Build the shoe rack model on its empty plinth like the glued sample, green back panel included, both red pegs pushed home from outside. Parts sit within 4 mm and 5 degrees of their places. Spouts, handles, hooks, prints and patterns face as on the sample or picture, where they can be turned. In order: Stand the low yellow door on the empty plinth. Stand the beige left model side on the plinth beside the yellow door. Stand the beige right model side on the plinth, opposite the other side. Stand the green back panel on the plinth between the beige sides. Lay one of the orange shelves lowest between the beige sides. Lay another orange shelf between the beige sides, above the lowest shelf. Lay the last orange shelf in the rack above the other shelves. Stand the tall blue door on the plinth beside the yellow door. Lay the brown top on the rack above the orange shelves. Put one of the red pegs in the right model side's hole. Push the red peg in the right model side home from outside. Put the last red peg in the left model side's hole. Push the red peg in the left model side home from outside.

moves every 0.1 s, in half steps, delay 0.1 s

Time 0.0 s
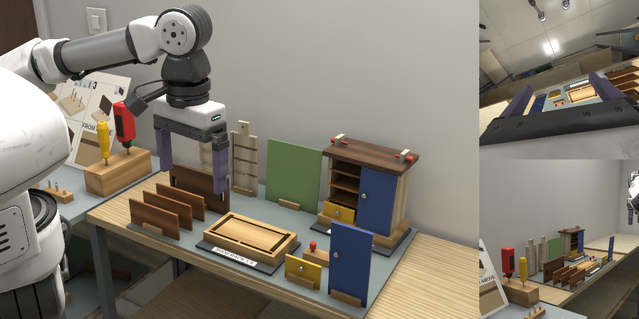C525 R483590429500600500424501565110e400561448

hold
B504503501
B515510503
B529519505
B540526507
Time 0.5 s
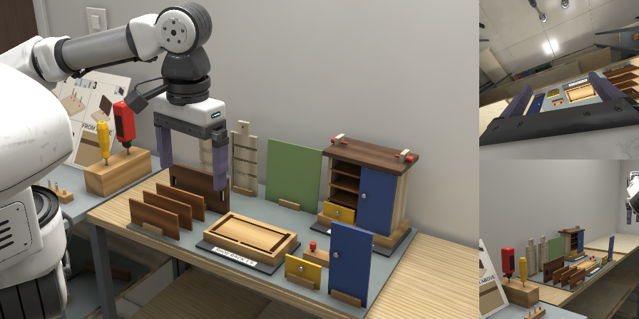C525 R483590436500600500424500564110e399561455

B546530508
B546530508
B540526507
B528518505
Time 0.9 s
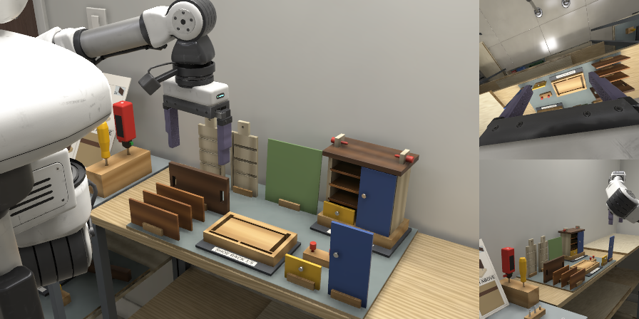C525 R484591460500600499422501563110e399561476

B513508502
hold
hold
hold
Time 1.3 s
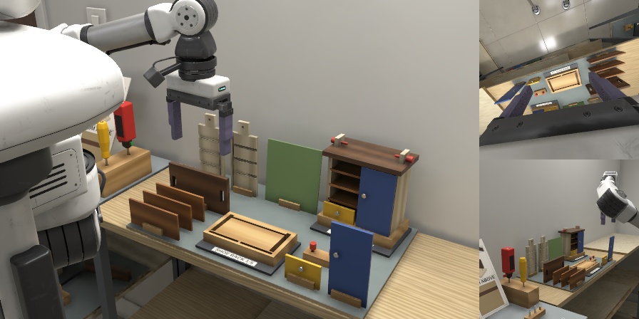C525 R484590463500600500422501562110e400561480

hold
hold
hold
R504498499498496500460
R509498498498490500460
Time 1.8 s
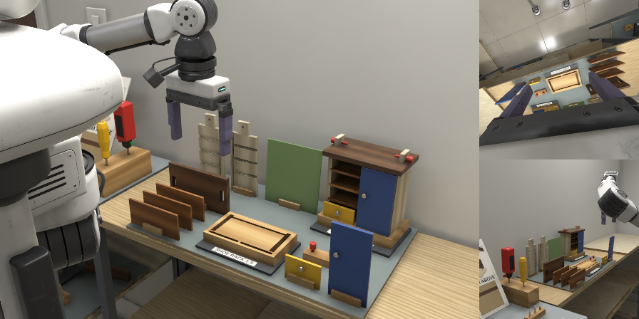C525 R484590463500600499422501562110e400561480

R517506498496482499460
R524516495494476499460
R532528495492468498460
R536534494490464500460e522504511
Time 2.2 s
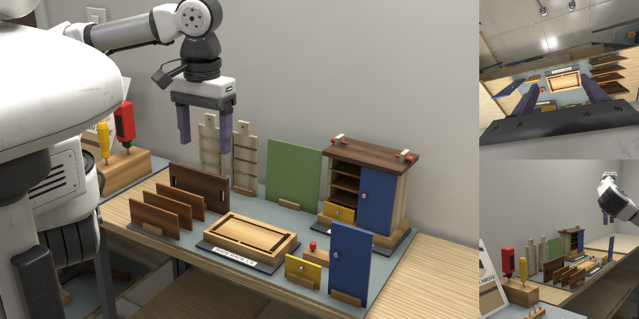C525 R488592463501600496414503551070e402559480

R539538492490462500462e528520523
R541538493490462498500e528522523
R541540493490462498500e527532527
R539542492490462498500e525532524
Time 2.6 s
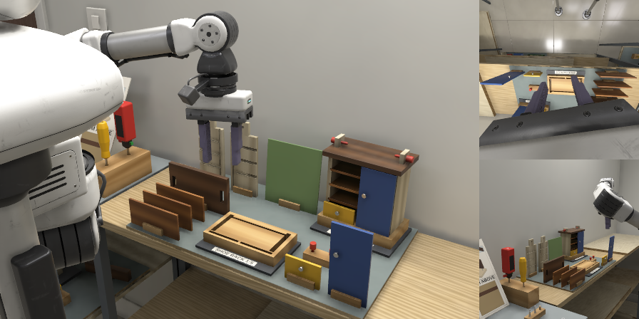C525 R496600462504599490404506526033e408563485

R539544492490462498500
R539542492490460498500
R539540492490462498500e523528518
R541540493490462498500e525542524
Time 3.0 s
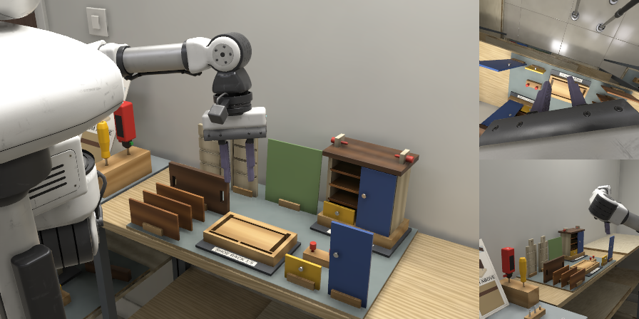C525 R504609460508598484400508498032e412567488

R542544495490462498500e520532519
R540542495490462498500e517510508
R539542492490462498500
R540542495490460498500
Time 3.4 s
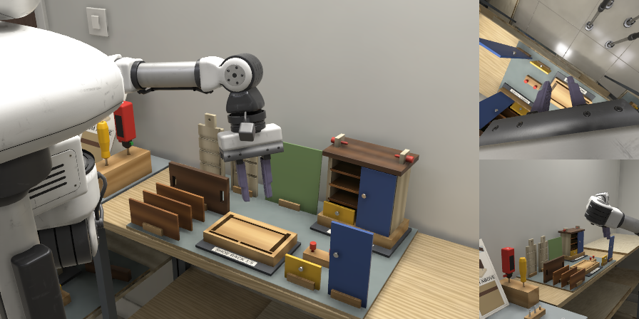C525 R512617459514597480405508471032e417571491

R540542495490460498500
R540542495490462498500
R540542495490462498500
R540544497490462498500
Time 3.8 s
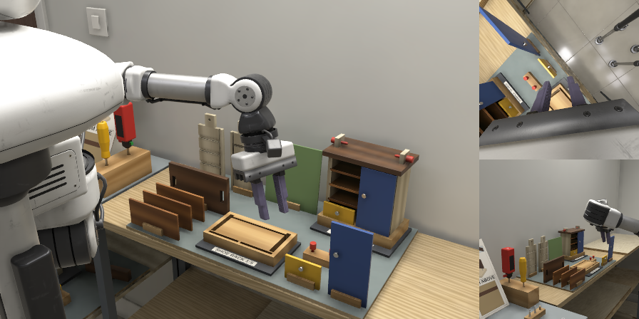C525 R520626458521595478417505445032e421573492

R540546495490462498500
R538546494490462498500
R536546496492466498500
R530542497494470499500
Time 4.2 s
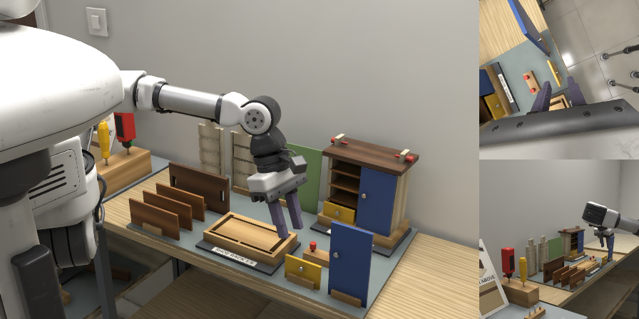C525 R529636457527594478434502425032e426574493

R521536497495478497500
R513528499497486497500
R506516499
hold
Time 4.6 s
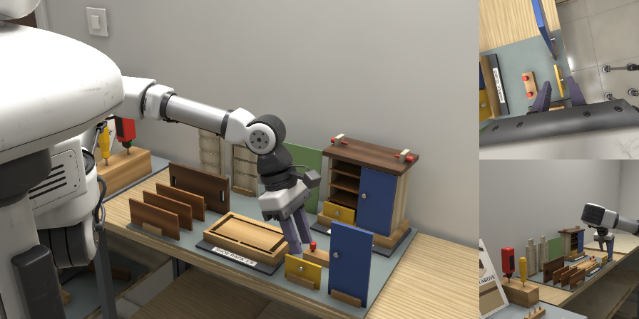C525 R533643457532593479446500416032e428575494

hold
R500498500
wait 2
R502508502
R501518504
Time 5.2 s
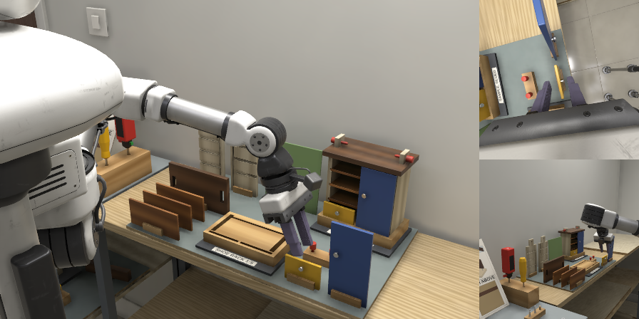C525 R533643457532593479445500416032e428575494

R501532504502498502500
R502538502
R502536500
R500526500
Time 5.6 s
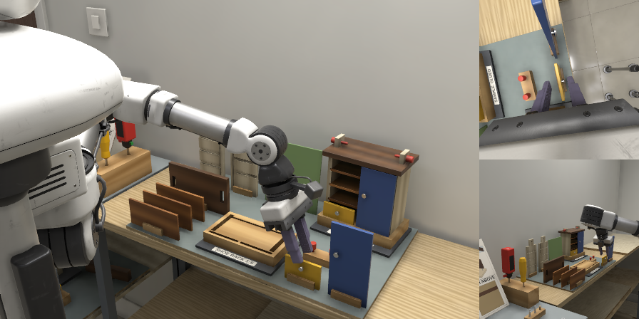C525 R533649457531593480446500416032e430578494

R500514500
hold
hold
hold
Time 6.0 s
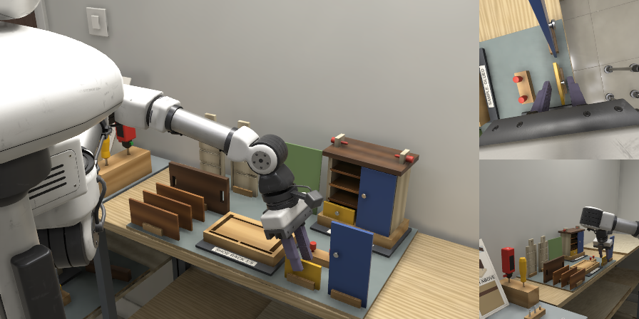C525 R533652457531593480446500416032e430579495

R500500500500500500468
hold
hold
hold
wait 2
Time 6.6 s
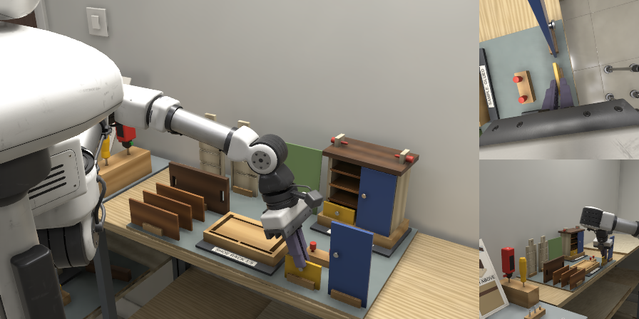C525 R533652457531593480446500416005e430578495

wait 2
R500490500
R500476502
R495456505
R485442511
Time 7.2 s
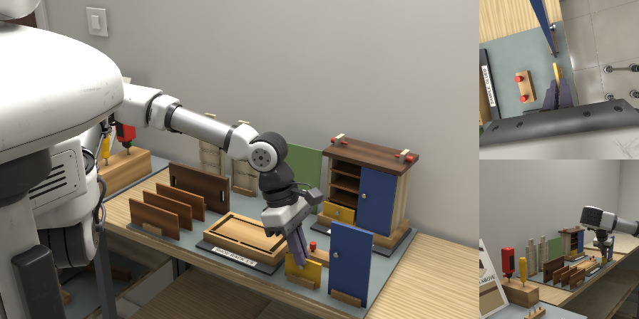C525 R533649457531593480446500416005e429577494

R463442528
R440452546
R423468558
R416482561
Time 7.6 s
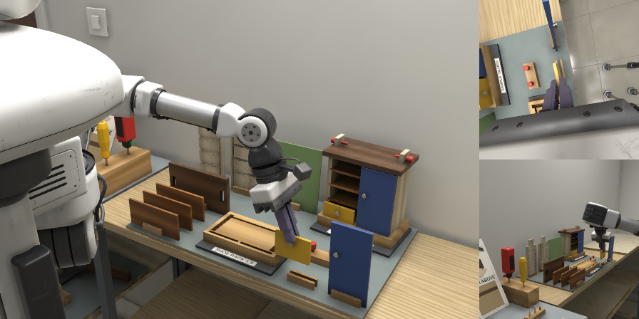C525 R524638464531593480446500416005e415574491

R414492562
R416498563
R418502561
R423506558
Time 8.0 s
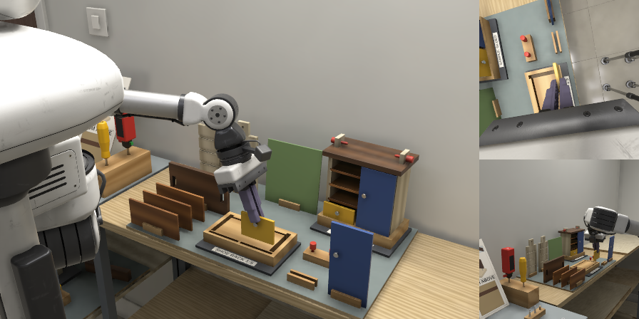C525 R507636477531593480446500416005e396579485

R430512554
R443520544
R463524526
R485524511
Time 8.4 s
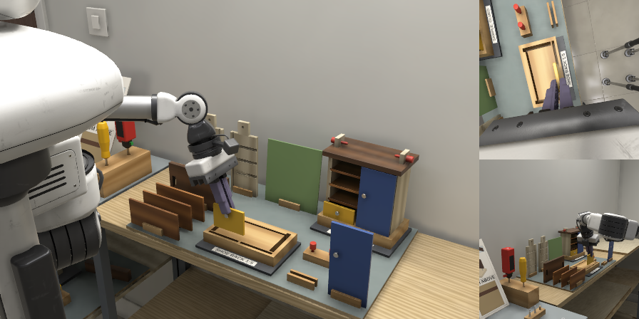C525 R493639487531593480446500416005e386583481

R498516502
hold
hold
hold
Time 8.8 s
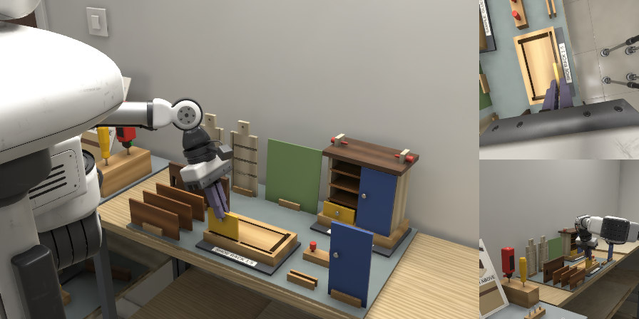C525 R492642488531593480446500416005e386584481

R502504502500502500500
R500508502
R500510502
R500510500
R500508500
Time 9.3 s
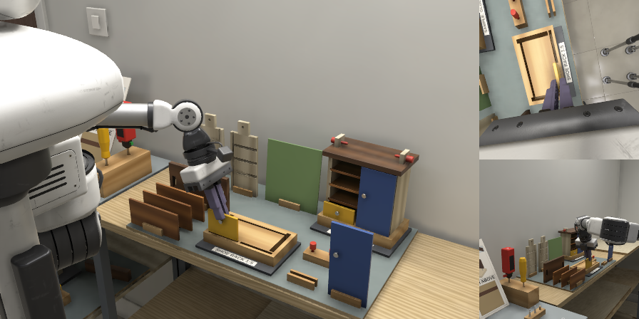C525 R492643488531593480445500416005e386585481

R500508500
R500506500
hold
hold
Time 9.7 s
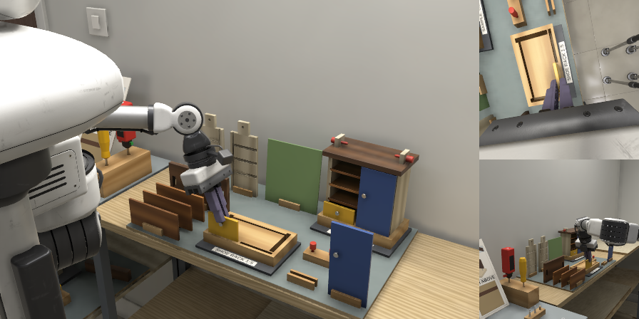C525 R492645488531593480445500416005e386585481

R500510500
R500518500
R500522500
R500520500
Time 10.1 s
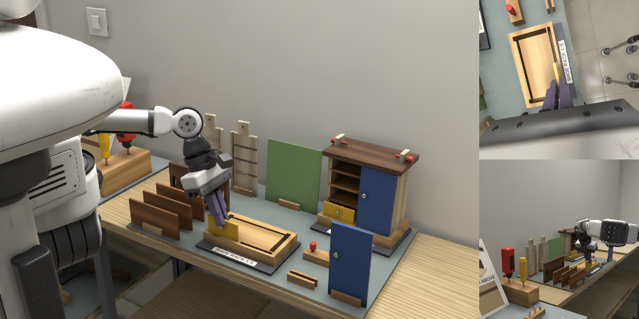C525 R492647488531593480445500416005e386587481

R500514500
hold
R500504502
R500502502
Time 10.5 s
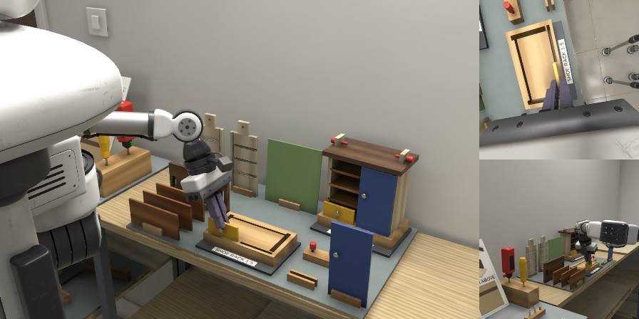C525 R492648488531593480445500416005e386587482

hold
hold
R500502500500500500527
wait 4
R500500500
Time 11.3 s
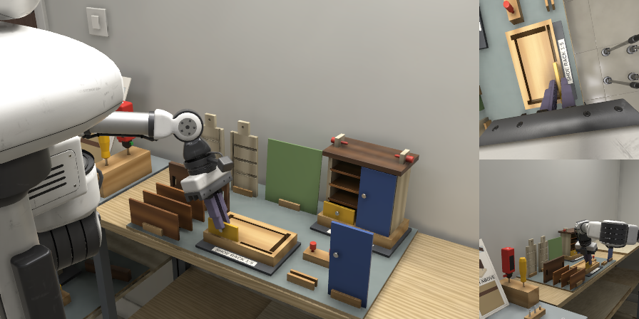C525 R492648488531593480446500416024e386587482

hold
hold
R500492500
R500480500
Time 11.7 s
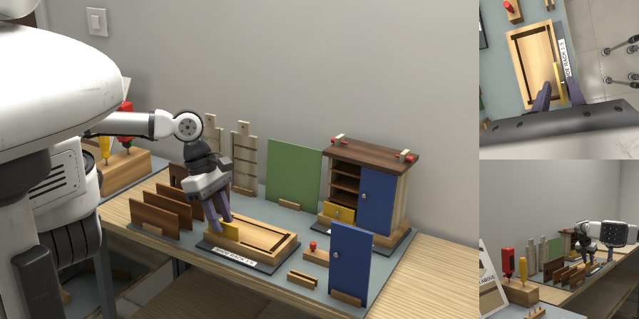C525 R492648488531593480445500416032e386587482

R500464510
R498446528503500503500
R493432550505500507500
R492426572506500510500
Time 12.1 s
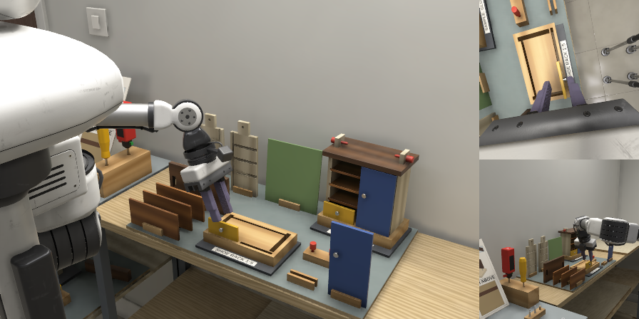C525 R492640491530594481445500416032e387582481

R490428588508500512500
R489430594508500512500
R488434596508500512500
R485438599508500512500e545460510
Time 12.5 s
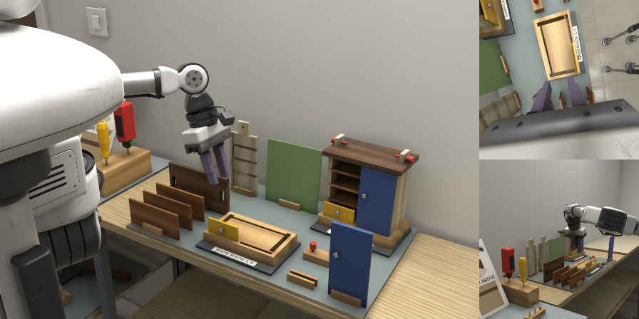C525 R490625509522596485445500416032e394574483

R486444604509500512500
R486448606509500512500
R485456609509500512500
R484462613509500512500
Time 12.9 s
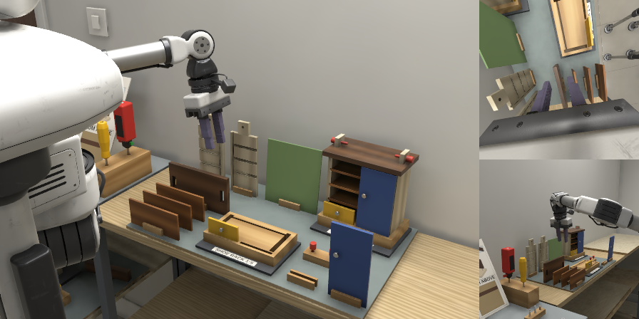C525 R487613530514598490445500416032e406568486

R484470613509500512500
R486478616511500513500
R487486612509500512500
R488496604509500512500
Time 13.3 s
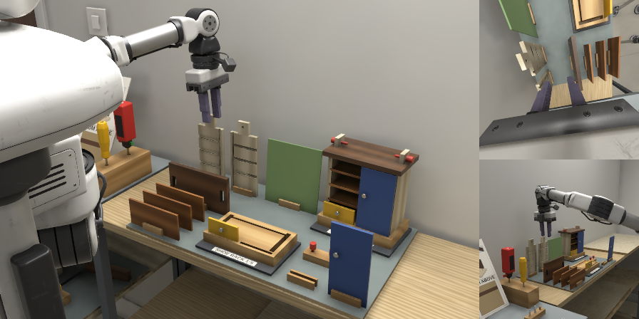C525 R484607552506600496445500417032e423568490

R490506580508500510500
R493514550
R494516525503500503500
R497512512
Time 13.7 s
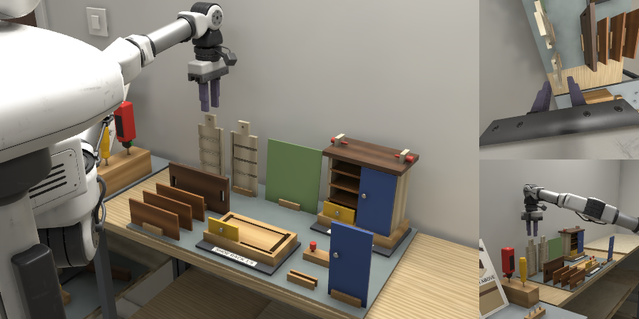C525 R482608566501600499445500417032e434570492

hold
hold
hold
R500508500
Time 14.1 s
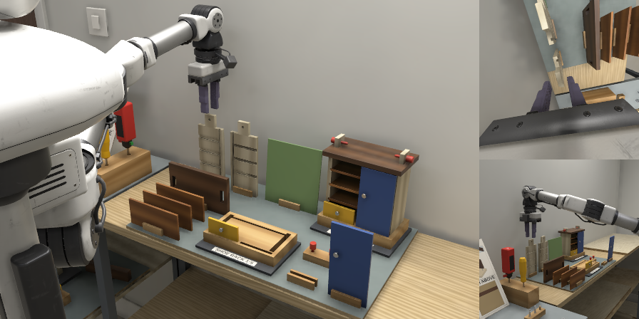C525 R482609567501600499445500417032e434571493

R502518498
R502532498500498500500
R500538498
R500536500
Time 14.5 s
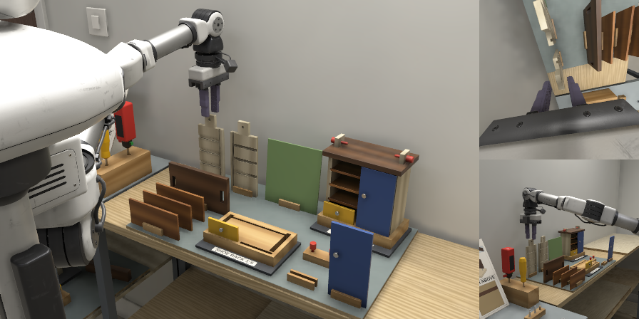C525 R482614567501600500445500416032e432573493

R500526500
R500514500
R500504500
hold
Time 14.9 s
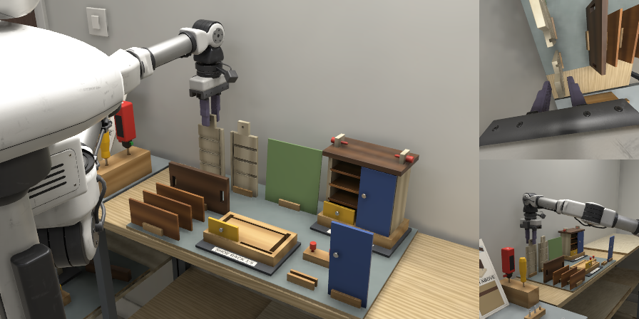C525 R482619567501600500446500416032e431574494

hold
R500500500500500500468
hold
hold
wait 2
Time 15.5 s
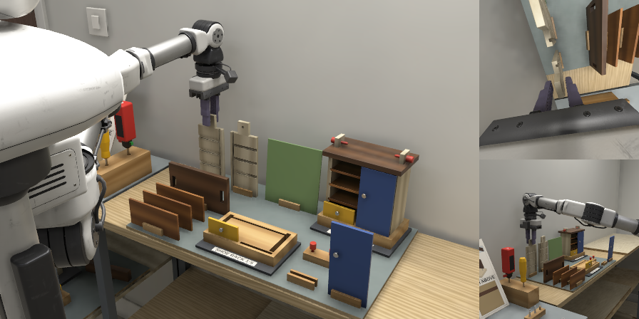C525 R482618567501600500446500416011e431574494

hold
hold
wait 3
R500486500
R500470498
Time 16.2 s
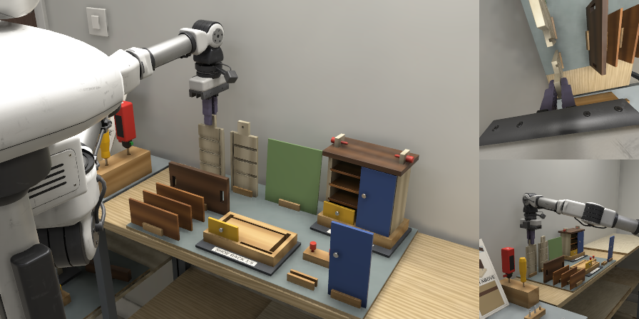C525 R482618567501600500446500416010e431574493

R499446496
R498426491502496500500
R495408478502488500500
R492402461500478500500
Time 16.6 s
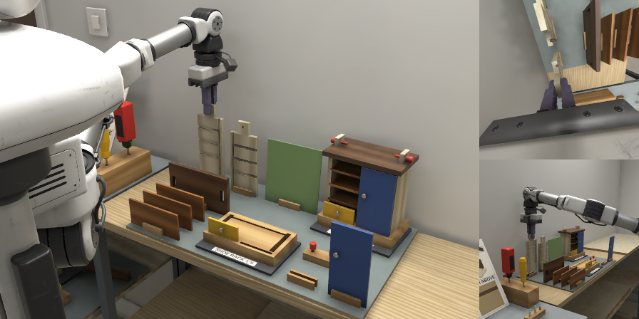C525 R482607566501600500447501415010e433568491

R488412444500468500500
R489428432500462500500
R488448427498460500500
R488460426498460500500
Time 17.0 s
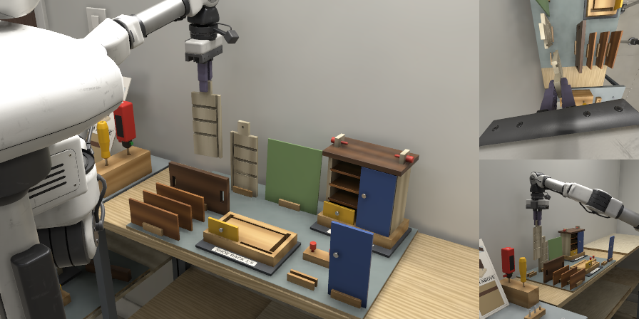C525 R480590554500600501468501405010e424558486

R488470427498460500500e443474472
R490474428500460500500e446484477
R491478430498460500500e451498483
R493482431498460500500e457498484
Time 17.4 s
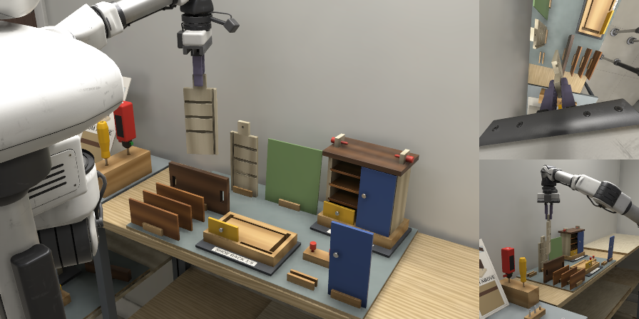C525 R477583539500600501495501400010e413553481

R495486433498460500500e462490479
R499488434500460500500e465494482
R502492437500460500500e470502489
R506496440498460500500e474502490
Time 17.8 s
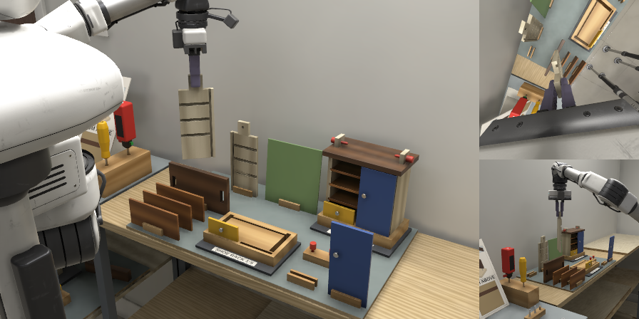C525 R477580525500600500523500403010e405553478

R509502443498460500500e480508497
R513506445500460500500e484508498
R517514451500460500500
R523522454498458500500e494506501
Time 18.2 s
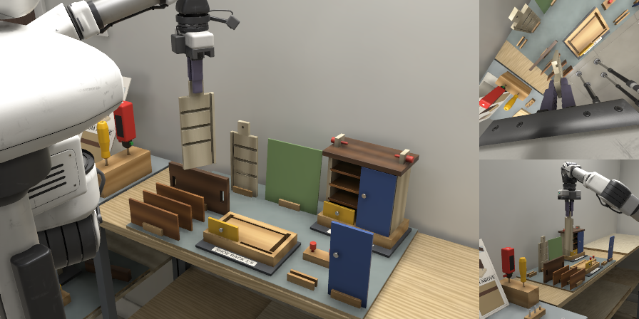C525 R479581514500600500549500413010e402553477

R530532458498460500500e502518511
R537542463500460500500e508516512
R542556469500460500500e512524519
R541568473500462500500e514536528
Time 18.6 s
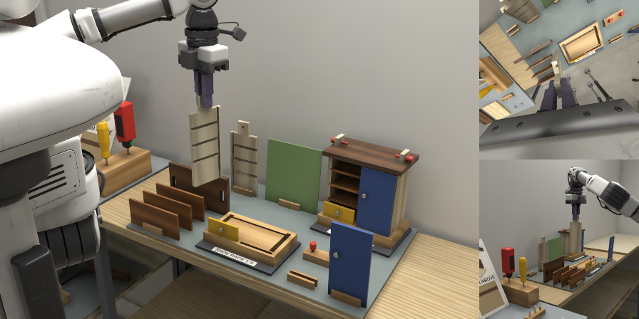C525 R485588506500600500572500431010e403556479

R534578479500472500500
R524576487500482500500
R512560492500490498500
R503540497
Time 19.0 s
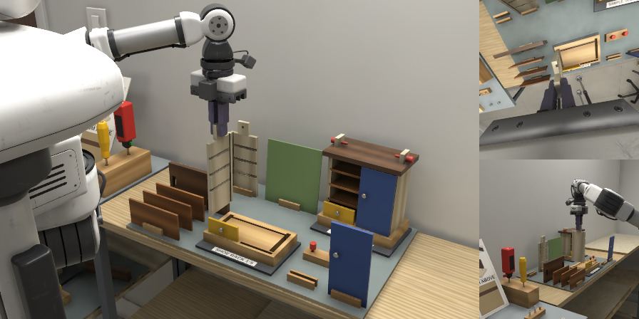C525 R492604502500600499583500445010e405563483

R500520500
R500506500
hold
hold
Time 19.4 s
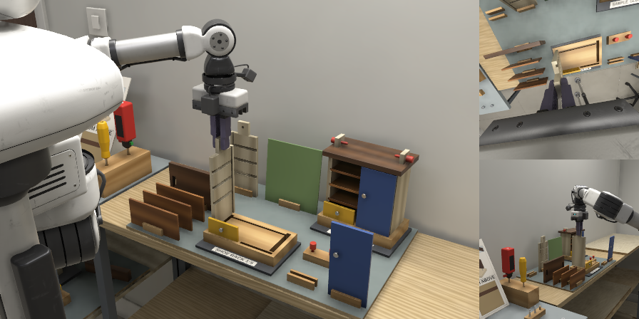C525 R492608502501600500584499446010e404564484

R498504498
R497510497
R497514497
R498512500
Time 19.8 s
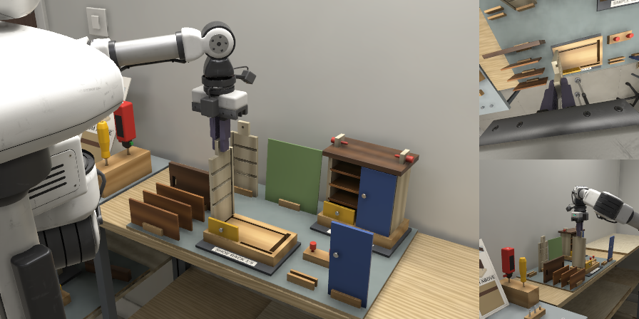C525 R491609502501600500584499446010e403564484

R500512500
R500510500
R500510500
hold
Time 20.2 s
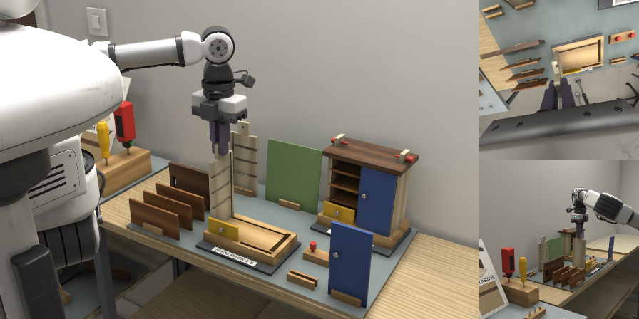C525 R491611501501600500584499446010e403565484

hold
R500508500
R500514500500502502500
R500522500
R500524500
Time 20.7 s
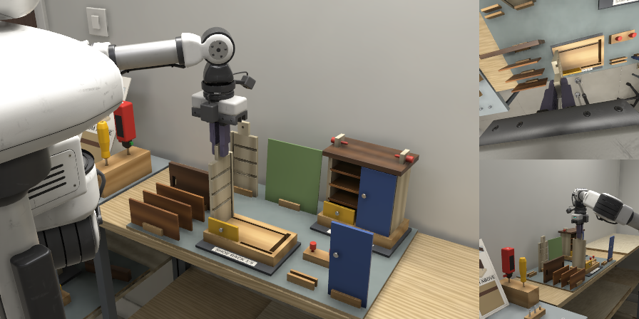C525 R491612501500600500584500445010e403566484

R500524502
R500520502
R500516500
R500512500
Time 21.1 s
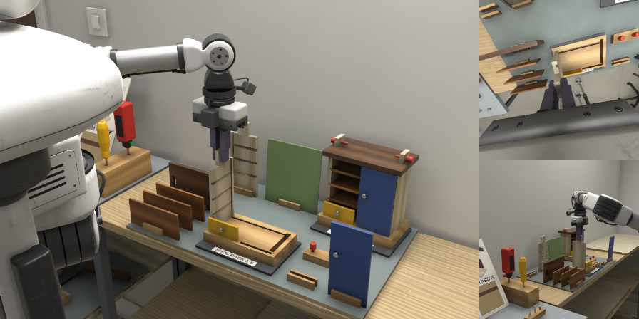C525 R491615502500600500584500445010e403567485

R500508500
R500502500
R500500500
hold
hold
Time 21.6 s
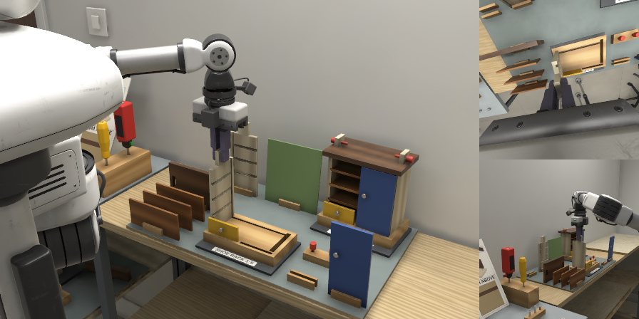C525 R491615502500600500584500445010e403567485

R500500500498500500522
hold
hold
hold
hold
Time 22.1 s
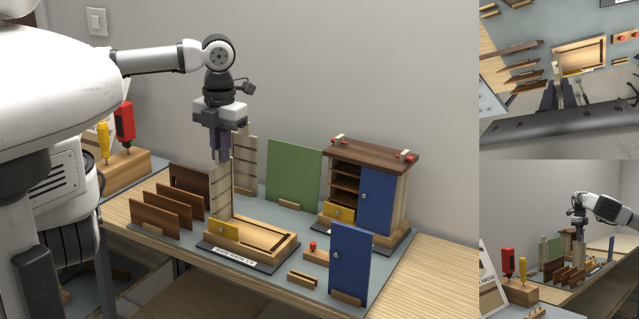C525 R491615502500600499584499445028e403567485

hold
R500494500
R500482500
R501468504502502500500
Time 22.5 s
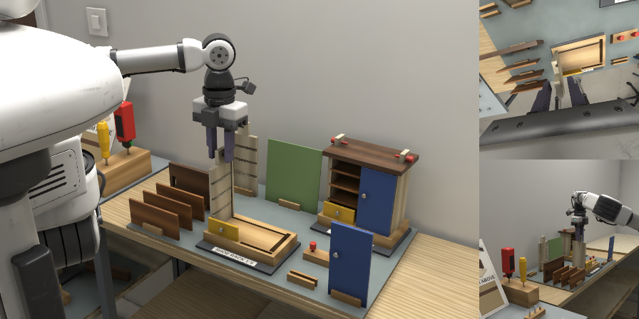C525 R491613502500600499584499445032e403566484

R502456509502506500500
R504458517500516500500
R507472530500526500500
R509486539500534500500
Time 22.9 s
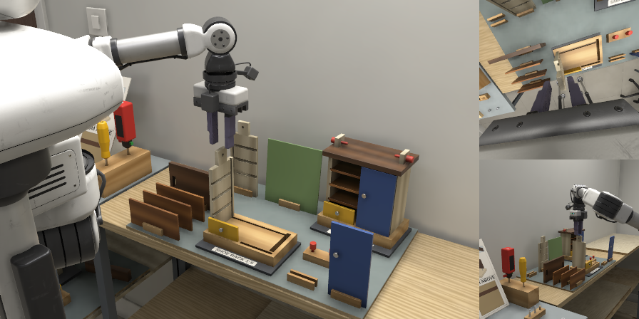C525 R492605505500600499577499437032e406564485

R511494543500538500500
R511498543500540500500
R512498546500540500500
R512498546500540500500
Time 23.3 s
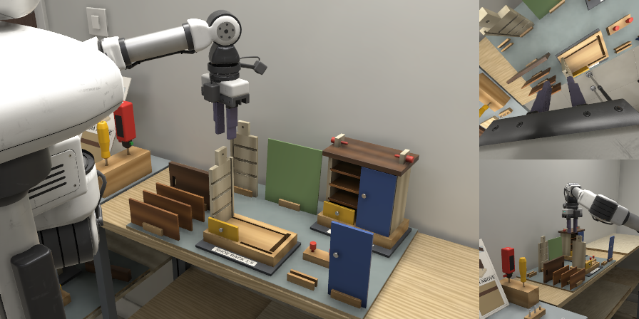C525 R494605514500600499557499418032e411567488

R513500544502540500500
R511502543502538500500
R511500543500538500500
R510500545500540500500
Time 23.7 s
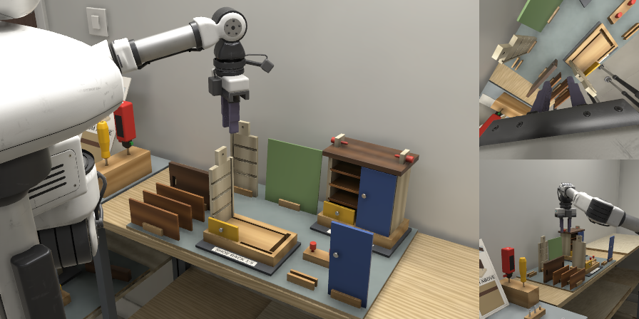C525 R497605523500600499533499406032e416570490

R513502544500540498500
R511502543500540498500
R511502543502538500500
R510502545502538500500
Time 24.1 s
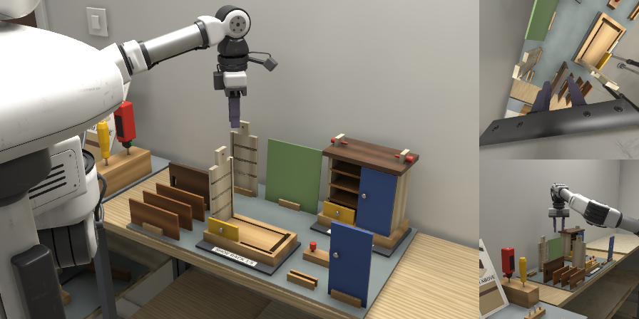C525 R499605532501600499505499400032e422572492

R513502544500540500500
R512504546500540500500
R511504543502540500500
R511506543502540500500
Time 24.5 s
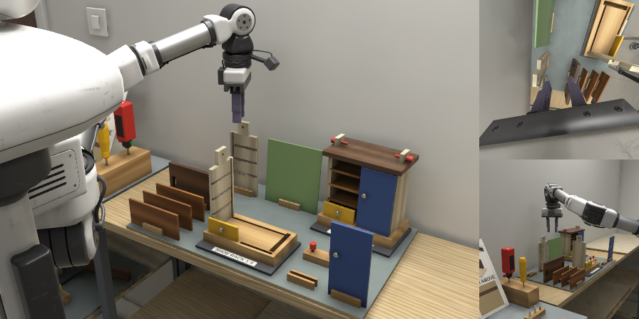C525 R501606541501600499477499403032e429574493

R511506543500540500500
R511508543500536500500
R509510539500532500500
R508510528502526500500
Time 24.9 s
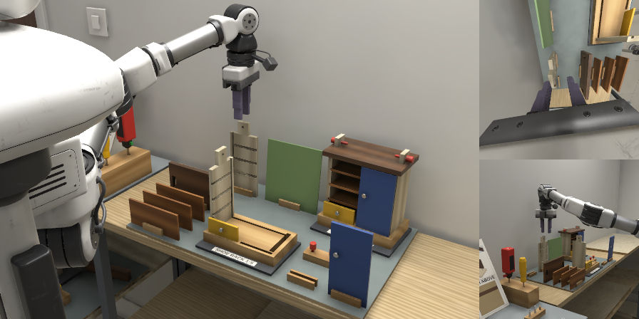C525 R503607550501600499453499412032e437575494

R506512520502518500500
R502510511502510500500
R501506504500504500500
hold
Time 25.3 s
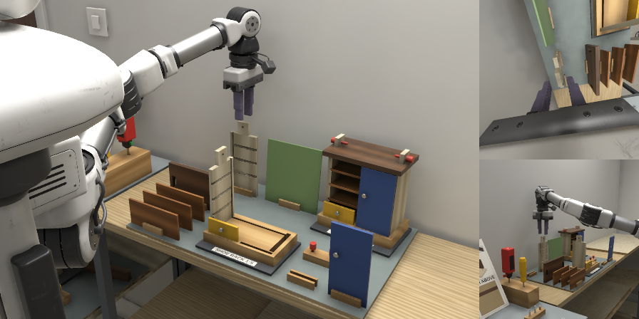C525 R504609552501600499445500416032e440576494

R500500500
hold
R500506500
R500514500
R500526502
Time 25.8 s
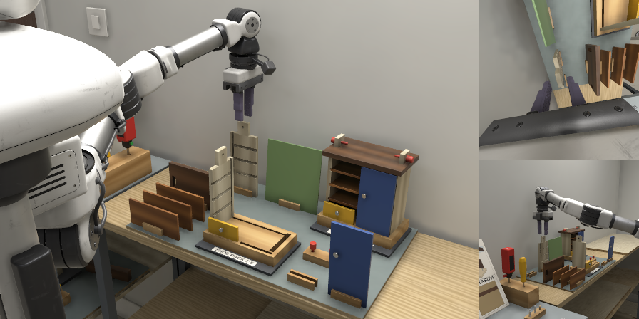C525 R504610552501600499445500416032e439576494

R500536502
R500538500
R500532500
R500520500
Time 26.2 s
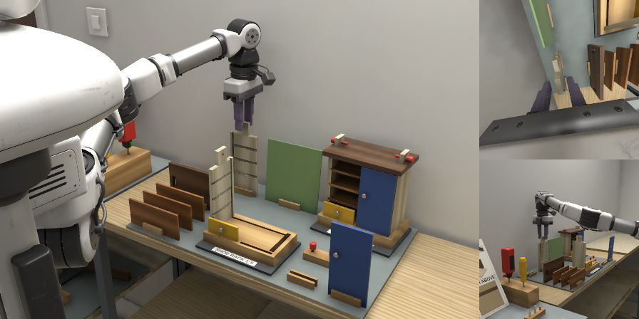C525 R504617552500600499446500416032e437580495

hold
hold
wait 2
R500500500500500500468
hold
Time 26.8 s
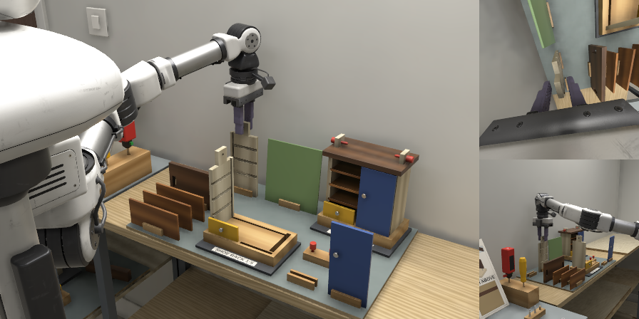C525 R504619552501600499446500416032e437580495

hold
hold
hold
hold
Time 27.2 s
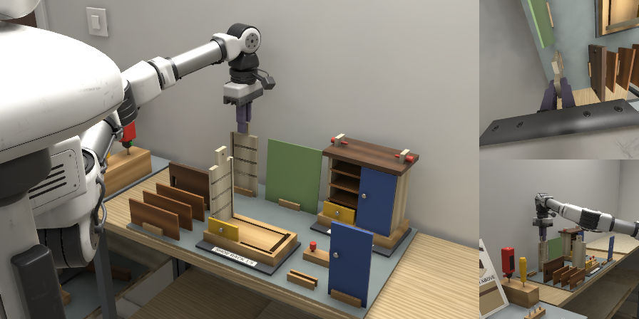C525 R504619552501600499446500416010e437580495

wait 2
R500488500
R500474498500502500500
R503456488500508500500
R505446477500514500500
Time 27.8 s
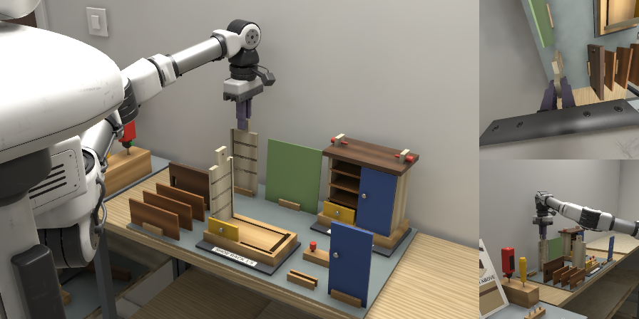C525 R504614552501600499444500417010e438578495

R509448459500526500500
R514458446500534500500
R516466440500538500500
R516468440500538500500
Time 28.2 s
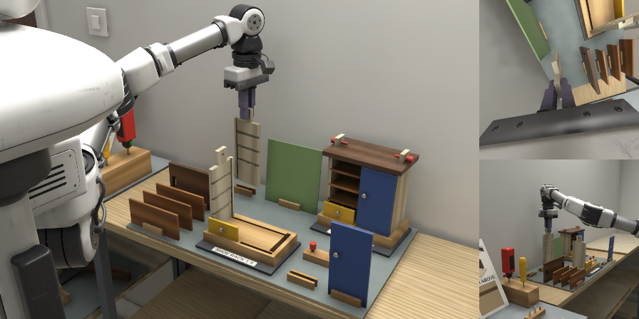C525 R507605542501600500427500431010e435574493

R516472440500540500500e485478493
R516476438498540500500e488474491
R516480438498540502500
R516482438500538502500
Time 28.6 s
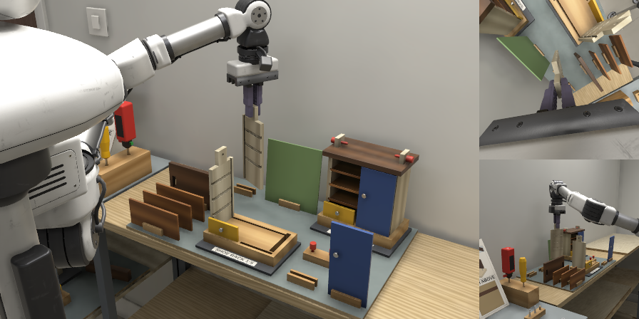C525 R510600529501600499411500454010e433570492

R516484438500538500500
R516486438500540500500
R516490438498540500500
R518494439498540500500
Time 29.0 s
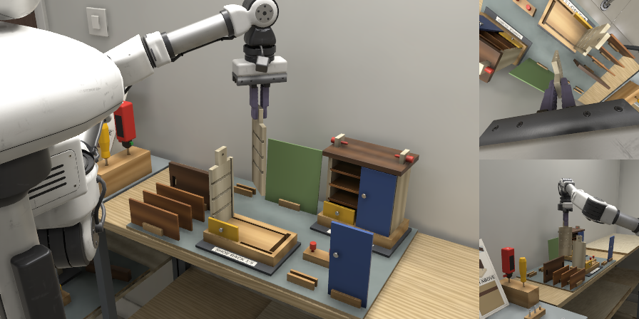C525 R513597517500600500402500481010e432569492

R516498438500538500500
R517500436500538500500
R517504436500538500500
R517508436500540500500
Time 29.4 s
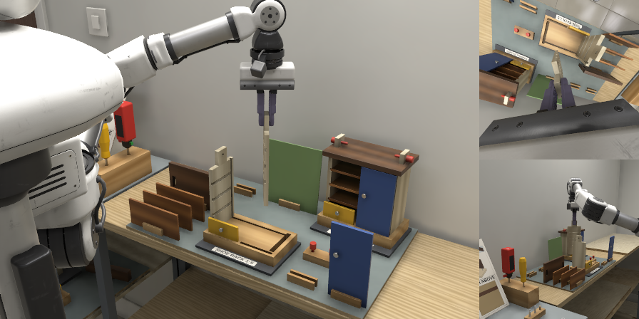C525 R517597504500600500400500508010e432569492

R517510436500540500500
R517512436498540500500e507492497
R517516436498538500500e506482493
R516520438500538500500e509488496
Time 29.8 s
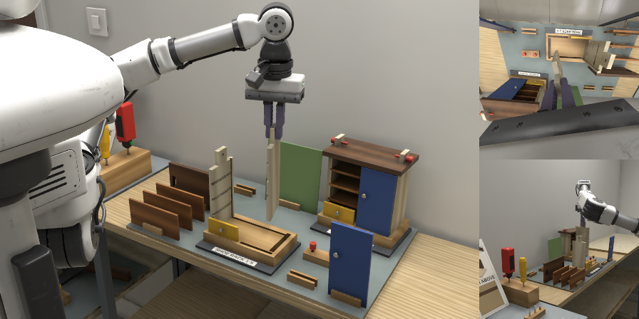C525 R520600491501600500406501535010e434568492

R515526442500536500500
R513530452500530500500
R509530471500518500500
R505528487
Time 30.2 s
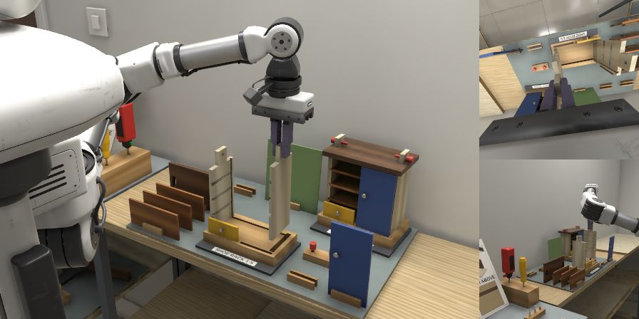C525 R523605481501600500416500554010e436570492

R501518496
hold
hold
hold
R500504500500502500500
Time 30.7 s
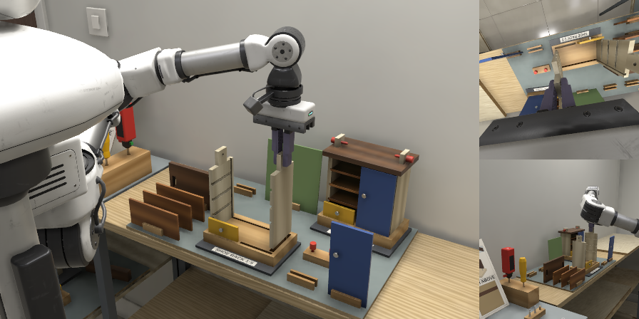C525 R523608481500600500416500554010e436572493

R500510498
R500514498
R500512500
R500510500
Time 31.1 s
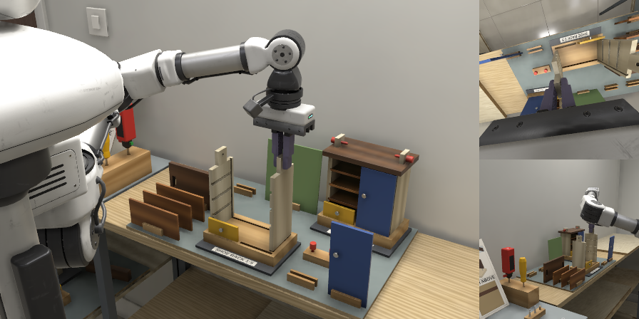C525 R523610481500600500416500555010e436573493

R500510500
hold
hold
hold
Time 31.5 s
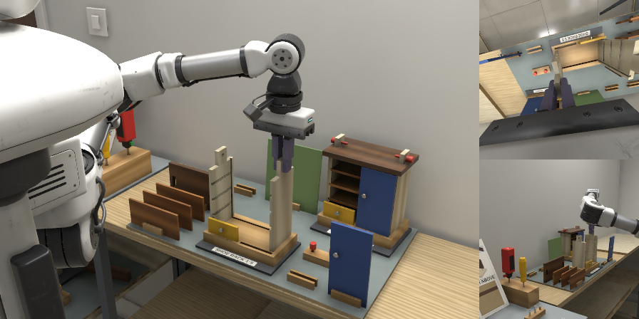C525 R523611481501600500416500555010e436573493

R500510500
R500516500
R500520502498500500500
R500524502
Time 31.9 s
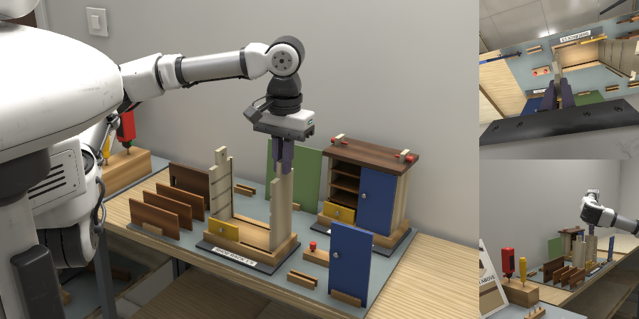C525 R523613481501600500416501555010e436574494

R500526502498500502500
R500524500
R500516500
hold
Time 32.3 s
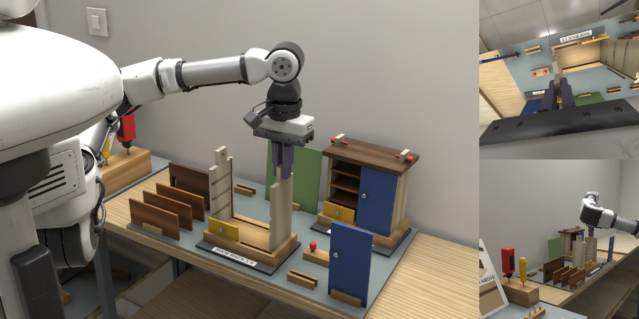C525 R523615481501600499416501555010e436575494

R500508500
R500502500
R500500500
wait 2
R500500500498500500536
hold
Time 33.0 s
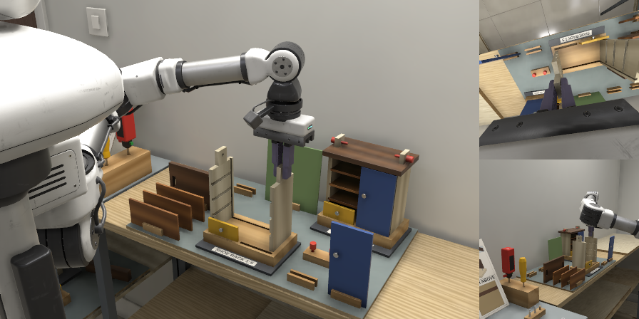C525 R523615481500600499416501555010e435575494

hold
hold
hold
hold
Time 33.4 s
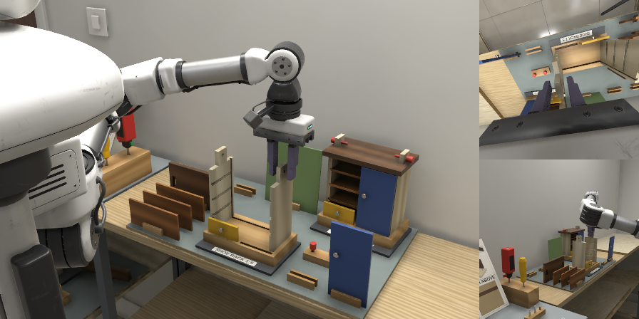C525 R523615481501600499416501555045e435575494

hold
hold
R500494500
R500482500502500500500
R500468502502498500500
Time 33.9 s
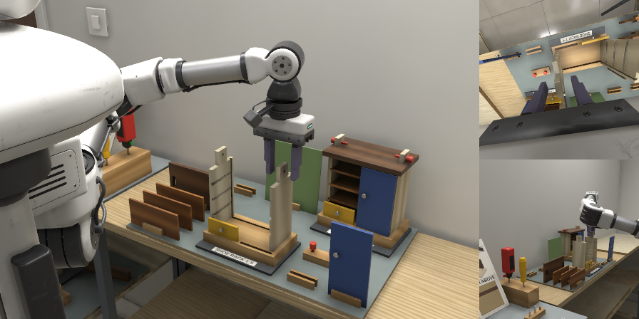C525 R523613481500600499416501555046e436575494

R500456508500492500500
R504460519498484500500
R507478532496472499500
R509494541494464501500
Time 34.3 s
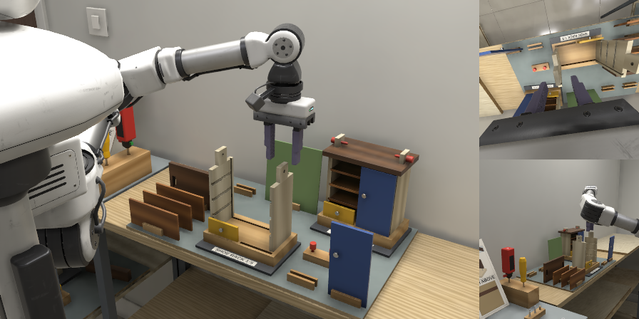C525 R524606484501600498411502545046e436571493

R508502545492462500500
R508504545492462498500
R508506545494460499500
R510506545494460499500
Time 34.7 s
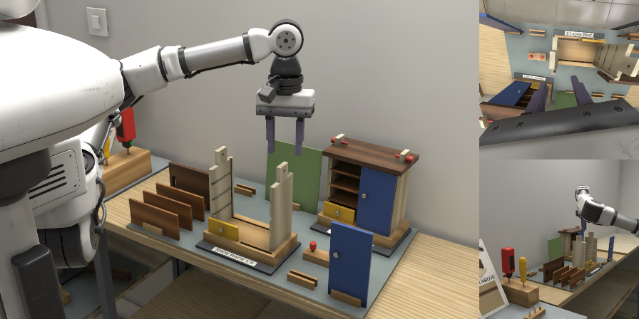C525 R525607494502600493402504519046e437572493

R511506543494462499500
R510508545494462499500
R510508545494460499500
R510508545494460499500
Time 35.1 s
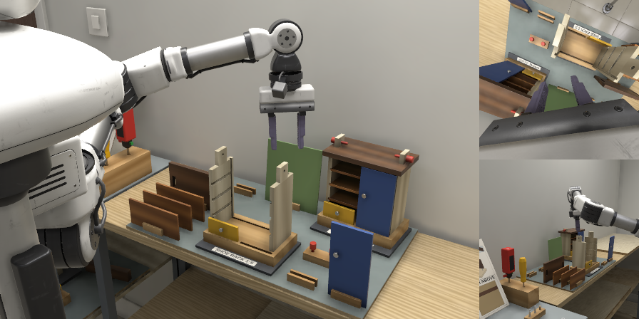C525 R528608503506599489400505491046e438573493

R508510545492462498500
R510508545492462498500
R510508545494460499500
R510510545494460499500
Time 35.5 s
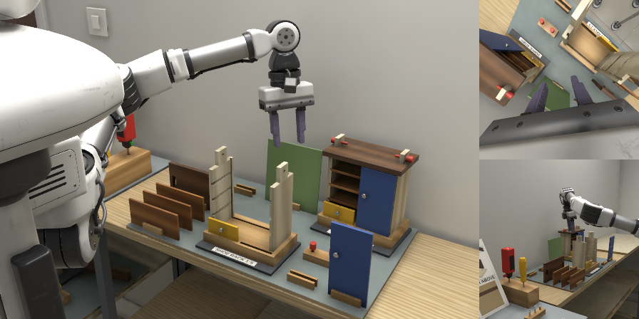C525 R530610512510598486407504464046e441574493

R508510547494462499500
R510510547494462499500
R510510545494460499500
R510512545494460499500
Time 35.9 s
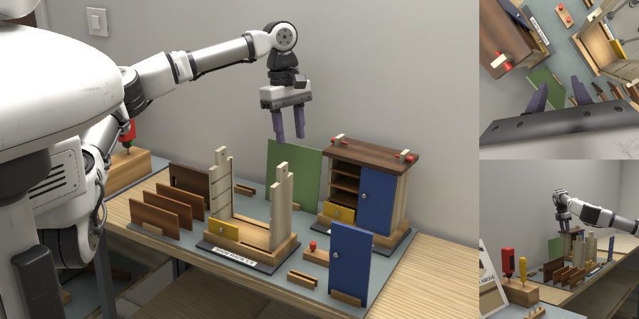C525 R531612522514598484420502440046e443576494

R510512547494462499500
R510514545494464499500
R509516539494466499500
R507518530496474499500
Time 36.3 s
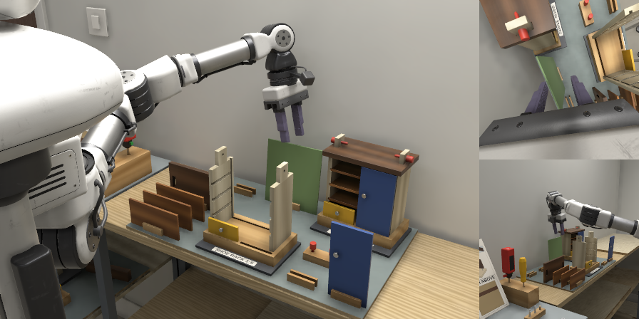C525 R533615531519597484439499421046e447578494

R505518522498482500500
R503514513498490500500
hold
hold
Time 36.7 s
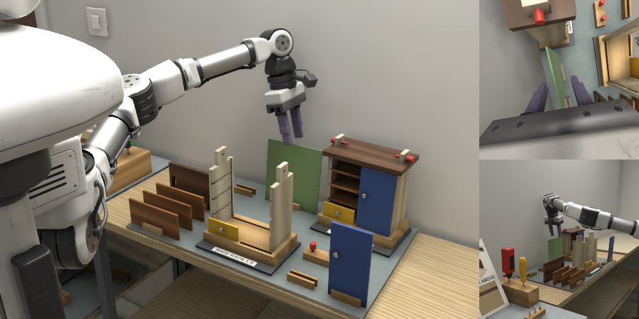C525 R534618534521596484446497416046e448579494

hold
hold
R500508500
R500518500502502500500
R498532500
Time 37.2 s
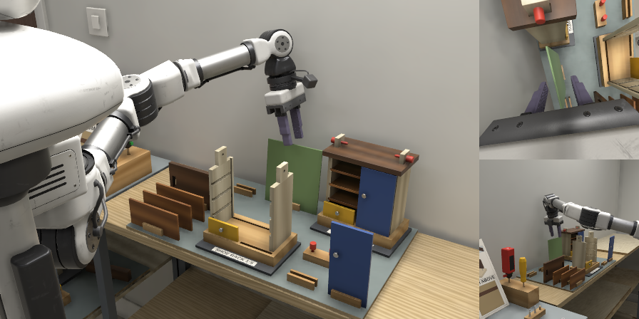C525 R534619534521597484445498416046e448580494

R498538500
R500536500
R502526500
R500514498
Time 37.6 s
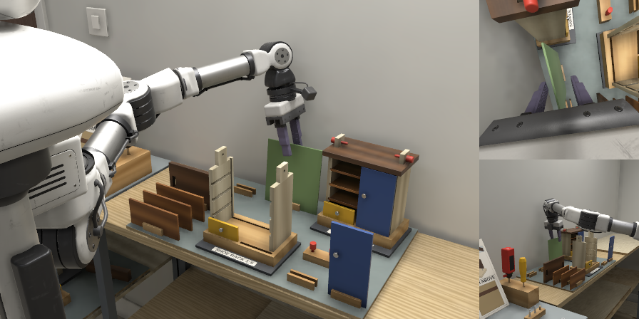C525 R534626534521597485445498416046e446583495

hold
hold
hold
R500500502500500502460
R500500500500500502460
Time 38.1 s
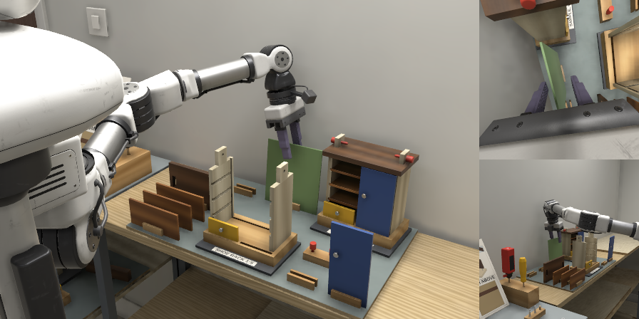C525 R534627534520597484445498416046e446583495

R500500500500500500460
hold
R500500500500500500463
hold
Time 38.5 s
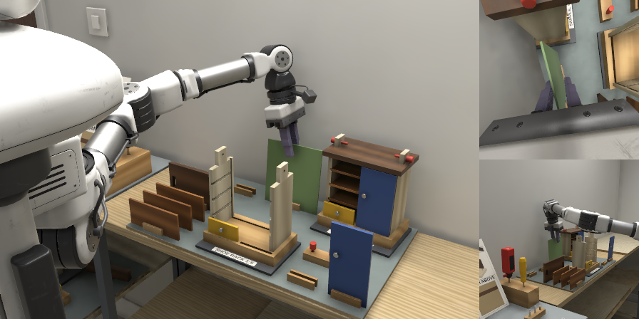C525 R534626534520597484445498416008e447583495

hold
hold
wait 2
R500488500
R500474500
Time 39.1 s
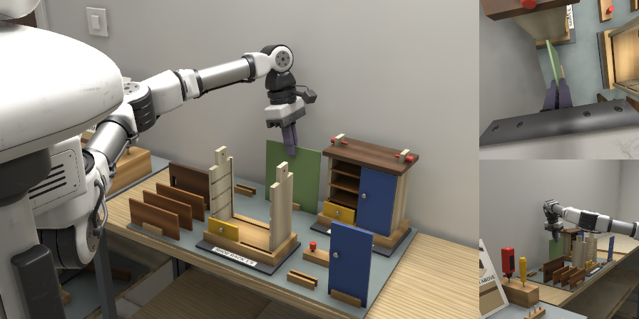C525 R534626534520597484445498416003e447583495

R498452500
R497436495
R492416488
R486406478
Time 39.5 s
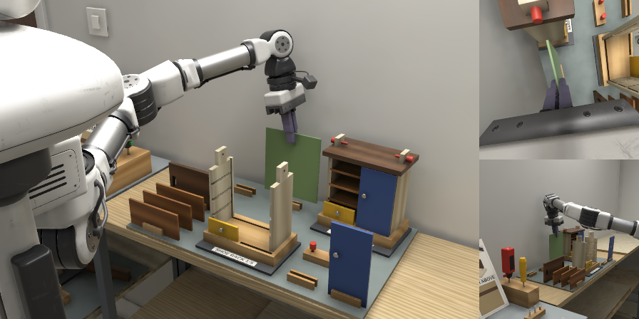C525 R533614532520597484445498416003e448577494

R479404466
R472410453
R466418443e450450484
R459424435500500500500
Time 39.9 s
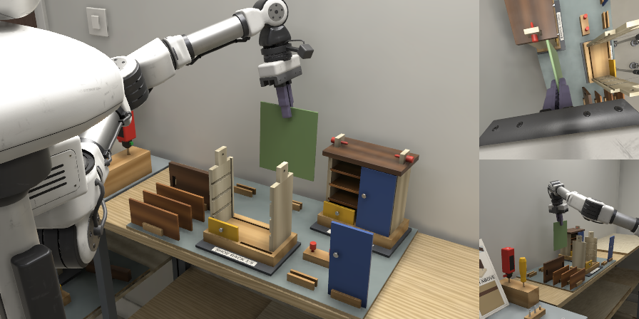C525 R528595524520597485445498417003e441567491

R456430431500500498500
R455438428
R455444428500500500500
R457448429
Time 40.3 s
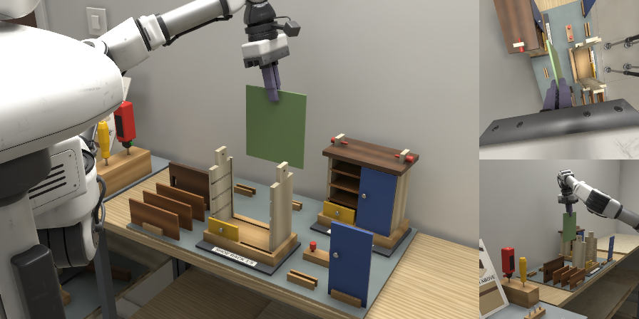C525 R519582509521597486445500416003e429559487

R460458431500500500500
R464472441e462506497
R478496462e476522507
R491514486
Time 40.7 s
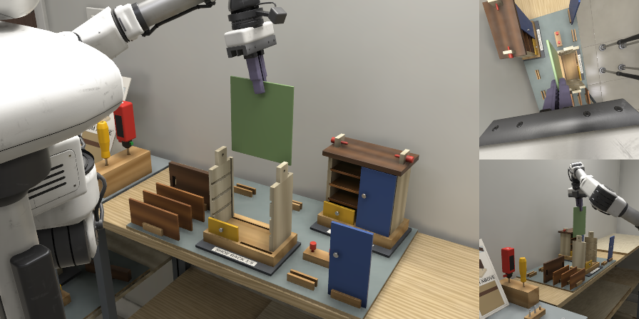C525 R512576497521597487445500416003e421559486

R498516498
hold
hold
hold
R500504500
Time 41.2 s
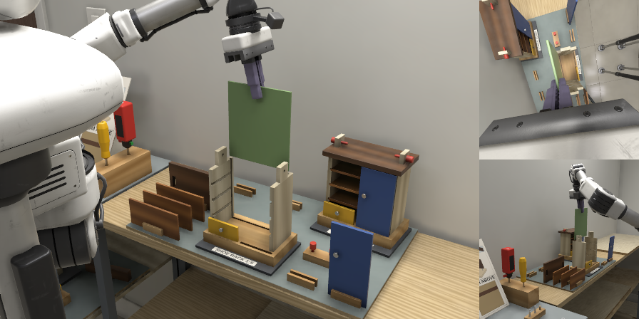C525 R512578497521597486445500416003e420560486

R500508500
R500510500
R500510500
R500510500
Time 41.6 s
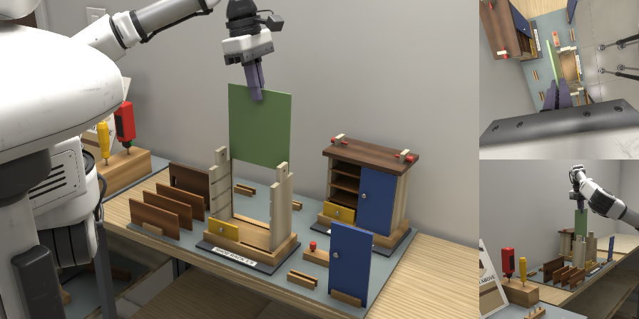C525 R512580497521597486445500416003e420561487

R500508500
hold
R500502500
hold
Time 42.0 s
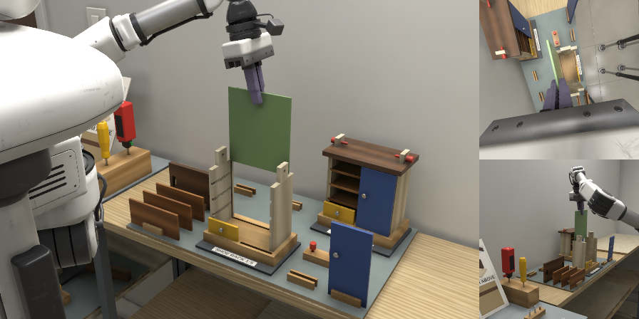C525 R512581497521597486445500416003e419561487

hold
R500510500
R500524500
R500538500
R500546500
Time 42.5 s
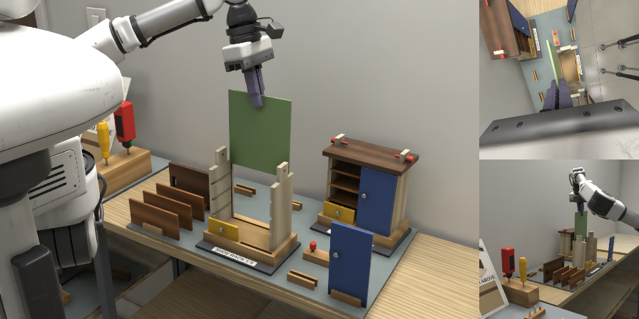C525 R512584497521597486445500416003e418563488

R500550500
R500552502
R500552502
R498554500
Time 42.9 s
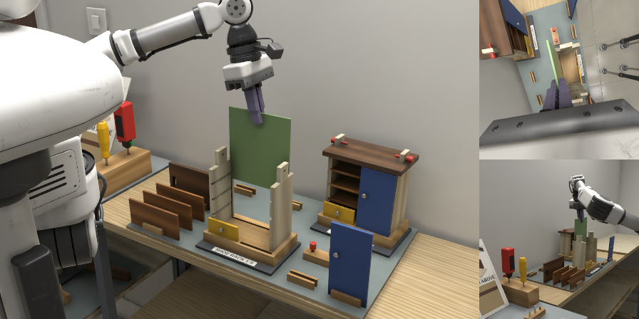C525 R512595497521597486445500416003e416569489

R500552500
R500552500
R500552500
R500550500
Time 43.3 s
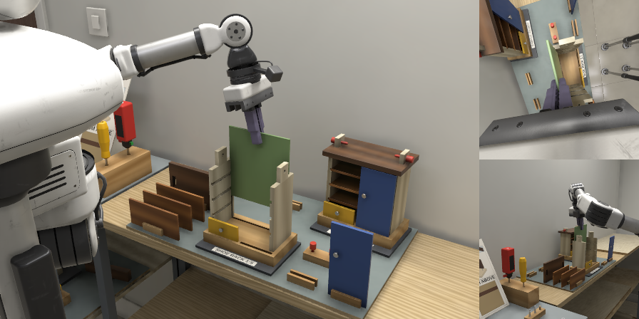C525 R512606498521597486445500416003e414574491

R500550500
R500546500
R498540500
R498532500
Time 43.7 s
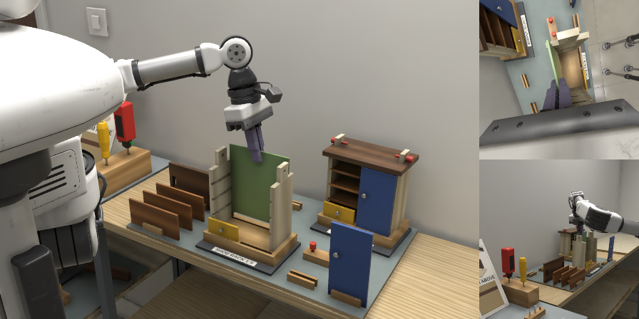C525 R512616498521597486445500416003e413579492

R500528500
R500526500
R500522500
R500520500
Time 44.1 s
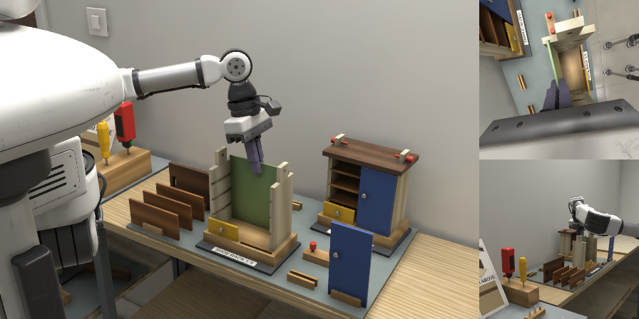C525 R512622498521597486445500416003e412581492

R500512500
hold
R500504500
R500500500
hold
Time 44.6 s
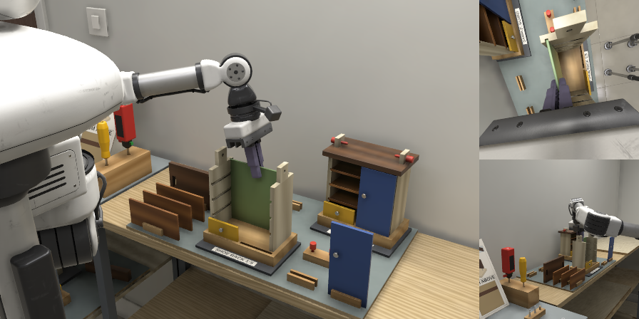C525 R512623498521597486445500416003e412582492

hold
R500500500500500500527
hold
hold
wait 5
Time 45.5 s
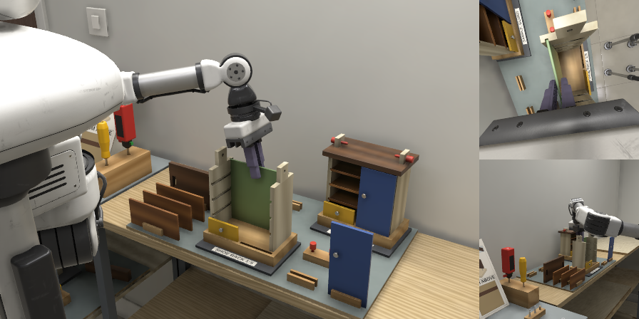C525 R512623498521597486445500416024e412582492

hold
hold
R500494500
R500484500
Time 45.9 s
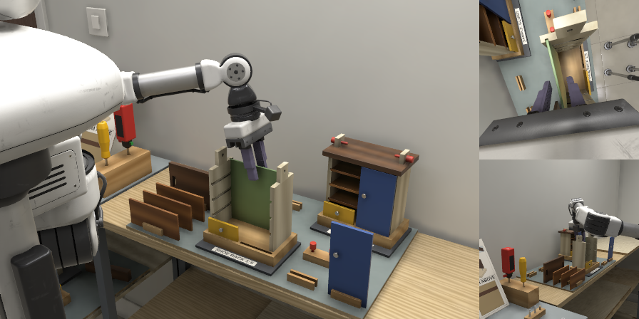C525 R512623498521597486445500416030e412582492

R500468500
R500452500
R500448500
R500458498
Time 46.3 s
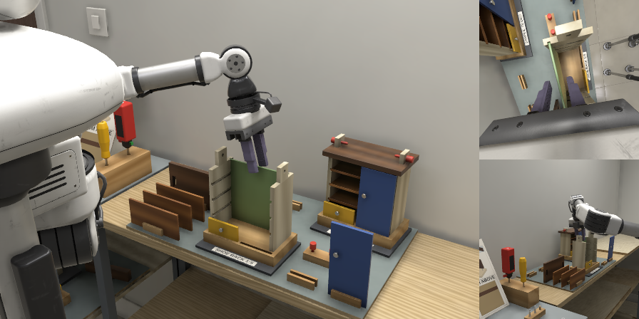C525 R512615498521597486445500416030e413578492

R500474500
R500488500
hold
hold
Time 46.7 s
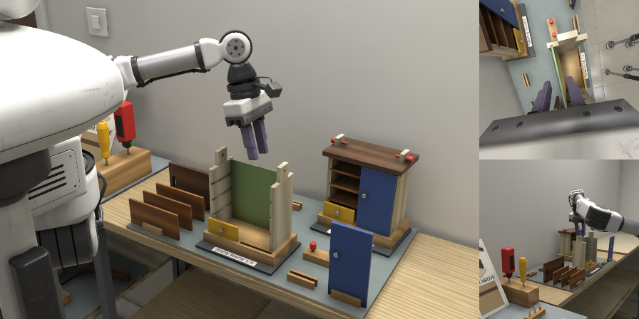C525 R512611497521597486445500416030e413576491

hold
B496499500
B484498500
B468497500
B453496500
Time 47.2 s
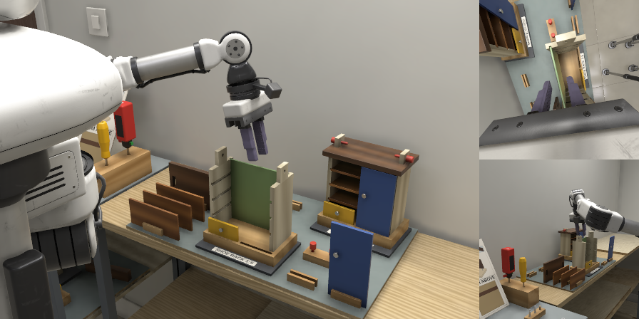C525 R510611495520597486445499416030e410576486

B444495501
B442494501
B448495501
B459496500
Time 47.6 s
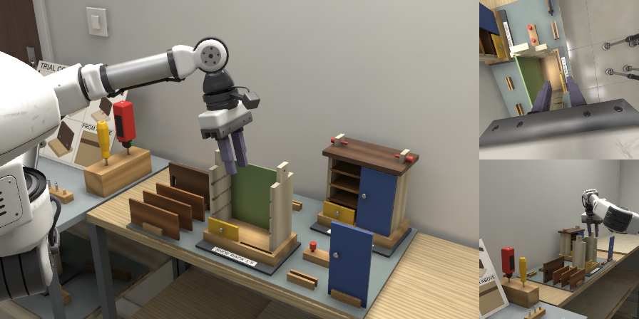C525 R497611476521597486446500416030e397576467

B475498500
hold
hold
hold
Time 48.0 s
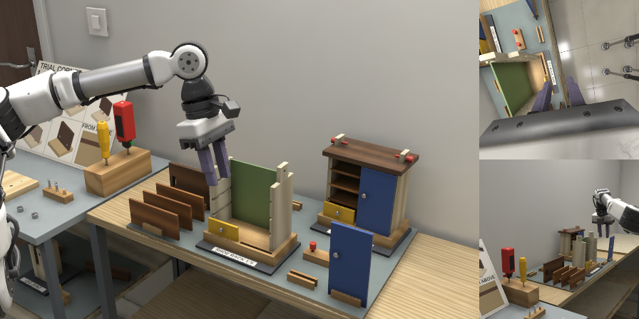C525 R492611468521597486446500416030e394576462

hold
hold
hold
hold
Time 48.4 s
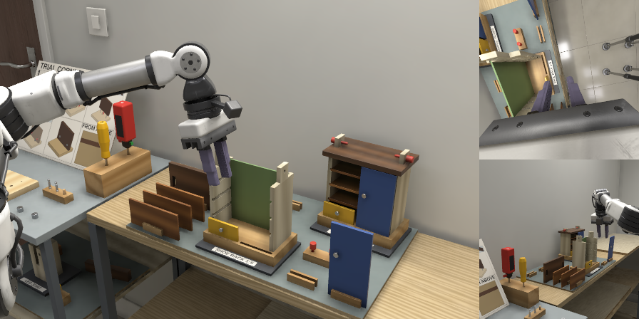C525 R492611469521597486446500416030e394576462

R495498505498500498497
R487496513497500495500
R473506527495500493500
R461520536492500490500
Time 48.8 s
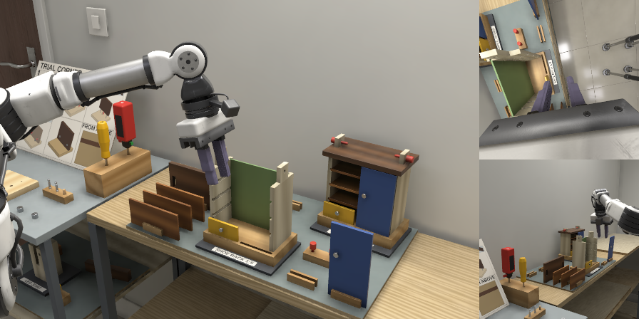C525 R491610470523596485446500416030e391578462

R448536548491500486500
R442546554489500483500
R440550558488500483500
R440552558488500483500
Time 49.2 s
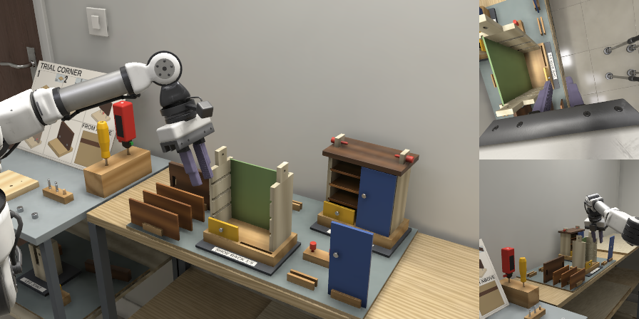C525 R480618480533592479446500416027e379591460

R440554558489500483500
R442554556489500483500
R444554555489500483500
R447552551489500485500
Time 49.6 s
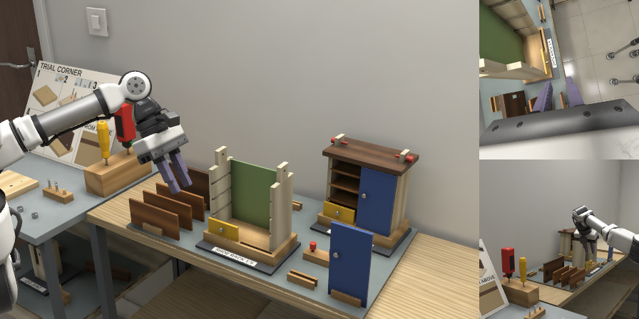C525 R468629492544585471445500416027e372604457

R453550545491500488500
R461544536494500490500
R474536525497500493500
R484526515499500496500
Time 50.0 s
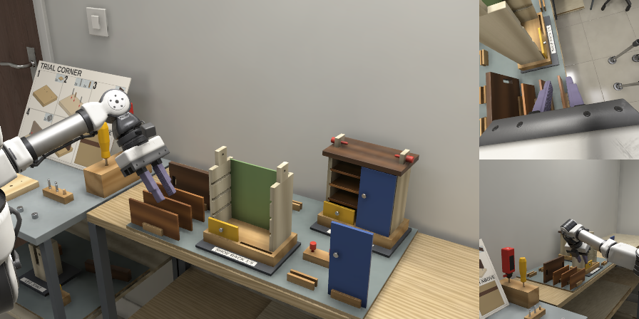C525 R459639501551579466445500416027e370612455

R495516505
hold
hold
hold
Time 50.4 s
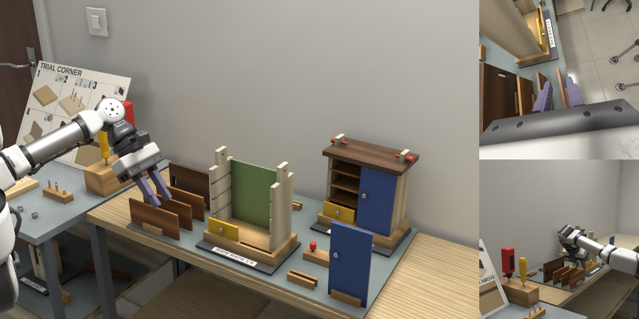C525 R458641502552578466445500416027e369614454

hold
hold
R502498502
hold
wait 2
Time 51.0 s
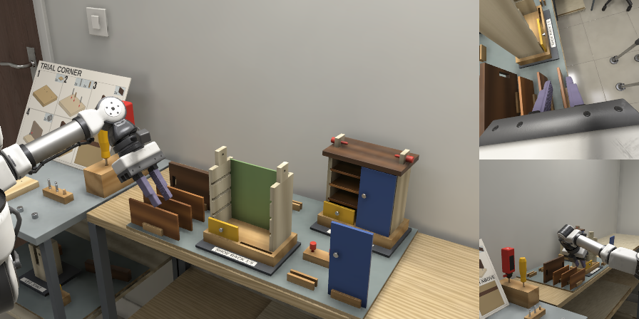C525 R458641502552578466445500416027e370613455

R498510500498500500500
R498520498
R500532498
R500538500500500502500
R500538500
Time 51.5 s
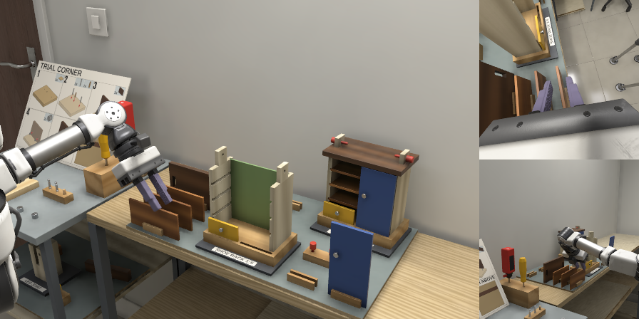C525 R458646502552578465445500416027e370616454

R500528500
R500514500
hold
hold
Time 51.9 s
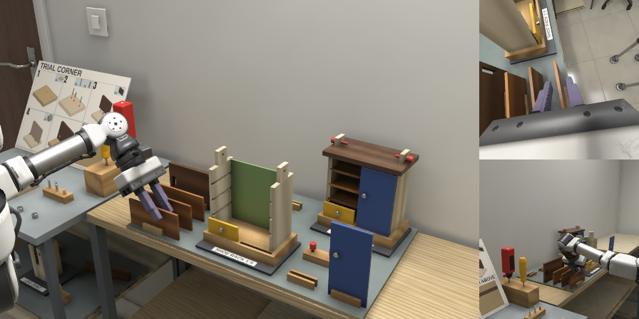C525 R458651502552578465445499416027e370618454

hold
R500500500500500500472
hold
hold
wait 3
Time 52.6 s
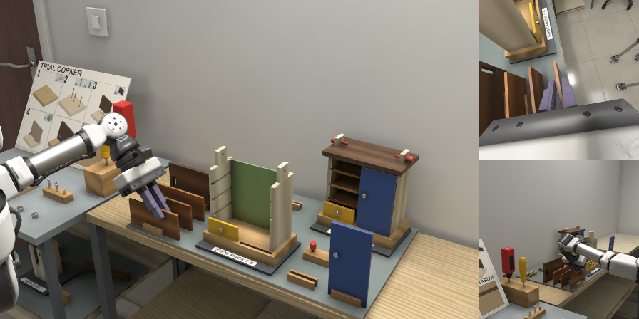C525 R458651502552578465445499416006e370618454

hold
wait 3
R500488500
R500472500
R504456493505500497500
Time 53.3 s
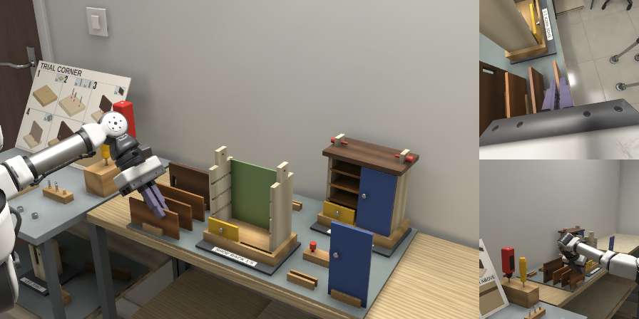C525 R458648502552578465445499416005e370617454

R506450483512500492500
R511460472522500486500
R515474462529500480500
R522490460532500477500
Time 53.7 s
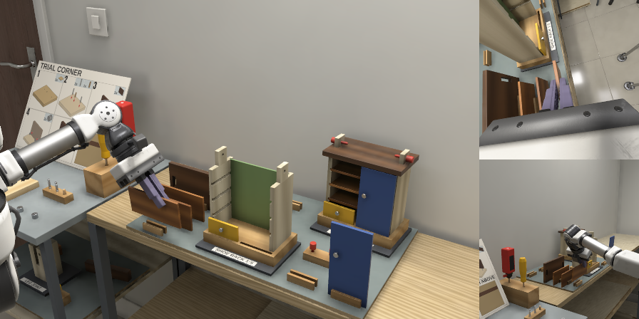C525 R460640497558578476446515417005e363617449

R527496461532500477500
R531500462532500479500
R533500464534500479500
R535502465534500479500
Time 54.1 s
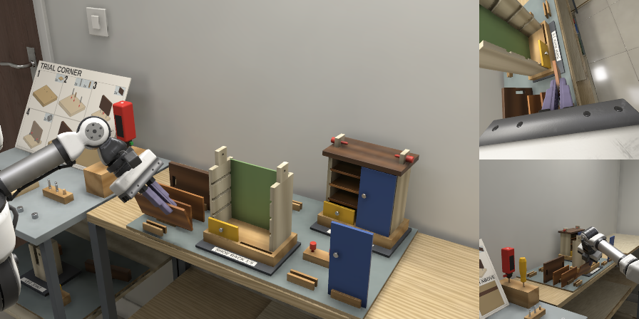C525 R466640489570572494451542424005e357627441

R537504465534500479500
R537506465532500477500
R536506467532500477500
R536506467534500479500
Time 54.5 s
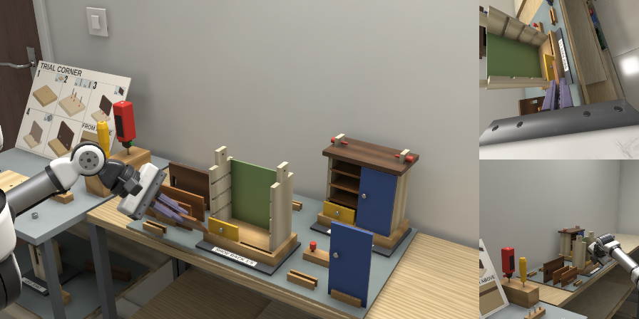C525 R473641483580559510459565436005e354639432

R539504466534500479500
R539504466534500479500
R539506466532500477500
R538506468534500477500
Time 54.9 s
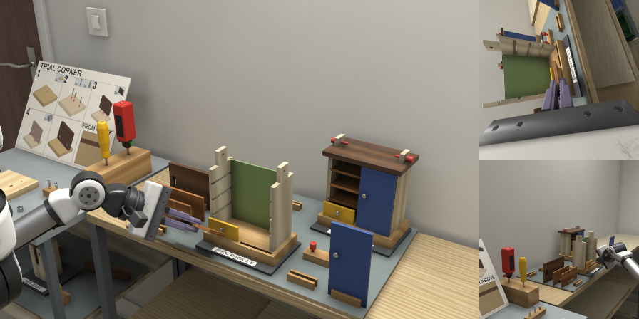C525 R481643476587543523471584454005e356651422

R538504468534500479500
R539504466534500479500
R540506468532500479500
R540506468532500479500
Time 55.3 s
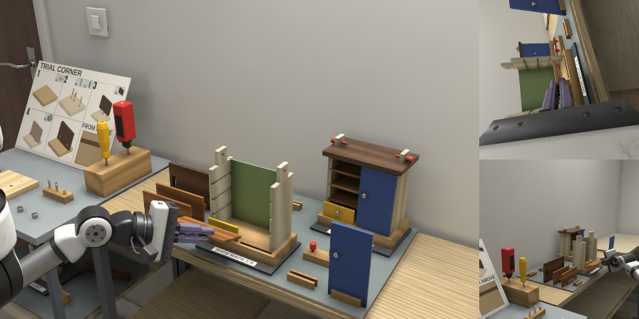C525 R489644469592523531485596476005e361664411

R540504470532500479500
R538504476531500480500
R536504486526500483500
R529504500517500489500
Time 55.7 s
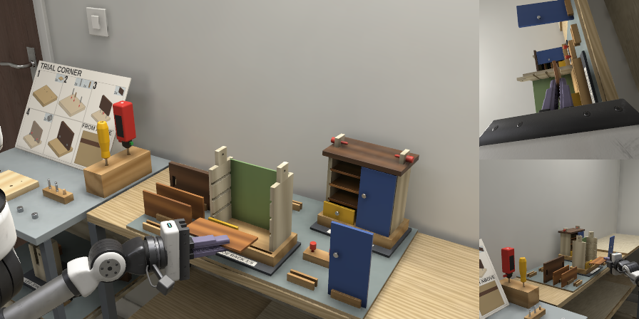C525 R497645465594503534498600497005e365670404

R522502513
R513500513
hold
R500500500500498500500
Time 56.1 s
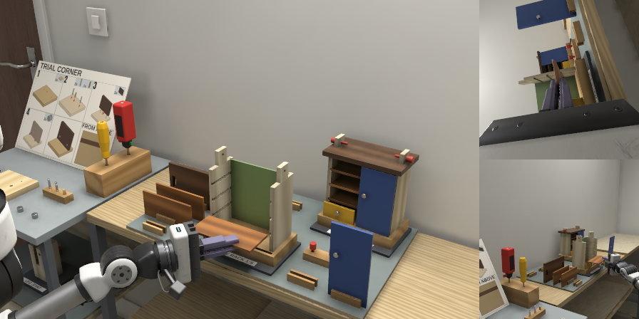C525 R500645466594500534500600500005e368671407

hold
hold
R503502505500502500500
R508504512500504500500
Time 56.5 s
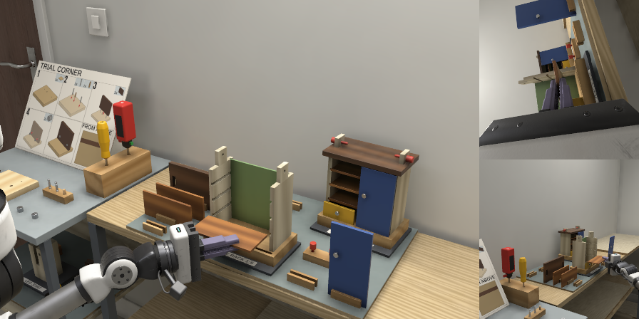C525 R500645467594500534500600500005e368671406

R509504514
R508500512
R506500510
R506500510
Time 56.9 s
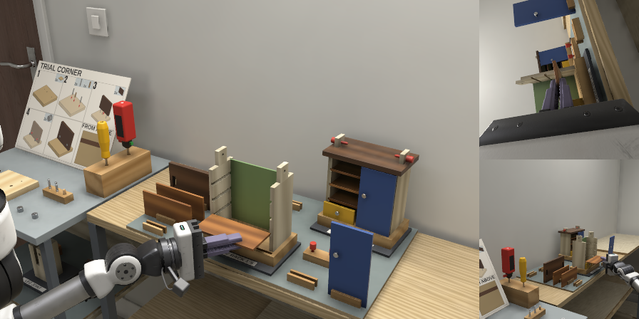C525 R502646469594500533500600500005e368670411

hold
R502500502
hold
hold
R506500510
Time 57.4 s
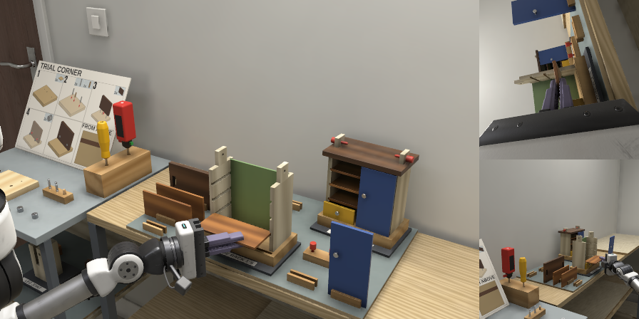C525 R502646470594500533500600500005e369670411

R512500519
R520500529
R524500536498500502500
R523500536
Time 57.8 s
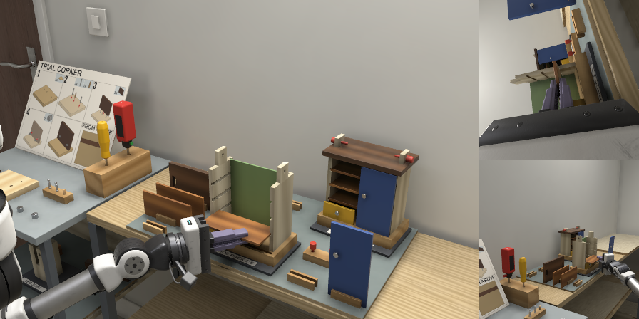C525 R506646475594501533500600499005e373669417

R520500531
R515500524
R515500522
R512500519
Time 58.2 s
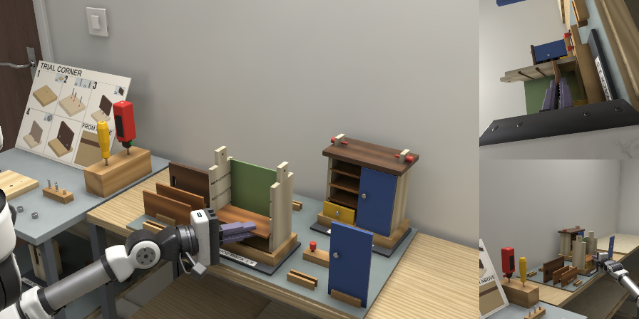C525 R509646481594501533499600499005e376668422

R511500517
R506500510
hold
hold
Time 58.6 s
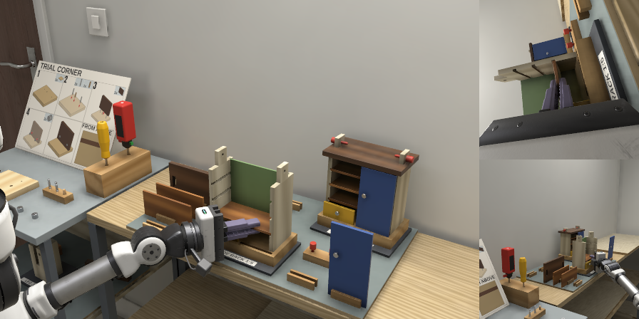C525 R511646483594501533499600499005e377667424

hold
hold
hold
hold
R500502500
hold
hold
R500500500500500500523
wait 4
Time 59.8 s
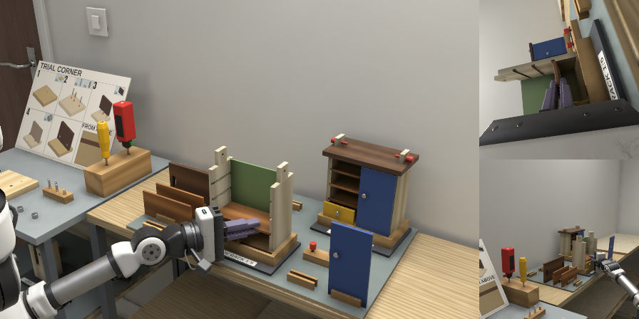C525 R511646483594501533499600499020e377667424

hold
R498500500
R487500495
R473500492
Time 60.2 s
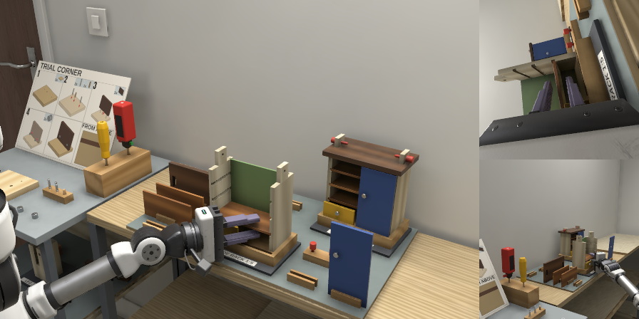C525 R510646483594501533499600499028e376667424

R452500485e454486475
R437502481495500503500e437476471
R421500488486500509500
R414498499476500515500
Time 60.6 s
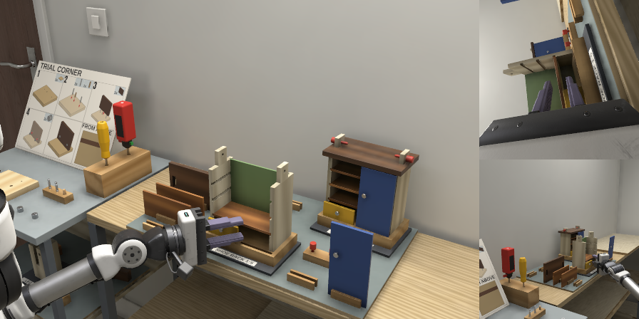C525 R498646480594505533497600495028e365662419

R422494509469500520500
R435494514466502523500
R448496521466502523500
R453498524466500523500
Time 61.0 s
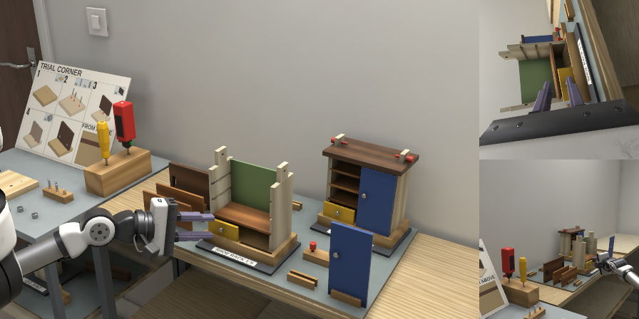C525 R483645482592525529483595473028e353648421

R457498527466500521500
R458496529466500523500
R462496530466500523500
R464496531466500523500
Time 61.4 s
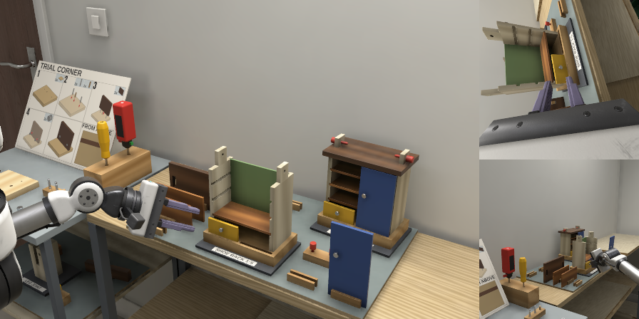C525 R475644488587545521469582451028e349634428

R465496535466500521500
R467494538466500521500
R471496538466500521500
R473496539468500523500
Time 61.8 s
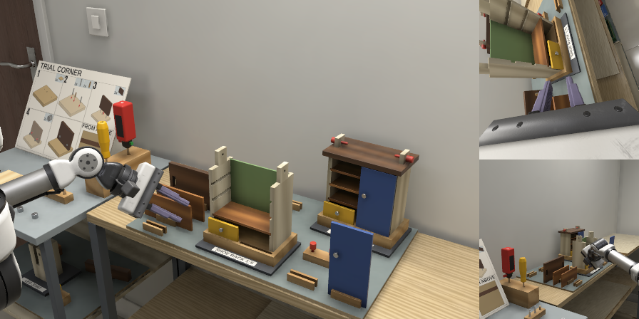C525 R468642495579561508458562434028e351622437

R475496539468500523500
R476494542466500523500
R478494544466500521500
R480492545466500521500
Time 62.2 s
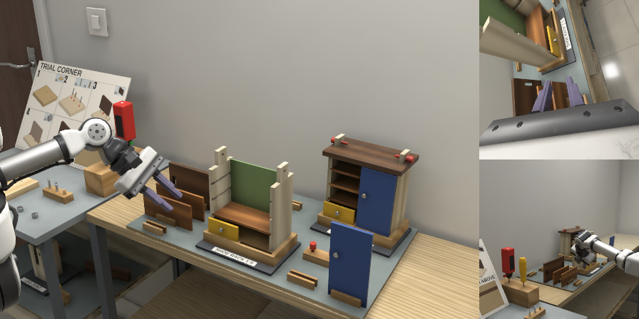C525 R463641503569572491450538422028e359612447

R480494545466500523500
R481496545468500523500
R482500541471500520500
R484504533476500517500
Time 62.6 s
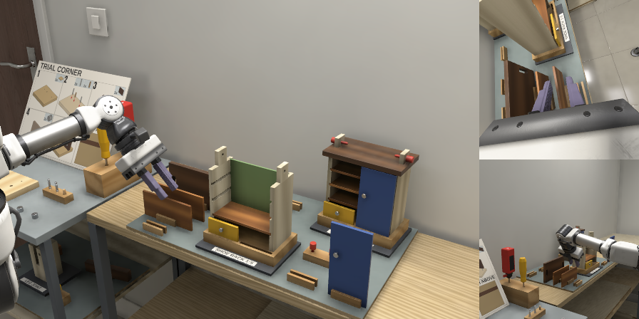C525 R460640512557577473446511417028e371604456

R488510524483500512500
R494514515488500509500
R496512507
hold
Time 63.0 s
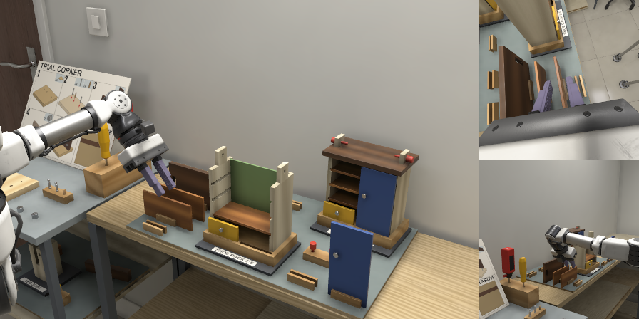C525 R458642515552578465445499416028e378603460

hold
hold
R502508500
R502518500
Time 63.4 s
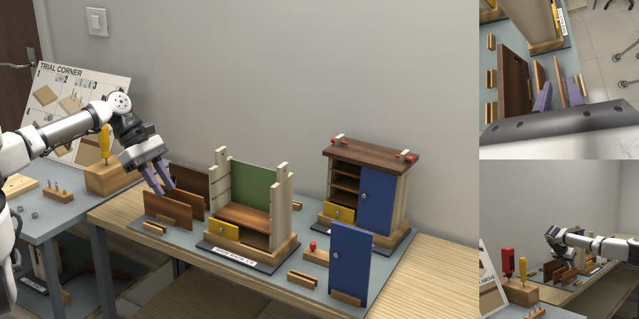C525 R458642515552578466446499416028e378603460

R502530500
R502536500502500500500
R502532500
R500524500
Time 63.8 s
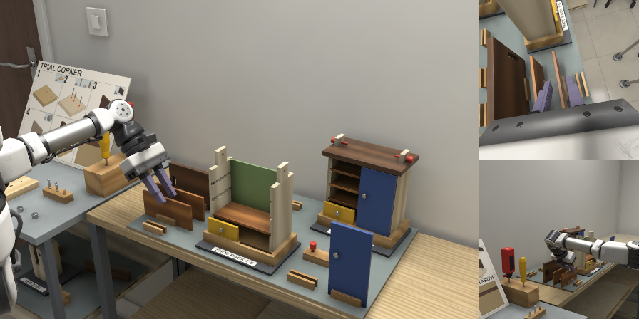C525 R458649516552578466446500416028e378606460

R500512500
hold
R500500500
hold
R500500500500500500472
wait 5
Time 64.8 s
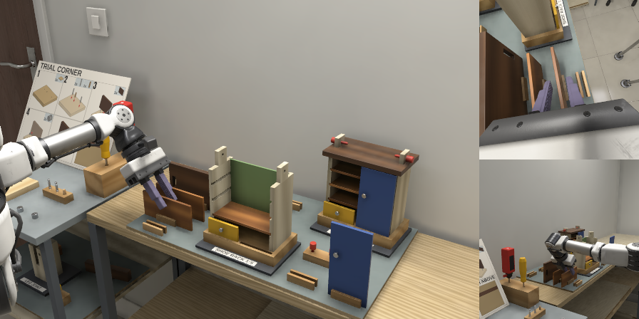C525 R458651516552578466446500416028e378607460

hold
hold
hold
hold
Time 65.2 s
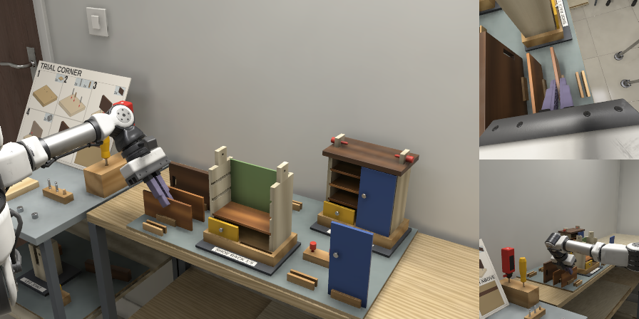C525 R458650516552578466446500416005e378607460

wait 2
R500488500
R500474500
R500460490507500495500
R500460475514500491500
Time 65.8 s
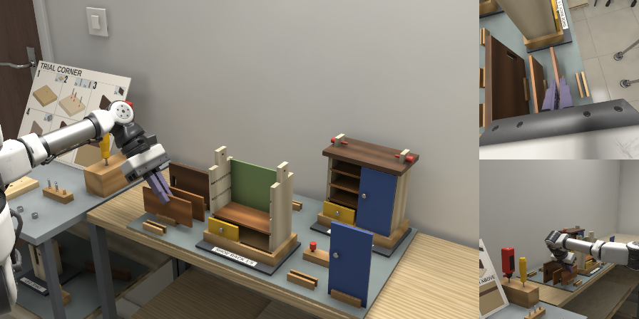C525 R459646515553578467446502416005e377605459

R499470461522500485500
R499482451527500480500
R500492445532500479500
R501494443532500479500
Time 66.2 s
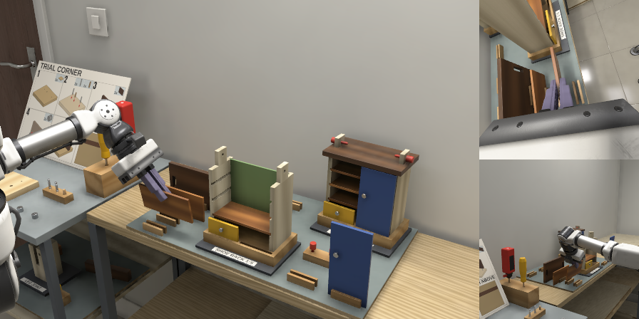C525 R458642506562576483448524418005e362608450

R504494446532500479500
R508494446532500479500
R514494450532500479500
R517496451532502477500
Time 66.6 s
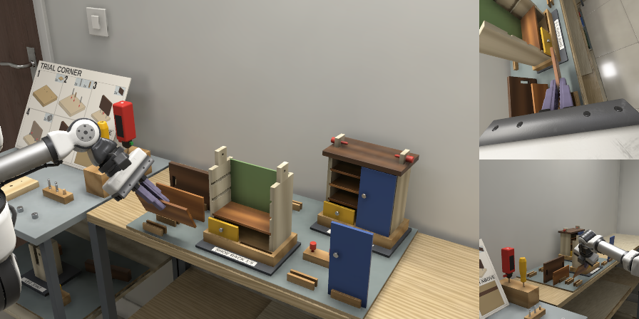C525 R460641495573569500453549427005e350617437

R521496454534502477500
R525494454534500479500
R530492458532500479500
R534492459532500479500e489546457
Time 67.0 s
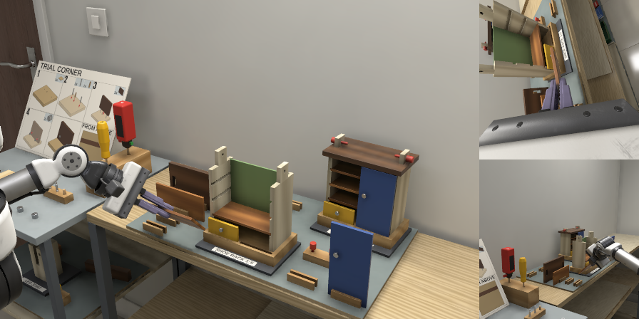C525 R465640486582555515462572441005e345628426

R538494461532500479500
R540492462534500479500
R543490465534500477500
R547490466534500477500
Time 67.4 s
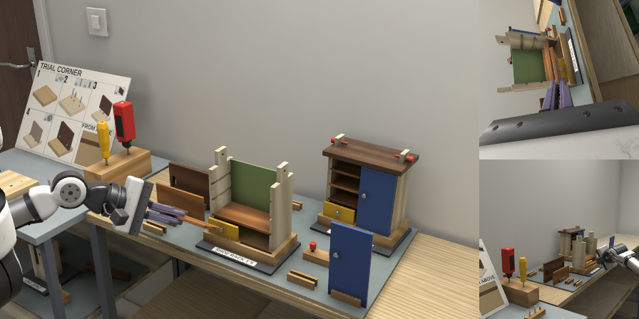C525 R473638479589537526475588460005e345638419

R551490467532500479500
R553490467532500479500
R554490469534500479500
R555490474534498479500
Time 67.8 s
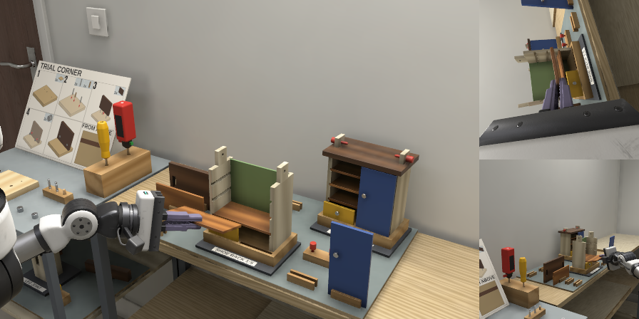C525 R483637472593517532489598482005e352652414

R554490480529498480500
R550492489524500483500
R538496503515500489500
R526500514507500495500
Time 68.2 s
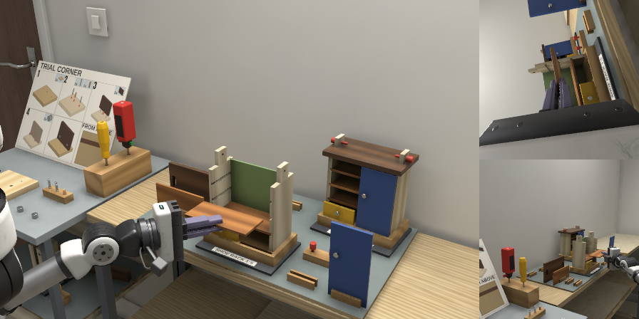C525 R494635470594500535500600499005e361663412

R511500513
R503500507
hold
hold
R502502502
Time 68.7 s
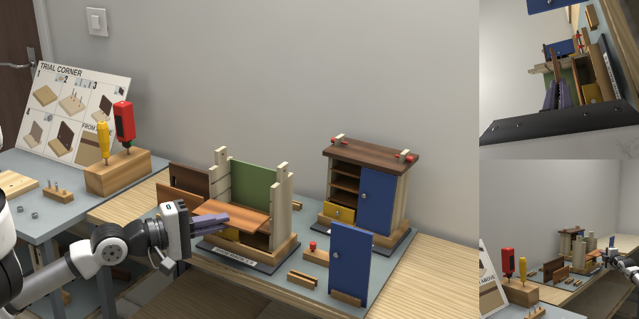C525 R495635472594500535500600500005e363664414

R503504507500502502500
R505504507
R505502507
R505502507
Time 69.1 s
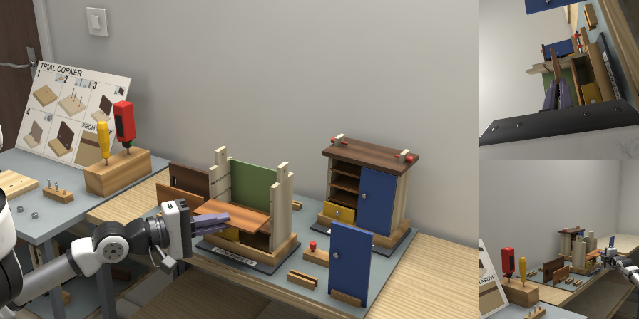C525 R496636473594501534499600500005e363662416

R504500509
hold
hold
hold
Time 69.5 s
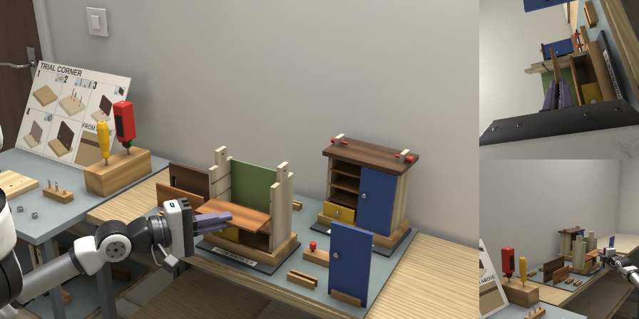C525 R496636474594500534500600500005e363662417

R506500508
R512500519498500500500
R520500531
R524500538
R523500534
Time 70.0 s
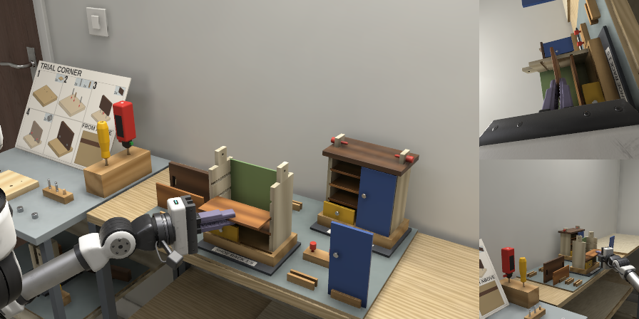C525 R499636478594501534500600499005e366661422

R518500529
R515500524
R515500524
R514500520
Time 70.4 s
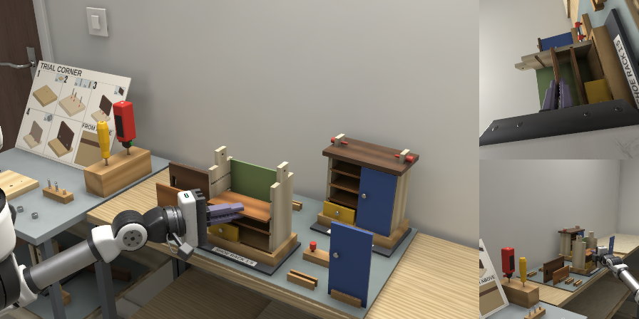C525 R503636484594501534500600499005e370660427

R511500517
R506500510
hold
hold
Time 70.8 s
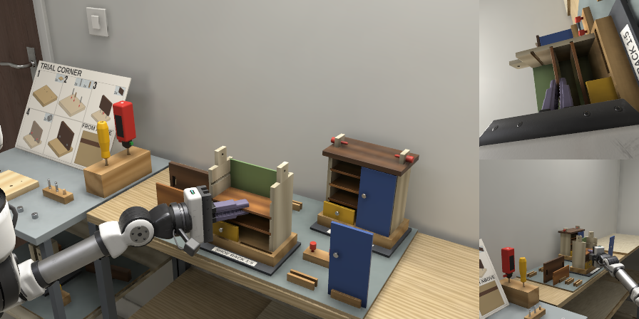C525 R505636487594500534500600499005e371659430

hold
R500500500500500500523
hold
hold
hold
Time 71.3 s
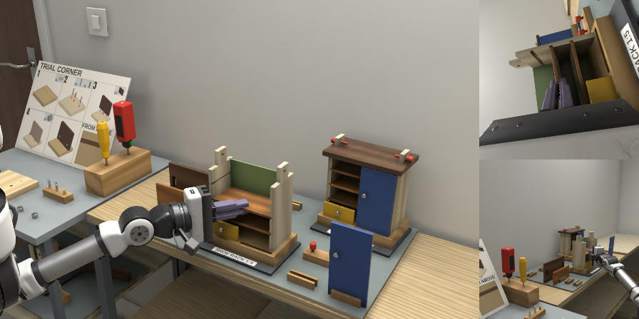C525 R505636487594500534500600499016e371659430

hold
hold
R498500500
R489500495
R473500492
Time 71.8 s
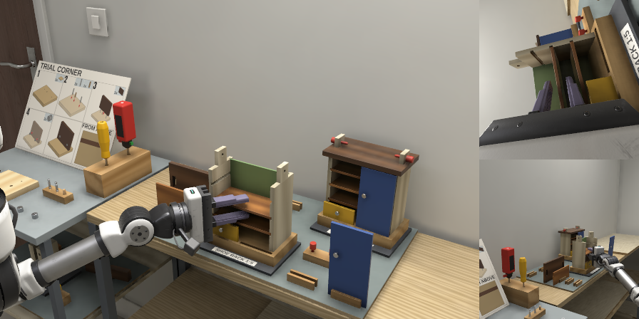C525 R505636487594500534500600499028e370659429

R452502485
R436502483497500503500
R422502490486500509500
R417504504476500515500
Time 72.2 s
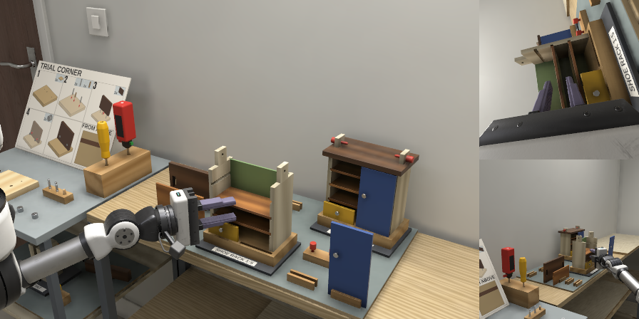C525 R494636484594502534498600498028e357650425

R429506516469502520500e430392509
R445506526466502523500e454398520
R460504532466502523500e475414527
R465504535466500523500
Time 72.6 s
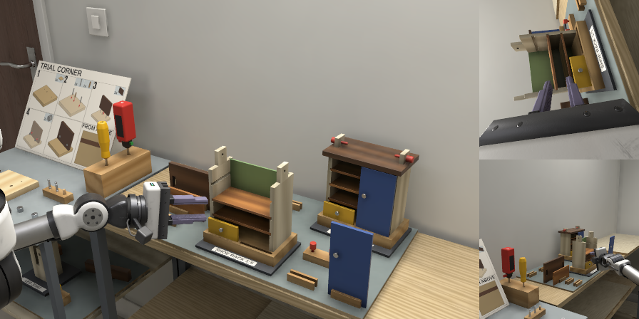C525 R481637488593522531485596476028e347630427

R469506536466500521500
R471504538466500521500
R475506539466500523500
R477504540466500523500
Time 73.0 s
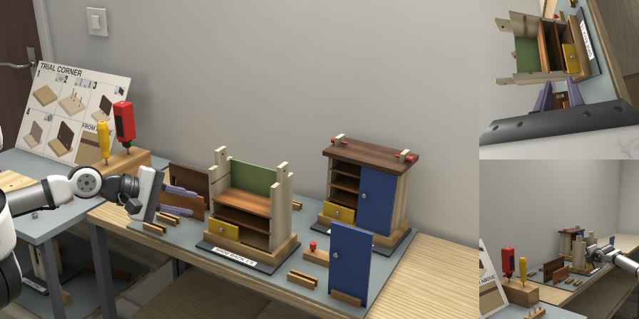C525 R474638495588542522472584454028e348619434

R478504540466500523500
R480504543466500523500
R482504543466500523500
R486504544466500521500
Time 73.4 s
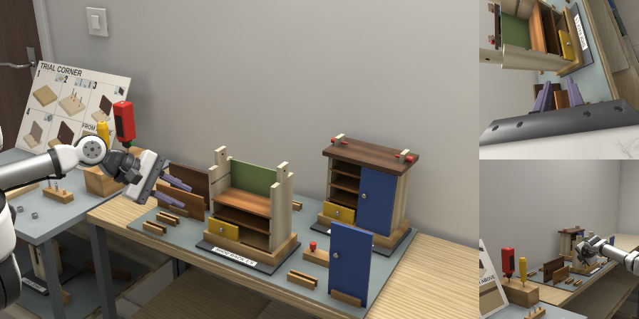C525 R470638503580559510459565436028e354609443

R488504544468500521500
R488502544468500523500
R488500544466500523500
R490502545466500523500
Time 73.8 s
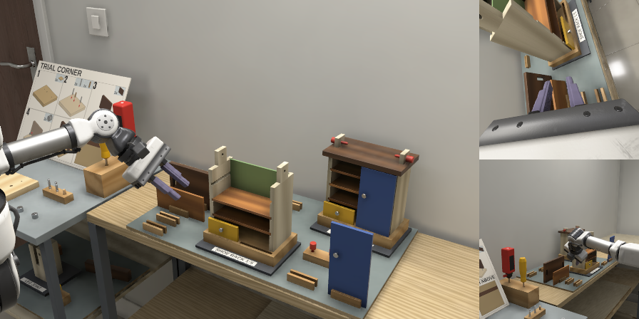C525 R467638512570571493451541423028e365602453

R492504545466500523500
R492504545468500521500
R491508541471500520500
R492510537476500517500
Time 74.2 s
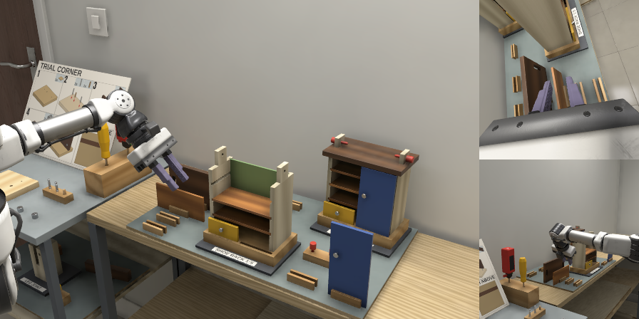C525 R466639521559577475446514417028e382597462

R494514525480500514500
R496516516488500509500
R498512508
hold
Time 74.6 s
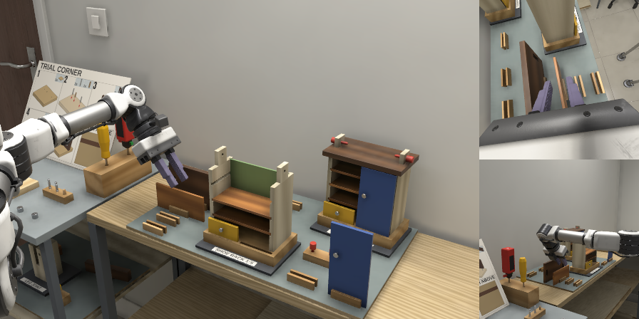C525 R465642525552578465445499416028e393598465

hold
hold
R500508500
R500516500502498500500
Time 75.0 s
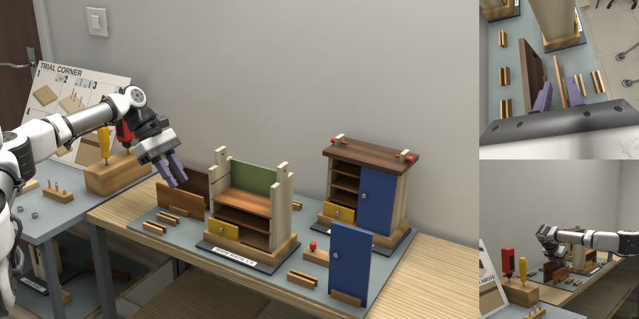C525 R465642525552578465445499416028e393598465

R502528500
R502534502
R502532500
R500524500
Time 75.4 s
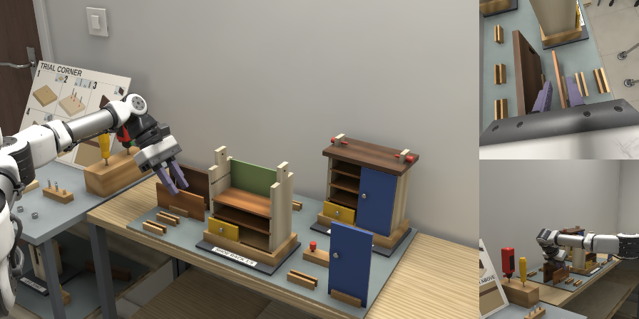C525 R465648526552578466446500416028e393601465

R500512500
hold
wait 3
R500500500500500500472
hold
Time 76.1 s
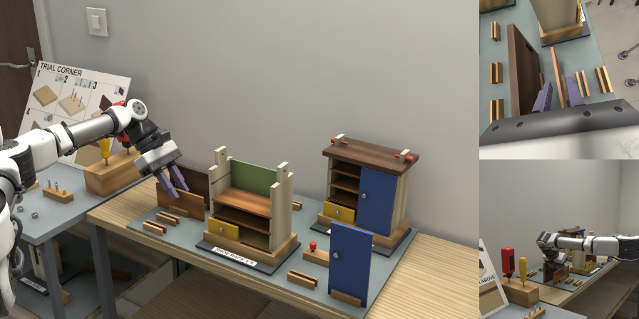C525 R465650526552578466446500416028e393602465

hold
hold
hold
hold
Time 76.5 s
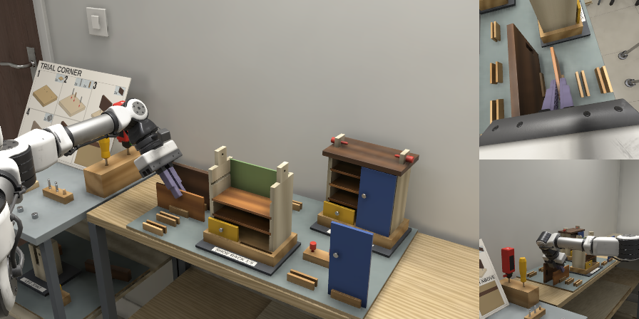C525 R465650526552578466446500416005e393602465

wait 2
R500486500
R500472500
R500448492505500497500
R496436481510500494500
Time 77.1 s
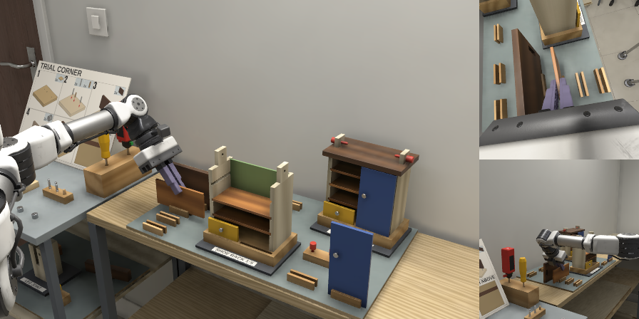C525 R465645525553578467446501416005e391599465

R492440463520500486500
R490456446527500482500e388486452
R489474434532500479500e382498442
R491482432532500477500
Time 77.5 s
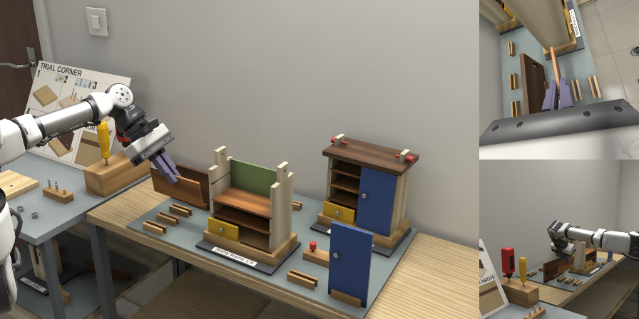C525 R463635516561577481447522418005e371596456

R493490433532502477500
R492492435534502477500
R496492436534500477500
R502492439532500477500
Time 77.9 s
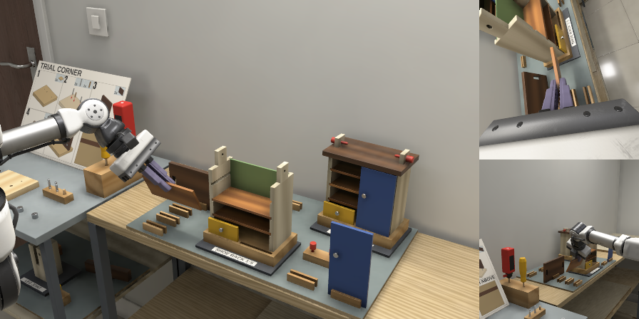C525 R462633502572569499453549426005e353602442

R508492440532500479500
R511492443534500479500
R517490444534500477500
R523490446534502477500
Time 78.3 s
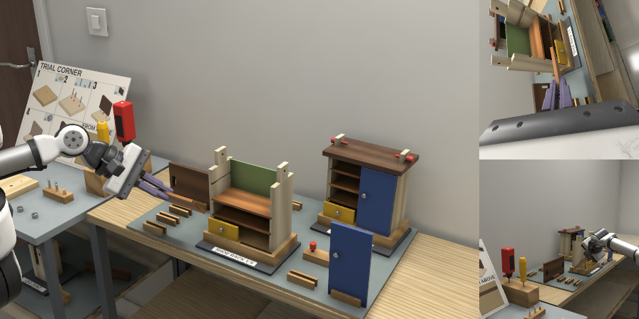C525 R464632491582555515462571440005e343610430

R528490449534500479500e477534458
R534490452532500479500e481530465
R539488454532500479500
R545488455534500477500
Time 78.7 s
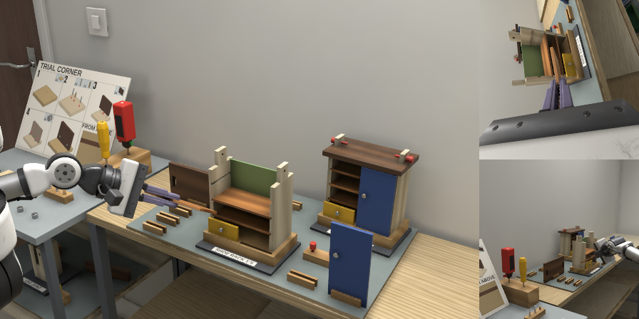C525 R470630481589538526474588459005e339617423

R551488456534500477500
R557488458534502477500
R562486461534502479500
R563486467534500479500
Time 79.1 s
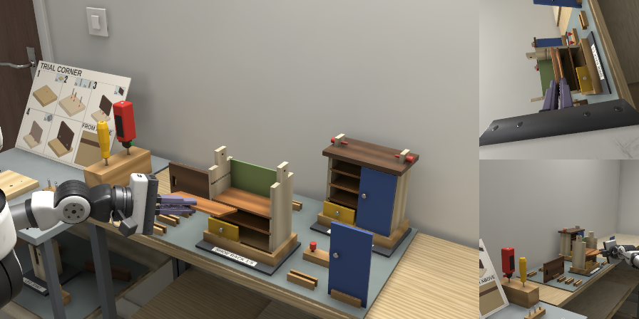C525 R482627473593517532489598482005e344634421

R561488475529498480500
R557490484526498483500
R543494502517498489500
R527496515507500495500
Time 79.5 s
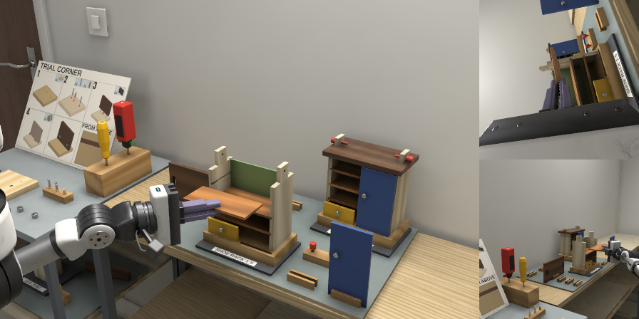C525 R493626470594500534500600499005e358655420

R511498515502500498500
R503500507
hold
hold
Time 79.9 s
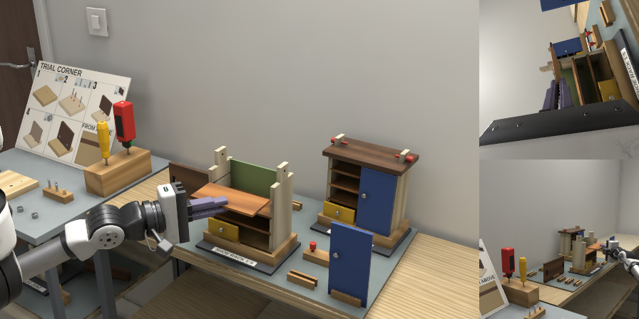C525 R495625471594499534501600501005e359655422

R501504504
R503506507498502502500
R505504507
R505502507
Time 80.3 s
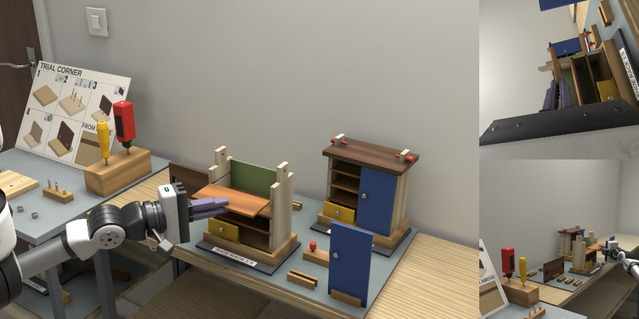C525 R495626473594500534500600499005e359653423

R506500508
R504500509
R503500505
hold
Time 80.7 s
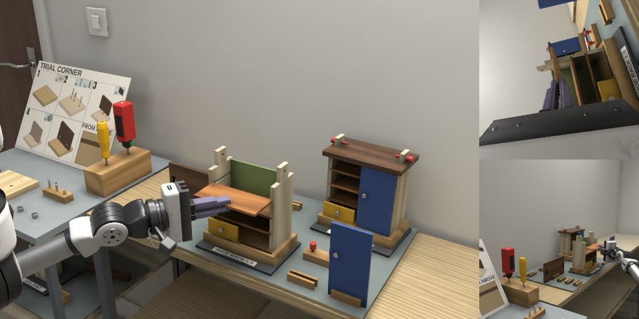C525 R496626474594500534500600499005e360653425

hold
hold
R506500510
R512500519
R520500531
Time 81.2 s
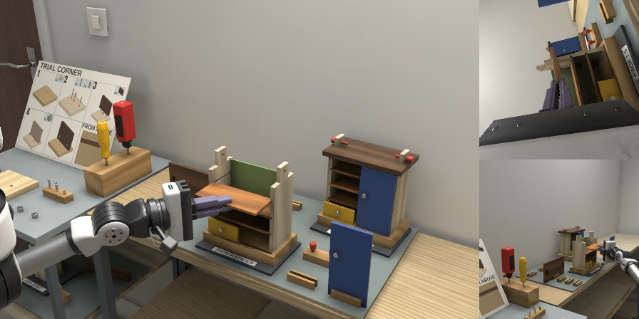C525 R497626476594500534500600499005e361653426

R523500536
R523500534
R520500529500500502500
R515500524
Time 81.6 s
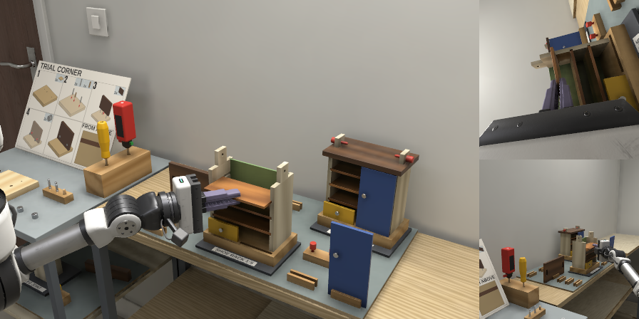C525 R502626482594501533500600499005e365651433

R513498524500500500500
R512500521
R511500517
R506500510
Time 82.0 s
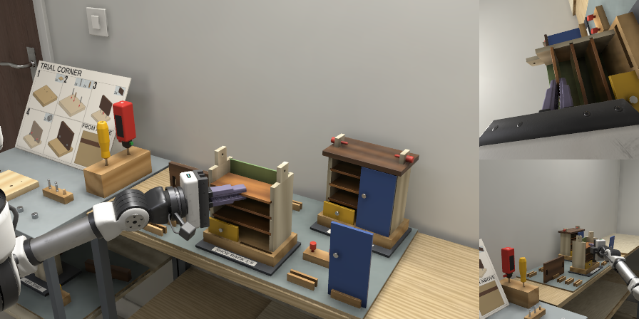C525 R504626487594501533499600499005e367649436

hold
hold
hold
R500500500500500500531
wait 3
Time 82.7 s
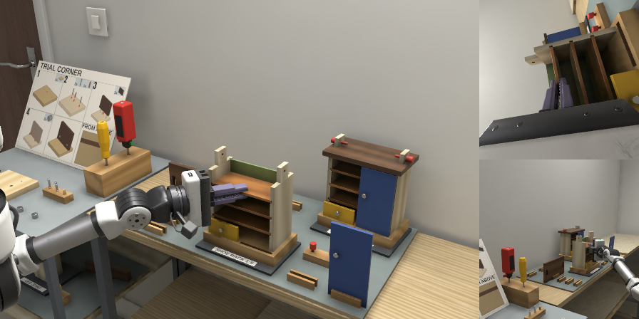C525 R504626487594501533499600499006e367649437

hold
hold
hold
hold
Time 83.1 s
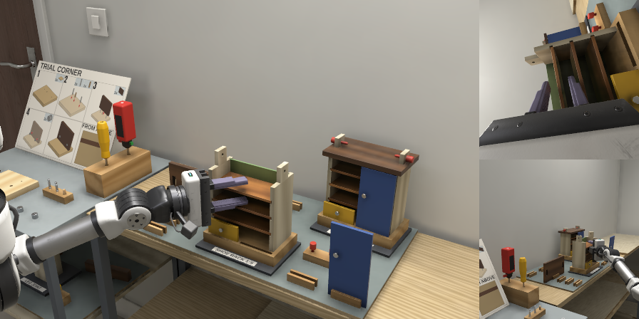C525 R504626487594501533500600499036e367649437

R494500499
R481500494
R468500487500500502500
R462496479497498505500
R480490473491494514500e489502487
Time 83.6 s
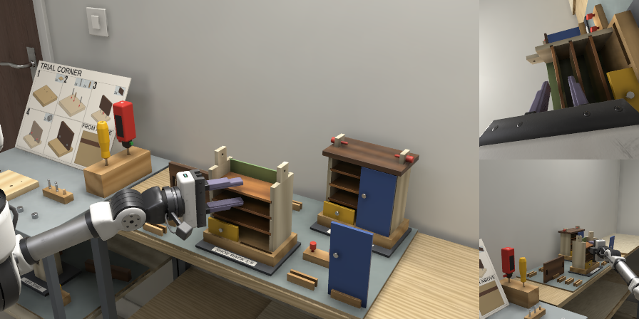C525 R500626485594502534499600499036e362647433

R507480471482490523500
R531476470477488528500
R539476472474488531500
R543474473476488532500
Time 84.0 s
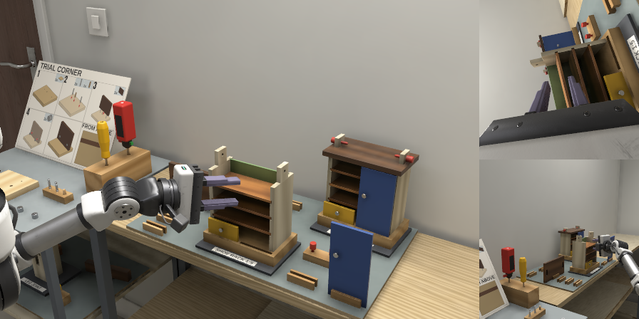C525 R502622479590521538484598485036e371646441

R545474473476486532500
R546478471476486532500
R546480471476486532500
R545482473476486532500
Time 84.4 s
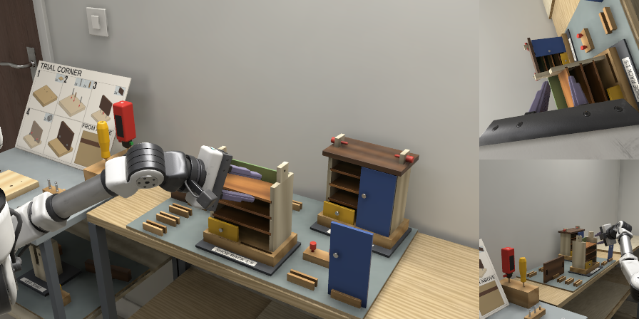C525 R511617474579547540465588467036e387629459

R546482471476486532500
R546484470476486532500
R546486468476486532500
R546490468476488532500
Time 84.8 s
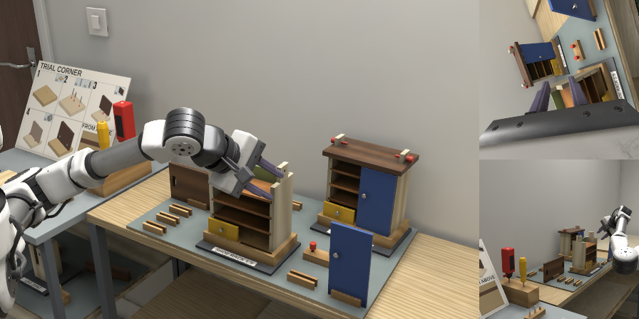C525 R521613467562569537451571449036e409611468

R546494468477488530500
R546496468477486530500
R547498466476486532500
R549502464474488531500e596444483
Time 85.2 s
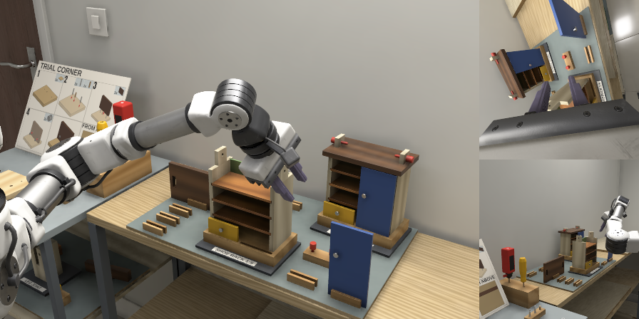C525 R530612460543586528444550434036e430598467

R550504462474488531500e585430477
R550506462477486530500e581422469
R548508462479486530500e585434462
R547512466477488530500e584452458
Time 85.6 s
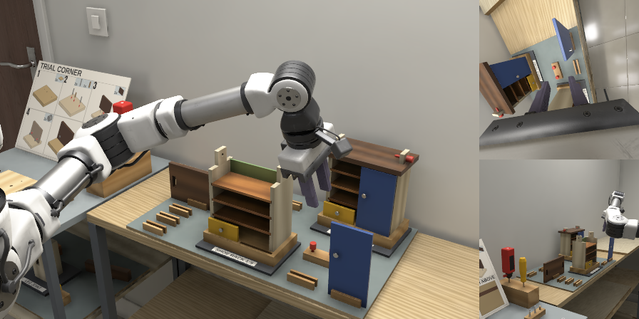C525 R540613452520597515442524422036e448584461

R544516469480490526500e578464456
R534518475483492521500e562474463
R523520481489494514500e536488476
R512516491494496507500e522494486
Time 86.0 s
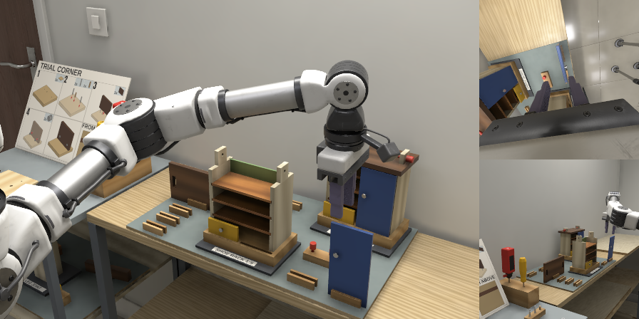C525 R549616446502600502445503417036e461578454

hold
R500502500
hold
hold
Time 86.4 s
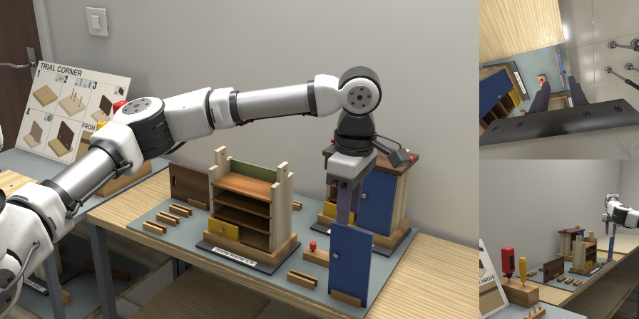C525 R550618445500600500446501416036e461578453

R500508498
R500518498500500498500
R498530498
R498536500
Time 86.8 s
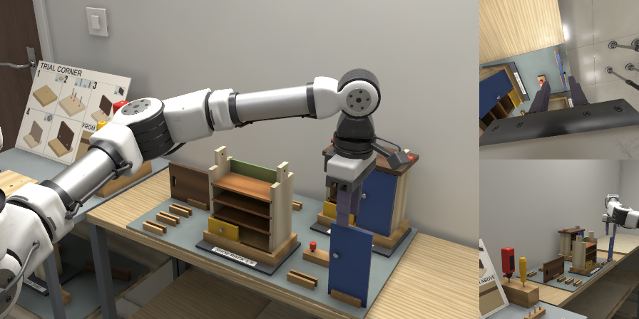C525 R550620445501600501446501416036e461580454

R500534500
R500524500
R500512500
hold
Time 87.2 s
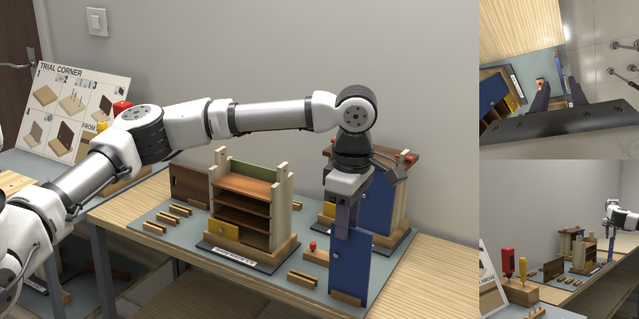C525 R549626445501600501446501416036e460582455

R500502500
hold
R500500500500500500464
hold
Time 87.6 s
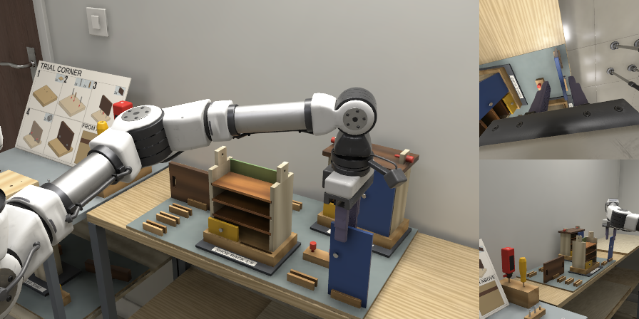C525 R549626445501600501446501416036e460583455

hold
hold
hold
hold
hold
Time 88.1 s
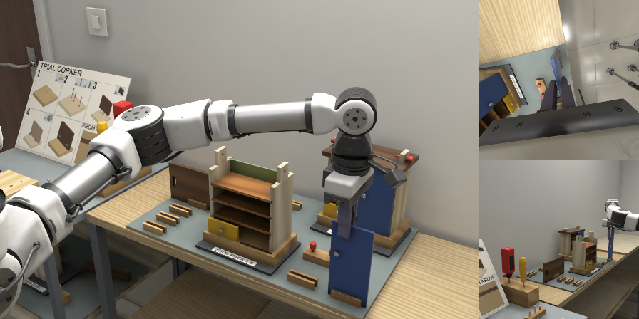C525 R549626445501600501446501416005e460582455

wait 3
R500488500
R498474502
R487458503
R468450507
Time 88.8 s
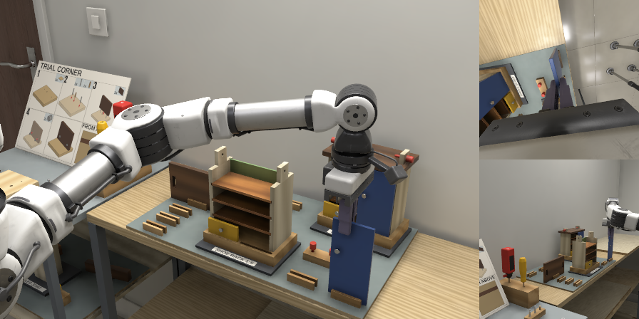C525 R549623445501600501446501416005e460580455

R437456514
R409472522498500502500
R398482534
R398484544
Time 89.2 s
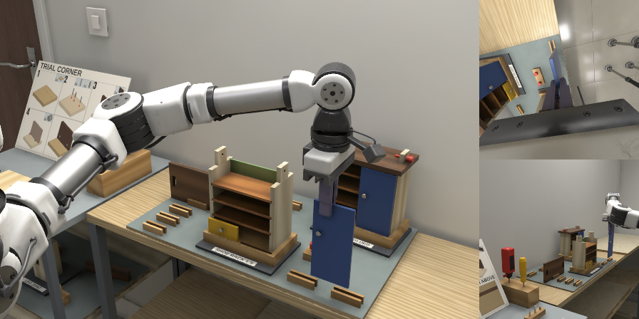C525 R535615448501600500446501416005e445577461

R407486559e403476519
R416488571e413472511
R430488582498500502500
R439490589
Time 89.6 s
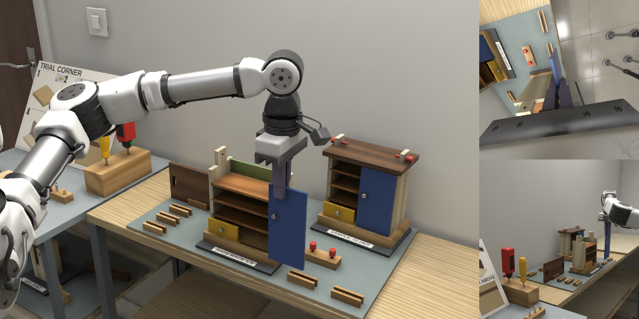C525 R517612461501600500446501416005e427574464

R450500585
R461510571
R478522542
R492526517
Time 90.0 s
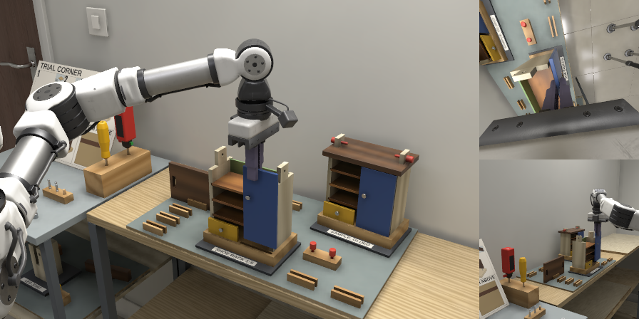C525 R507613477501600499446500416005e420576465

R500518502
hold
hold
hold
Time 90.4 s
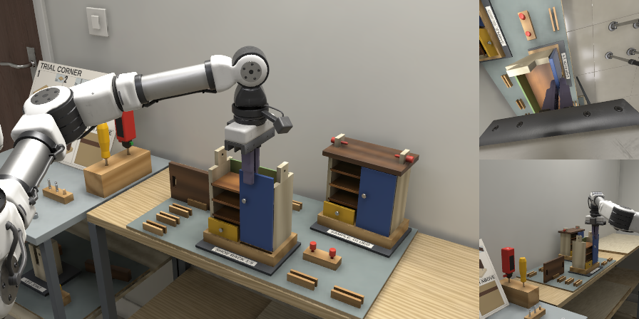C525 R507616478501600499446500416005e419577465

R498504498
R498508498
R498510500
R500508502
R500508500
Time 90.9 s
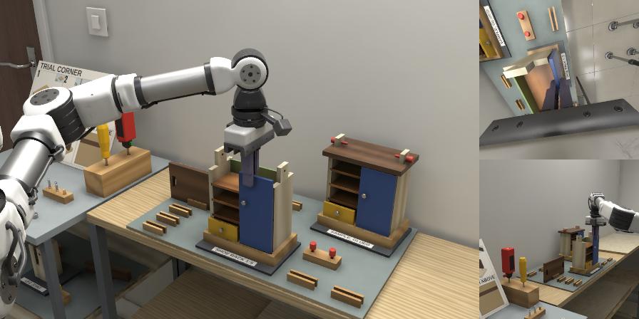C525 R507618477501600499446500416005e419578466

R500508500
hold
hold
hold
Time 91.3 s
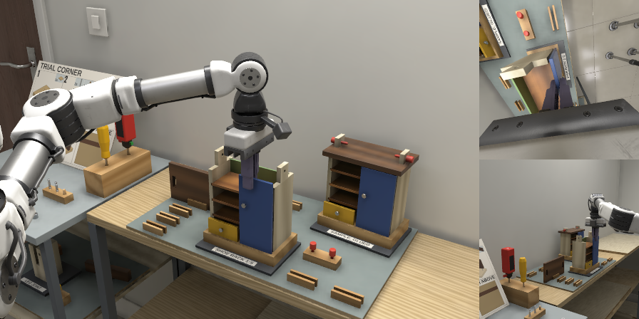C525 R507619477501600499446500416005e418578466

R502508500500500502500
R502516500
R502522500498500502500
R502520502498500502500
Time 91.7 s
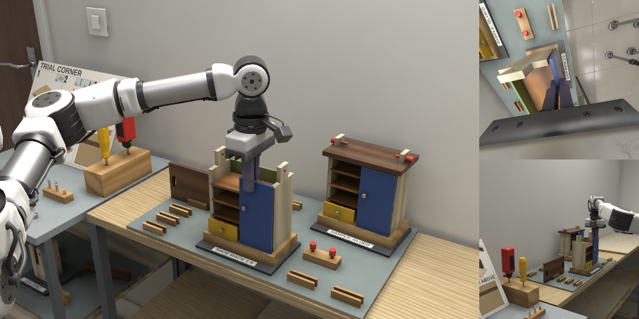C525 R507622478500600499446499416005e419579466

R502514502
hold
R500502500
R500500500
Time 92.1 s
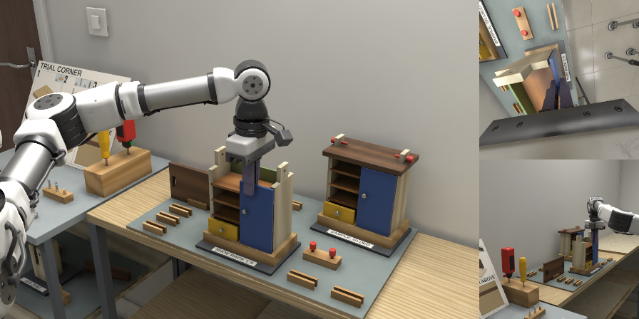C525 R507623478500600498446498416005e419580466

hold
hold
R500500500500500500529
hold
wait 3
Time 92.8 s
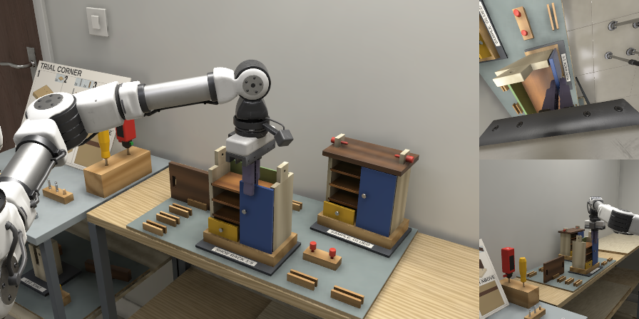C525 R507623478499600498446498416017e419580466

hold
hold
hold
R500494500
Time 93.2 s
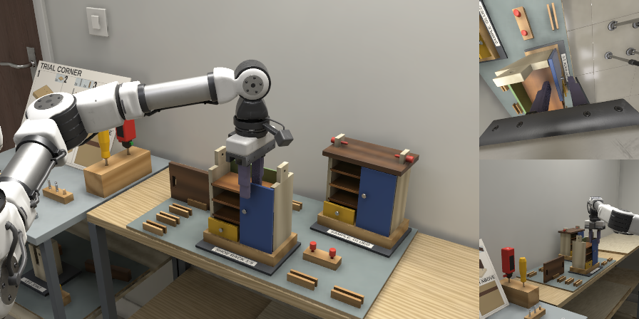C525 R507623478499600498446498416034e419580466

R500482500
R500460502
R499440506
R489428522497500495500
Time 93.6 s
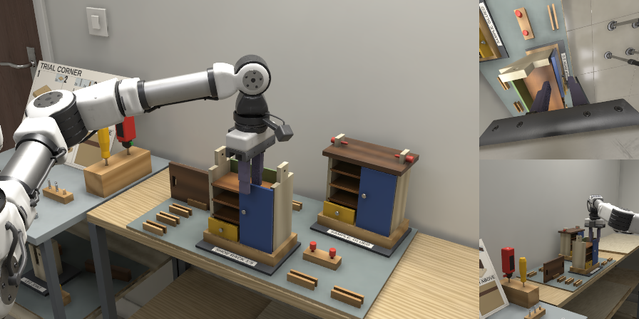C525 R507617478500600498446498416034e420576465

R473428547492500490500
R457440572489500485500
R449458587490500481500
R446478592488500481500
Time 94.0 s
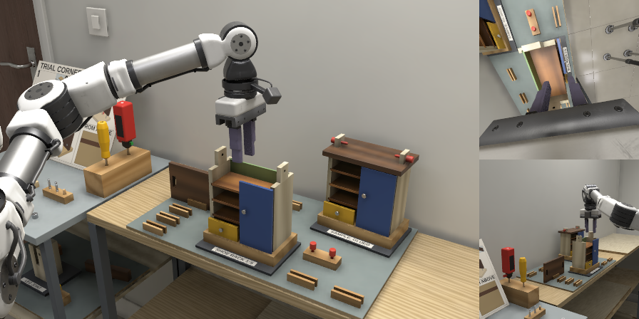C525 R501604489507599493446498416034e415575465

R446490594488500481500
R445502596488498479500
R445510596488498479500
R446522594488500479500
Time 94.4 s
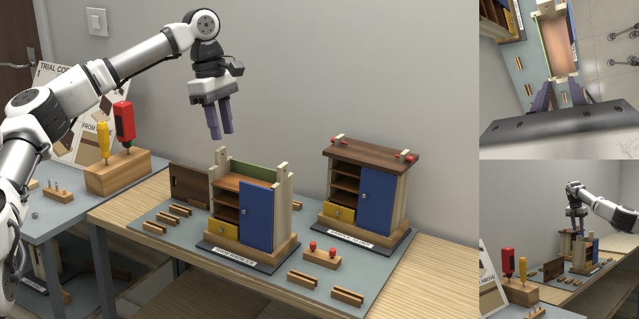C525 R490602508522596484446499416034e410579466

R448532591488500481500
R452542585488500481500
R455552578489500483500
R462566567493500486500
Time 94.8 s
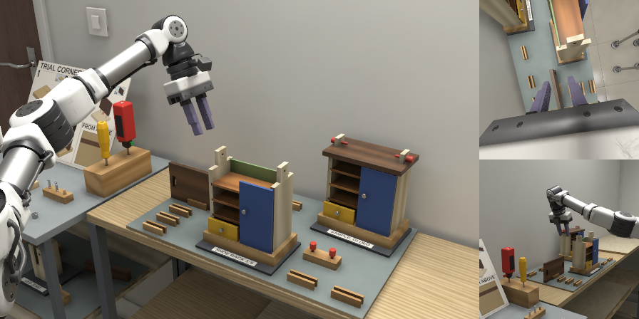C525 R479609526536590476445499416034e414585467

R471578553494500488500
R481582537495500493500
R489582522
R495570511500498498500
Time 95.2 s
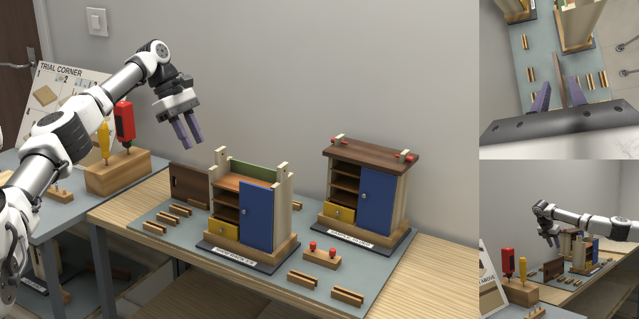C525 R473625536542586471445499416034e421591468

R497552505
R499530504
hold
hold
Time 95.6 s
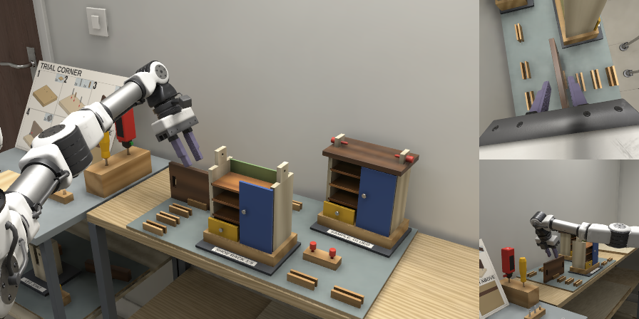C525 R473634537543586472446500416034e419596468

hold
hold
hold
R500508500500502502500
R498518500
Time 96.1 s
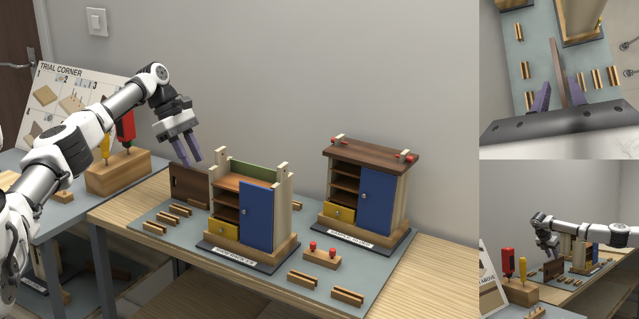C525 R473635537543586472446500416034e419596468

R500532498
R498540500
R500536500
R498528500
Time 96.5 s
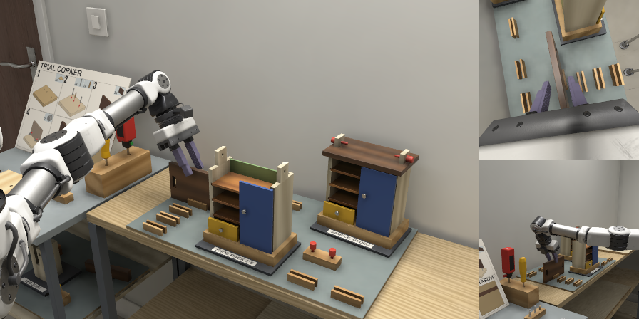C525 R473642537542586472445499416034e418599468

hold
hold
R500500500
hold
R500500500500500500466
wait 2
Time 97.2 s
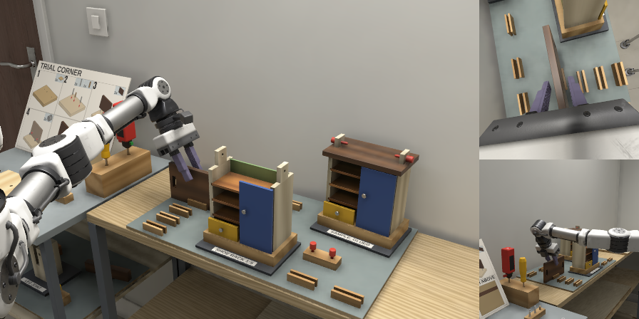C525 R473643537542586472446499416034e418600468

hold
hold
hold
hold
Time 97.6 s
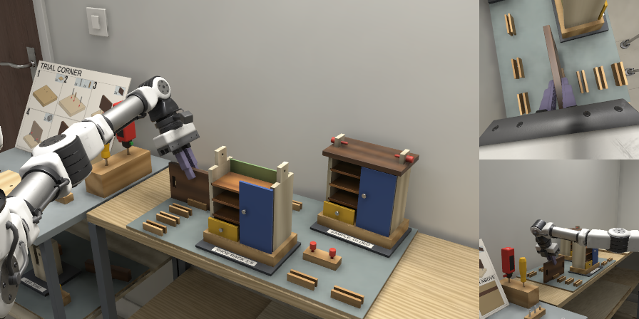C525 R473643537542586472446499416012e418600468

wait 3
R500488500
R500472500
R503444497503500497500
R506424491508500494500
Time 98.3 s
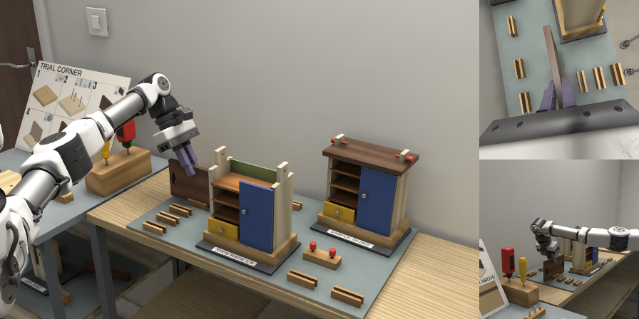C525 R473638537543586472445500416012e417598468

R510412482517500489500
R518410473526502483500
R522416466531502480500
R523424464534502477500
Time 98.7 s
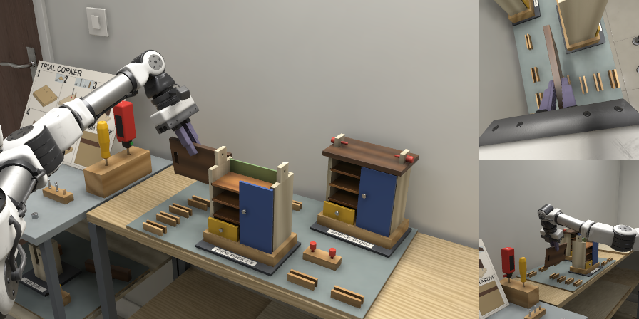C525 R476620532550585487446519418012e400596467

R523432464534500477500
R523434464534502477500
R523438462534502479500
R525444463534502479500
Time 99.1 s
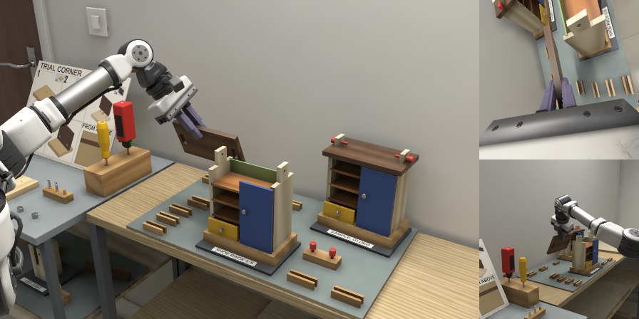C525 R481607525563578507450546427012e385597463

R525450463534502477500
R523454460534502477500
R524458458534502477500
R524462458534502479500e467536482
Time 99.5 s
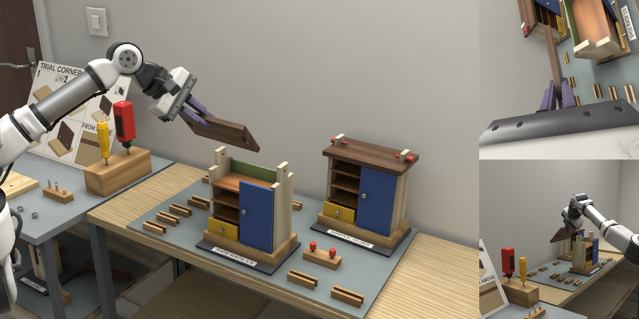C525 R485598517574563524459570441012e375602459

R524470456534502479500
R525478454534500479500
R525486452534500479500
R528492451534502479500
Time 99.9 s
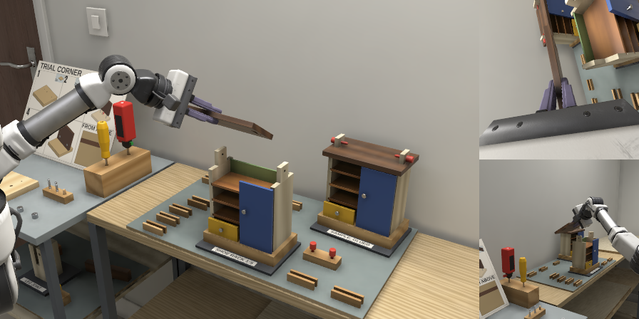C525 R490593508581545537470587460012e370610455

R529500447534502479500
R527510445536502477500
R528518443536502477500
R528526443534502479500
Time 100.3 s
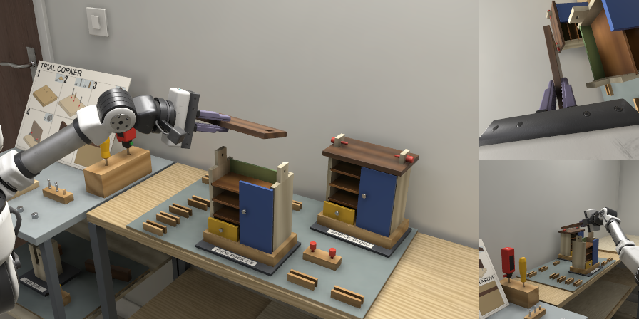C525 R496595497587522545484597484012e368625451

R525532446531502480500
R521536454526502483500
R513534470517500489500
R507530485509500496500
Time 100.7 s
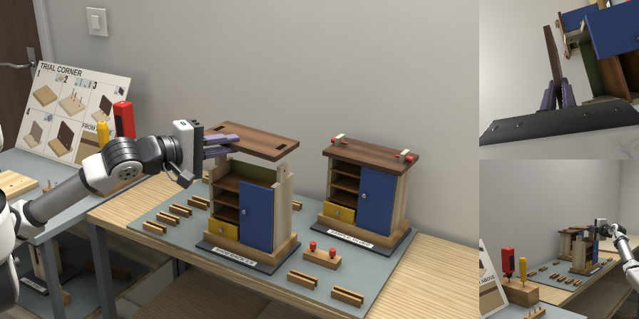C525 R500602488588504547495600501012e372645444

R502520498502500498500
R500508500
hold
hold
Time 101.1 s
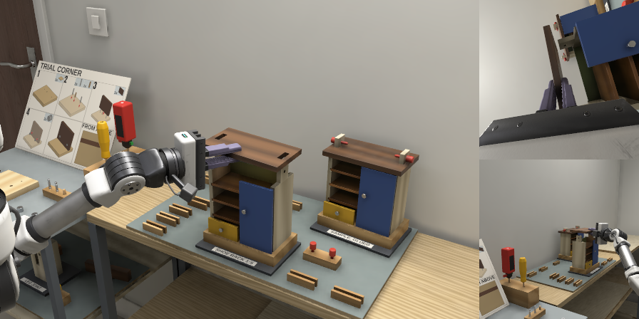C525 R501604488588503547495600502012e372647442

R500506500
R500510500
R500512500502502498500
R500512500
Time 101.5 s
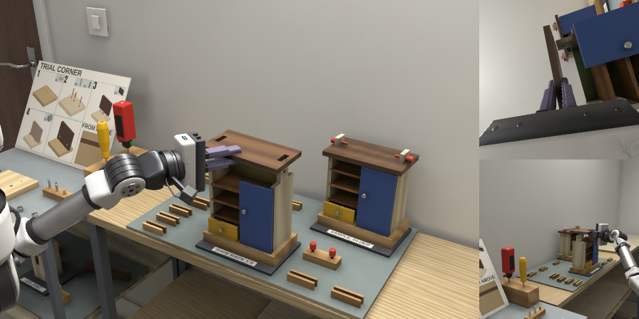C525 R501606488589503546495600503012e372648441

R500512500500500500500
R500510500
hold
hold
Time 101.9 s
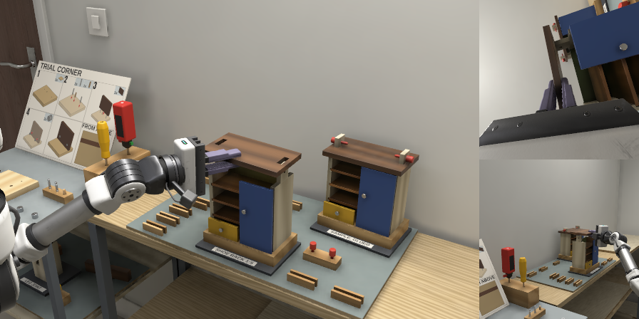C525 R501608488589501547497600503012e372650439

hold
R500504502499500506500
R497506503498500508500
R497508503497500505500
R500510502498500500500
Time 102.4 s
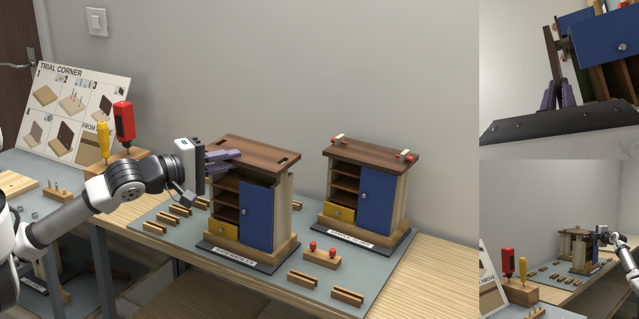C525 R500608488589503546495600502012e372649440

R502512502497500497500
R500512502496500499500
hold
hold
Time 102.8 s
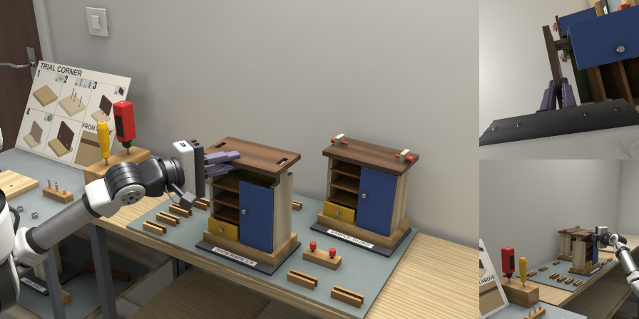C525 R500609488589501546499600500012e372652438

R502504500
hold
R502504500
R500512500
R500522500
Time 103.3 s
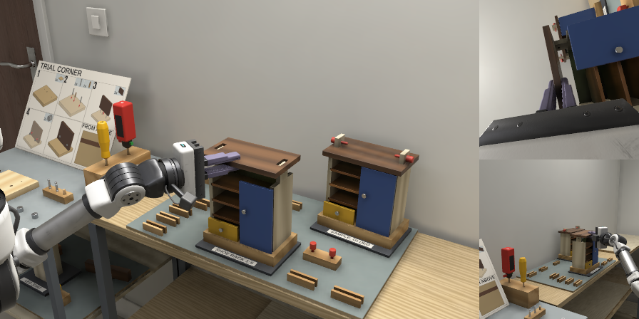C525 R500610488589501546499600500012e372652437

R502528500
R502532500
R500530500
R502528500
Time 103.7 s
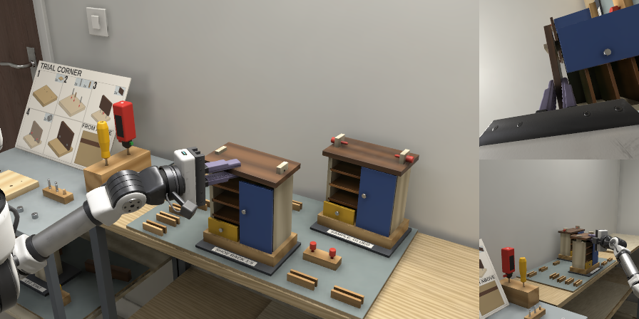C525 R500615488589501546498600500012e372655435

R502520500
hold
R500508500
R500506500
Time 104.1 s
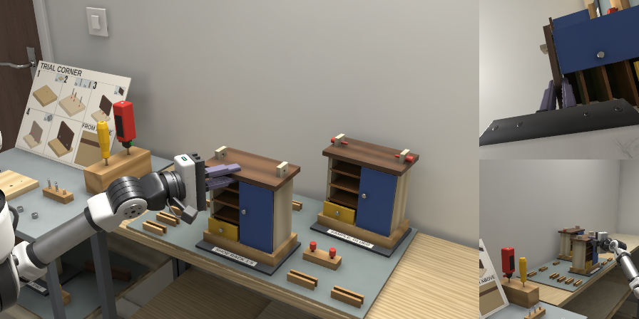C525 R500616488589501547499600500012e372656434

hold
hold
R502506500499500504520
hold
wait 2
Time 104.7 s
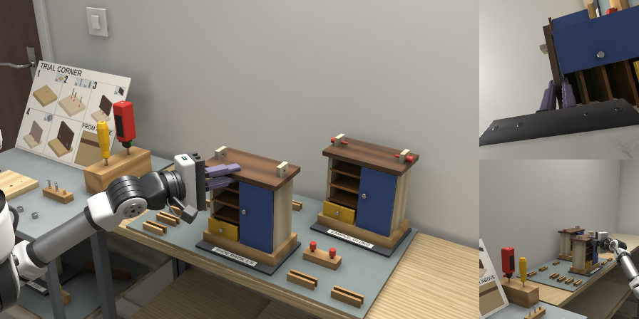C525 R501616488588502547498600500015e372656434

hold
hold
R495500495500500500500
R489498483500500498500
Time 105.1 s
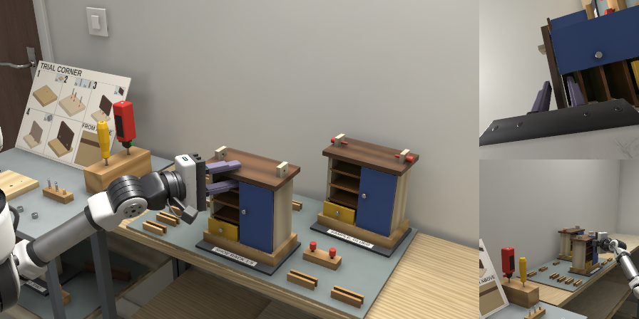C525 R501617488588503547497600500032e372656434

R480498469498498498500
R473500455498496500500
R478504452491492502500
R493510459480486508500
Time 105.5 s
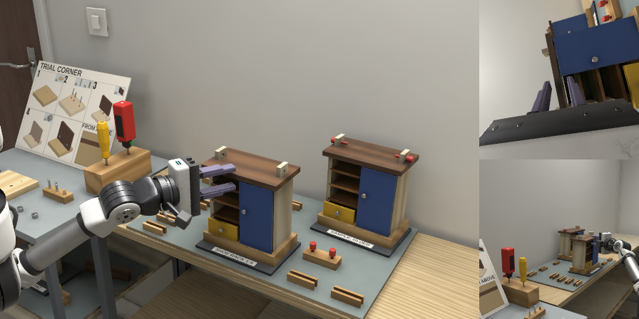C525 R496617481588503548498600499032e371661427

R505516468471482510500
R510520474467478511500
R510520476467478511500e556504533
R510520476467478511500
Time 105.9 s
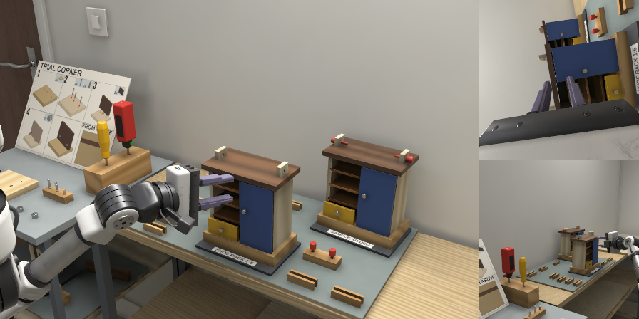C525 R497620474580519557493597478032e382666430

R509520478469478511500
R512522476468478513500
R513522478466478513500
R515522479467476511500e567466556
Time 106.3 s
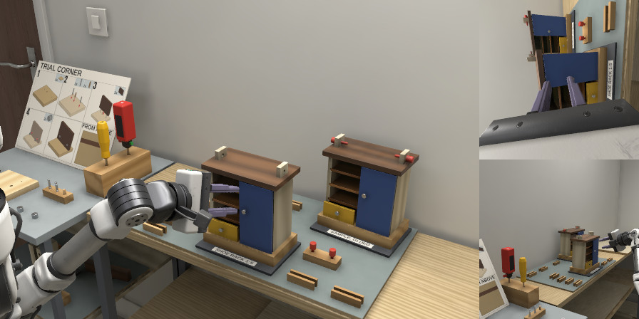C525 R499624469569539562490589455032e394662440

R516522477467476509500e556450560
R518522477468476507500e545434564
R519522480468474505500e542430559
R522522483471472502500e544434551
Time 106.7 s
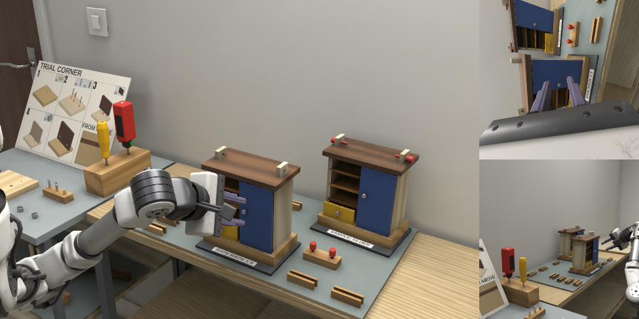C525 R503628464555556561496576435032e405650452

R526522483471472500500e546440541
R528522486472470496500e546444533
R531520489475468492500e543448528
R535522492478468489500e542450522
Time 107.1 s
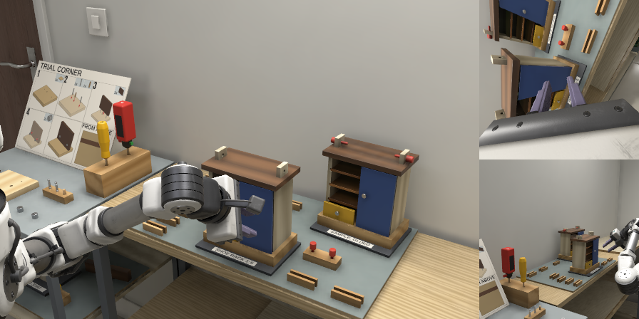C525 R508633461544567560512561422032e414639460

R538522494480468487500e539454519
R539518499483466484500e539456517
R541518501488466481500e538456515
R542516505493466478500e536456512
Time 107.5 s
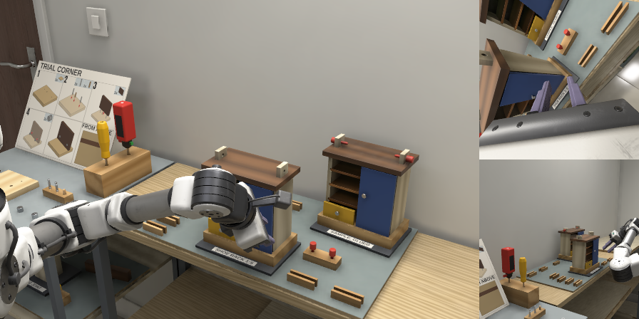C525 R516637460536571560536549421032e422629463

R543516508495466478500e537454510
R542514512497468477500e537452508
R542514514501468476500e537454507
R540512515503468476500e542452504
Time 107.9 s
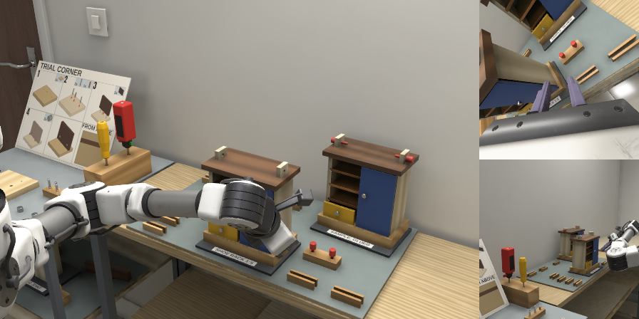C525 R525640462532567567561539431032e430620465

R540510515505468477500e547450501
R539510517508468475500e550452497
R539510519510468476500e550450495
R538510521510470476500e554452490
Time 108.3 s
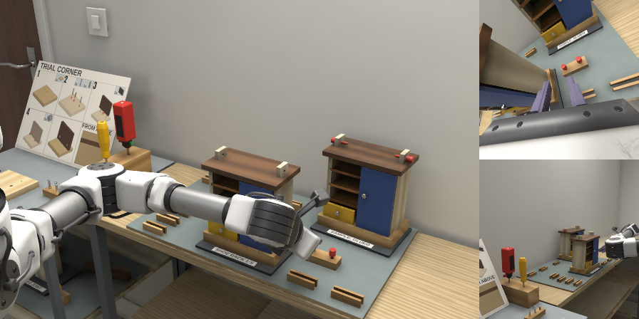C525 R533642466526559577581530449032e440610465

R538510521512470476500e559456485
R536512521512470476500e566460482
R537514519510470476500e567464474
R536514521510470476500e566470470
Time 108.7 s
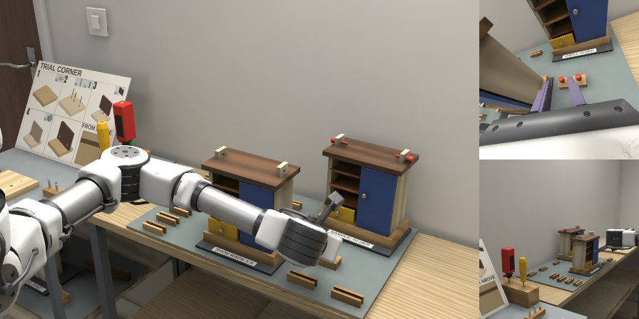C525 R541644470517548586594519471032e453601461

R535516518509470478500e565480468
R531516515509474479500e561486465
R524520512508480483500e550496470
R517520508505486489500
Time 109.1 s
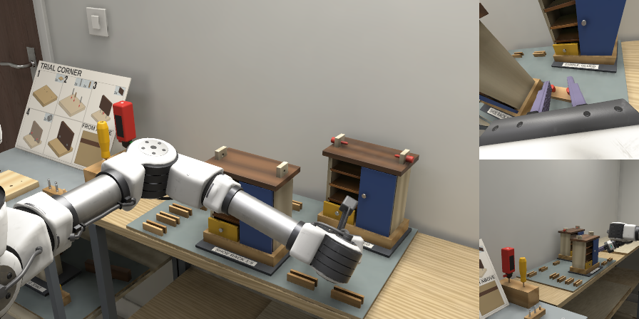C525 R547647474506540591599505491032e465599454

R509512504502492492500
hold
R500502500
hold
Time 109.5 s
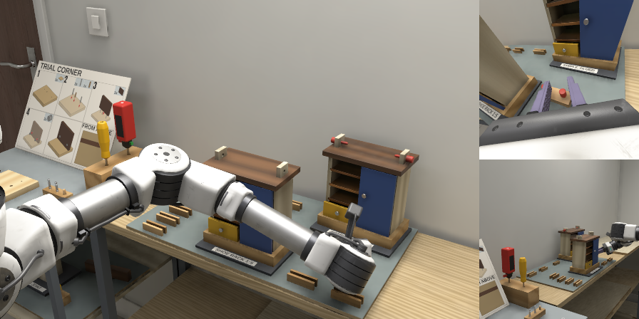C525 R549650474503539592600500496032e467600453

hold
R502510498502500500500
R503522497
R503528497e514494491
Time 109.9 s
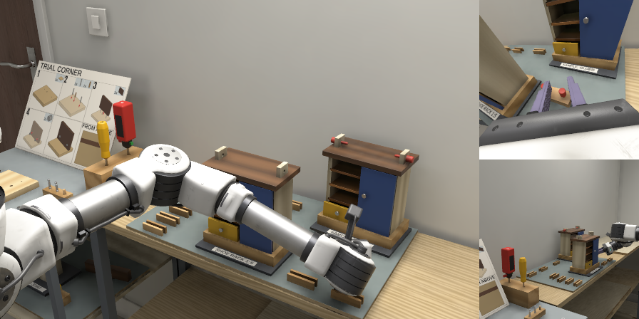C525 R549652474503538592600500496032e468601452

R500526500e514486491
R500514500e505490495
R500508498500500500500
R500502498
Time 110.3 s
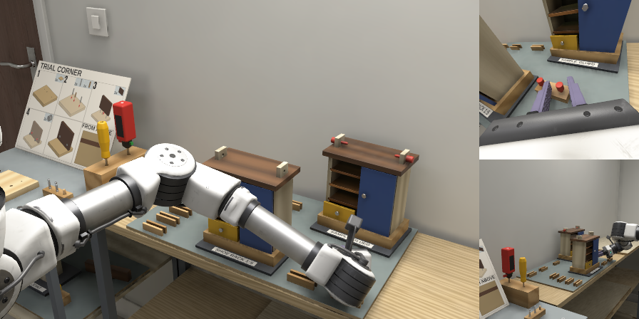C525 R550655474503538593600500496032e470600451

hold
R500498500500500500468
hold
R500500500
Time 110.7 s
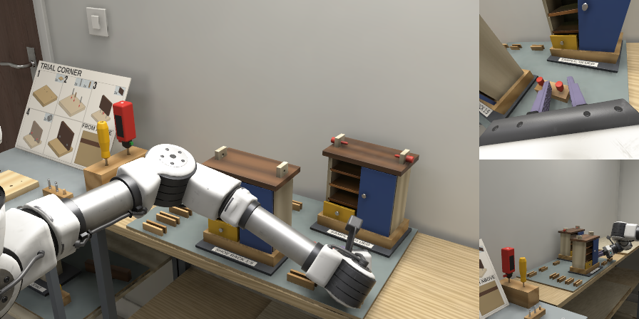C525 R550655474503537593600500496032e470600451

hold
hold
hold
hold
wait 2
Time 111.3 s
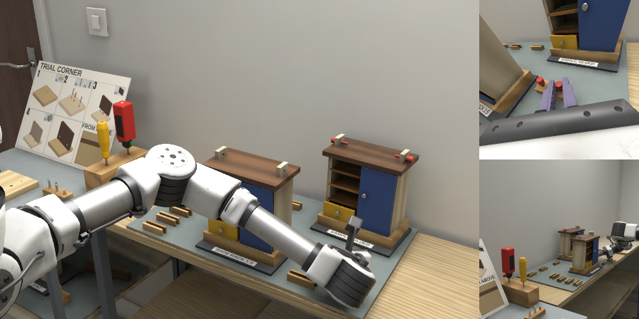C525 R550655474503537593600500496013e470600451

hold
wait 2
R500488500
R498474502500500502500
R498460502498504508500e501428494
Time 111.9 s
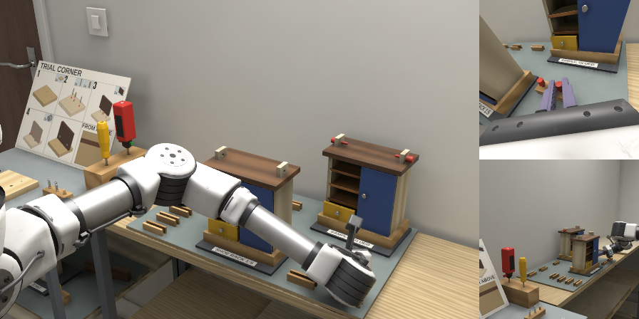C525 R549653474503538593600501496013e469598451

R496454501498510516500e502408490
R492452500498514526500e495420493
R492464500497518532500
R494470501496520534500
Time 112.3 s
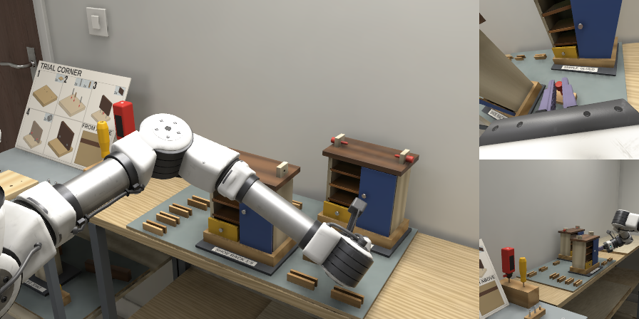C525 R548644474506540592598516486013e468583450

R494470501498522534500
R492470498498522534500e478466505
R492474500496522534500e478474507
R494476499496520534500e478472505
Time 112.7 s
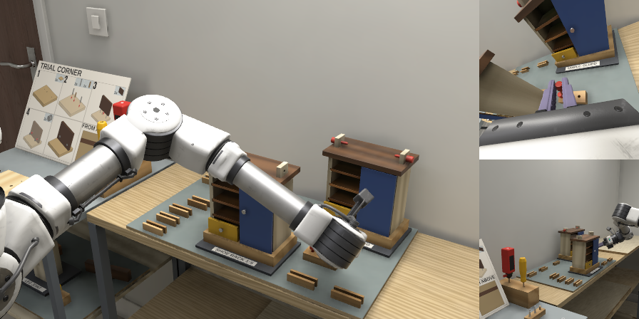C525 R547639474510544589588539471013e464576451

R492474500498520534500
R492474498498522534500
R492476500496522534500e478480505
R492476500496520534500e477494511
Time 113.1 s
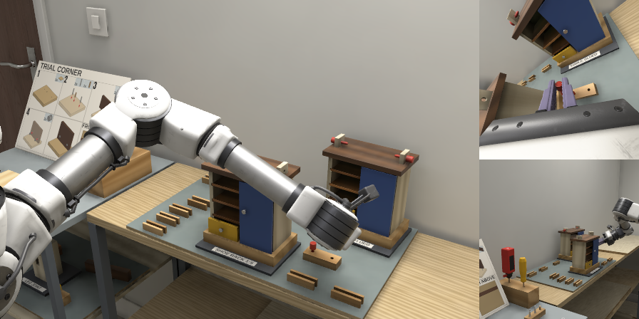C525 R545633473513548587570557458013e460570452

R492476500496520534500e479494510
R492476500498522534500e480490508
R492476498498522534500e479498510
R492476498496520534500e481504512
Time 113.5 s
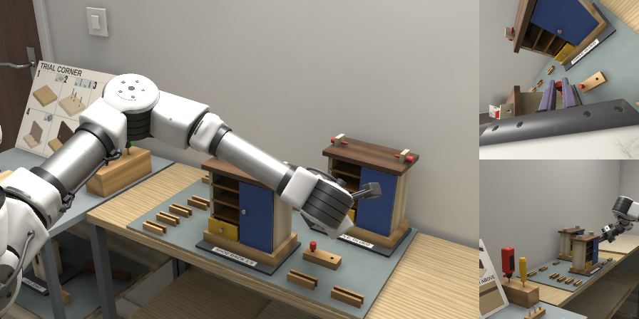C525 R544628473513553584547571448013e455569454

R492478500496520536500e484496507
R490476500498522534500e485488503
R490476500498522534500e484498507
R490476500496520534500e487496505
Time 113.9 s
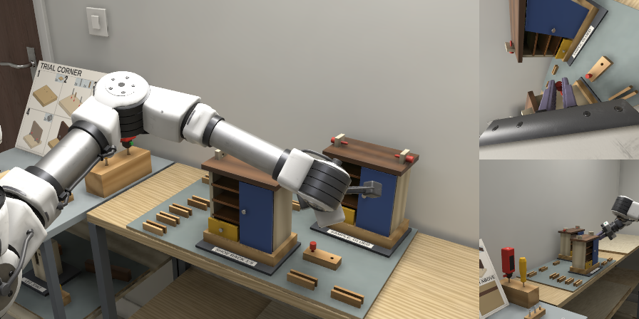C525 R542623473512558580520578441013e452568455

R489476504496520534500e488486499
R489476502498522534500e488482497
R487476501498522534500e488500506
R487476503498520534500e488500506
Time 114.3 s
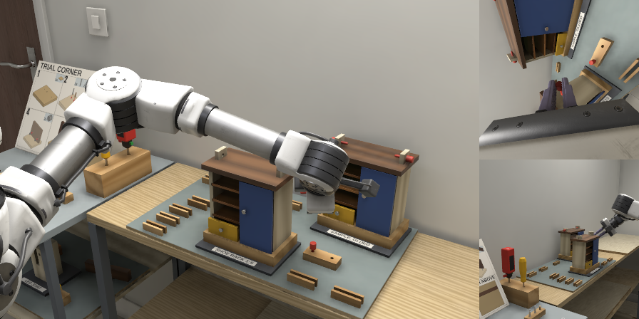C525 R540618473509563577492578438013e450566455

R485476505496520534500e490490500
R483478504497518532500
R482480506498516528500
R479488510500512518500e483494504
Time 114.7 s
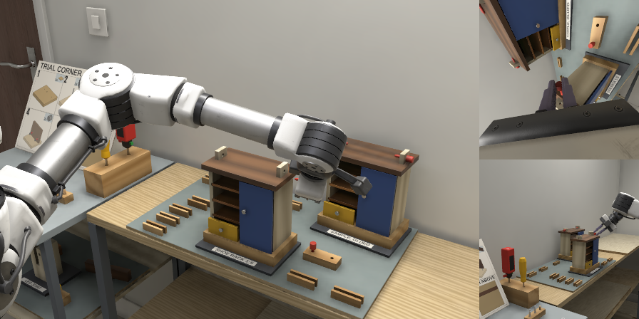C525 R536614474505566575467572439013e447563455

R479494512500506508500e479506512
R486498509
hold
hold
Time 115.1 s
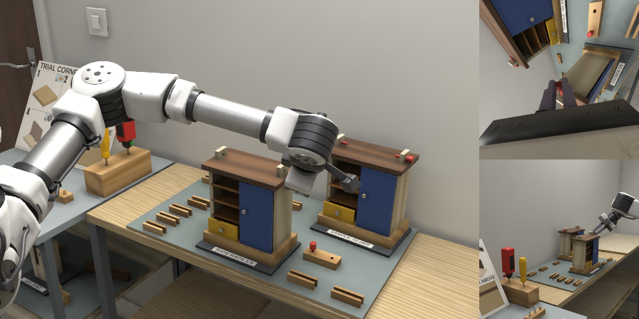C525 R533613476504566575462571440013e444564457

R495500503
R488500506
R486500507
R488500508
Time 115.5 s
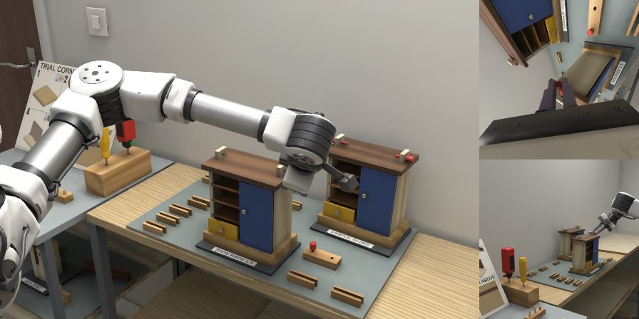C525 R532613477504566575463571440013e443564457

R490500508
R490500508
hold
hold
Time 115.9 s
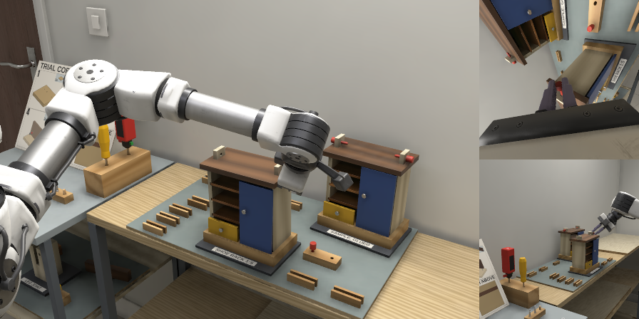C525 R530613478505566575463571440013e441564457

hold
R495500505
R490500506
R488500509
R488502509
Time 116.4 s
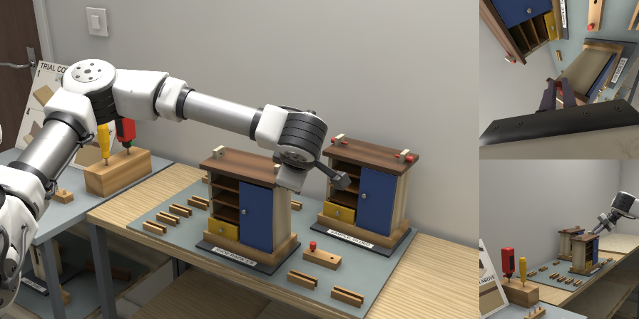C525 R529613478505566575462571440013e440563458

hold
hold
R497502503
R502502502
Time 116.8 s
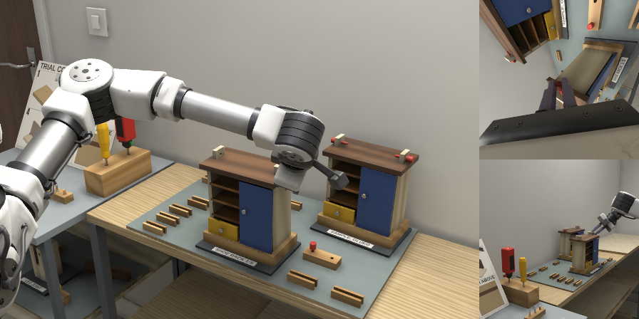C525 R529613478505566575462571440013e439563458

R502502500
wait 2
R500502502500500500540
R500502502500500500540
R500502502500500500540
R500502502500500500540
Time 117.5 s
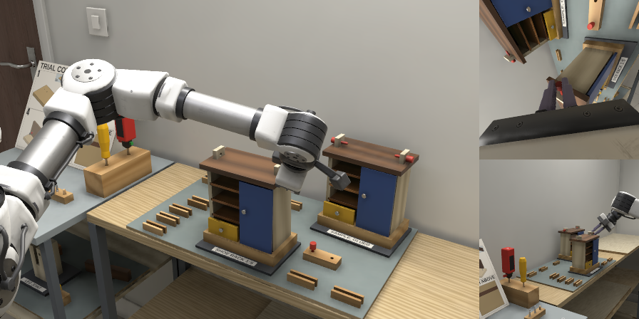C525 R529613478504566575463571440013e440563458

R500502502500500500540
R500500500500500500529
hold
hold
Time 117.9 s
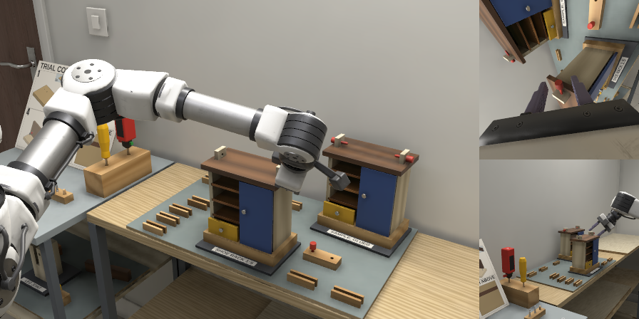C525 R529613479504566575463571440054e440563458

R501496494
R501488486
R499480479497496497500
R493476478494488492500
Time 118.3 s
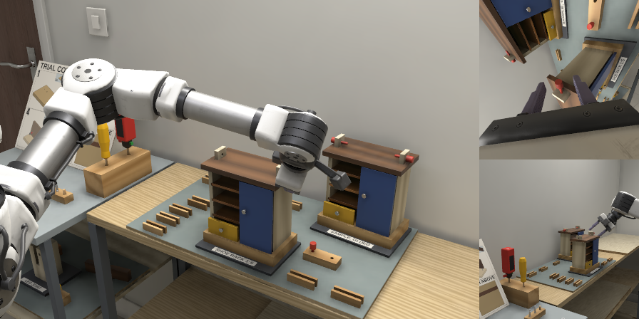C525 R529612477504566575463571440054e440562457

R489478483489480487500
R490486491486474482500
R488492499484472482500
R489494504484472480500
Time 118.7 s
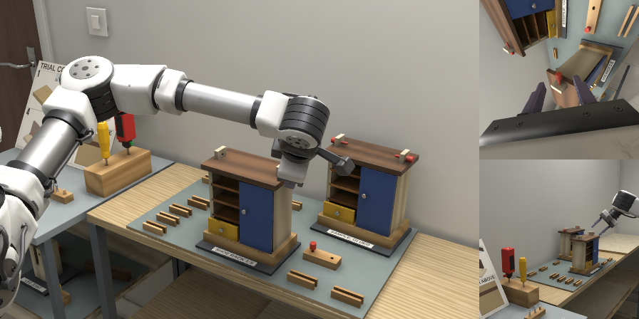C525 R527608474501572569479568430054e440563457

R490494506484470480500
R492496506484470480500
R494496507484470482500
R496496507484472482500
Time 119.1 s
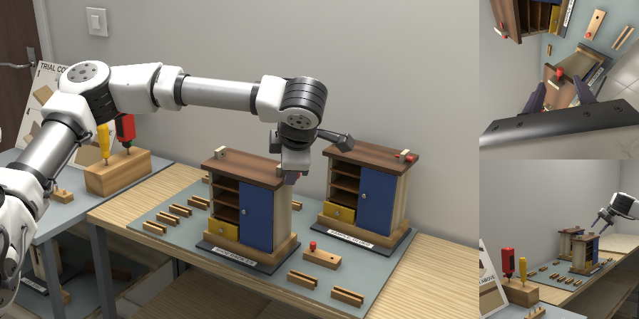C525 R525607475498580560504561420054e439565459

R499496506484472480500
R500496508484470480500
R500496508484470480500
R502496509484472480500
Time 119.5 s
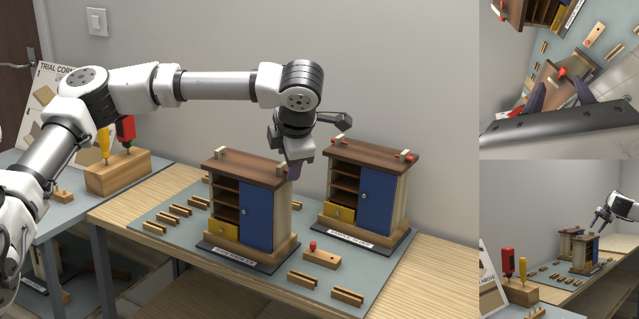C525 R525606476497586550529549417054e438567460

R502498509486472480500
R504498509484470482500
R504496509484470482500e501520506
R506496510484472480500
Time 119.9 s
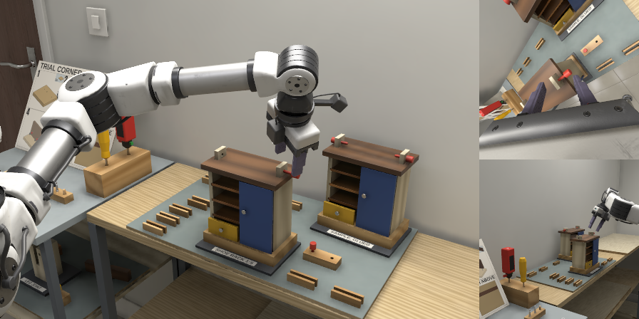C525 R526605478500592540551534421054e437571461

R506498510484472480500
R508496510484472480500
R508498510484470480500
R508502510484470480500
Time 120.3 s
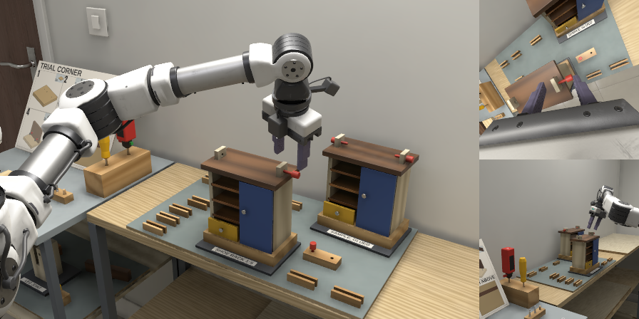C525 R527605480506595530570517430054e436574463

R508506510486474482500
R508512508487476485500
R505518505491482488500
R503524503
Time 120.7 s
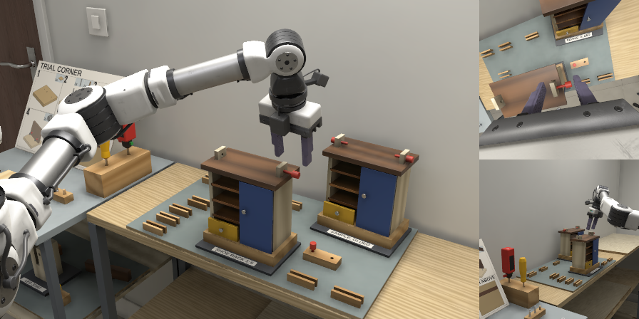C525 R529606482513597522583502444054e435578464

R500522502498498498500
R500512500
hold
hold
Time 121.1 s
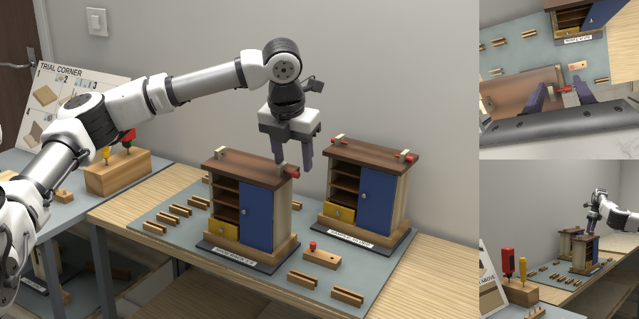C525 R529610482514597521584499446054e434579464

R500508500
R500518500
R500524500
R500520498
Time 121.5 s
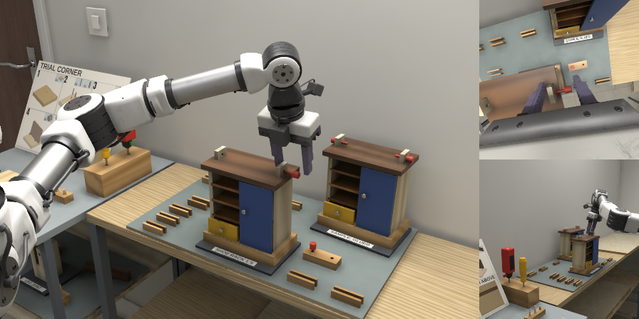C525 R529613482514597521584499446054e434581465

R500512498
R500508498500500502500
R500502500
R500498500
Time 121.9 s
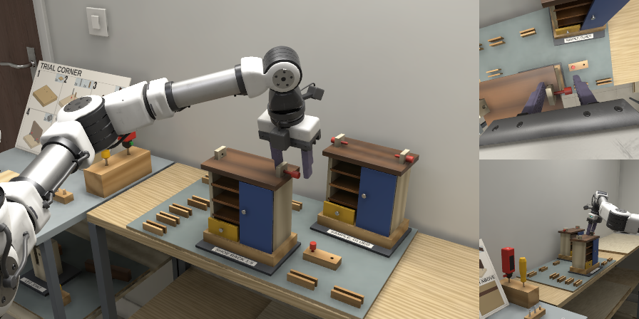C525 R529613482514597521584500446054e434581465

hold
hold
R500498500
hold
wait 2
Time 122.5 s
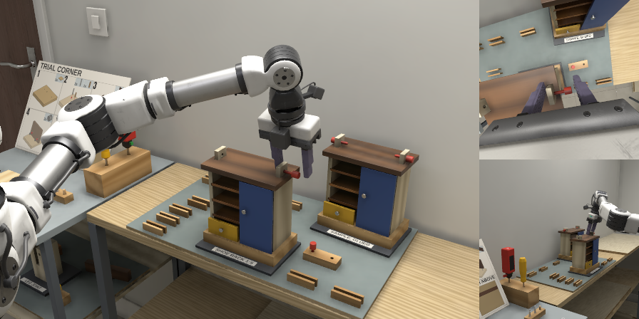C525 R529613482514597521584500446054e434581465

R498500502500500500460
R493500505500500500460
R490500506500500500460
R490500506500500500460
R493500505500500500462
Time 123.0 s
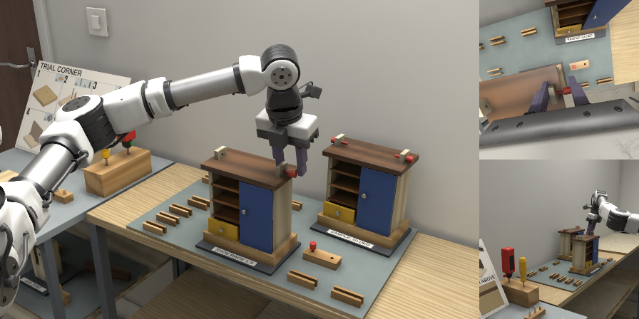C525 R527613483514597521584500446025e432581465

hold
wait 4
R500500502500500500510
R500500502500500500509
hold
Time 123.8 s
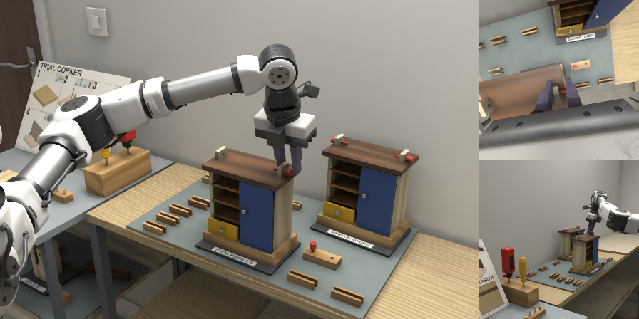C525 R527613483514597521584499446027e432581465

hold
hold
R500492500
R500480500
R505458497502498498500
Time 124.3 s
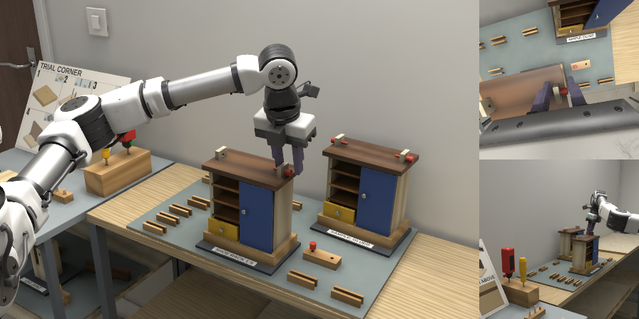C525 R527612484514597521584499446032e432580465

R510442494507496497500
R523446491514490493500
R534468487523484491500
R538496488529480488500
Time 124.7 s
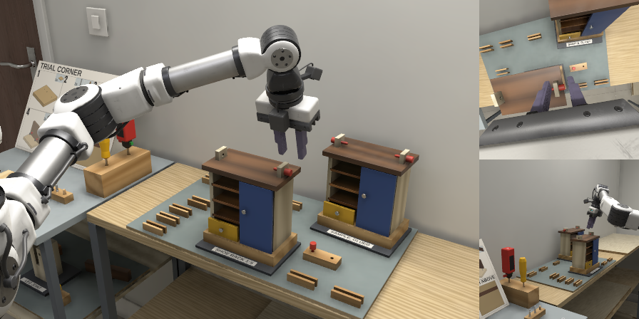C525 R530602482516595528587500450032e435574463

R535518490532480487500
R528536492532480487500
R524548493530478486500e518516500
R519564496527480488500
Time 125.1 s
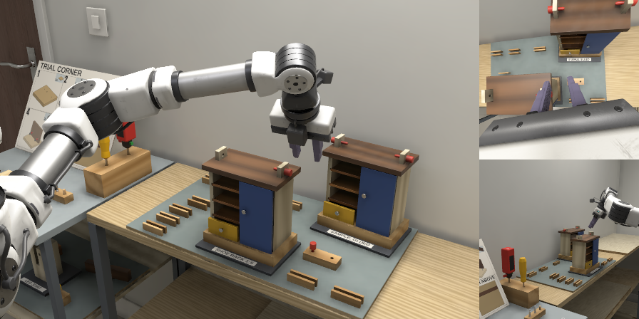C525 R536606480517585550593502464032e439574462

R517582496525482489500
R513592497520486492500
R509596498513492495500
R504594499507496495500
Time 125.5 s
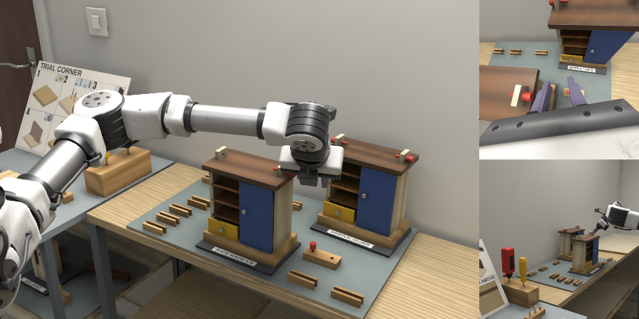C525 R540623480516574566597501476032e443581462

R502592498505496497500
R500584498
R502576498502498500500
R500562500
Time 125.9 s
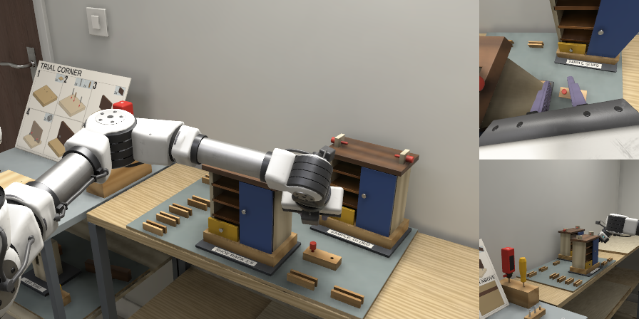C525 R540641480515572568598500479032e445590463

R500548500
R500528500
hold
hold
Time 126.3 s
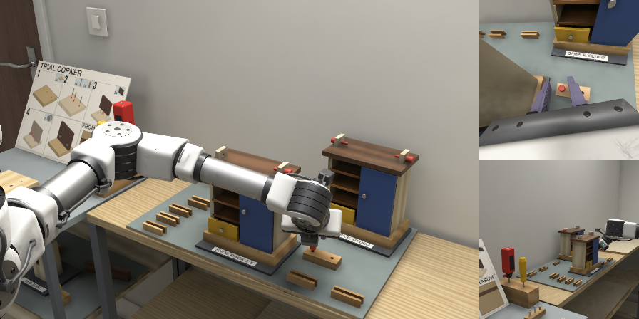C525 R540649480515571569598500479032e446593463

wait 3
R500500502
R500498502
hold
hold
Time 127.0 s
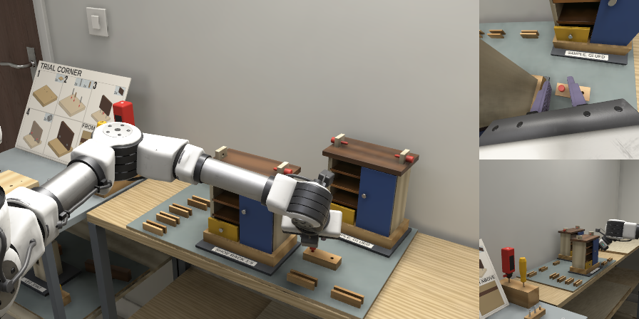C525 R540649480515571569598500479032e446593463

hold
R500514500
R500526498500502498500
R500532498
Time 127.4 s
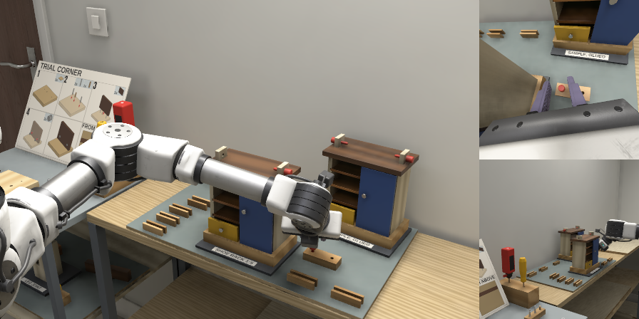C525 R540652480515571569598500478032e446594463

R500530498
R500520498
hold
hold
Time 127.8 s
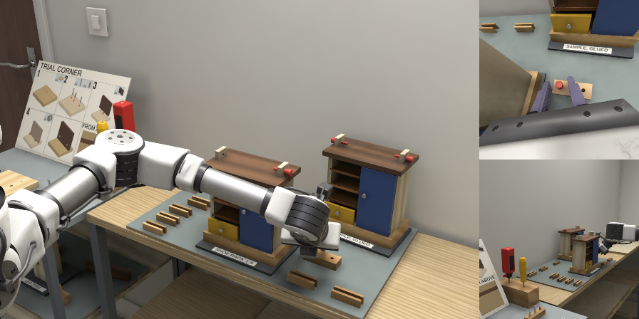C525 R540656480516571569598500478032e446597463

hold
R500500502500500500468
hold
hold
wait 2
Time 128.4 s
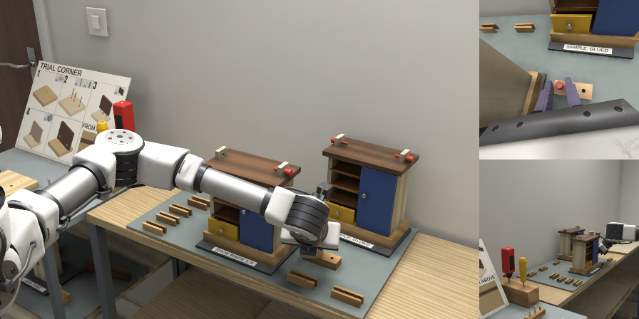C525 R540656480516571569598500478013e446597463

hold
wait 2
R500486500
R500470500
R500442502
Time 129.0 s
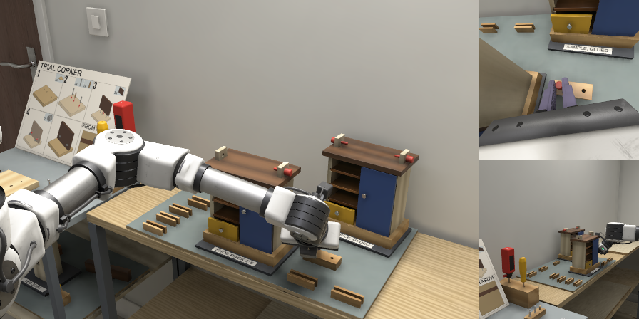C525 R540654480516571569598500478013e445595463

R500422500
R500400500498500500500
R500390498497500497500
R502382500495500493500
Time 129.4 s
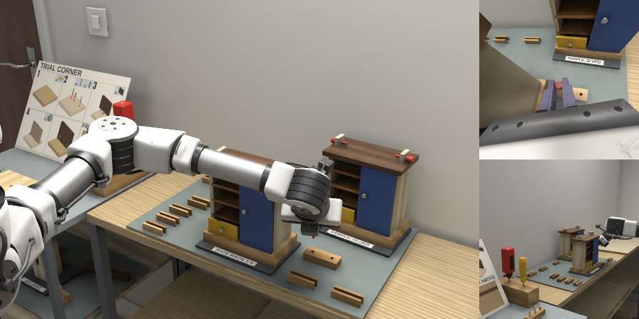C525 R540637480516571568598499478013e443586463

R502382498494500490500
R502382498492500488500
R502384498489500483500
R497390503485500476500
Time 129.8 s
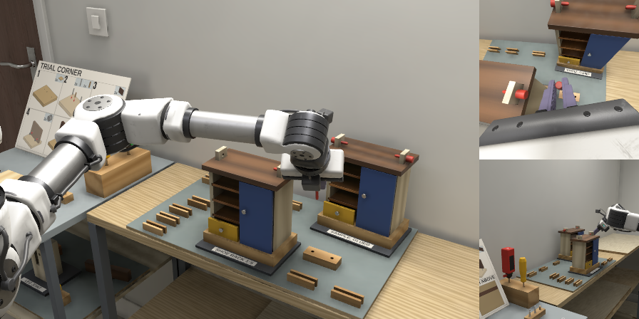C525 R541613479522573564597491478013e440577462

R488402508480500469500
R470426516477500466500
R449448525477500464500
R432466538477500464500
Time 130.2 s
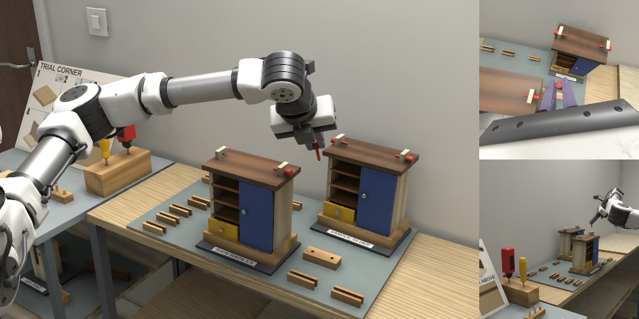C525 R537595481538575554592467481013e426577465

R420478543477500466500
R411490547477500466500
R404496550477500466500
R402496551477500466500
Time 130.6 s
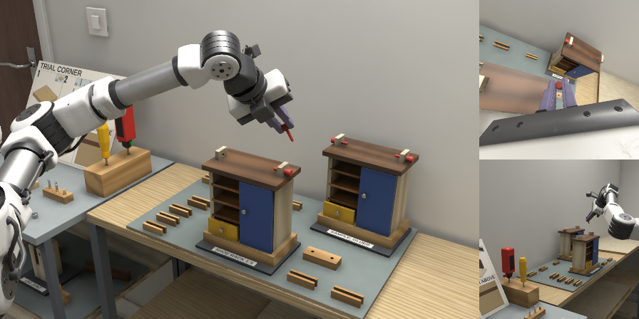C525 R520591490556571542581443488013e403591467

R402494551479500466500
R404496552479500466500
R404496552477500466500
R406500552477502466500
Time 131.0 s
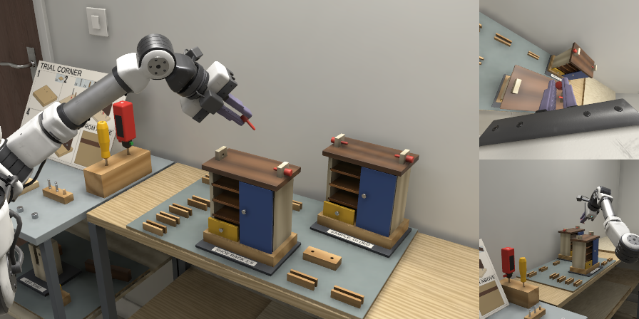C525 R500590501573561532565424498013e384609462

R411506547477502464500
R423518542477500464500
R437532535479500466500
R459556526479500466500
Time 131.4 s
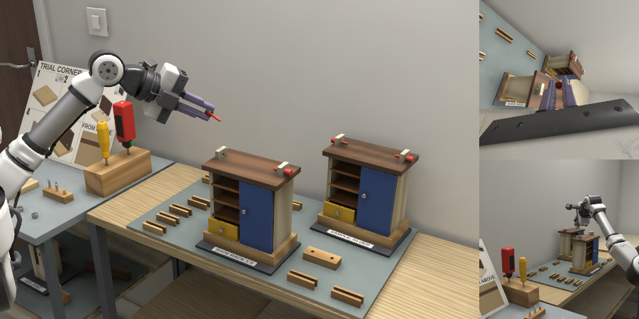C525 R482592510586545523543411511013e376627454

R478576514479500466500
R500586500480500469500
R514578491483500476500
R524550485489500485500
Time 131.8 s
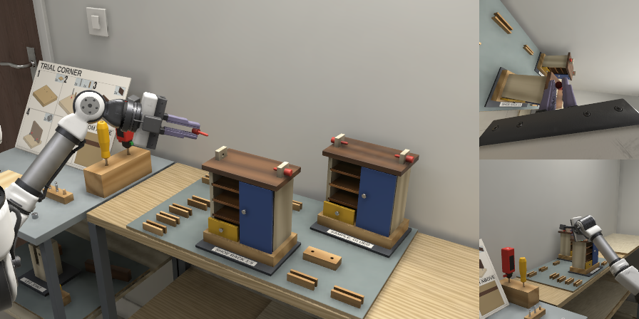C525 R478607512595527518522406524013e378648444

R524522483495500493500
R517504488
hold
hold
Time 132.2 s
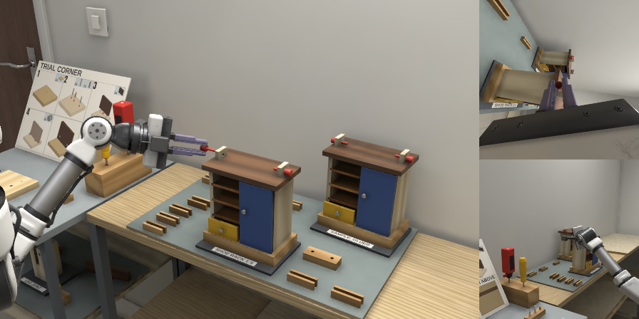C525 R482612509596523517517405528013e380651442

hold
R503504497
R508508494
R510508492
R510504492
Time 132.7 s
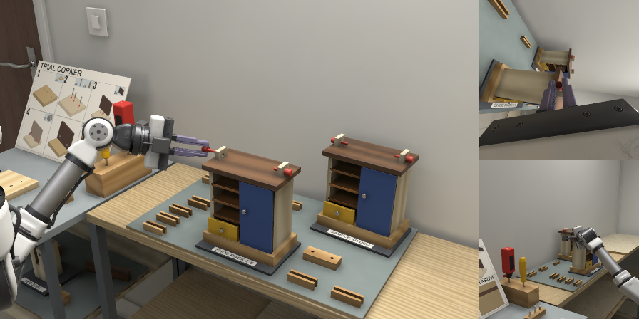C525 R483613509596523518518406528013e381652442

R510502492
R510500492
R510500494
hold
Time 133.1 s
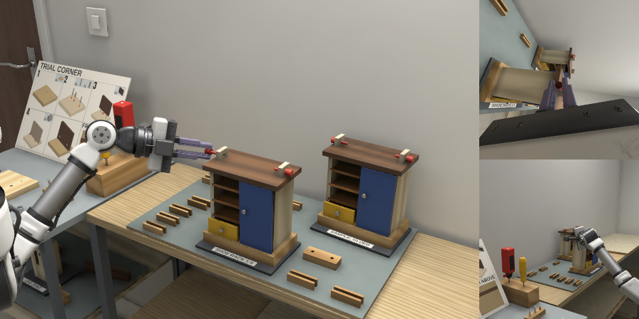C525 R485613507596523518517405528013e381653442

hold
R507500495
R510500492
R512500491
R514500491
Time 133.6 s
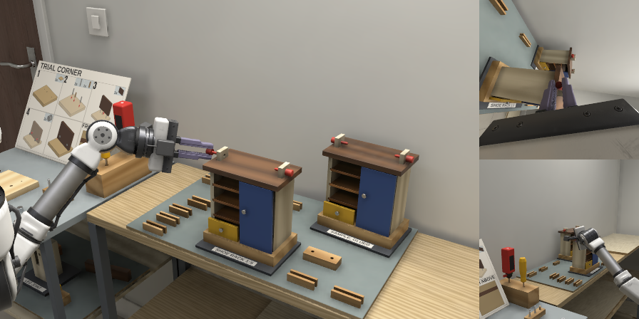C525 R486613507596523518517406528013e381653442

hold
hold
R505502497
R500502500
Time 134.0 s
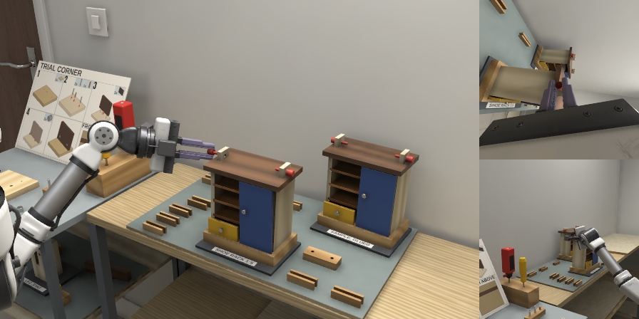C525 R486613507596523518517406528013e381653442

hold
hold
R502500498500502502540
R502500498500502502540
R500500500500500500540
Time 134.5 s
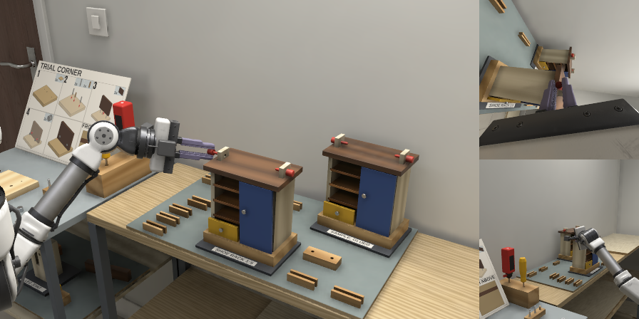C525 R486613507596523517518406528013e381652442

R500500500500500500534
hold
R500500500
R498500502
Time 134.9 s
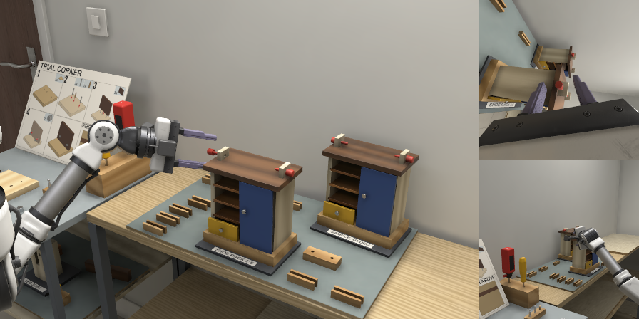C525 R486613507596523517518406528053e381652442

R488498499
R478494497502498500500
R474488496505502507500
R479484495509508516500
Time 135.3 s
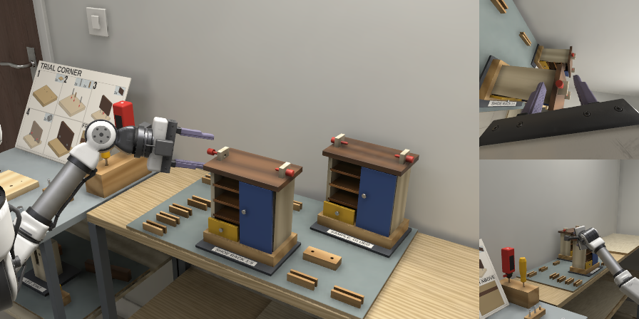C525 R483612506596524518518406527054e379652442

R487482495513514525500
R497482497516516530500
R502482498516516530500
R505482497515516532500
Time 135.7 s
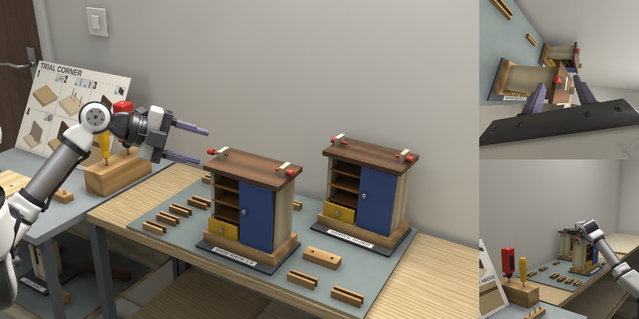C525 R481608505591539512537408516054e377639449

R505484497515516532500
R506484499515516532500
R506486501516516530500
R506486501517516533500
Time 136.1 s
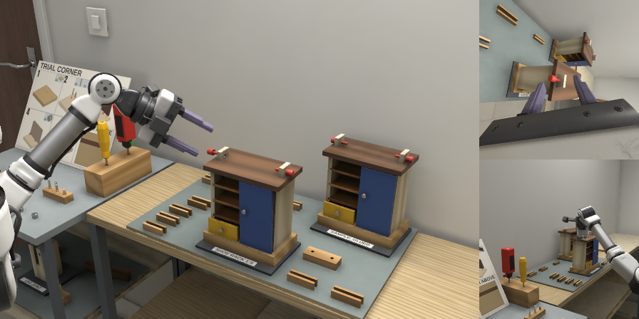C525 R483605505582557507557418501054e378623456

R506486501517516533500
R506486501515516532500
R506488501516516530500
R506492501516516530500e534442520
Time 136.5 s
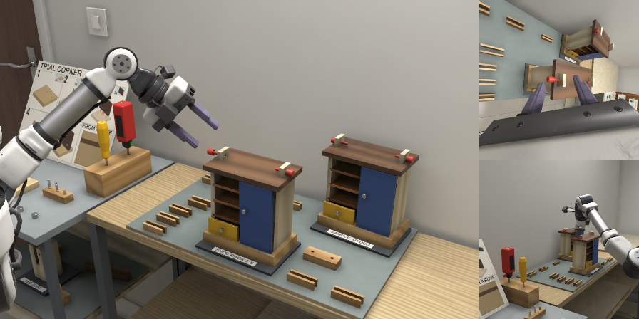C525 R484602505567574505573434485054e383609462

R508492502517516533500
R508494502517516533500
R507498504515516532500
R507500504515516532500
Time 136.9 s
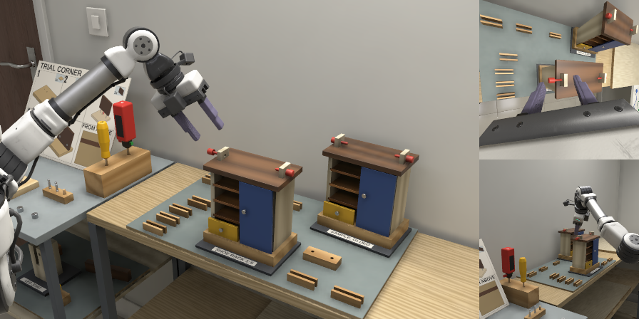C525 R485601505550586508583454469054e390597465

R509504504515516532500
R511508505518516531500
R513514505516516530500
R511520505516516530500
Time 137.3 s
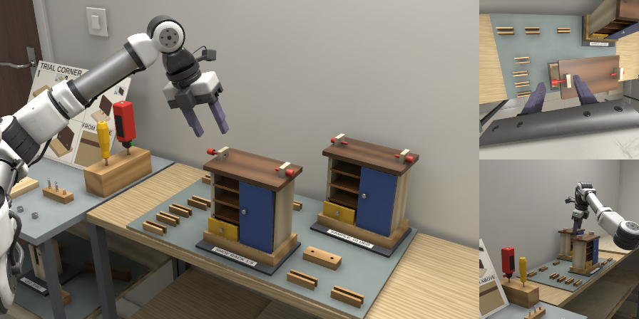C525 R487602506531594513587477455054e397588466

R512528503514514528500
R509534504513512524500e522478501
R505534503507508516500e509478498
R502530500e498488498
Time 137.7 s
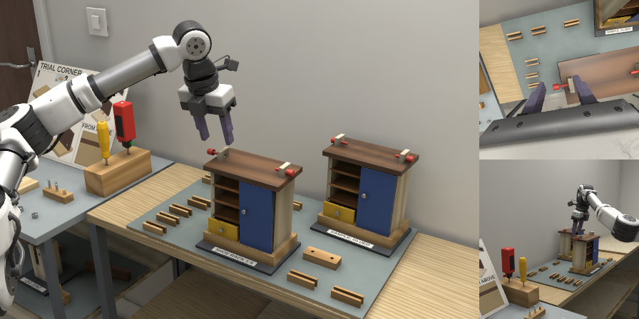C525 R490608507515597520584498446054e402583466

R500520500e496500499
Re496502499
hold
hold
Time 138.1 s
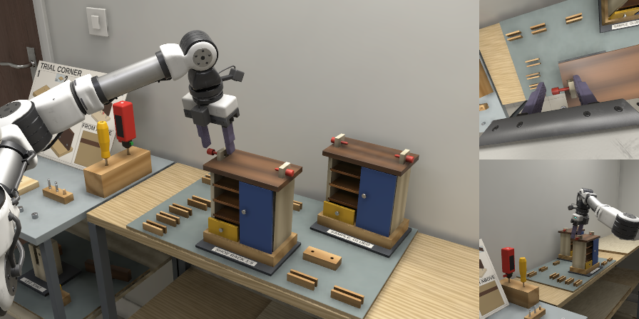C525 R490611507514597520584499445054e402583466

R502502498502500498500
R504504499
R502510498
R500516500502498500500
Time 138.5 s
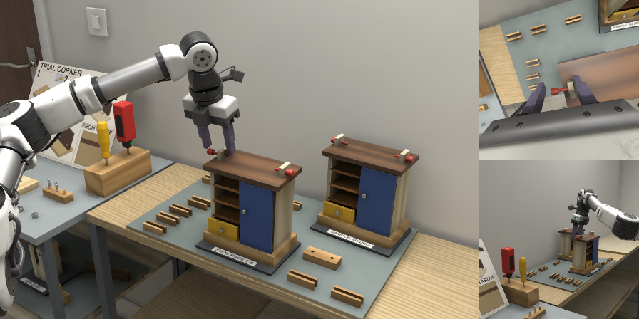C525 R490611507514597521584499445054e401584466

R498518502
R497516503
hold
hold
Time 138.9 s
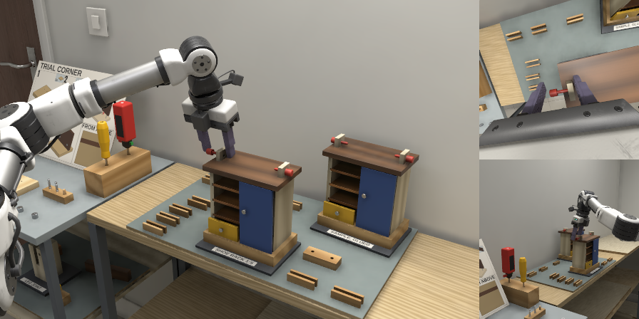C525 R490613507515596522584499446054e400585466

R500504500
R500498500
R500496500
hold
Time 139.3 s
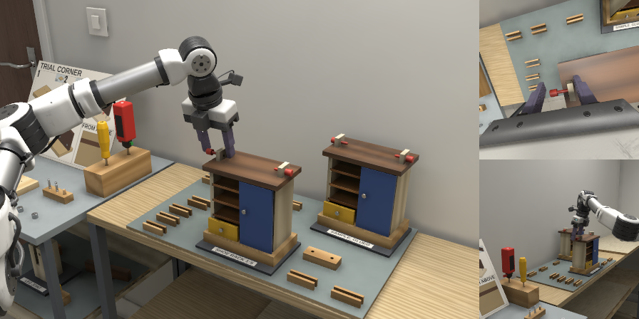C525 R490613507514597521584499446054e400584466

hold
hold
R504500499500500500460
R507500495500500500460
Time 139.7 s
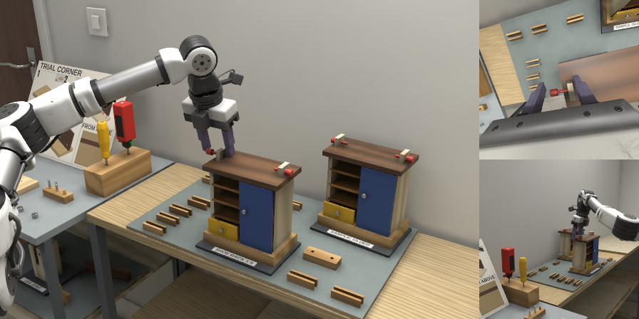C525 R490613507514597522584500446054e401584466

R510500494500500500460
R510500494
R507500495500500500460
R505500497500500500460
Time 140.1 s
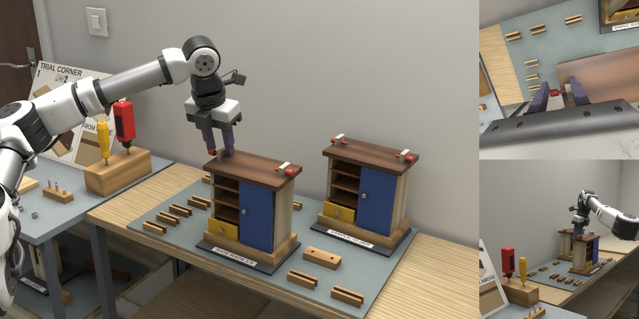C525 R492613506514597522584500446029e402584466

hold
hold
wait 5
R502504498
R507510495
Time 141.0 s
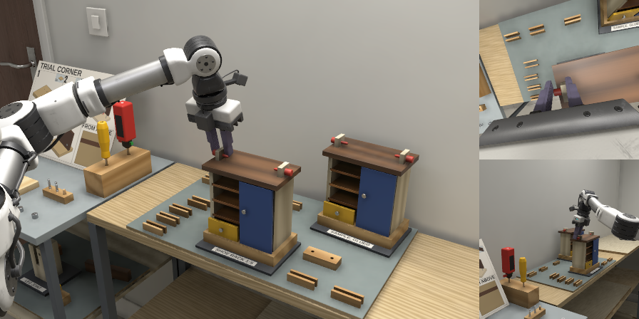C525 R492613506514597522584500446025e402584466

R510514494
R510518494
R507518495
R507518495
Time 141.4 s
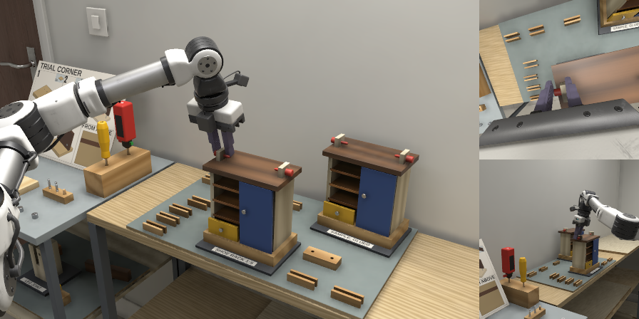C525 R493613506514596523584501446024e403584466

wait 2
R502512498
R500508500
R498504502
R495500503
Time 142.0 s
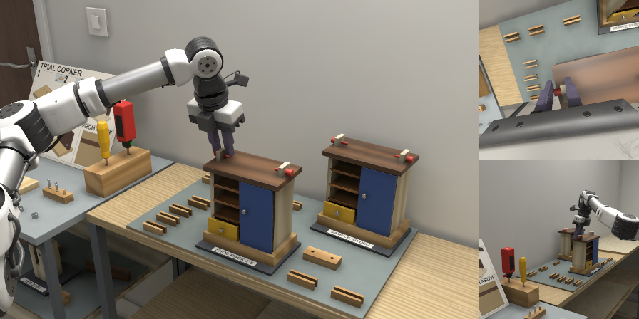C525 R493613506514596522584500446023e402584466

R495500503498500500500
hold
hold
hold
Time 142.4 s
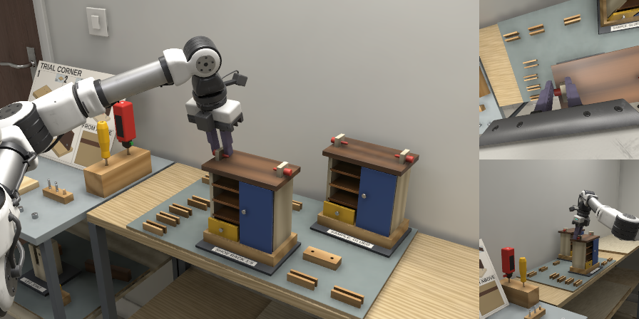C525 R492613506514597521584499446023e402584466

R500500500500500500522
hold
hold
hold
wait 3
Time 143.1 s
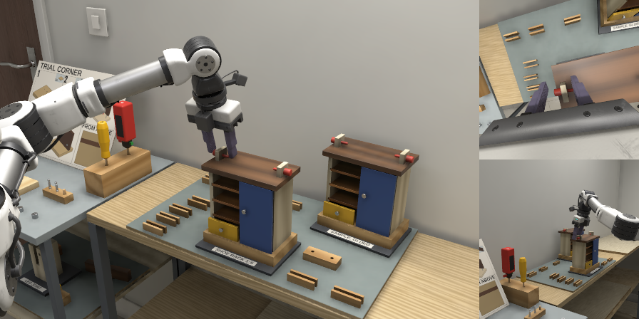C525 R492613506514597521584500446045e402584466

hold
R500496500
R500486500
R498474498
R494456490
R486444478
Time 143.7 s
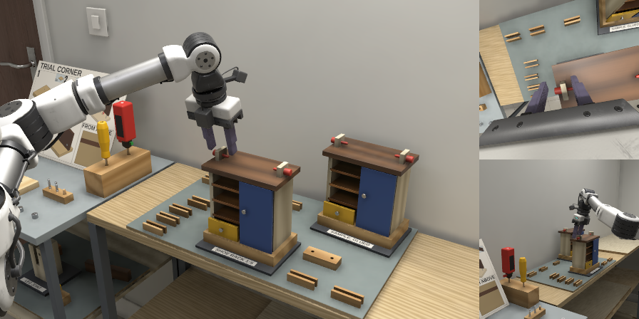C525 R492609506514597521584499446045e402581466

R470444454
R456454434e446456477
R453466430e440458474
R459474437
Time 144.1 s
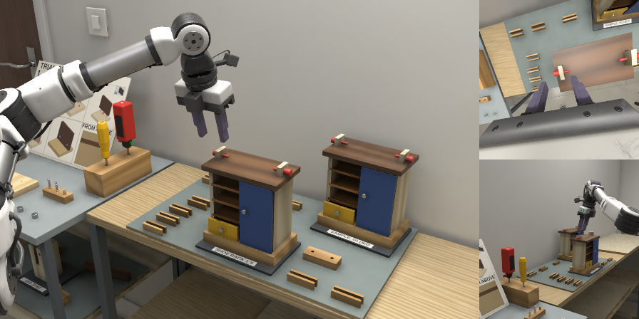C525 R485599496515596522584500446045e393573462

R471484454
R480490471
hold
R497498495
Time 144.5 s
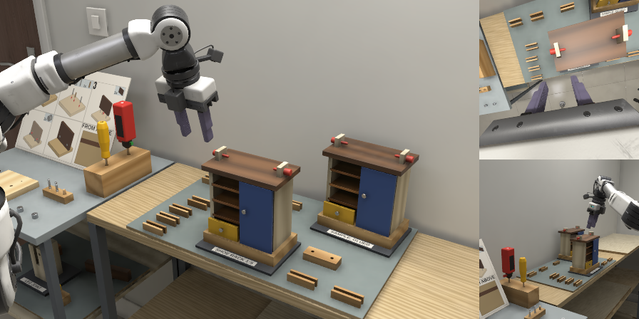C525 R480595487514596522584500446045e388572460

hold
hold
hold
hold
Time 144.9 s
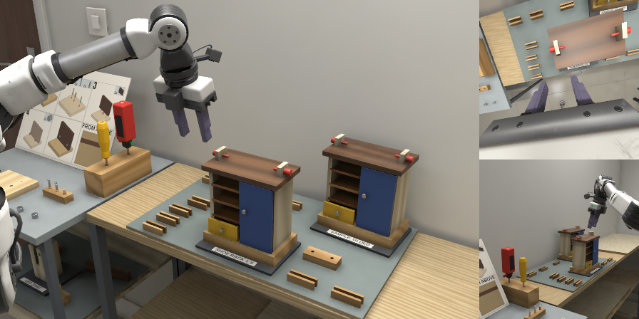C525 R480595487514597522584500446045e388572460

hold
hold
hold
hold
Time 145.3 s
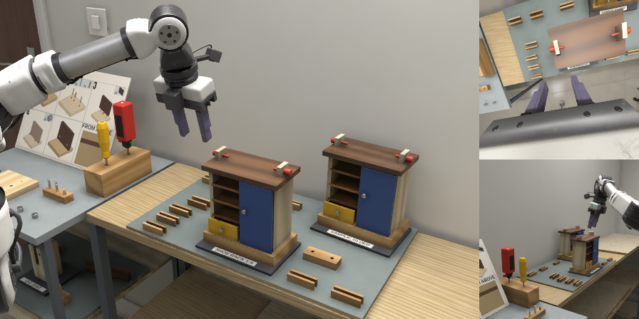C525 R480595487514597522584500446045e388572460

done
